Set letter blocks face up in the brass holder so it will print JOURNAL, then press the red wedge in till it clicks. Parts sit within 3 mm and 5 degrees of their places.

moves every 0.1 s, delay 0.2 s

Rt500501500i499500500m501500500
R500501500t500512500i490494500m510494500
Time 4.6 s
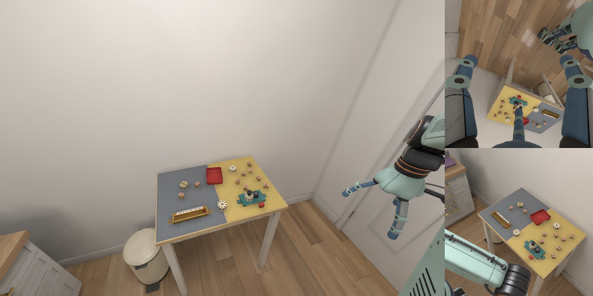C534 R615609331500600501404500473142t500418647i571541647m429541647e560517271 E484534

R500502500
R500503500t500511500i491495500m509495500
Rt500507499i491495499m509495499
Rt500506500i491495500m509495500
Rt500505500i491495500m509495500
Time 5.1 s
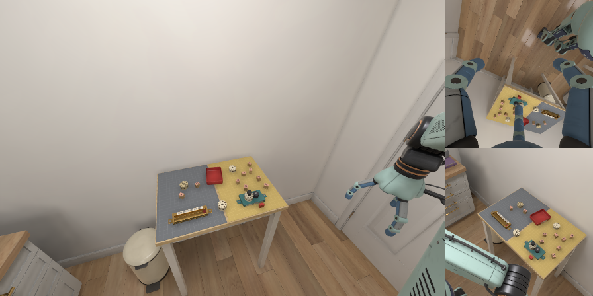C534 R615609331500600501404500473124t500430647i561535647m439535647e560517271 E484534

Rt500506500i490494500m510494500
Rt500507500i490494500m510494500
Rt500508500i490494500m510494500 B502500500
Rt500508500i490494500m510494500 B508502500
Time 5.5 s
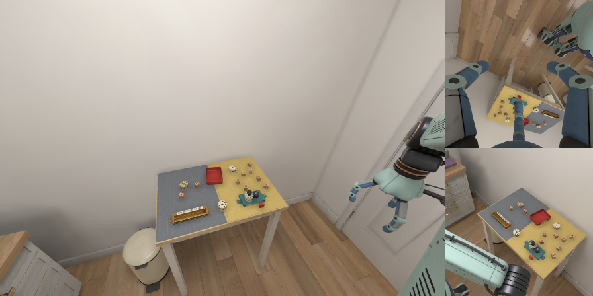C534 R615609331500600501404500473104t500437647i551529647m449529647e560517271 E484534

Rt500508500i490494500m510494500 B519504501
Rt500508500i490494500m510494500 B531507501
Rt500508500i489494500m511494500 B541509502
Rt500511500i490494500m510494500 B550511502
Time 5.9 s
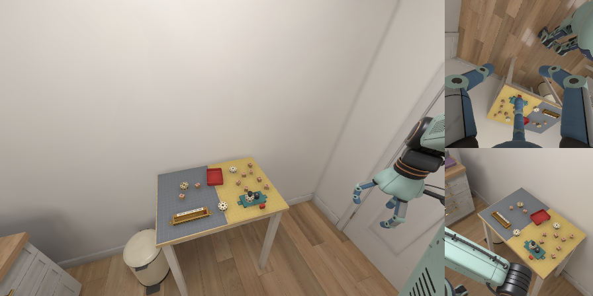C534 R615609332500600501404500473079t500447647i539522647m461522647e559518273 E484534

Rt500512500i495497500m505497500 B556512502
Rt500512500i496498500m504498500 B561513502
Rt500509500i499499500m501499500 B564514502
Rt500503499i493496498m507496498 B566515503
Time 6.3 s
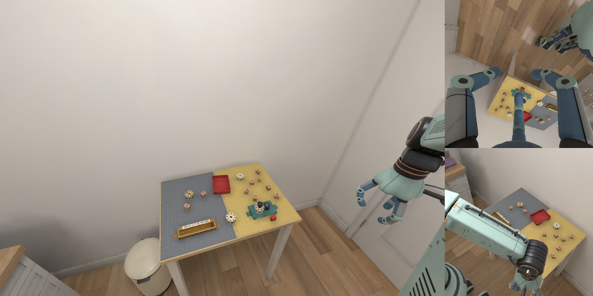C534 R615609332500600501404500473055t500458647i528516647m472516647e560517272 E484534

Rt500503500i499499500m501499500 B563514503
Rt500504499i495497499m505497499 B561513502
Rt500502500i502501500m498501500 B555512502
Rt500502500i502501500m498501500 B548511502
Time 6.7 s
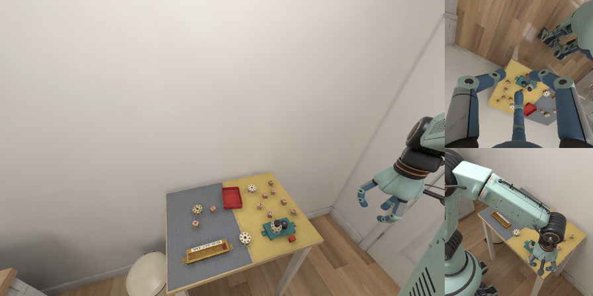C534 R615609331500600501404500473043t500466646i524514646m476514646e560517271 E484534

B539509501
B529506501
B519504501
hold
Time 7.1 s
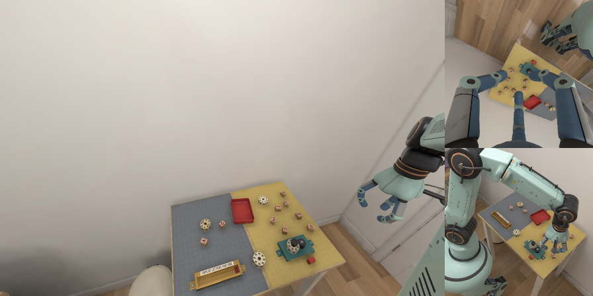C534 R615610331500600501404500473043t500469646i525514646m475514646e561517271 E484534

hold
R501499497
hold
hold
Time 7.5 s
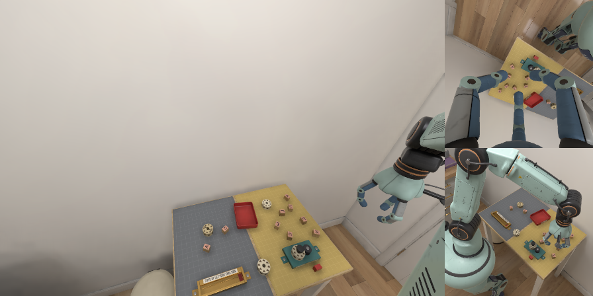C534 R615610331500600501404500473044t500470646i526515646m474515646e560517271 E484534

hold
hold
hold
R500503500
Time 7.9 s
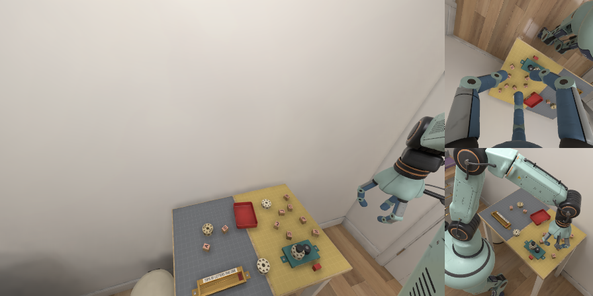C534 R615609331500600501404500473044t500470646i526515646m474515646e560517271 E484534

R500510499e499511500
R500519499e498522500
R501524498e498528500
R501522499e498526500
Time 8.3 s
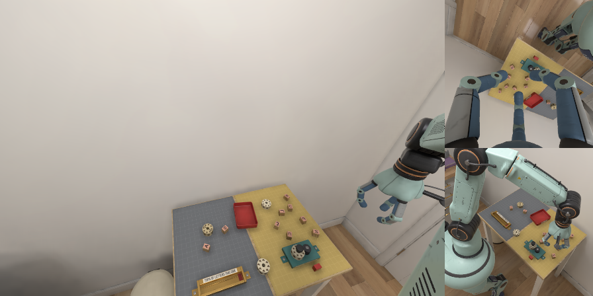C534 R615610331500600501404500473044t500470646i526515646m474515646e560518271 E484534

R500520502e498524500
R499515503e498521499
Re498511499
hold
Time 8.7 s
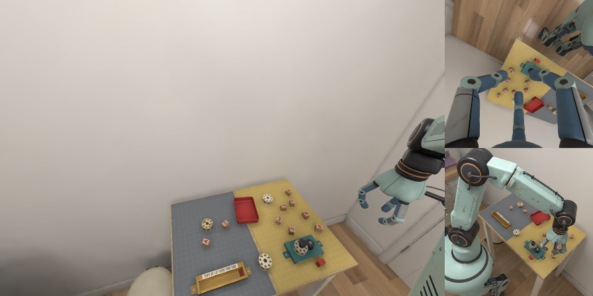C534 R616610331500600501404500473044t500470646i526515646m474515646e560518271 E484534

hold
hold
hold
E499501
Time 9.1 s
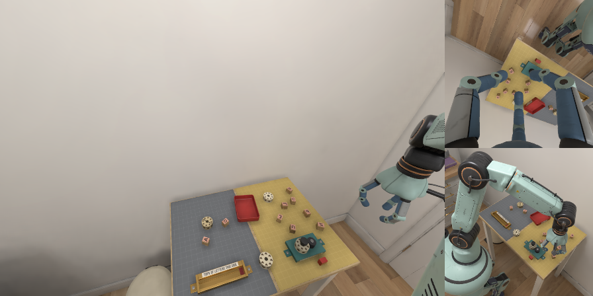C534 R616608331500600501404500473044t500470646i526515646m474515646e559518271 E484534

E489516
E469544
E449574
E437591
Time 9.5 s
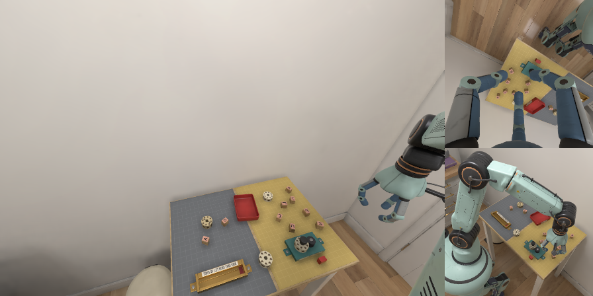C535 R615608332500600501404500472044t500470646i526515646m474515646e559518271 E484535

E440586
E457561
hold
hold
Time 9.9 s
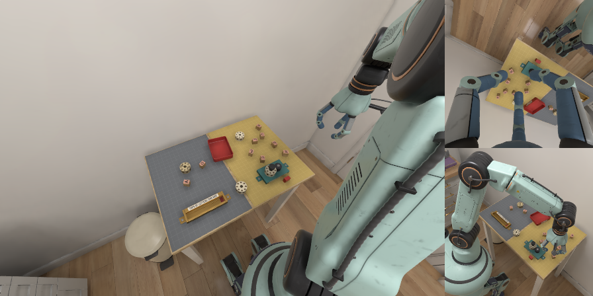C554 R588602358500600501413500451044t500470646i526515646m474515646e548512287 E471554

hold
hold
hold
hold
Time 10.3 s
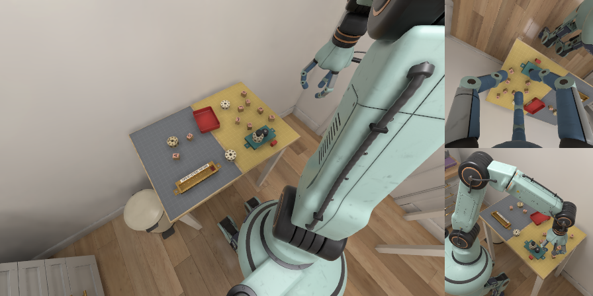C560 R578600366500600501417500444044t500470646i526515646m474515646e544510292 E466560

R494505504500502500500
R486513510500506500500
R470528521500513500500
R454542531500520500500
R444551538500525500500
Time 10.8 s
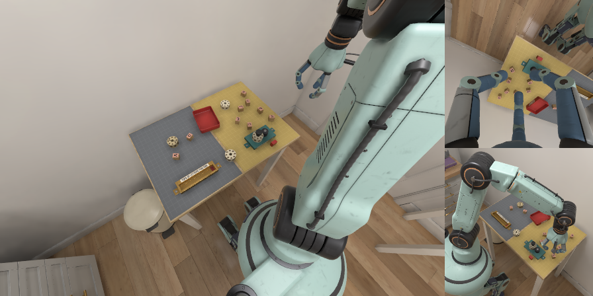C560 R574604370500600501414500449044t500470646i526515646m474515646e543511294 E466560

R440554541500527500500
R438555542500527500500
R438556542501526501500
R442554540501525501500
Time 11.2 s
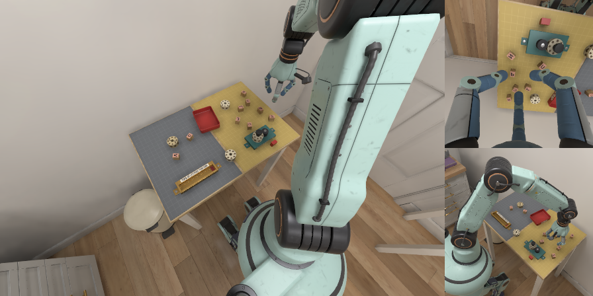C560 R550626386500600499401500484044t500470646i526515646m474515646e541518309 E466560

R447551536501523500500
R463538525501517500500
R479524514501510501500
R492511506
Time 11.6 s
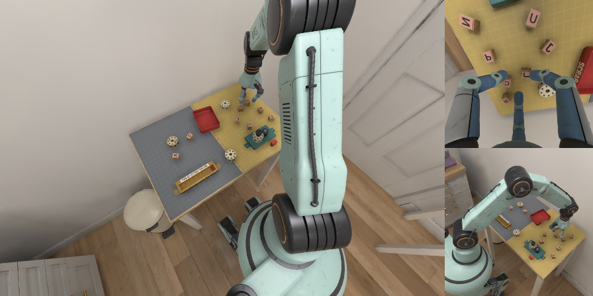C560 R526648401501600499402501519044t500470646i526515646m474515646e533534329 E466560

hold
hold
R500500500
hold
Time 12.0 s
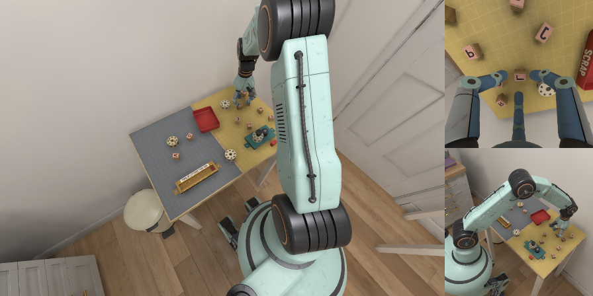C560 R523652404500600499403500524044t500470646i526515646m474515646e530540334 E466560

hold
R497499509501496500500
R492499521501491500500
R488499528500488500500
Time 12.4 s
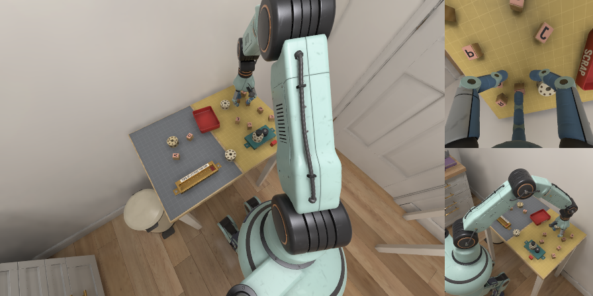C560 R523652404499600500403500524044t500470646i526515646m474515646e530540334 E466560

R488499530500487500500
R492500521501491500500
R496500509501496500500
hold
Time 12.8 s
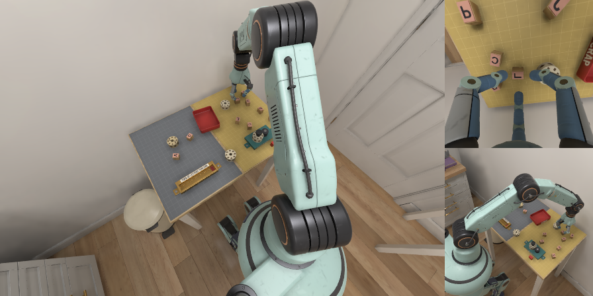C560 R518652416500600500400500507044t500470646i526515646m474515646e529547339 E466560

hold
R501506501500502500500
R502511502500503500500
R502516502500503500500
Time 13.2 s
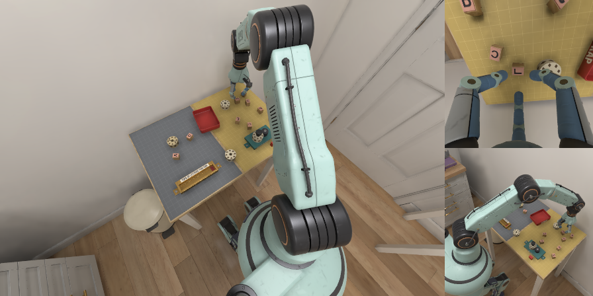C560 R517652417500600501400500505044t500470646i526515646m474515646e528549340 E466560

R501517501
R500514501
R500511500
hold
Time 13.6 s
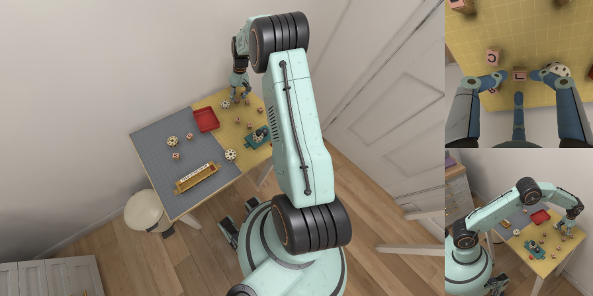C560 R518658417500600500400500509044t500470646i526515646m474515646e528553342 E466560

hold
hold
Rt500506501i496498501m504498501
hold
Rt500507500
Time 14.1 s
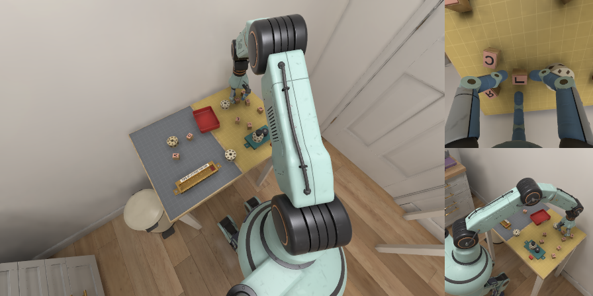C560 R518660417500600500400500509044t500470646i526515646m474515646e528554343 E466560

Rt500505500i495497500m504498501
Ri495497500m504498501
Rt500502500
Rt500502499i495498499m504498501
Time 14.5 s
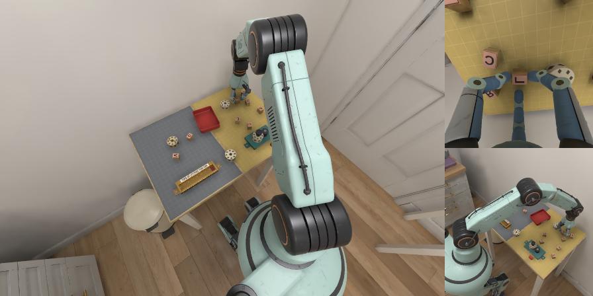C560 R518660417500600500400500509033t500477647i522513647m478513647e528554343 E466560

Rt500504498i494497497m504497500
Rt500505497i494496497m505497499
Rt500506497i495495497m506497498
Ri496493497m506497498
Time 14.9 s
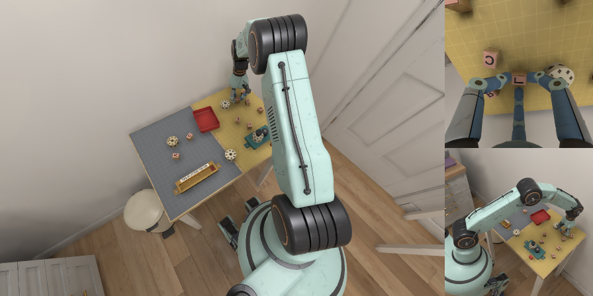C560 R518660417500600500400500509027t500478647i519512647m482510649e528554343 E466560

Rt500506498i497491497m505497499
R500499500
R500493500
R499483499
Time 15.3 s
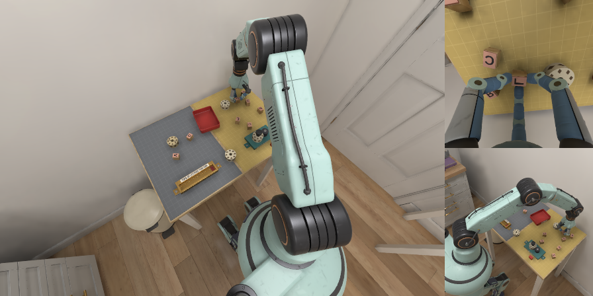C560 R518660417500600500400500509021t500479646i518512647m488507647e528554343 E466560

R497469494500502500500
R493461486499505500500
R487470473499510499500
R482485461498514499500
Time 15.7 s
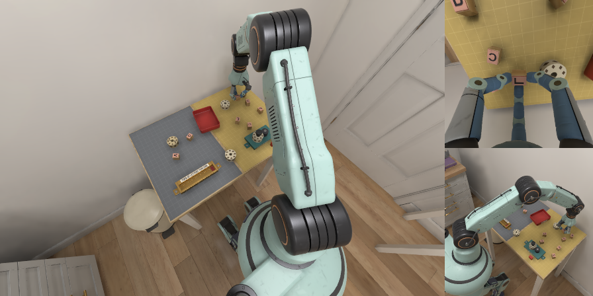C560 R517653416500600501400500510021t500479646i519511647m490506647e528549340 E466560

R475495449498518499500
R471498440498521498500
R469499435498523498500
R468500433497524498500
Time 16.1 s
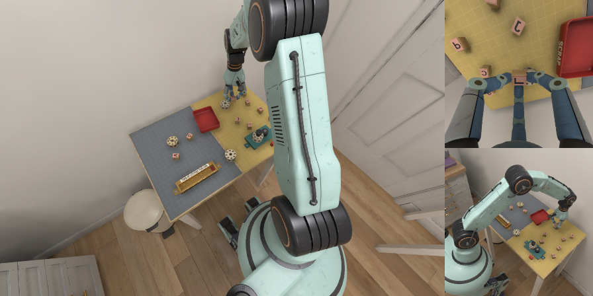C560 R510645400501600499404501529021t500479646i519511647m490506647e525536329 E466560

R468501433497524497500
R468501433497524497500
R467500432498524497500
R467499433498524497500
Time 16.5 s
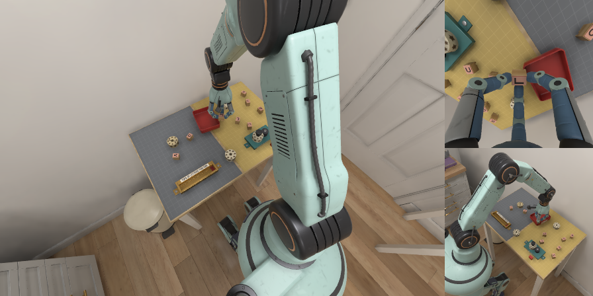C560 R497645372503600496420505560021t500479646i519511647m490506647e519525315 E466560

R467500433498524497500
R467500433498524497500
R467500434498523496500
R468500434498523496500
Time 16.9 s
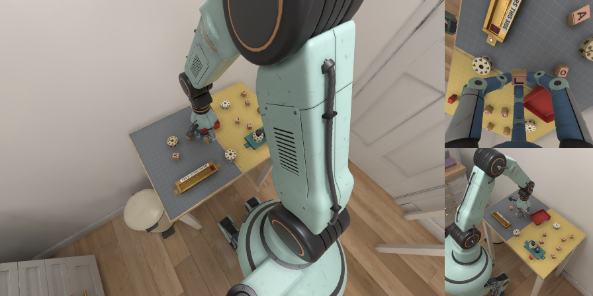C560 R483645342506599492447510584021t500479646i519511647m490506647e516519302 E466560

R471500441498521497500
R475500449499518497500
R481501462499514498500
R487502475499509499500
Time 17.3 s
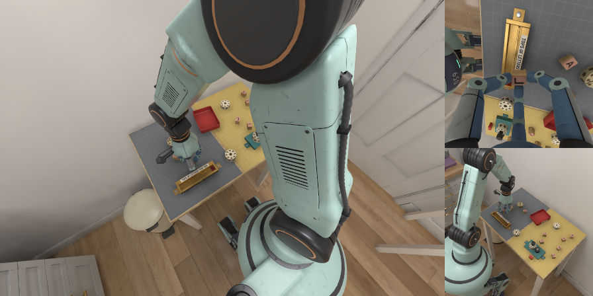C560 R470645315509599488478513597021t500479646i519511647m490506647e512517293 E466560

R492510487499505500500
R496518495499502500500
R499520499
R500517500
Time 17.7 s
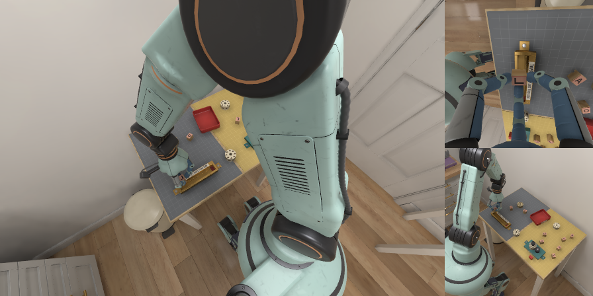C560 R464646302509599487493514599021t500479646i519511647m490506647e508517290 E466560

R500510500
hold
hold
hold
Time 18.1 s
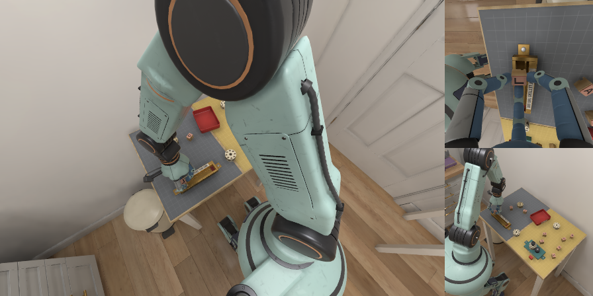C560 R464653302510599486494515599021t500479646i519511647m490506647e503520292 E466560

R499502500
R498504500500500501500
R497505499
R498505499500500501500
R498505500
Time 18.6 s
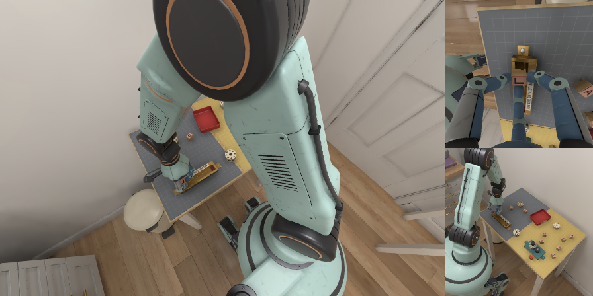C560 R463654302509599486494515599021t500479646i519511647m490506647e503521293 E466560

R498505501
R498504501501500502500
R499504500503500503500
R501504499506500504500
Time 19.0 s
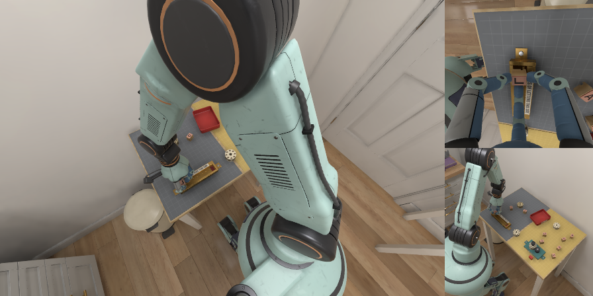C560 R462657302508599486494515599021t500479646i519511647m490506647e501522293 E466560

R501505497508500505500t500501500i498500500
R500504497508500505500
R500503497507500504500t500502501i496500500
R499502497504500503500t500504500i495498499
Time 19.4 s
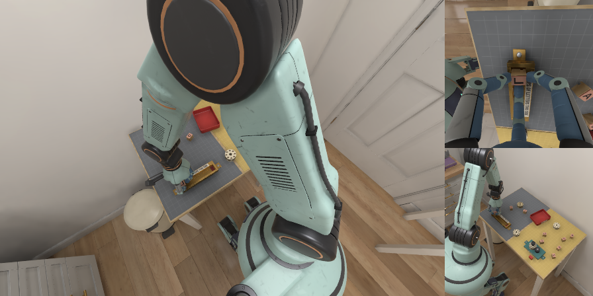C560 R462658302502600494493507600021t500478647i519511647m490506647e502521292 E466560

Rt500505499i495497498
R499501500t500506498i495495498
hold
hold
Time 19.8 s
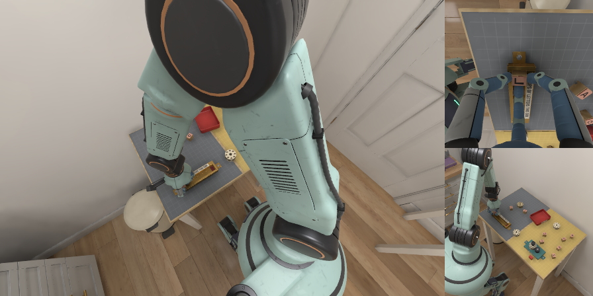C560 R462659301498600500493500600020t500479648i518513647m490506647e502520290 E466560

Rt500500499i501498500
Ri500499500
Rt500499500i501500500m499500500
R500499500t500498500i502502500m497502500
R500493500500498500500t500496500i504503500m495503500
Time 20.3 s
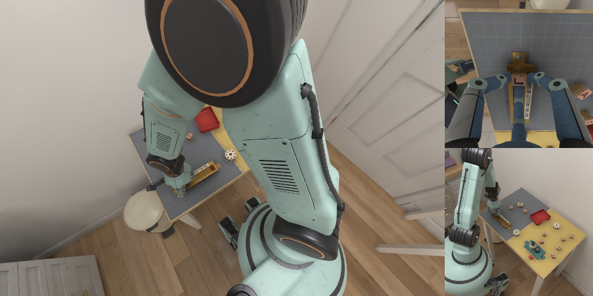C560 R462659301498600500493500600021t500478647i518513647m490506647e502520290 E466560

R499485504500493500500t500489499i511505499m485509500
R492476521500477499500t500492499i508503499
R484474542501459499500t500496500i504500500
R479486558500450499500t500501500i500499500
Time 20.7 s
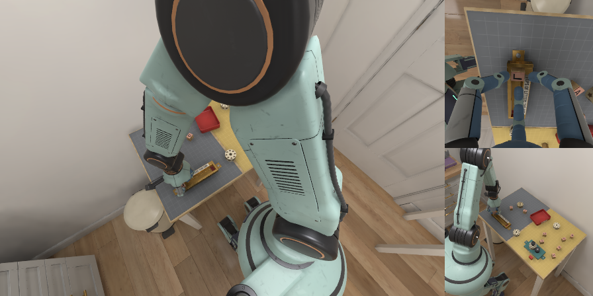C560 R461655303498600500484500599036t500471647i524516647m482510647e505519289 E466560

R477501564500448499500
R479510556501458499500
R485512540501473500500i500499500
R492508521501486500500
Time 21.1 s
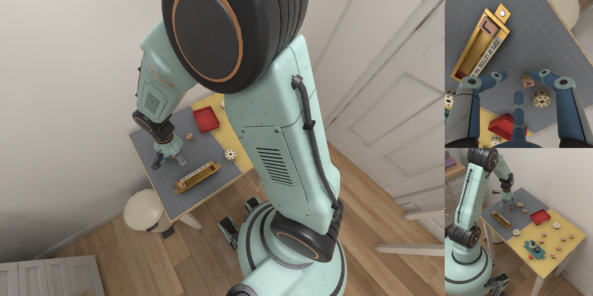C560 R452650327499600499423500564044t500470647i526516647m474515647e503522296 E466560

hold
hold
hold
R500500500
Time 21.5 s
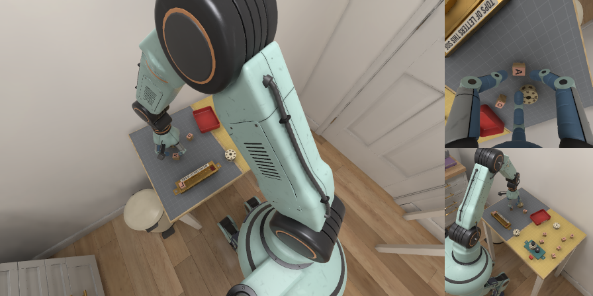C560 R449653335500600500413500549044t500470647i526515647m474515647e499528302 E466560

R500501500
R500505500500501500500
R500510500
R500513500500501500500
R500515500
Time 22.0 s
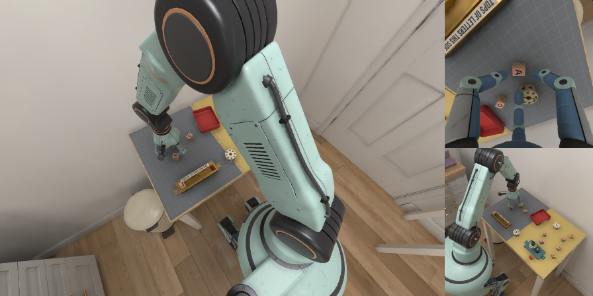C560 R449654335500600500413500550044t500470647i526515647m474515647e499528302 E466560

R500512500
R501509500
R501505500
hold
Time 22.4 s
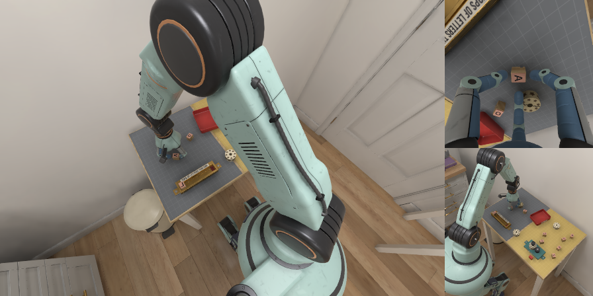C560 R449660335500600500414500551044t500470647i526515647m474515647e496531304 E466560

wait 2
Rt500507500i496498500m504498501
hold
Rt500507500i496498500
Rt500505500i495497500m504498501
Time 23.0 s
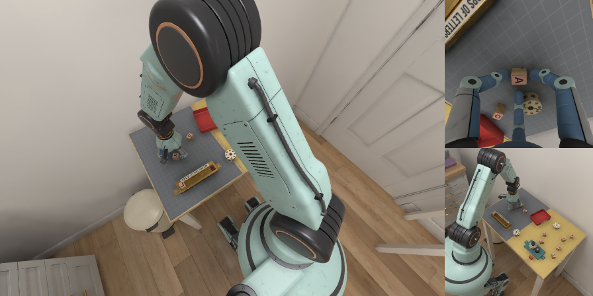C560 R450661335500600500414500551043t500471647i526515647m475515647e496531305 E466560

Rt500503500i495497500m504498501
hold
Rt500502499i495497499m504497500
Ri494496498m505497499
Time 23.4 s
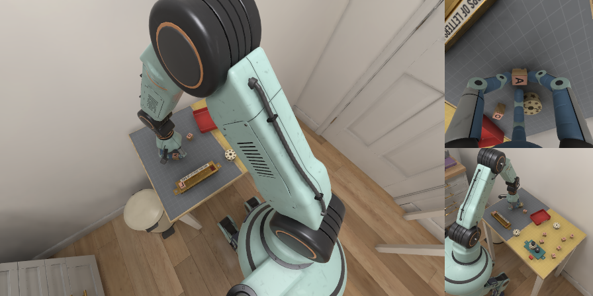C560 R450661335500600500414500551031t500478647i521512647m479512648e496531305 E466560

Rt500504498i493495497m506497499
Ri494494497m506497499
Rt500506498i495493497m506497499
Rt500506498i496492497
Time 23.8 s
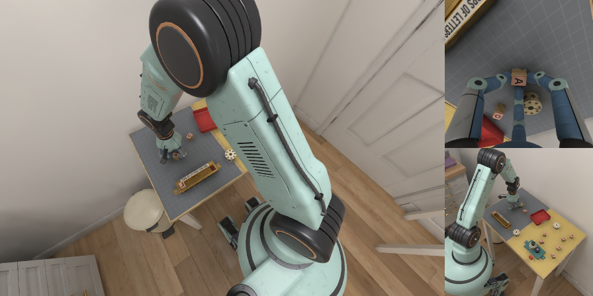C560 R450661335500600500414500551025t500478647i518512647m484509648e496531305 E466560

R500499500
R500492500
R500483500500501500500
R501473498500503500500
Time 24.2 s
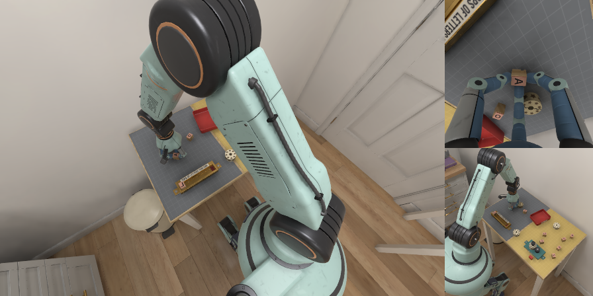C560 R450661335500600500414500551021t500478647i518511647m490506647e496531305 E466560

R505468492499507499500
R516478474496524497500
R528490455494543494500
R534497445495552491500
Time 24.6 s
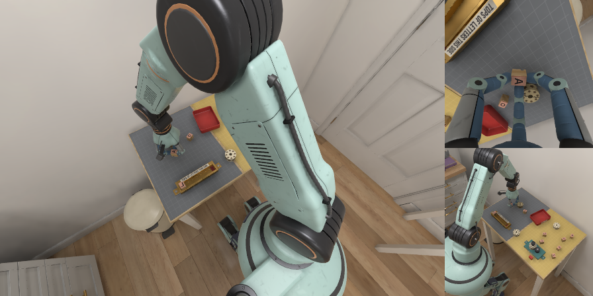C560 R450650333500600500417500555021t500478647i518511647m490506647e501525300 E466560

R534500445495553490500
R526506459496540492500
R515511477498523495500
R507514490499510497500
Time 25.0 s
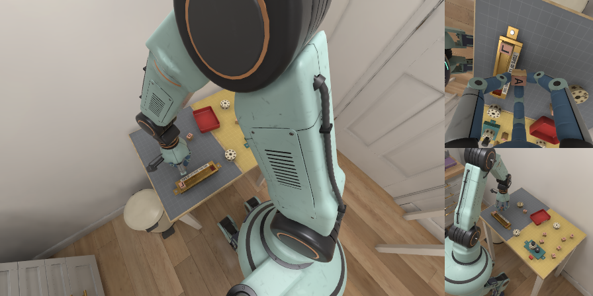C560 R464648312507599490473512595021t500478647i518511647m490506647e508518293 E466560

R502513496499503499500
R500508500
hold
hold
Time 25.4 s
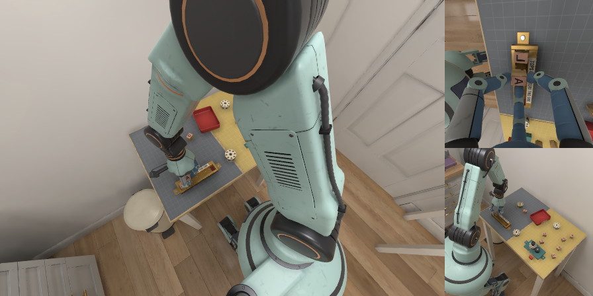C560 R468653305509599486494514599021t500478647i518511647m490506647e506519293 E466560

hold
R499501499
R498503499499498500500
R497504499499497499500
R497505499499497499500
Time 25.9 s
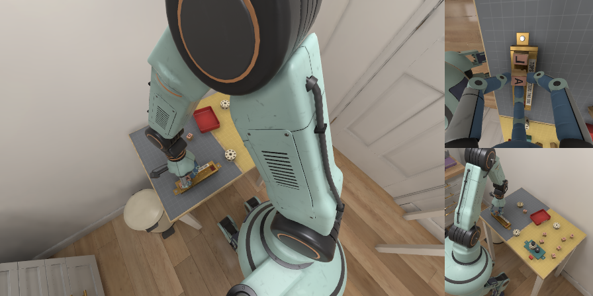C560 R468654305509599486494515599021t500478647i518511647m490506647e505520294 E466560

R497505499499498500500
R498505500
R499505501501500501500
R499504501503500502500
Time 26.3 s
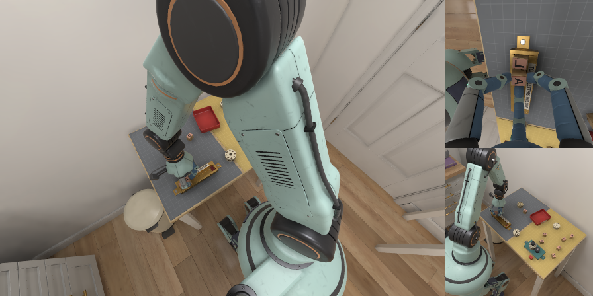C560 R467656305510598485490516598021t500478647i518511647m490506647e503522295 E466560

R499504499506500504500
R500504497508500505500t500501500i500499500
R500505496508500505500t500503499
R499504496507500505500t500504499i501499500
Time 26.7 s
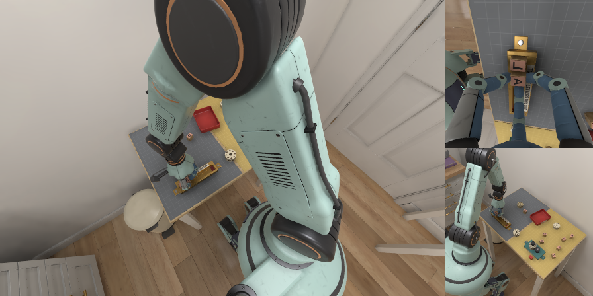C560 R466658305506599491490510599020t500478647i517510646m490506647e502522294 E466560

R499502497505500504500t500506498
R499501498t500507498i499497499
Rt500507498i497495498
hold
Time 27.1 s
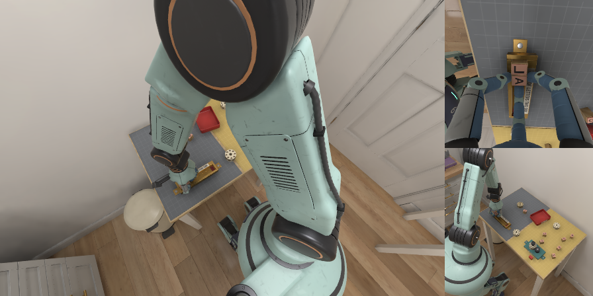C560 R466659304500600499490501599021t500479647i520512647m490506647e503520292 E466560

hold
Rt500499500i499499500
Rt500499500i500499500
Rt500499500i501501500m499501500
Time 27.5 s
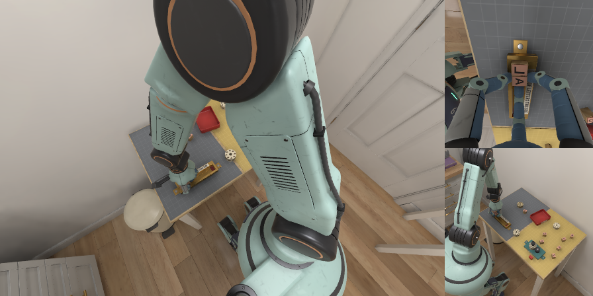C560 R466659304500600499490501599021t500480647i519512647m490506647e503520291 E466560

R500499500t500498500i503502500m497502500
R500493500t500496500i505503500m494504500
R500484500t500489499i510505500m484509500
R501469501t500492499i505502499
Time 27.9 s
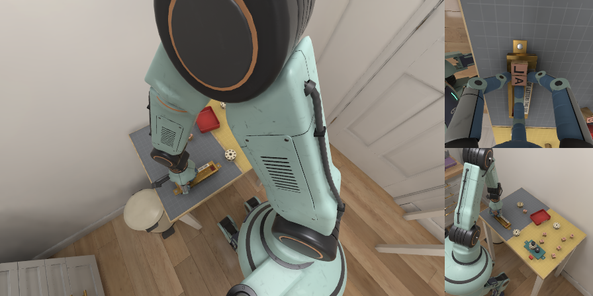C560 R466659304500600499490501599025t500477647i521513647m489507647e504520291 E466560

R505459504t500496500m489505500
R513468511t500501500i499499500
R522483519i499499500
R534494529500501499500
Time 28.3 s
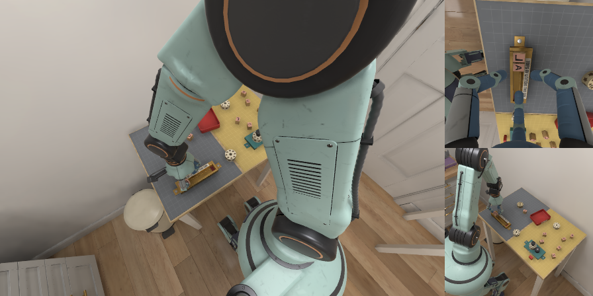C560 R467645305500600499489500599045t500469647i527516646m475515647e513514287 E466560

R544499537500502499500
R552500544500502500500
R555500547501502500500
R557500549501502499500
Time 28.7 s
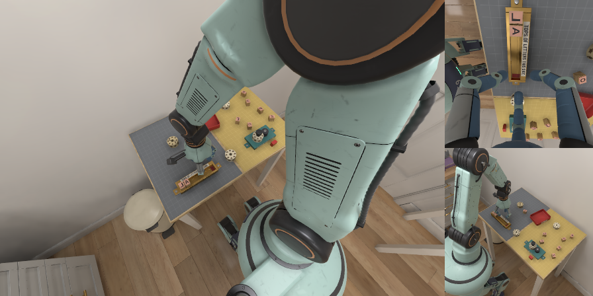C560 R483643318500600499491501600044t500470647i526515647m474515647e523511286 E466560

R557501549501502499500
R557501549501502499500
R557501548501502499500
R559500549501502499500
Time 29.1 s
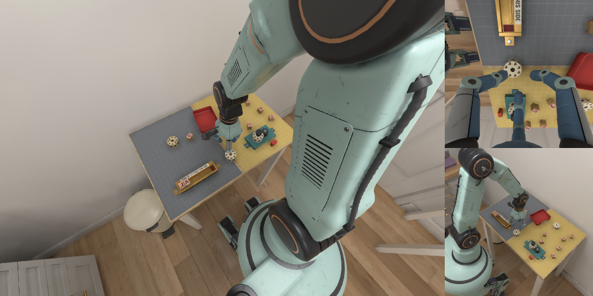C560 R507643339499600499494501600044t500470647i526515647m474515647e528511290 E466560

R558500549501502499500
R558501549501502499500
R556501548501502498500
R554501546501502498500
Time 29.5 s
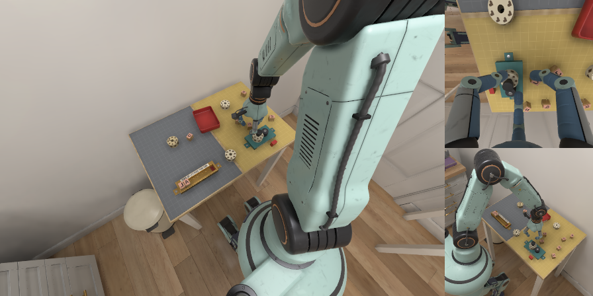C560 R532642360499600500497500600044t500470647i526515647m474515647e533514301 E466560

R549504542501502499500
R539515533
R528524524
R516525515
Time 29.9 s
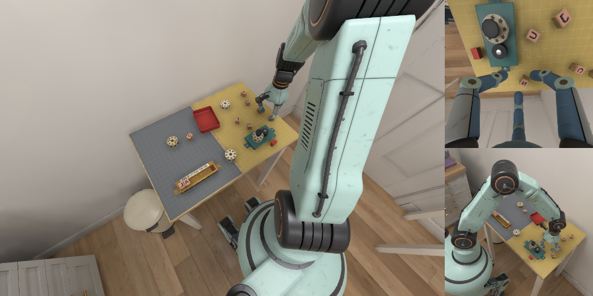C560 R554644379499600500500500600044t500470647i526515647m474515647e541521315 E466560

R508521507
R503511502
R501504500
hold
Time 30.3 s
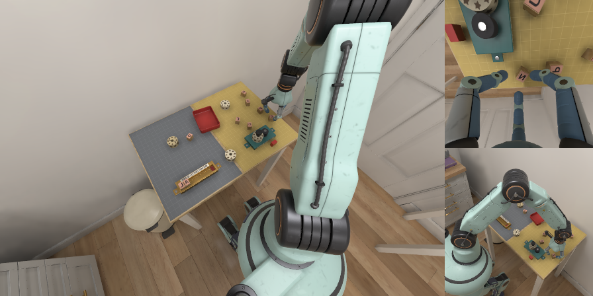C560 R560653384500600500499500600044t500470647i526515647m474515647e545529324 E466560

R500500500500501500500
hold
hold
R500504500
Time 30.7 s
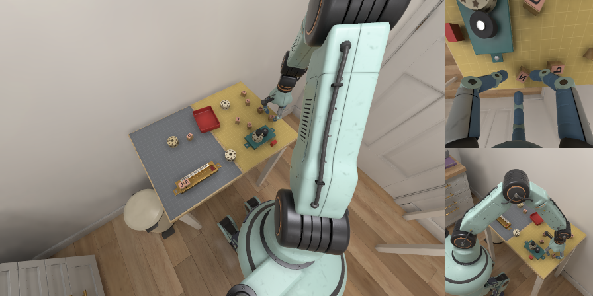C560 R560653384500600500500500600044t500470647i526515647m474515647e546529325 E466560

R500509500500499500500
R499513500
R499515500
R500513500
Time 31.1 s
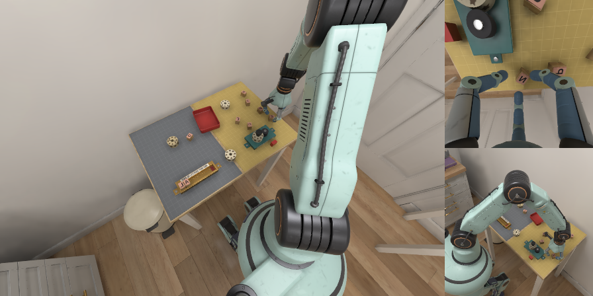C560 R560656384500600500500500600044t500470647i526515647m474515647e546530326 E466560

R500509500
hold
hold
R500500500
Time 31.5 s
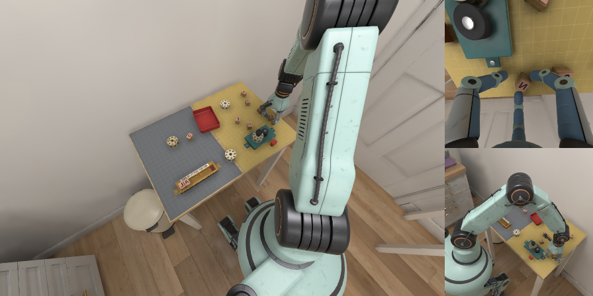C560 R560661384500600500500500600044t500470647i526515647m474515647e546533329 E466560

hold
Rt500506501i497498501m505498500
Rt500504502m504498501
Rt500504502i497498501m504498501
Rt500505501i495497500m505497500
Rt500507500i495497499m506497499
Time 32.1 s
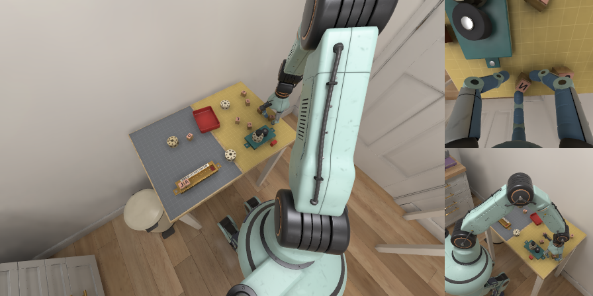C560 R560661384500600500500500600039t500474648i524514647m476514647e546533329 E466560

Rt500508499i494497499
Rt500508499i495497499m504498499
Rt500508498i494497499m506497498
Ri494497499m508497498
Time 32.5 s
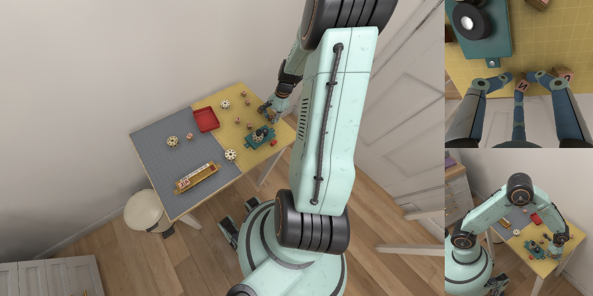C560 R560661384500600500500500600028t500480648i520512647m481511647e546533329 E466560

Ri493497498m509498497
Ri491498497m510499497
Ri490499496
Ri489501496m510501496
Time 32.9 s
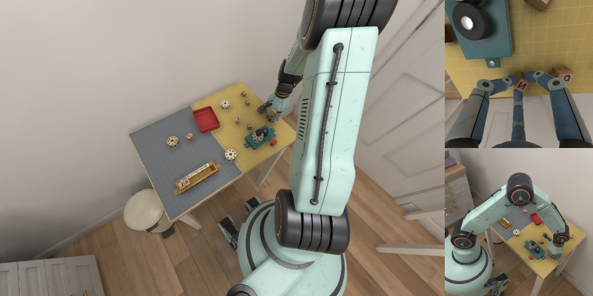C560 R560661384500600500500500600020t500488647i520509648m482509647e546533329 E466560

R500499500
R500493500
R499483499500499500500
R494466494500495500500
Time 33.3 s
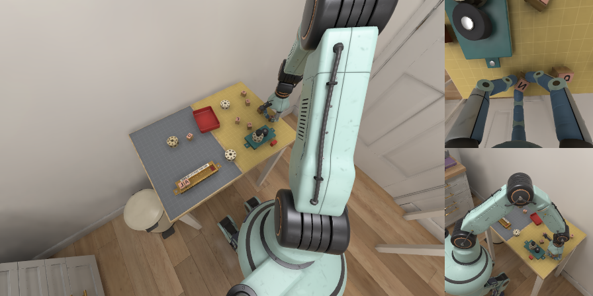C560 R560661384500600500500500600020t500488646i519511648m482510647e546533329 E466560

R486452488499491499500
R474456478498483499500
R463470469498474499500
R453484461497467499500
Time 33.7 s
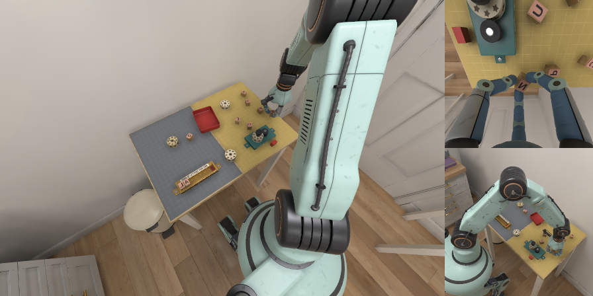C560 R557647382500600500492500600021t500488646i519511648m482511647e543525320 E466560

R447495455496463500500
R444500452495460500500
R442501451495460501500
R441501451495460501500
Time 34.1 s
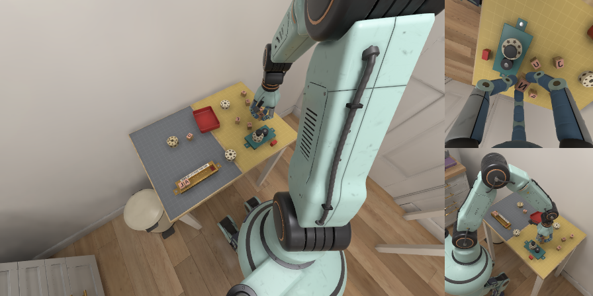C560 R538639366503600498449503586021t500488646i519511648m482511647e535516305 E466560

R442501451494459501500
R443501451494459502500
R442501451494459503500
R441501450493460503500
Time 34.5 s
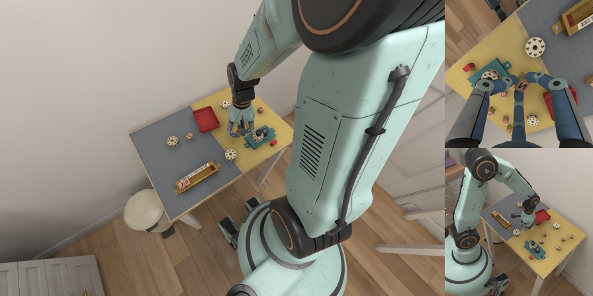C560 R514639345506600494410508543021t500488646i519511648m482511647e529512294 E466560

R442500451493460503500
R446500455493463504500
R451501459494467504500
R463503469495475503500
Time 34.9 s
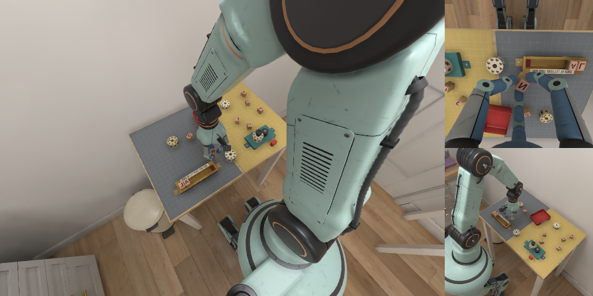C560 R490639323508599489402507484021t500488646i519511648m482511647e524512289 E466560

R474508479496483503500
R486522489497491502500
R494534496499496501500
R498532499
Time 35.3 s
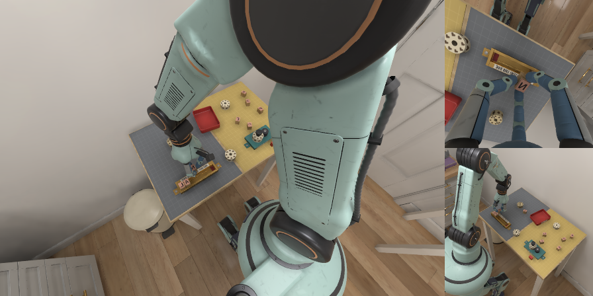C560 R474640309510599486415501448021t500488646i519511648m482511647e517514289 E466560

R499523499
R501511499
R501503500
hold
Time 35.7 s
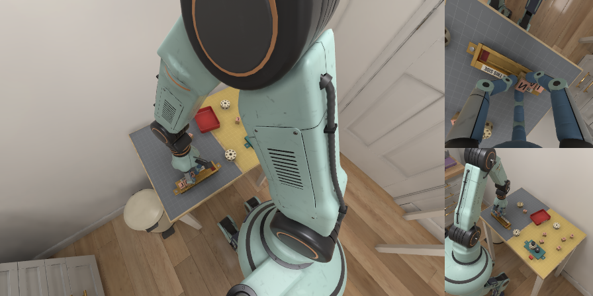C560 R472653308510599486417500444021t500488646i519511648m482511647e508519294 E466560

hold
R499500500
R499502499499500500500
R498504499499500499500
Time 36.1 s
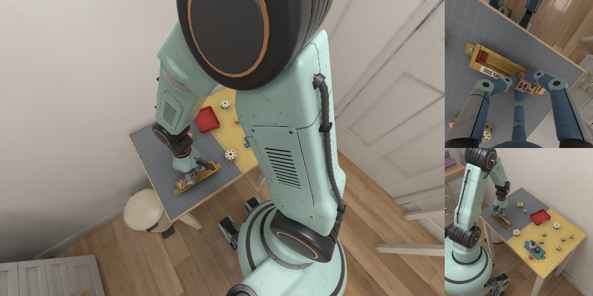C560 R472654308509599486417500445021t500488646i519511648m482511647e507519294 E466560

R498505499499500499500
R497505499499500499500
R498505500
R498505501501500501500
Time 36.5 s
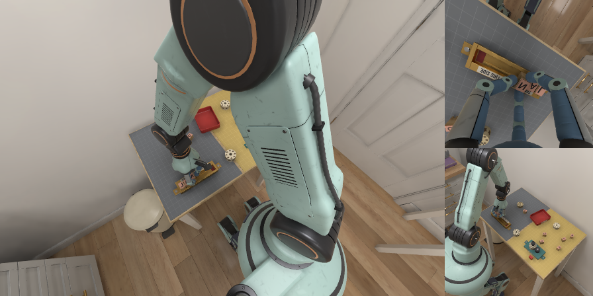C560 R471655308510598484417500445021t500488646i519511648m482511647e506520295 E466560

R499504501503500502500
R500504500505500504500
R500504498507500505500
R500504497508500505500i491499497m509499497
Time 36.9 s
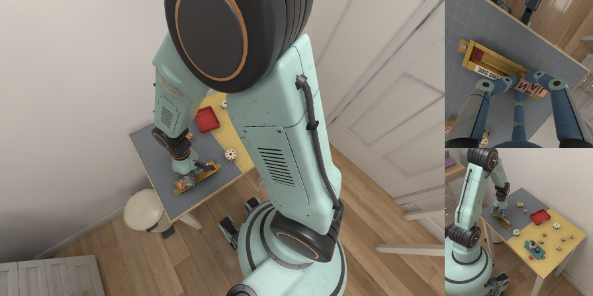C560 R471657308509599487417500445021t500488646i519511648m482511647e504521296 E466560

R499504496507501505500
R499503496505501504500m508499497
R499502497
R499501498
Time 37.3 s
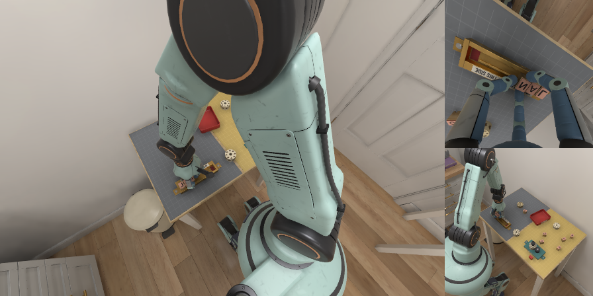C560 R470659307501600497416500445021t500488646i520511648m483511647e506520293 E466560

hold
hold
R500500500i493499498m507499498
Ri497500499m503500499
Rt500499500i501500500m499500500
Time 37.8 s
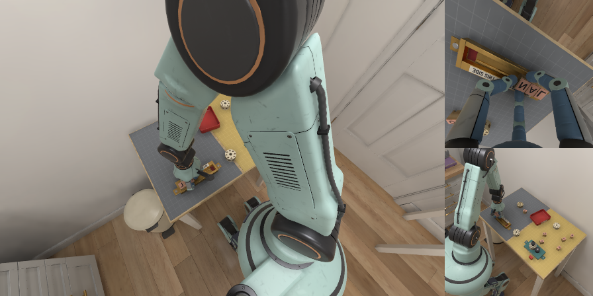C560 R470659306500600498416500445021t500488646i520511648m482511647e505519293 E466560

R500499500t500497500i503502500m497502500
R500493500t500494500i504503500m496503500
R500485500t500483500i511507499m489507499
R501477502500499500500i507504499m491505500
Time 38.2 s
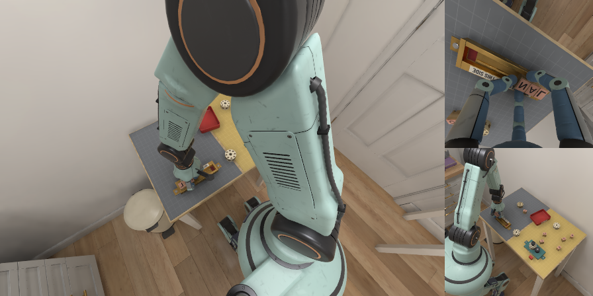C560 R470659306500600498416500445024t500487646i521512648m481511647e506519293 E466560

R502474505i502501499m496502500
R506481513500499500500
R511493523500498500500
R518500537500497500500i498499500m501499500
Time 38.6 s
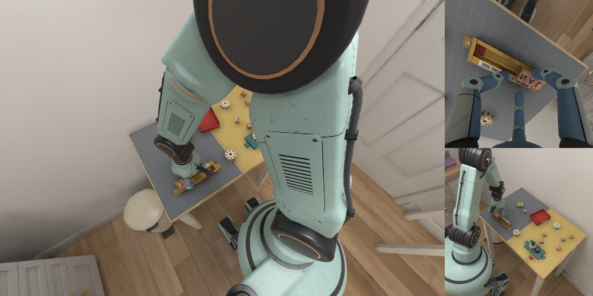C560 R470651307500600498417499445047t500471647i529516647m472517647e512515289 E466560

R524500549500496499500
R528500558501496500500
R531500564501495500500
R533500568501495500500
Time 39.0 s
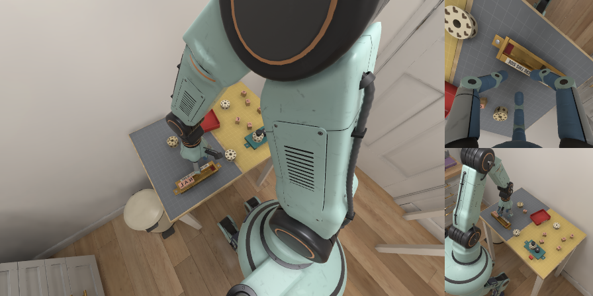C560 R478649322500600498419499441044t500470646i526515647m474516647e516515293 E466560

R533500569501495499500
R534501570501495499500
R533501569501494500500
R534501570501494500500
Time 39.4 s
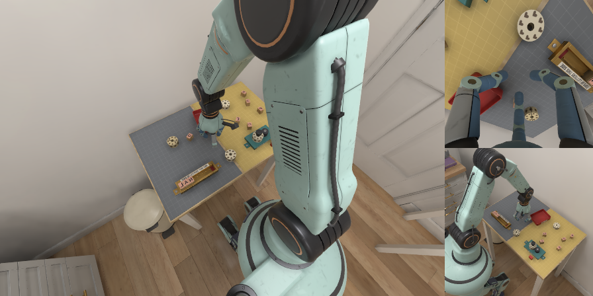C560 R491648351500600498424499435044t500470646i526515647m474515647e519519304 E466560

R533500568502495500500
R533501569502495499500
R534501570501494499500
R533501568501494500500
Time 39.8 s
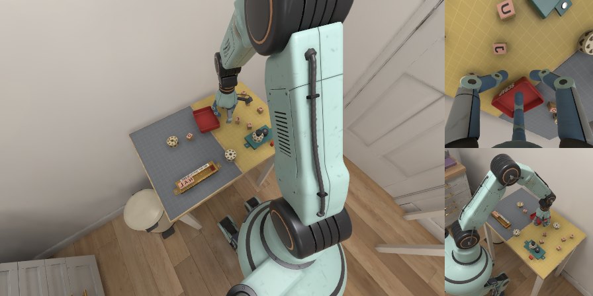C560 R505648380499600499429499429044t500470646i526515647m474515647e523528319 E466560

R533501568501495500500
R530501563501496500500
R526501556501496500500
R520504542502497500500
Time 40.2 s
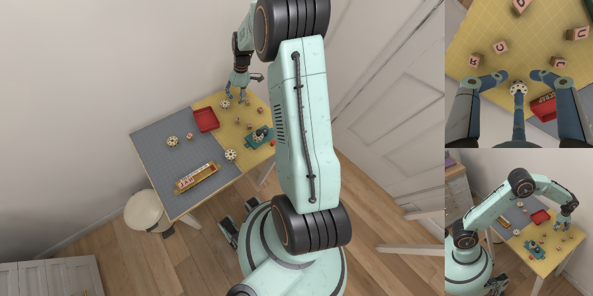C560 R519648409499600499436499423044t500470646i526515647m474515647e529542336 E466560

R514509530502498500500
R507511517501498500500
R503512508
R501508503
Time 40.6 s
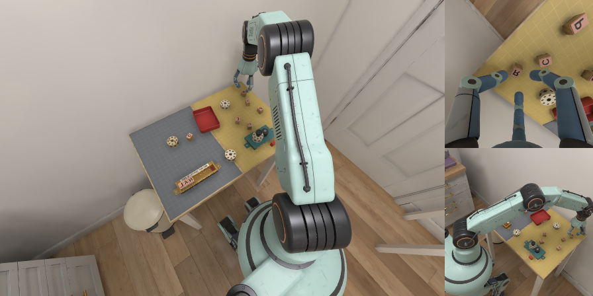C560 R528650428499600500439499421044t500470646i526515647m474515647e534559347 E466560

hold
hold
R500504500
R500509500500501500500
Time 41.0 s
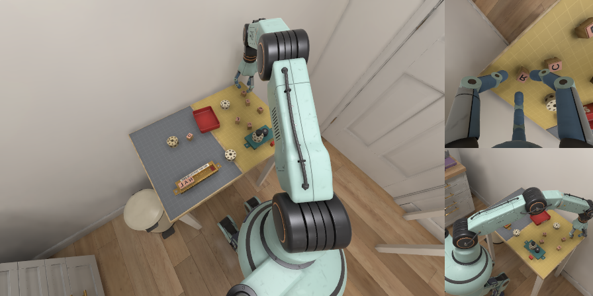C560 R529653431499600500440500420044t500470646i526515647m474515647e535563349 E466560

R499514499
R499515499
R500512500
R500508500
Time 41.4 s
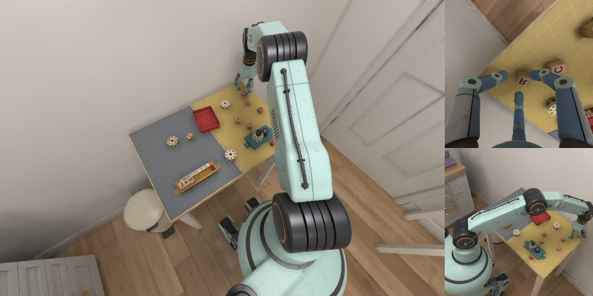C560 R529658430499600500440500420044t500470646i526515647m474515647e535564349 E466560

R500505500
hold
hold
hold
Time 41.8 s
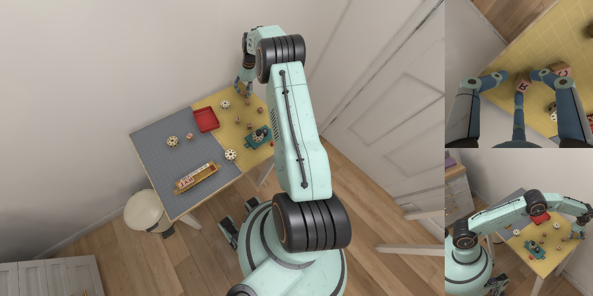C560 R529661430499600500440500420044t500470646i526515647m474515647e535566350 E466560

Rt500504502i496498501m503498501
hold
Rt500504502m503498501
Rt500505501i495497500m505497500
Rt500507500i494497499m505497499
Rt500508499i495497499m506497499
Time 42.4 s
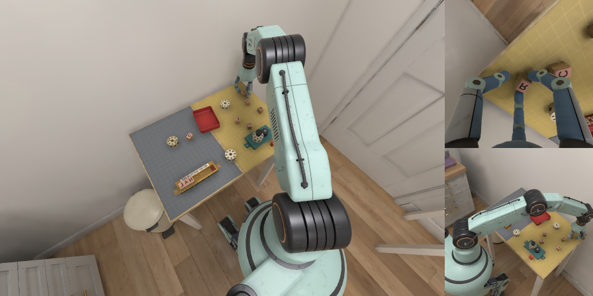C560 R529661430499600500440500420037t500474648i523513648m476514648e535566350 E466560

Rt500509498m505497499
Rt500509498i495497498m506497499
Ri493497498
Ri492498497m507498498
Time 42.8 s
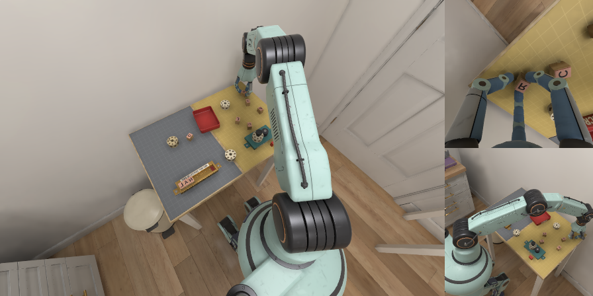C560 R529661430499600500440500420026t500482648i519510647m480511647e535566350 E466560

Rt500501500i491499497m508499498
Ri490500497m510499497
R500499500i489501497m511500497
R500492500
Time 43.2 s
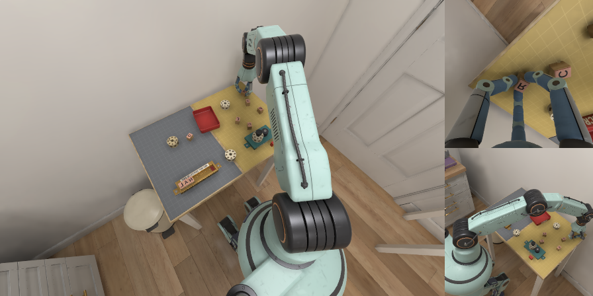C560 R529661430499600500440500420020t500488647i518509647m481510648e535566350 E466560

R499483499
R497470494
R494461487500501499500
R489469475499502499500
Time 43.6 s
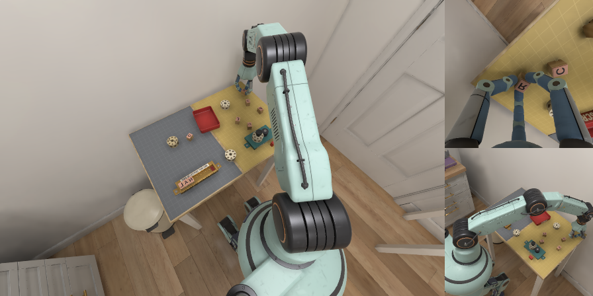C560 R529657430499600500440500420020t500488647i518511647m481511648e535564349 E466560

R484485464498503499500
R478495452498504499500
R473498442498505498500
R471499436497505498500
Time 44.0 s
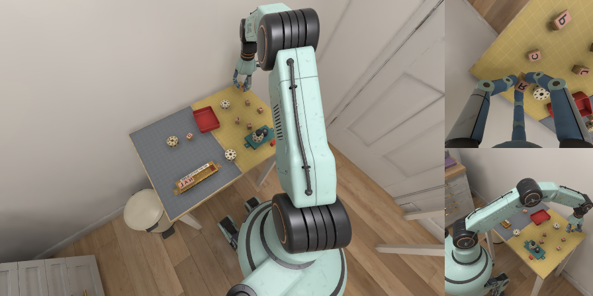C560 R525645420500600500437500422021t500488647i518511647m481511648e532549341 E466560

R469500433497505498500
R470500433497505498500
R469500432497505498500
R469500433496506499500
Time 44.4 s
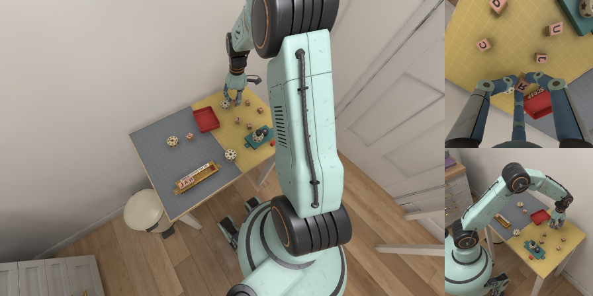C560 R513645394503600497432500427021t500488647i518511647m481511648e525533326 E466560

R469500434496506499500
R469500433497505498500
R469500433497505498500
R469500433497506498500
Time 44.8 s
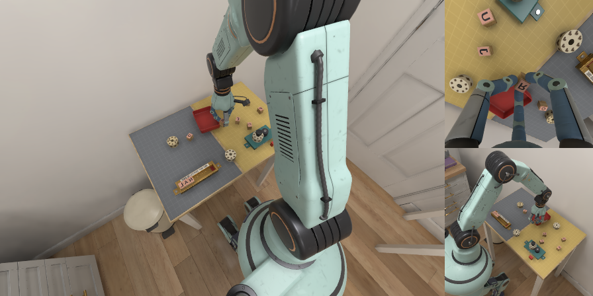C560 R500645364505600493426499433021t500488647i518511647m481511648e521523311 E466560

R469500434497505498500
R470500436497505498500
R472500441497505499500
R477501452497504499500
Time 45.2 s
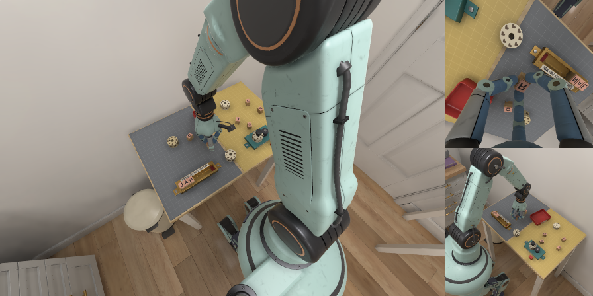C560 R487645335508599490421500439021t500488647i518511647m481511648e518517298 E466560

R483502464497503499500
R489510478
R494518489499501500500
R497520495
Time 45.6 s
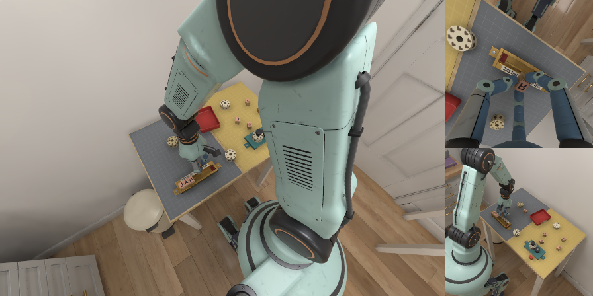C560 R477645314510599487417500444021t500489647i518511647m481511648e515515292 E466560

R498517499
R499510500
hold
hold
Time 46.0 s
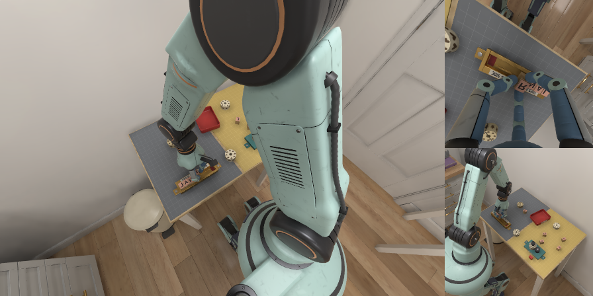C560 R476653310510599486417500444021t500489647i518511647m481511648e509518295 E466560

hold
R499501500
R499503499501500500500
R498504498
R498505498501499501500
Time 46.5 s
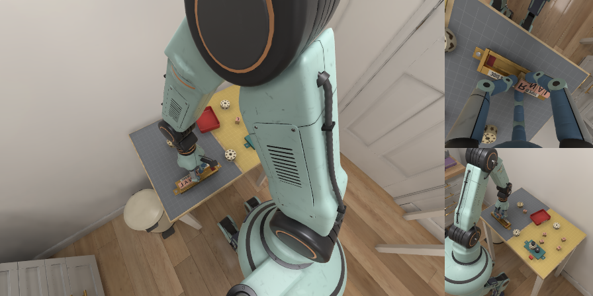C560 R475654310510599486417500444021t500488647i518511647m481511648e509519295 E466560

R498505500
R499505501501500501500
R499504501503500501500
R500504500505500503500
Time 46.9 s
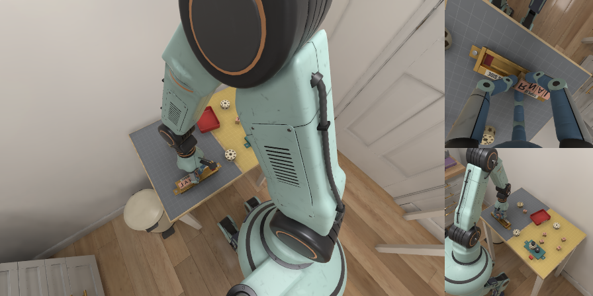C560 R475656310509599487417500444021t500489647i518511647m481511648e507520296 E466560

R501504498507500505500
R501504497508500505500i492499498
R500505496507500505500i491499497
R499503496505500504500
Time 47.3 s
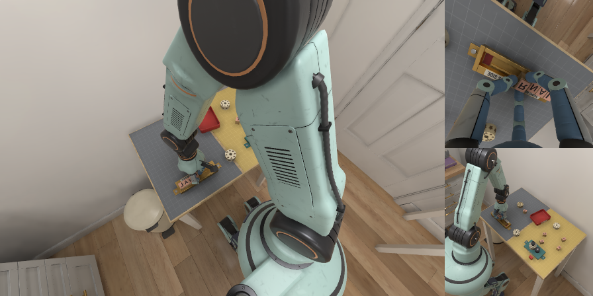C560 R475658310505600494417501444020t500489647i519511648m481511648e508519295 E466560

hold
R500501499
hold
hold
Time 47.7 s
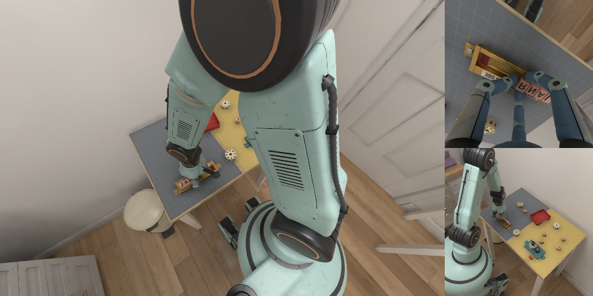C560 R474659309499600502417500444021t500488647i519511648m481511648e508518293 E466560

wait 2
Ri495500498m506499498
Ri499500500m501500500
Rt500498500i502501500m498501500
R500499500t500495500i504502500m497502500
R500493500t500487500i508505499m493505499
R501485502500502500500t500483500i511506499m489507498
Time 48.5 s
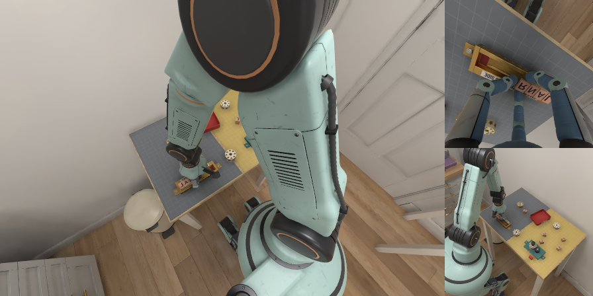C560 R474659309499600502417500444022t500488647i519511648m480511648e508518293 E466560

R508477510500507500500i506504499m494504499
R517474520500514500500i501501500m499501500
R529482534500523499500m502499500
R539493546500532499500
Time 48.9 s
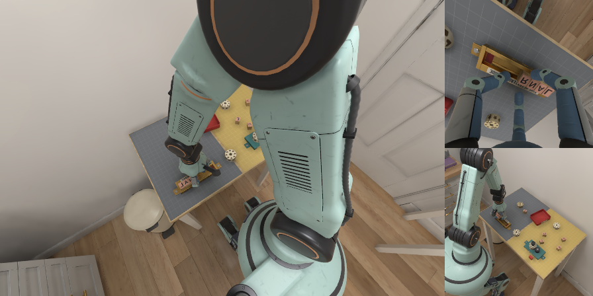C560 R476653311499600502415500448046t500472647i528516647m472517647e514515290 E466560

R545499553501537499500
R546500555501538499500i499499500m501499500
R548501556501540498500
R547501556501539498500
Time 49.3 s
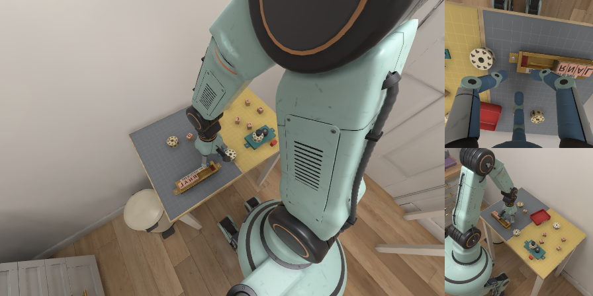C560 R491649328500600501401500488045t500470647i527516647m473516647e522513292 E466560

R547501556502539498500
R548501556502539498500
R545501551502536498500
R540501546502532498500
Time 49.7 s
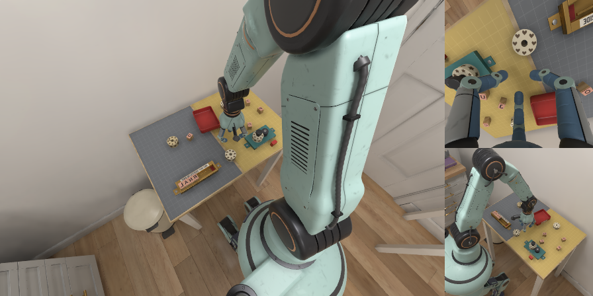C560 R511649353502600501411502545044t500470647i526515647m474515647e526517303 E466560

R528504534502524498500
R517509521501514499500
R508512509501506499500
R502512503
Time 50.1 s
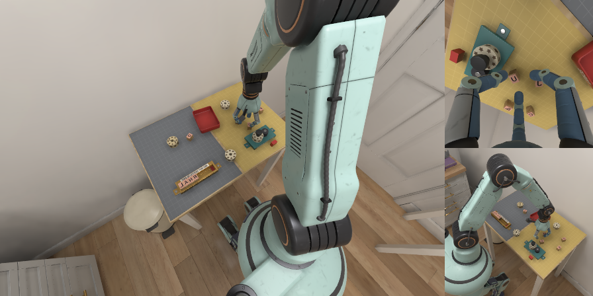C560 R527649371504600500440502580044t500470647i526515647m474515647e530522314 E466560

R500507500
hold
R500500500
hold
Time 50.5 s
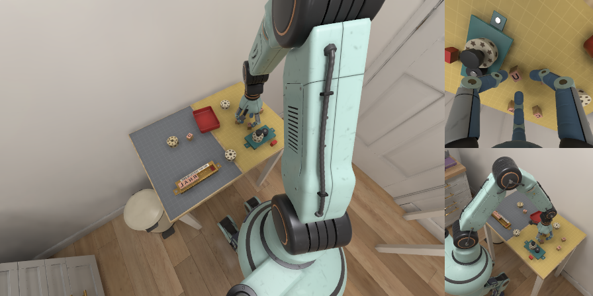C560 R530653374505600501445502583044t500470647i526515647m474515647e531525318 E466560

R499501500
R499505500500501500500
R500510500
R500513500
R500514500
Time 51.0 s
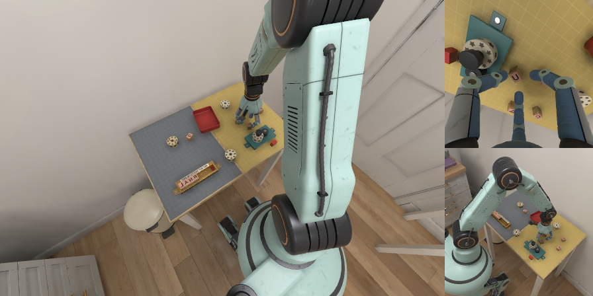C560 R529654374505600501445502584044t500470647i526515647m474515647e531525318 E466560

R500513500
R500509500
hold
R500501500
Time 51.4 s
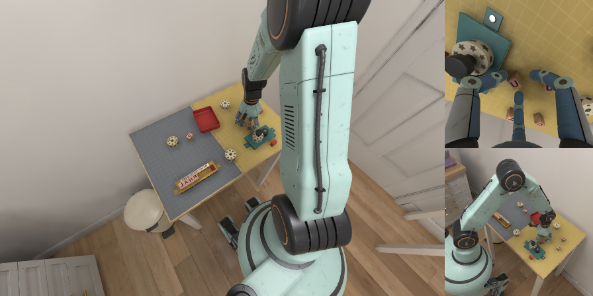C560 R529660374505600501445502584044t500470647i526515647m474515647e530528322 E466560

hold
hold
Rt500507500i496498501m504497500
hold
Rt500507500m505497500
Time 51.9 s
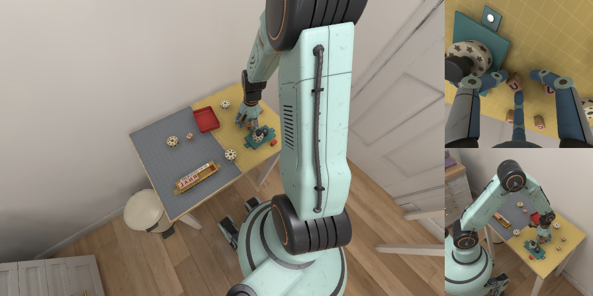C560 R529661374505600501445502584044t500470647i526515647m474515647e530529323 E466560

Rt500504500i496498501m505497500
Ri496498501
Rt500502500m504498500
Rt500503500i495497500m506497499
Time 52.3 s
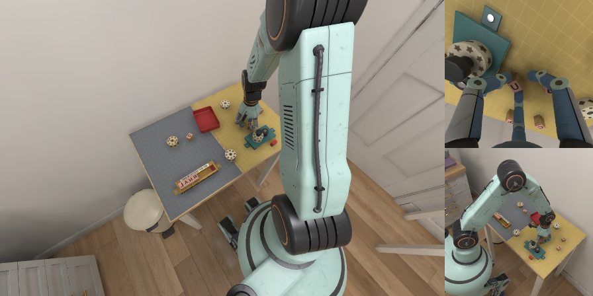C560 R529661374505600501445502584032t500477647i522513648m479512647e530529323 E466560

Rt500505499i495497499m507496498
Rt500506498i494497499m507495497
Rt500507497i494496498
Rt500507496i494497498m503493497
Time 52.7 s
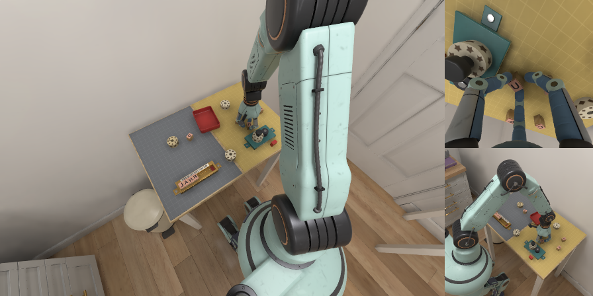C560 R529661374505600501445502584026t500478647i517510648m482512647e530528322 E466560

Rm502492497
R500499500
R500493500500501500500
R500483500500502500500
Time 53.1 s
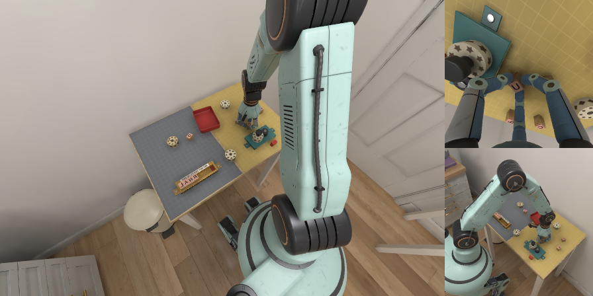C560 R529661374505600501445502584021t500480646i511507647m481512647e530529323 E466560

R500470500500508500500
R500462500499517500500
R499472498499530500500
R496486496499542499500
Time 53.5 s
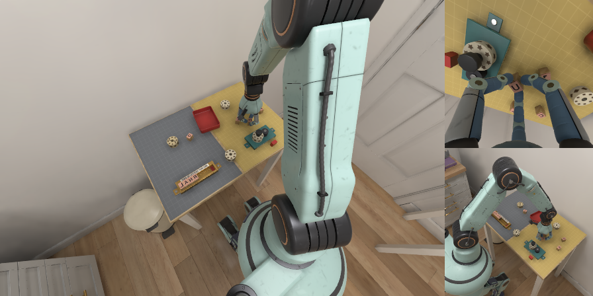C560 R529651374505600501453502588021t500480646i510506646m480512647e531525318 E466560

R486496485499551498500
R475499471499556497500
R464500457499557497500
R457500448499557496500
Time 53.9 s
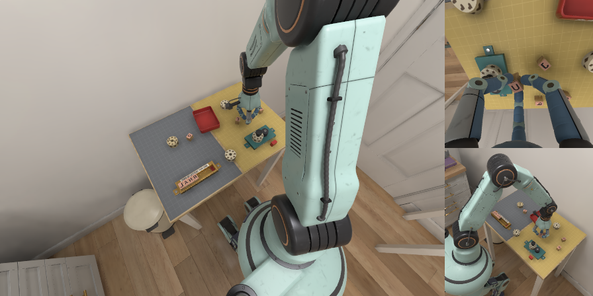C560 R525646369505600496516503599021t500480646i510506646m480512647e530521313 E466560

R453500443500558495500
R453500443500557495500
R452500443499557495500
R452500443498556494500
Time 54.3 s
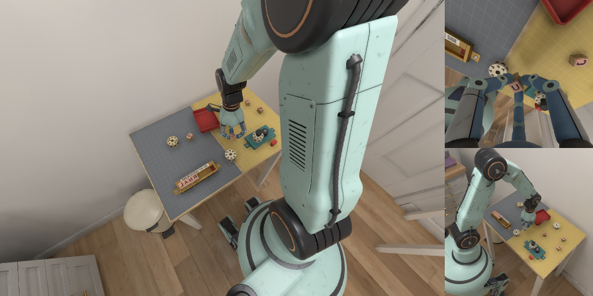C560 R507646347506599491585500553021t500480646i510506646m479512647e525517303 E466560

R454500445498551494500
R459502450499543494500
R469509463499530496500
R480516477499517498500
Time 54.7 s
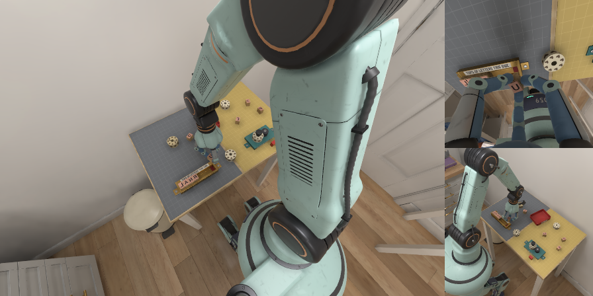C560 R487646322505599485597491478021t500480646i510506646m479512647e520515295 E466560

R490518490499508500500
R497516496
R500510499
R500503500500500500500
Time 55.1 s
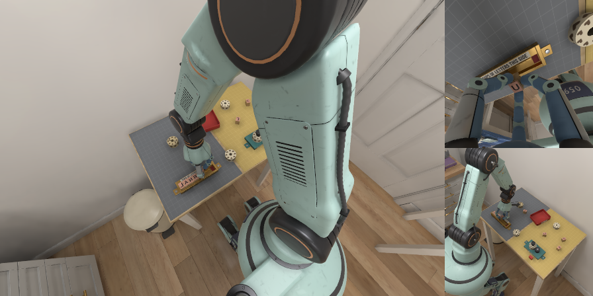C560 R480652313505598483589488456021t500480646i510506646m479512647e514517295 E466560

hold
hold
hold
R499502501499498500500
R497505501497497500500
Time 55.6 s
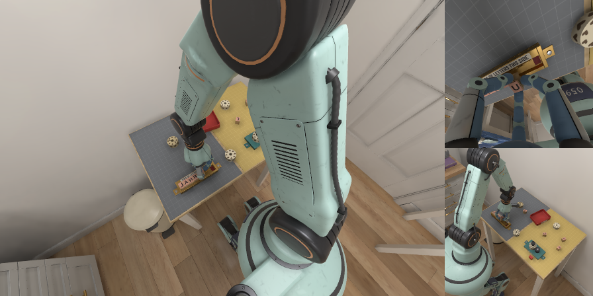C560 R480654313505598483589488456021t500480646i510506646m479512647e512518297 E466560

R497506501496496500500
R497505501
R498505501499499499500
R498505501501499500500
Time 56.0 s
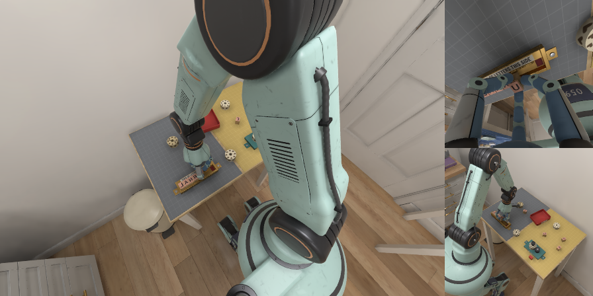C560 R479655314506598480591486460021t500480646i510506646m479512647e510520299 E466560

R499504501503499502500
R500504500505500504500
R500504498507500505500
R500504496508500505500
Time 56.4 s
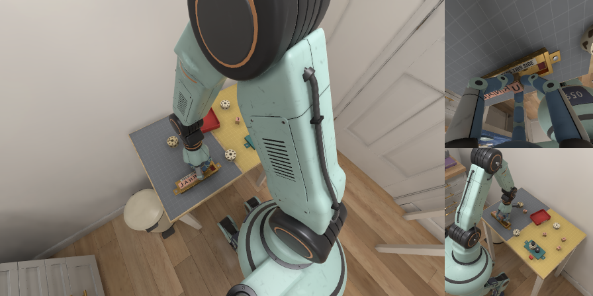C560 R478657314506598481592487462021t500481645i510506646m479512647e509521300 E466560

R500504496508500505500
R500503497505500504500
hold
R499501500501500500500
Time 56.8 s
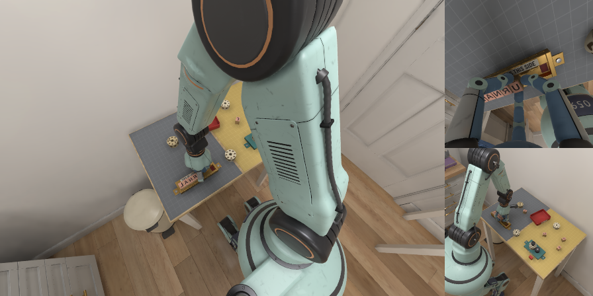C560 R478659313499600491592498461021t500481645i510506646m479512647e510519297 E466560

hold
hold
R500500500
hold
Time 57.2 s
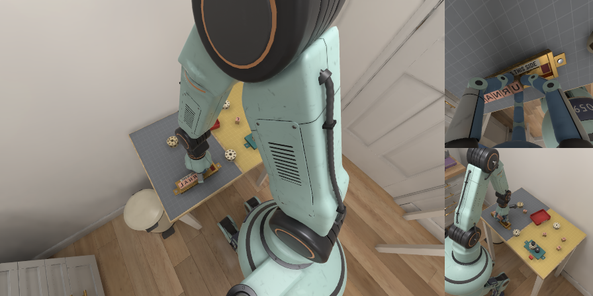C560 R478660313497600494592500461021t500481645i510506646m479512647e510519296 E466560

Rt500499501m502499500
Rt500499500m501500500
Rt500498500i502501500m498501500
Rt500497499i504502500m496501499
R500497500t500491500i513507500m492504499
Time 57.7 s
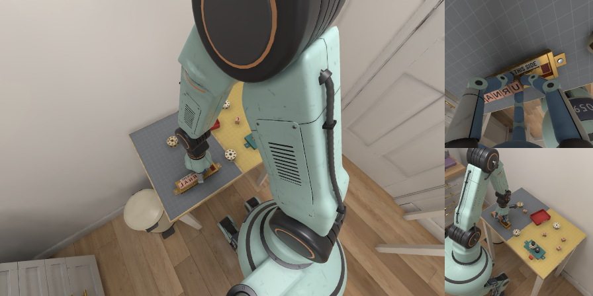C560 R478660313497600494592500461022t500480646i510506646m479513648e510519296 E466560

R500490500t500490501i514508500
R499483505500497500500t500494501i512507500m498502499
R495479517501490501500m501500500
R488481535502480501500m502499500
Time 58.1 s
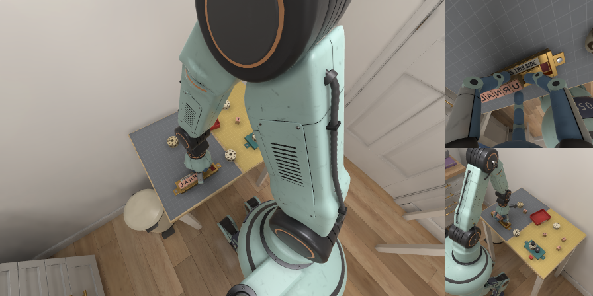C560 R478658313497600494592500461038t500472646i519511646m473516647e512518295 E466560

R482490555503467500500
R478499568503459500500m501499500
R477504572503457500500
R479505565504461500500
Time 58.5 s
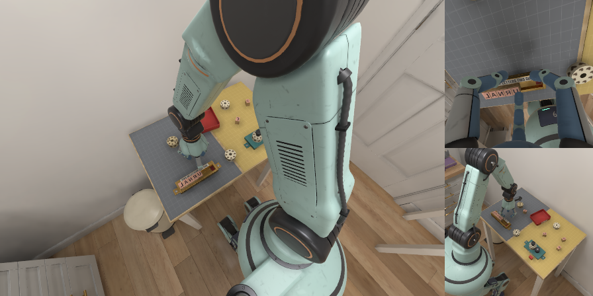C560 R473650327498600496599502490044t500470646i526515646m473516647e513518297 E466560

R485507547503471500500
R491507528502482500500
R496504512
hold
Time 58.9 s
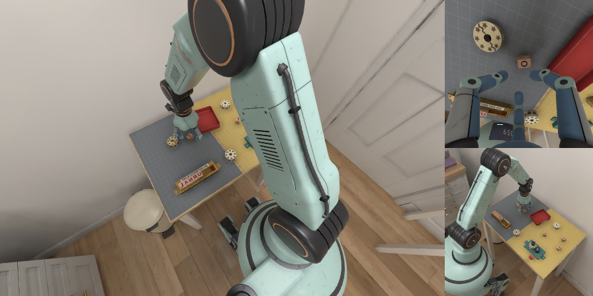C560 R465652353500600499590501544044t500470646i526515646m474515647e506528310 E466560

R500500499501500501500
hold
hold
R500505500
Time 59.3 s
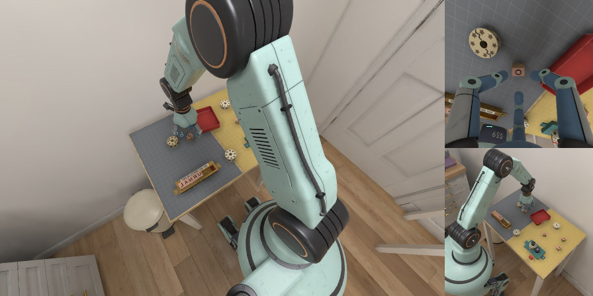C560 R464653357499600500587501550044t500470646i526515646m474515647e505530311 E466560

R500510499
R500513499
R500514500
R500513500
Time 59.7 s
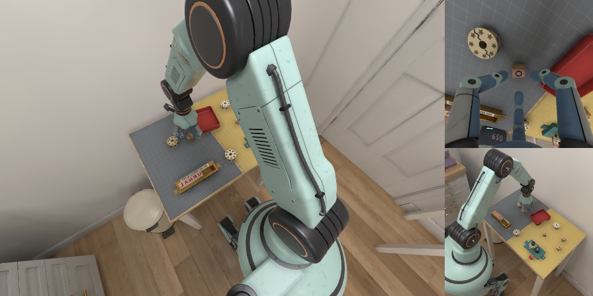C560 R464655356499600500587501550044t500470646i526515646m474515647e504530312 E466560

R500509500
hold
R500501500
hold
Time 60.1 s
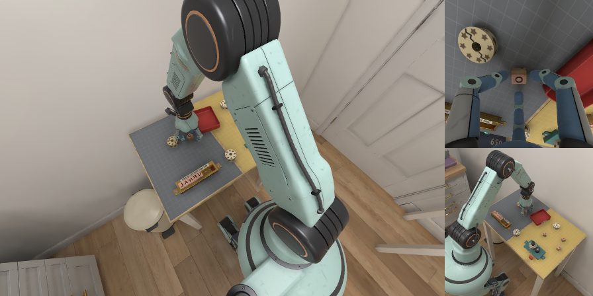C560 R464660356499600500587501550044t500470646i526515646m474515647e503533314 E466560

hold
Rt500506501i497498501m504498501
hold
Rt500506501i496498501
Rt500505500i495497500m504498501
Ri495497500m504498501
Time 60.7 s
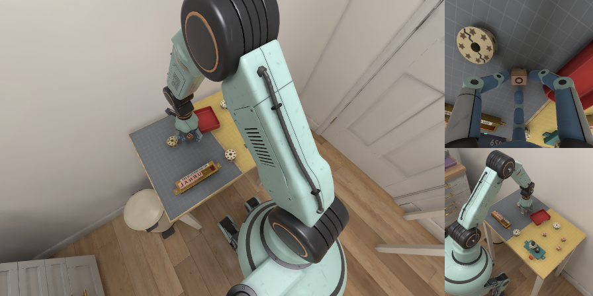C560 R464661356499600500587501550038t500474647i524514647m476514647e502533314 E466560

Ri496497499
Rt500501499i495497499m504497500
Rt500502498i494495497m505497499
Rt500503497i493494496m505497499
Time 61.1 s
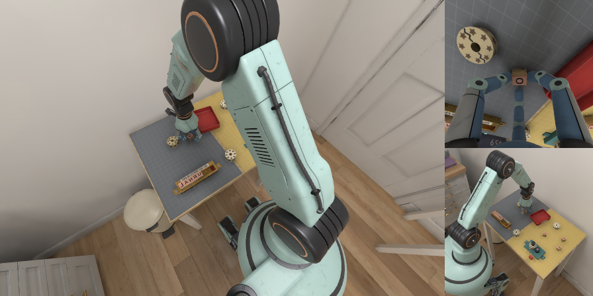C560 R464661356499600500587501550030t500478647i520512648m480512649e502533314 E466560

Rt500505498i494494497m505497499
Rt500506498i495493497m505497499
Rt500508498m505497499
R500499500
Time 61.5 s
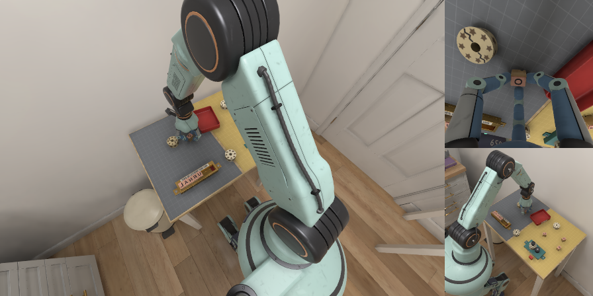C560 R464661356499600500587501550024t500477646i517511646m485509648e502533314 E466560

R500492500
R500484499
R501473497500498499500
R504466492499493499500
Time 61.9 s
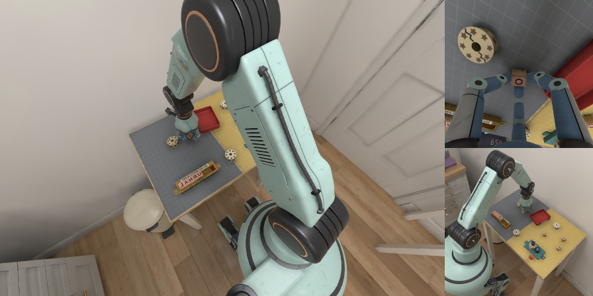C560 R464659356499600500587501550020t500479647i518512647m490506647e503532313 E466560

R514475472497477498500
R525489450494460498500
R531497437491450498500
R534500432490446499500
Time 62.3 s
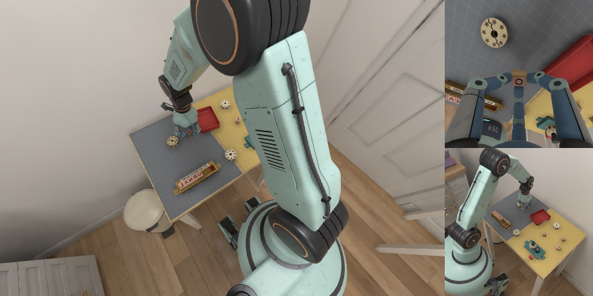C560 R466648351501600499578500563020t500479647i518512647m490506647e508525306 E466560

R530506439490451500500
R524512452491460500500
R515515472494477500500
R505514490497492500500
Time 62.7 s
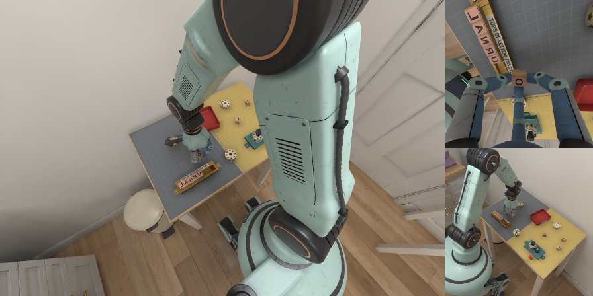C560 R480648324506599490515509598020t500479647i518512647m490506647e514517296 E466560

R501509498
hold
R500501500
hold
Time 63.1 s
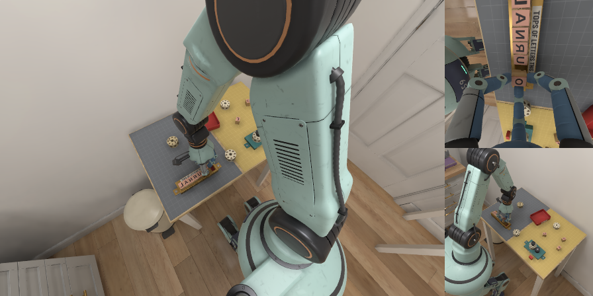C560 R484654316509599486494515599020t500479647i518512647m490506647e513518297 E466560

hold
R499502500499499500500
R498504499498497501500
R498505499498496501500
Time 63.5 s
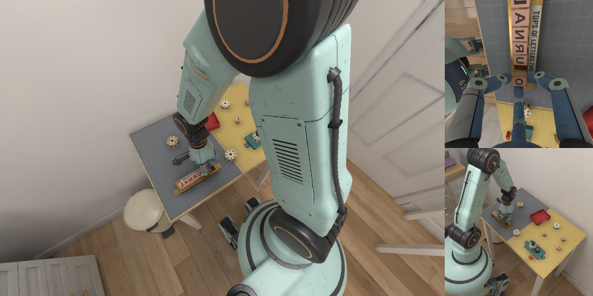C560 R484654316509599486494515599020t500479647i518512647m490506647e513518297 E466560

R498505499499497501500
R498505500499499501500
R498505501500500501500
R499505501502500502500
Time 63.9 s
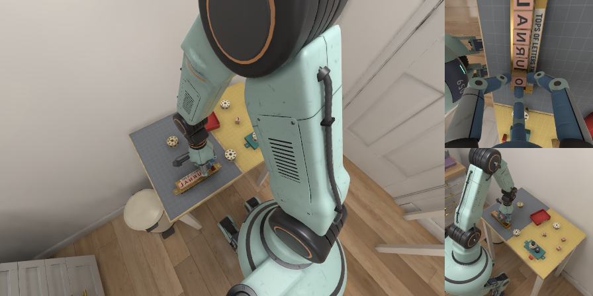C560 R483656316509598484490517598020t500479647i518512647m490506647e511519298 E466560

R499504500504500503500
R500504498507500504500
R501505497508500505500t500501500i501499500
R500505497508500505500i501498501
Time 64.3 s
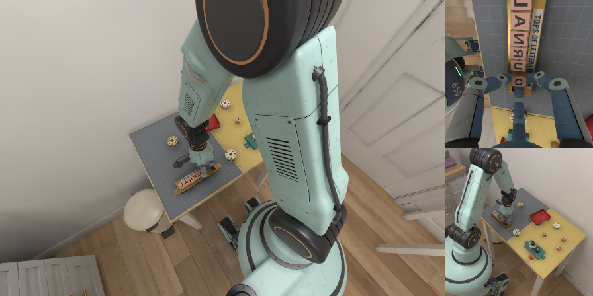C560 R482658316506599486489514598020t500479647i518511646m490506647e511520299 E466560

R500503497506500504500t500503500i501497501
R499501498t500504499i500496501
R499501499501500501500t500506498i499495500
Rt500506497i498494498
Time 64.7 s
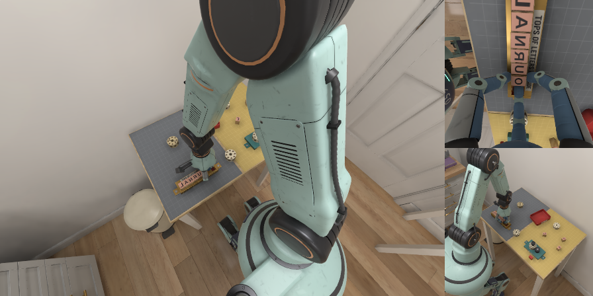C560 R482659315499600497488503599022t500478647i519512647m490506647e512518296 E466560

Rt500507496i499493498
Rt500507496i500493498
Rt500507496
Rt500505498i499496499
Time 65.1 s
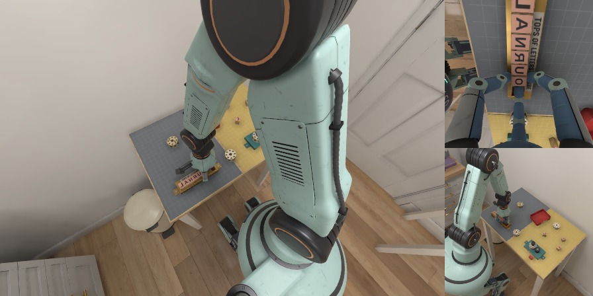C560 R482660315498600498488502599021t500479647i519512647m490506647e512518296 E466560

Rt500501500i500498500
Rt500498501i501501500m499501500
Rt500496500i503502500m497502500
R500499500t500495500i505503500m494504500
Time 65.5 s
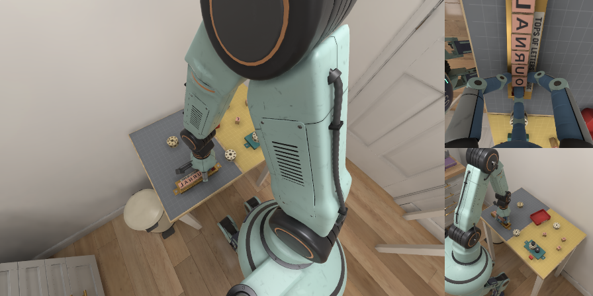C560 R482660315498600498488502599021t500479646i519512647m490506647e512518296 E466560

R501492501500501500500t500489500i510505500m485509500
R503484505500504500500t500493500i506503500
R509478517500514499500t500497500i503501499
R516477533500527499500
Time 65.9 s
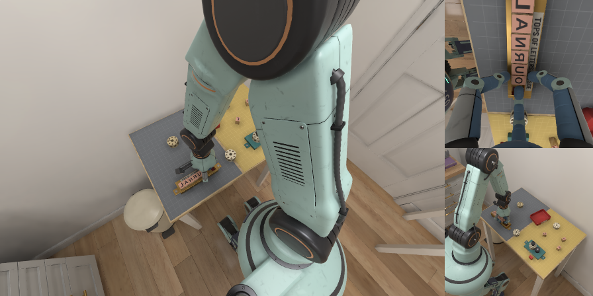C560 R482658315498600498489502599033t500473647i523515647m485509647e513517295 E466560

R524485551500541499500m498501500
R531494562500551498500t500501500
R534500568501555498500
R535501570501557498500
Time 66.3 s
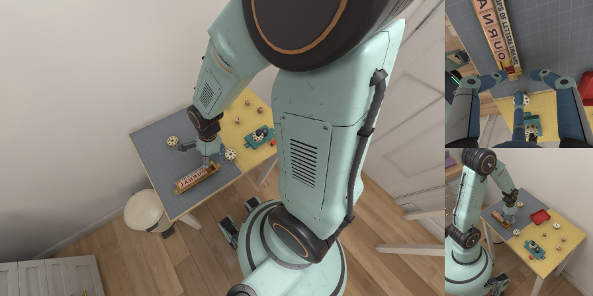C560 R489650329498600498527502596044t500469646i526516646m475515647e520514295 E466560

R535501569501557498500
R534501568502556498500
R531504564502552499500
R528507556502546499500
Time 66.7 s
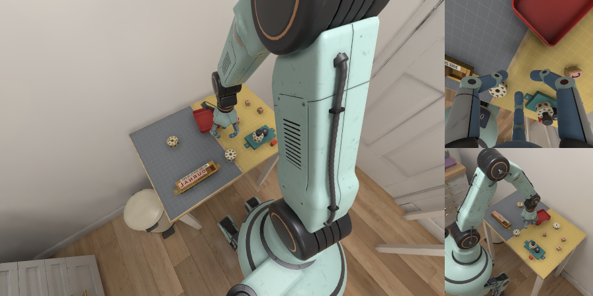C560 R504649358499600498590502544044t500470646i526516646m474515647e523520308 E466560

R519510538501532499500
R510511521501517499500
R503507508
hold
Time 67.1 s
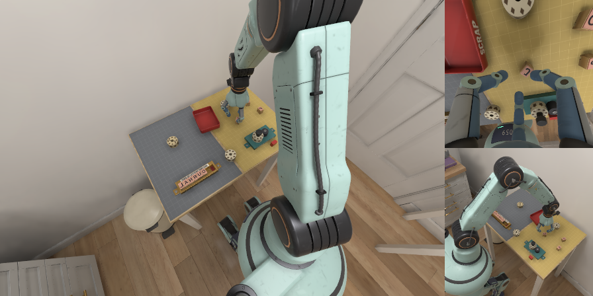C560 R515652381499600499598501481044t500470646i526516646m474515647e527528321 E466560

R499500500501500500500
hold
R500501500
R500505500
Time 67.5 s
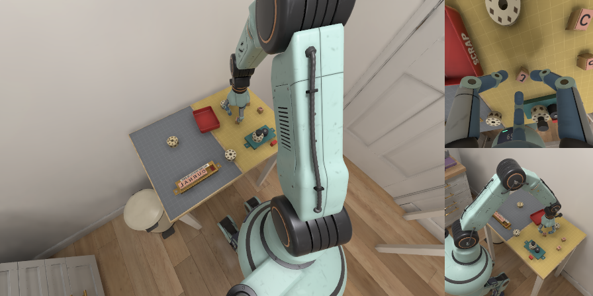C560 R516653383499600500597501475044t500470646i526516646m474515647e527529323 E466560

R500510499
R499514499
R500515500
R500512500
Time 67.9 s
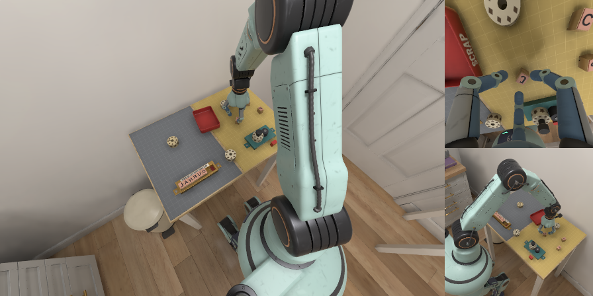C560 R516655383499600501597501475044t500470646i526516646m474515647e526530324 E466560

R500508500
R500504500
hold
hold
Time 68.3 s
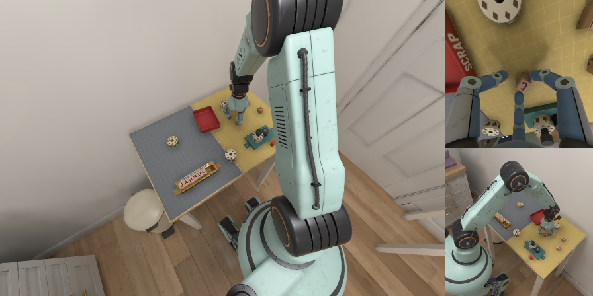C560 R516661383499600501597501475044t500470646i526516646m474515647e526533326 E466560

Rt500505502i497498501m503498501
Rt500504502
Rt500504502i497498501m504498501
Rt500505501i496497501m505497500
Rt500507500i496497500m505497499
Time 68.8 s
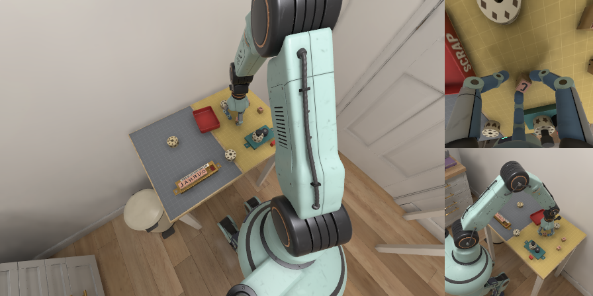C560 R516661383499600501597501475040t500473648i525515647m476514647e526533326 E466560

Rt500508500i495497500m506497499
Rt500509498i495497499
Rt500508498i494497499m504497499
Ri493497498m506496498
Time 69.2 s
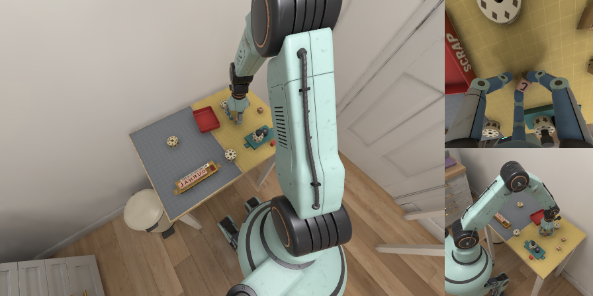C560 R516661383499600501597501475028t500480649i521512648m481511647e526533326 E466560

Ri491498497m507497498
Ri490498496m509498497
Ri490499497m510500497
R500499500i489500497m511501497
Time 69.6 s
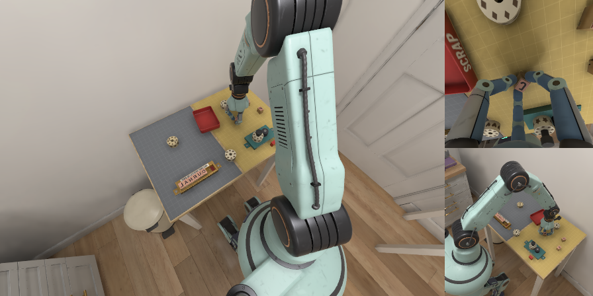C560 R516661383499600501597501475020t500488647i519510648m481509647e526533326 E466560

R500492500
R500483499
R499471498500497500500
R498464496499492499500
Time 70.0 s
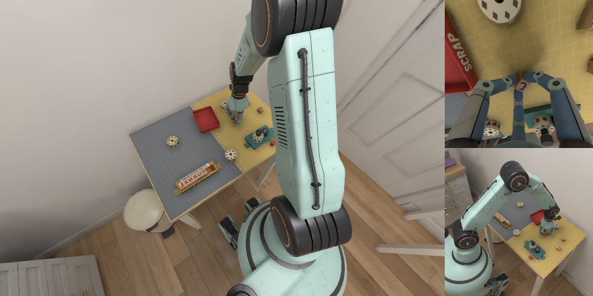C560 R516659383499600501597501475021t500488647i519511648m482510648e526532325 E466560

R496473491499484499500
R494487487499476500500
R492496482498467500500
R490499477498459499500
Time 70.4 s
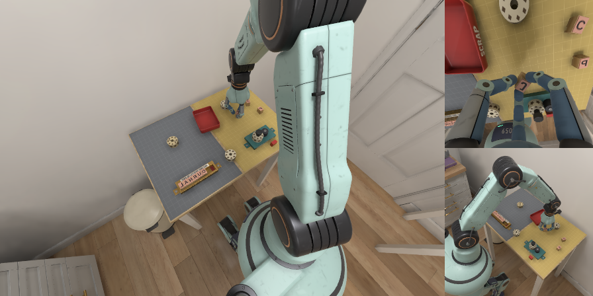C560 R515647381500600500599500488021t500488647i519511648m482510648e527526318 E466560

R488500473497452499500
R486500471497448500500
R486500470496445501500
R487500470496445501500
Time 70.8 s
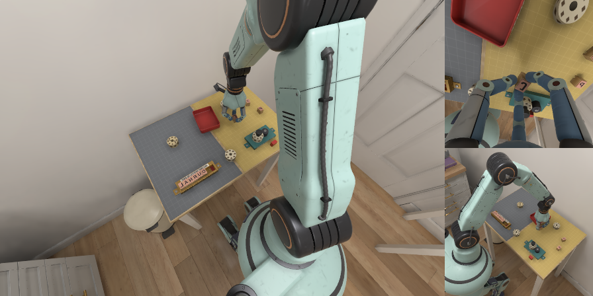C560 R511646371502600498589499545021t500488647i519511648m482510648e525522313 E466560

R487500470495445502500
R486500470495445502500
R486500470495444502500
R487500470495445503500
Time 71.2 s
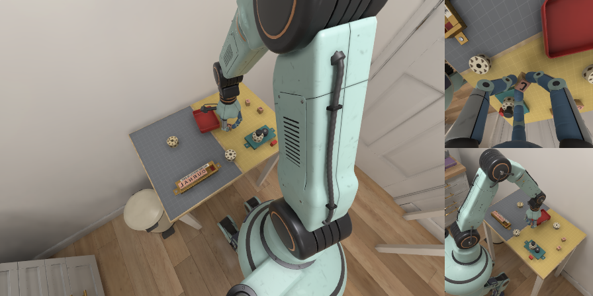C560 R505646358503600495528504596021t500488647i519511648m482510648e523519307 E466560

R487500470494445503500
R486500470494445503500
R486501470494445504500
R486500470494446505500
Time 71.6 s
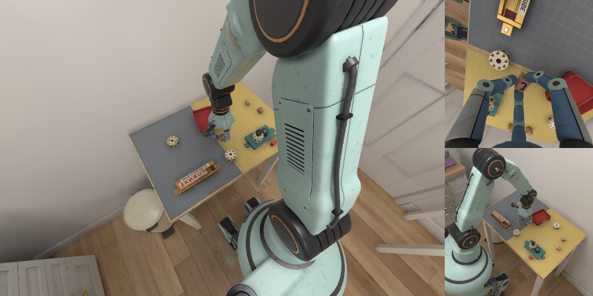C560 R499646345505600492448510585021t500488647i519511648m482510648e522517301 E466560

R487500470493446505500
R487500472493448505500
R488500474494452505500
R490500477495458505500
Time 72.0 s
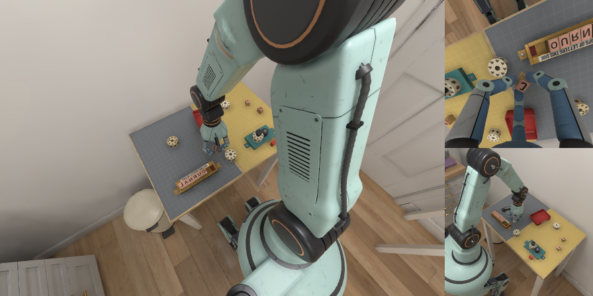C560 R493646331507599489402509519021t500488647i519511648m482510648e520515297 E466560

R492500482495467504500
R494501488496476503500
R496508492498485502500
R498515495499493501500
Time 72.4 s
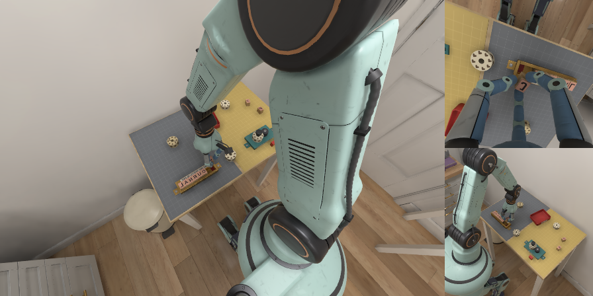C560 R489646321509599487410502457021t500488647i519511648m482510648e519514294 E466560

R499517499499498500500
R500515500
R501509500500500500500
hold
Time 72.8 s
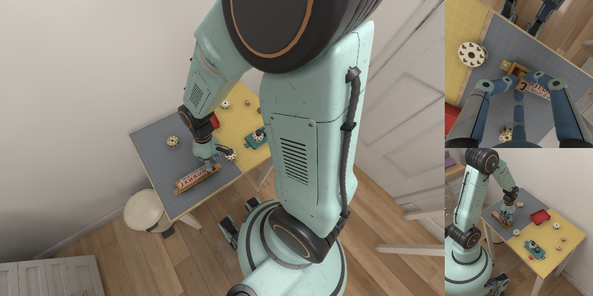C560 R488651319509599486417500445021t500488647i519511648m482510648e516517296 E466560

R500500500
hold
hold
R499502499500499500500
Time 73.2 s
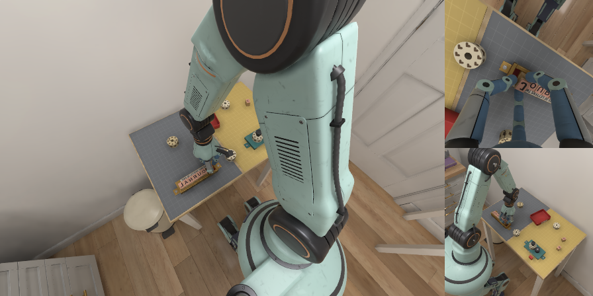C560 R488654319509599486417500445021t500488647i519511648m482510648e514518298 E466560

R498504499500498500500
R498505499500498500500
R498506500
R498505501501499501500
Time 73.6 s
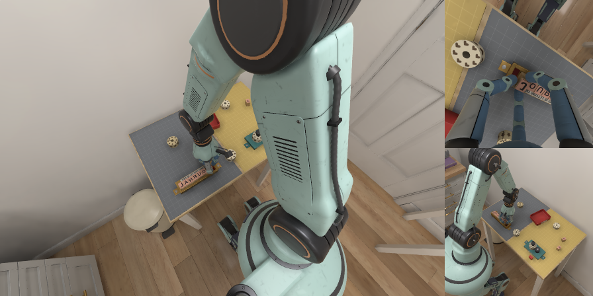C560 R487655319510599486418500443021t500488647i519511648m482510648e514518298 E466560

R498504501502500502500
R500504500504500503500
R501504498507500504500
R501504497508500505500
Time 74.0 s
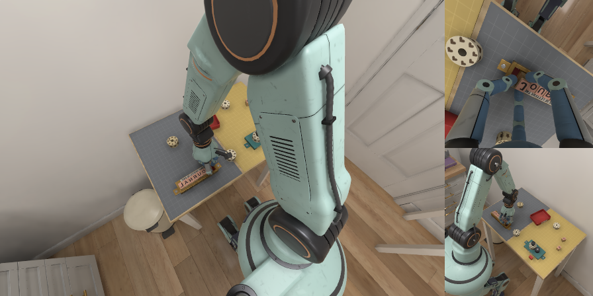C560 R487657319508599488418499443021t500488647i519511648m482510648e512519299 E466560

R500505497507500505500
R500504497506500504500
hold
R499500498501500501500
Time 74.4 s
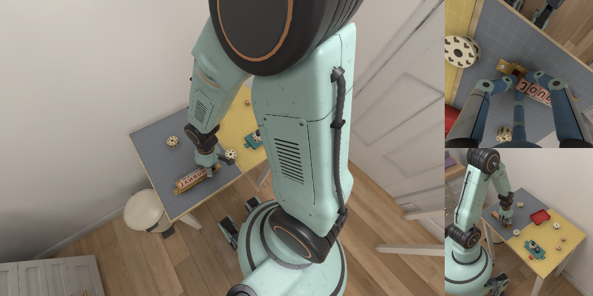C560 R487659318501600498418500442021t500488647i519511648m482511648e513518297 E466560

hold
hold
Ri490498497m509498497
Ri495499499m505500499
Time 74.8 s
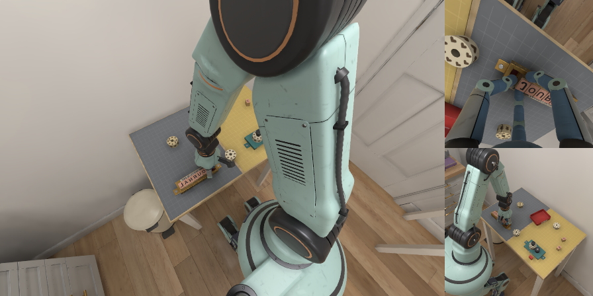C560 R487659318500600500418500442021t500488647i519511648m482510648e514517296 E466560

Ri501500500m500501500
Rt500497500i502501500m498501500
R500499500t500495500i504503500m496502500
R501493501t500485500i509506499m491506499
R504484502500502500500t500484500i509506499m490506499
R516474506500510500500t500488500i503502499m495503499
R531469512500519500500i499500499m499501499
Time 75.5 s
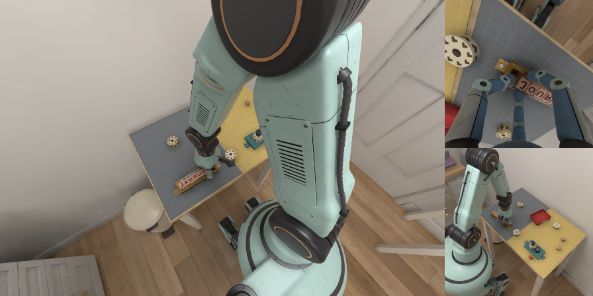C560 R487658318500600500418500442031t500482647i523513648m478512648e515516295 E466560

R548478520500530500500
R562491526500539499500m501499500
R569498529500543499500m501499500
R571500529500544499500
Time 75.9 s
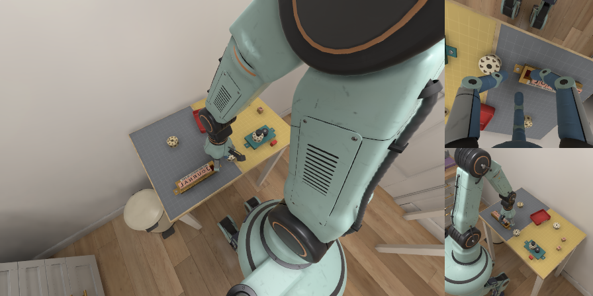C560 R499647323499600500406499467045t500470647i527516647m473516647e527510288 E466560

R573500530500545499500
R572501529500545499500
R569501528500543498500
R564502526500540498500
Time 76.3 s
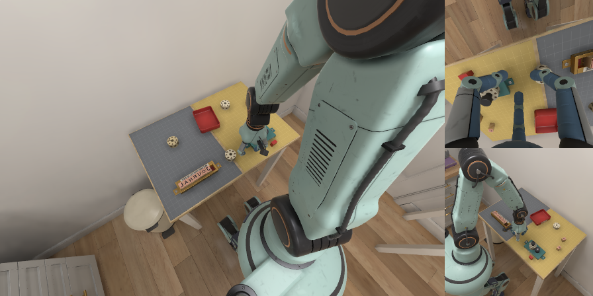C560 R529646336498600500405498531044t500470647i526516647m474515647e534510290 E466560

R550508520500531498500
R531515513500519499500
R515518507501510499500
R505516502
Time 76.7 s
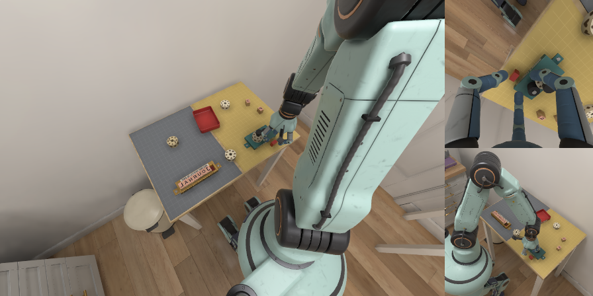C560 R555647346499600500436499577044t500470647i526515647m474515647e541513300 E466560

R500509499
R500503500
R500501500
hold
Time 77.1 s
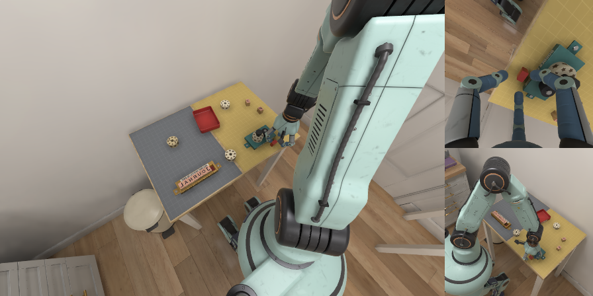C560 R559654348499600501443499582044t500470647i526515647m474515647e543516307 E466560

R500501500
R500504500500499500500
R500509500499498499500
R500513500499498499500
R500515500500498500500
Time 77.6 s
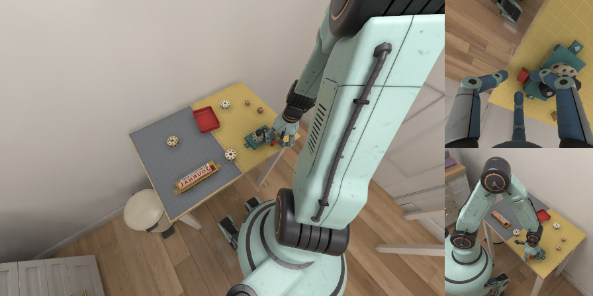C560 R559654348500600501442499582044t500470647i526515647m474515647e543517308 E466560

R501513500
R501509499
R500504500
hold
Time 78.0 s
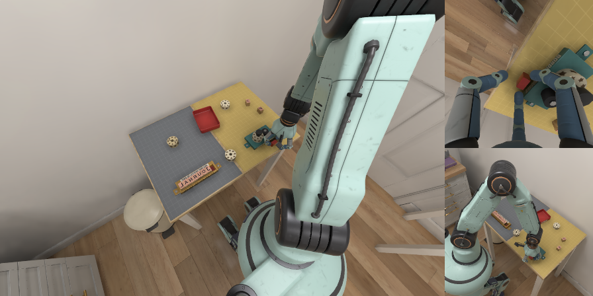C560 R559660348500600500440500580044t500470647i526515647m474515647e544520313 E466560

hold
hold
Rt500504502i496498501m504498501
hold
Rt500504502i496497501
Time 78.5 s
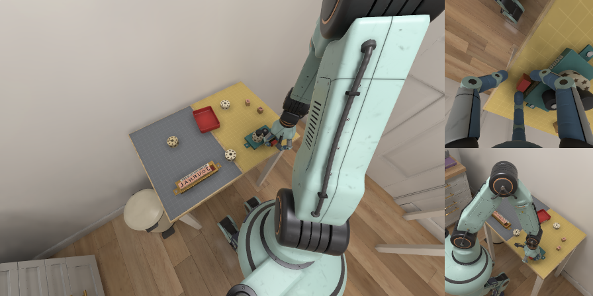C560 R559661348500600500440500580044t500470647i526515647m474515647e544521314 E466560

Rt500506501i495497500m505497500
Rt500507500i494496499m506497499
Rt500509499m506497499
Rt500510498i495497499m505497499
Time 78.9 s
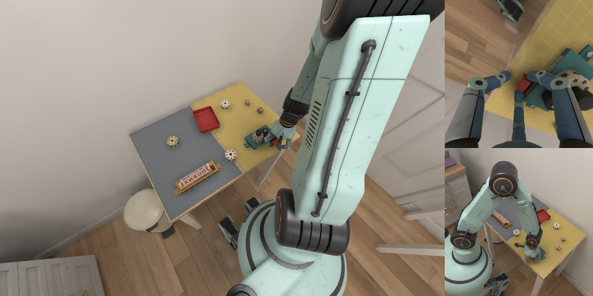C560 R559661348500600500440500580033t500476649i521512648m479512648e544521314 E466560

Rt500508498i493497498m506497498
Ri492497497m507497498
Ri490498496m509498497
Rm510499496
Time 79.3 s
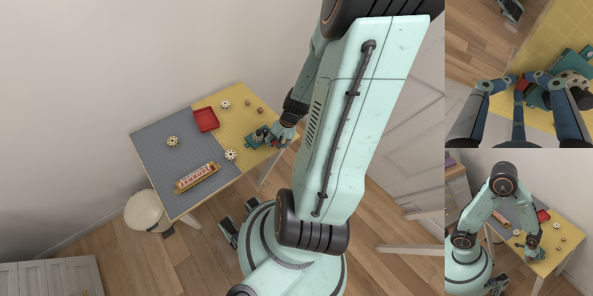C560 R559661348500600500440500580021t500487647i519509648m481510647e544521314 E466560

Ri489501496m511500496
R500499500m511501496
R500493500
R499484499
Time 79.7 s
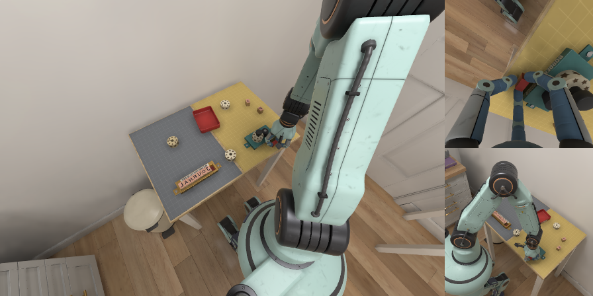C560 R559661348500600500440500580020t500488647i518509647m481509647e544521314 E466560

R494471497500496500500
R485463494499490500500
R466472487497478499500
R446486480496466498500
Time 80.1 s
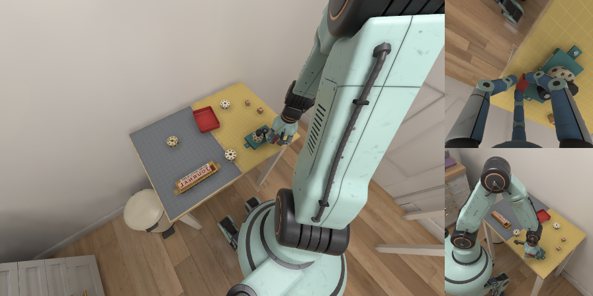C560 R557652347500600501437500578021t500488647i518511647m481511647e543517307 E466560

R435496476495459499500
R429499473494455500500
R427501472493453501500
R427501472492453502500
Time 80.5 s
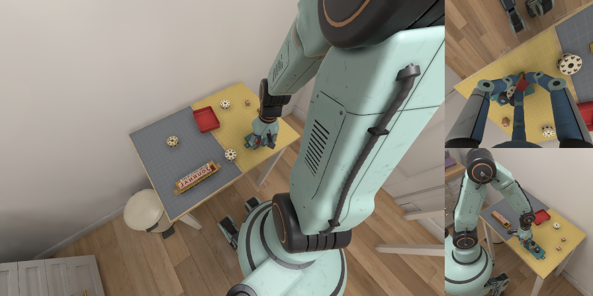C560 R534646338504600496407505537021t500488647i518511647m481511647e535511294 E466560

R429501473492455503500
R433502475492458503500
R448509480493467503500
R466516487495478503500
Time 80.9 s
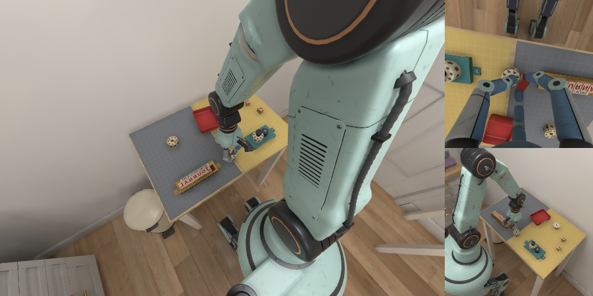C560 R504646326509599489405505469021t500488647i518511647m481511647e526512292 E466560

R483519493497489502500
R494517498
R499510500
hold
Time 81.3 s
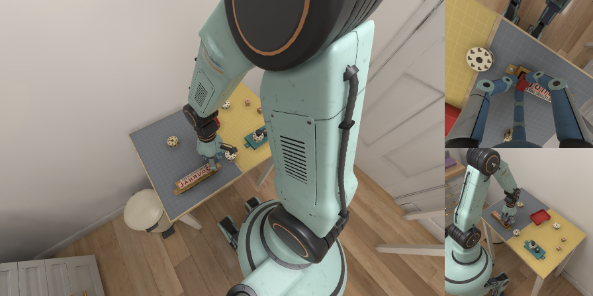C560 R491652321510598486417501444021t500488647i518511647m481511647e517516297 E466560

R500500500500500501500
hold
hold
hold
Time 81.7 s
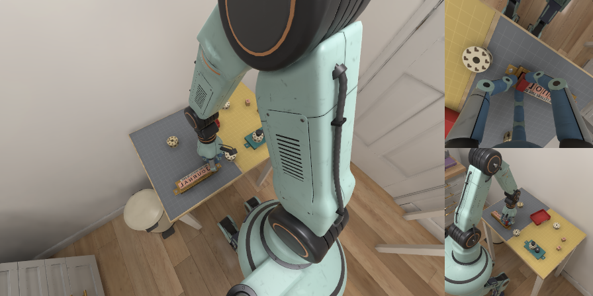C560 R491654321509599486417500444021t500488647i518511647m481511647e515518299 E466560

R499502499
R498504499501500500500
R498506499
R499506500
R499505501501500500500
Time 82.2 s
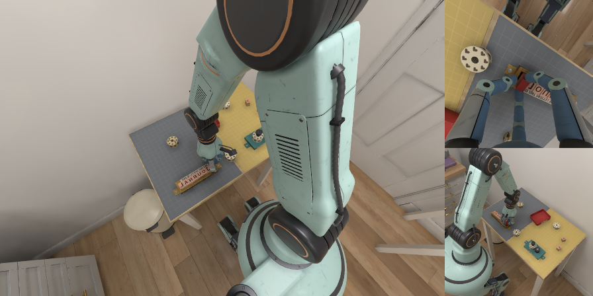C560 R491655321509599487417500444021t500488647i518511647m481511647e515518299 E466560

R499504501502500501500
R500504500504500502500
R501504499506500504500
R502504498508500506500
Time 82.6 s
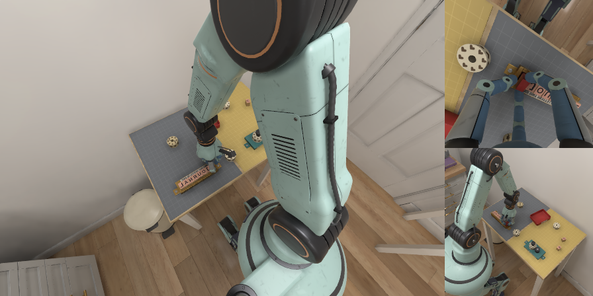C560 R490657321509599488417501444021t500488647i518511647m481511647e514519300 E466560

R502504497508500505500
R501503497506501504500
hold
R501501500501500501500
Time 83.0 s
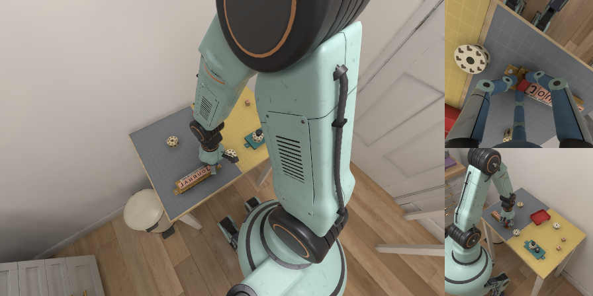C560 R491659321502600499417501444021t500488647i519511647m482511647e515517298 E466560

hold
R500500499
hold
R500500500
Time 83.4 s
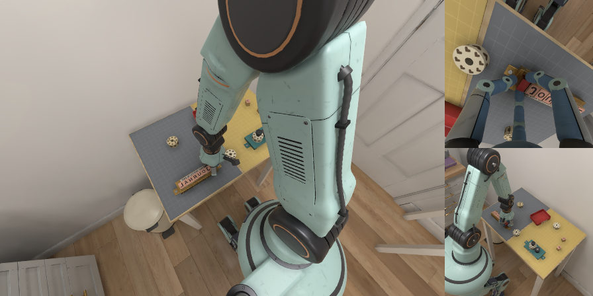C560 R491660321500600501417501445021t500488647i519511647m482511647e515517297 E466560

Ri492499497m508499497
Ri497500499m503500499
Rt500499500i501501500m499501500
Rt500496500i503502500m497502500
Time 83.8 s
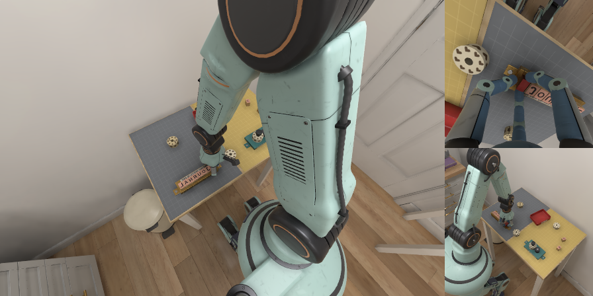C560 R491659320500600501417501445021t500488647i519511647m482511647e515517297 E466560

Rt500494500i504503500m496503500
Rt500485500i509506499m491505499
Ri506503500m494503500
Ri501500500m499500500
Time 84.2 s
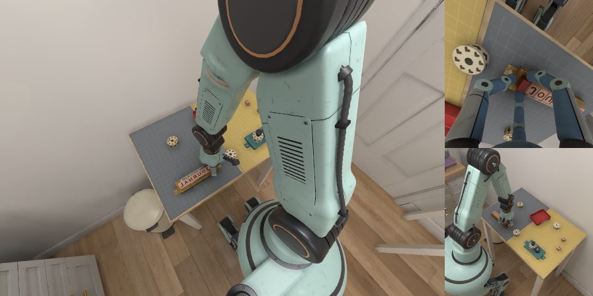C560 R491659320500600501417501445027t500485647i521512647m479513647e515517297 E466560

Rm502498500
hold
hold
hold
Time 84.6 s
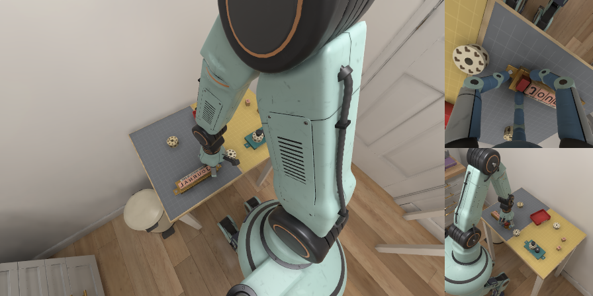C560 R491659320500600501417501445042t500472647i526515647m475515647e515517297 E466560

hold
R500497500
R500493500
R500489500
R500487500
R500491500
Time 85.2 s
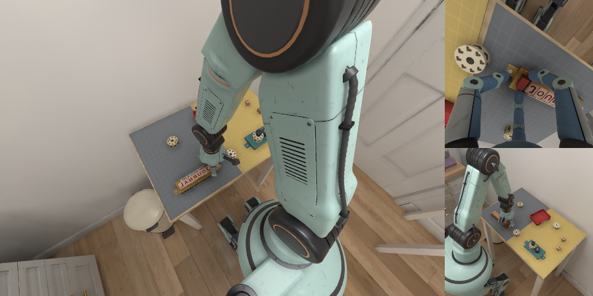C560 R491658320500600501417501445040t500472647i524514647m476514647e516516296 E466560

hold
hold
hold
Rt500506500i495497500m505497500
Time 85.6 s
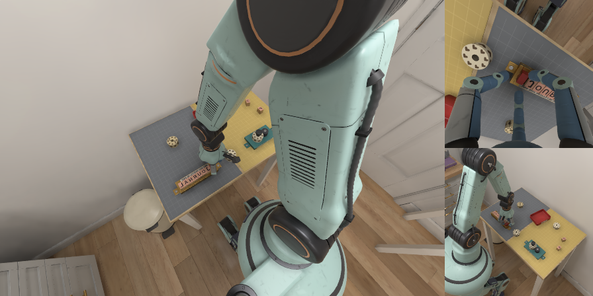C560 R491654320500600501417501445040t500472647i524514647m476514647e519514293 E466560

hold
Rt500506500i494497500m505497500
Rt500506500i494497500m505497500
R499500499t500506500i494497500m505497500
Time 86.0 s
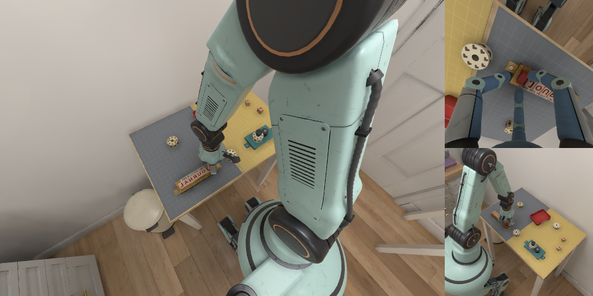C560 R491654320500600501417501445033t500476647i521512647m479512647e519514293 E466560

Rt500506500i494497500m505497500
Rt500506500i494497500m505497500
R499501500499500500500t500506500i494496500m505497500
Rt500506499i494496499m505497499
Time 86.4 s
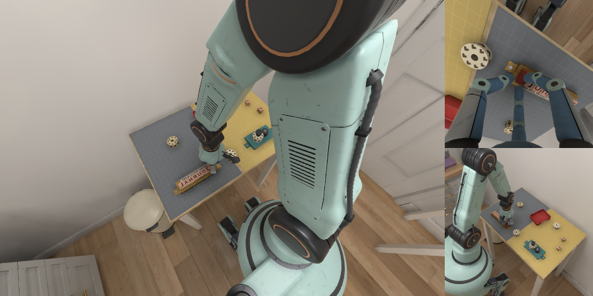C560 R491654320500600501417501445019t500483647i515509647m484509647e519514293 E466560

Rt500506499i494496499m505497499
R500501500t500505500i494497500m505497500
R500503500t500504500i495497500m504498500
R500505500t500504500m504498500
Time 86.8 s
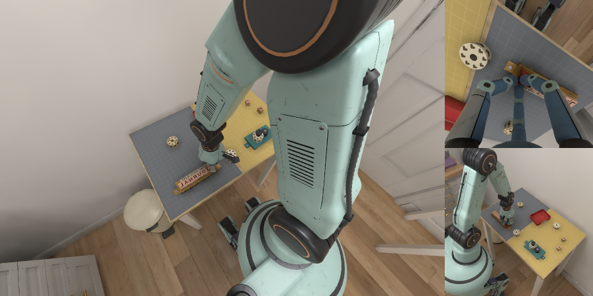C560 R490655320500600500417500445005t500490646i509505647m489506647e519515294 E466560

R500506500t500501499i497498498m502499499
R500506500t500505498i493496496m506497497
R500507500
R500509500t500505498
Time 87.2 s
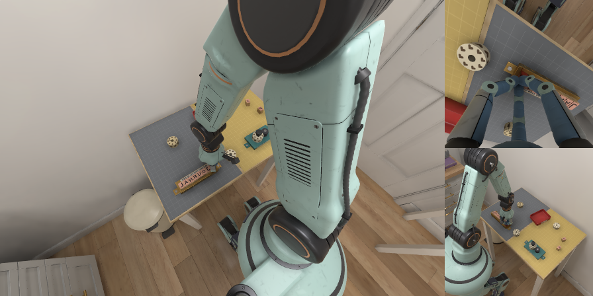C560 R490656320500600500417500445000t500492647i506504648m492504647e517515295 E466560

R500511501
R500513501
R500515501500500500500
R499500501
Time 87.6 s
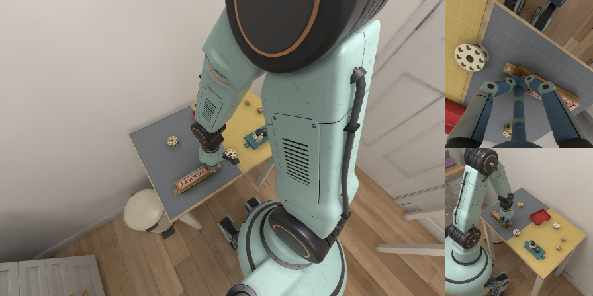C560 R490657320500600500417500445000t500493647i506503646m493504646e517516296 E466560

R501500502t500504498
Ri494497497
Ri495497497
hold
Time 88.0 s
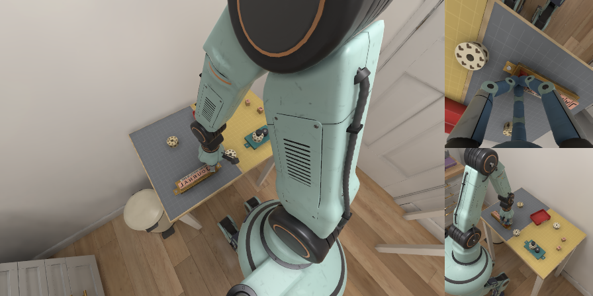C560 R490657320499600500417500445000t500493647i505504647m493504647e517515295 E466560

hold
R501498500
R501493500t500498499i500500499m500500499
R500481500t500484501i513508501m488507501
R500468500t500472500i525515500m477513500
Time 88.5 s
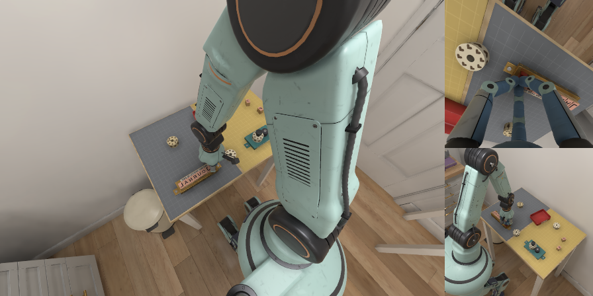C560 R490656320500600500417500445000t500493647i506504647m493504647e517515295 E466560

R500458500t500472500i526515500m476514500
R500453500
R500456500
R500463500
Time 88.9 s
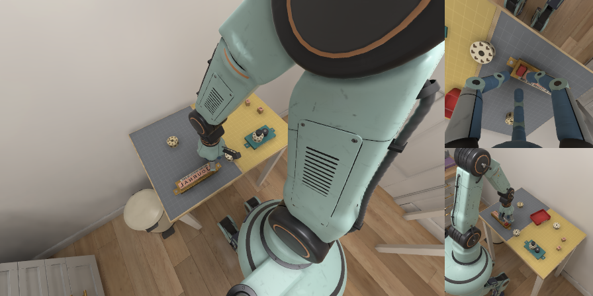C560 R490644320499600501417500445042t500469647i524515647m476514647e526510286 E466560

R499475501
R500488500t500501500i500499500
R499495500
R500499500
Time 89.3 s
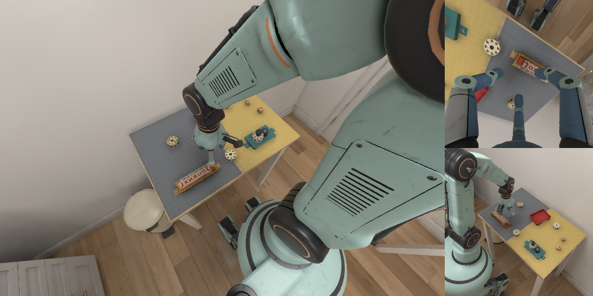C560 R490628320499600500417500445061t500461647i533520647m467519647e536507275 E466560

hold
hold
hold
hold
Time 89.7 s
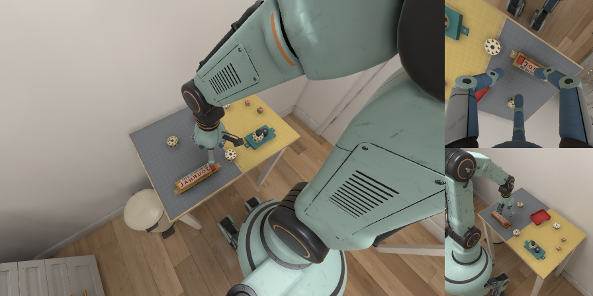C560 R490627320499600500417500445060t500462647i533519647m467519647e537506275 E466560

hold
hold
hold
hold
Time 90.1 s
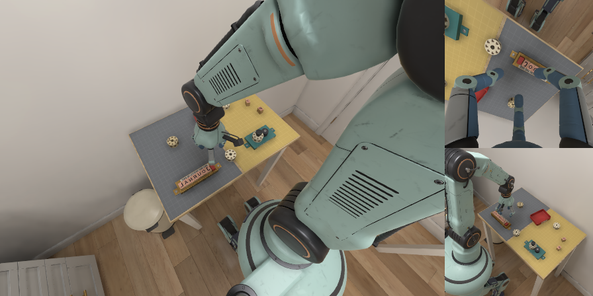C560 R490627320499600500417500445060t500462647i533519647m467519647e537506275 E466560

hold
hold
hold
hold
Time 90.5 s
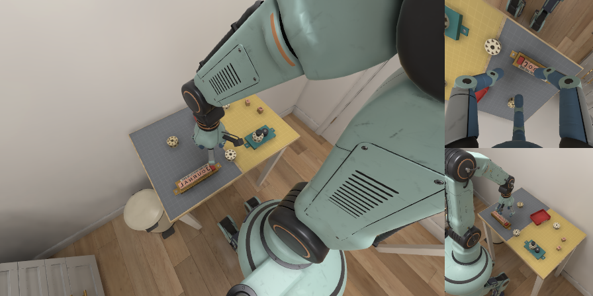C560 R490627320499600500417500445060t500462647i533519647m467519647e537506275 E466560

done
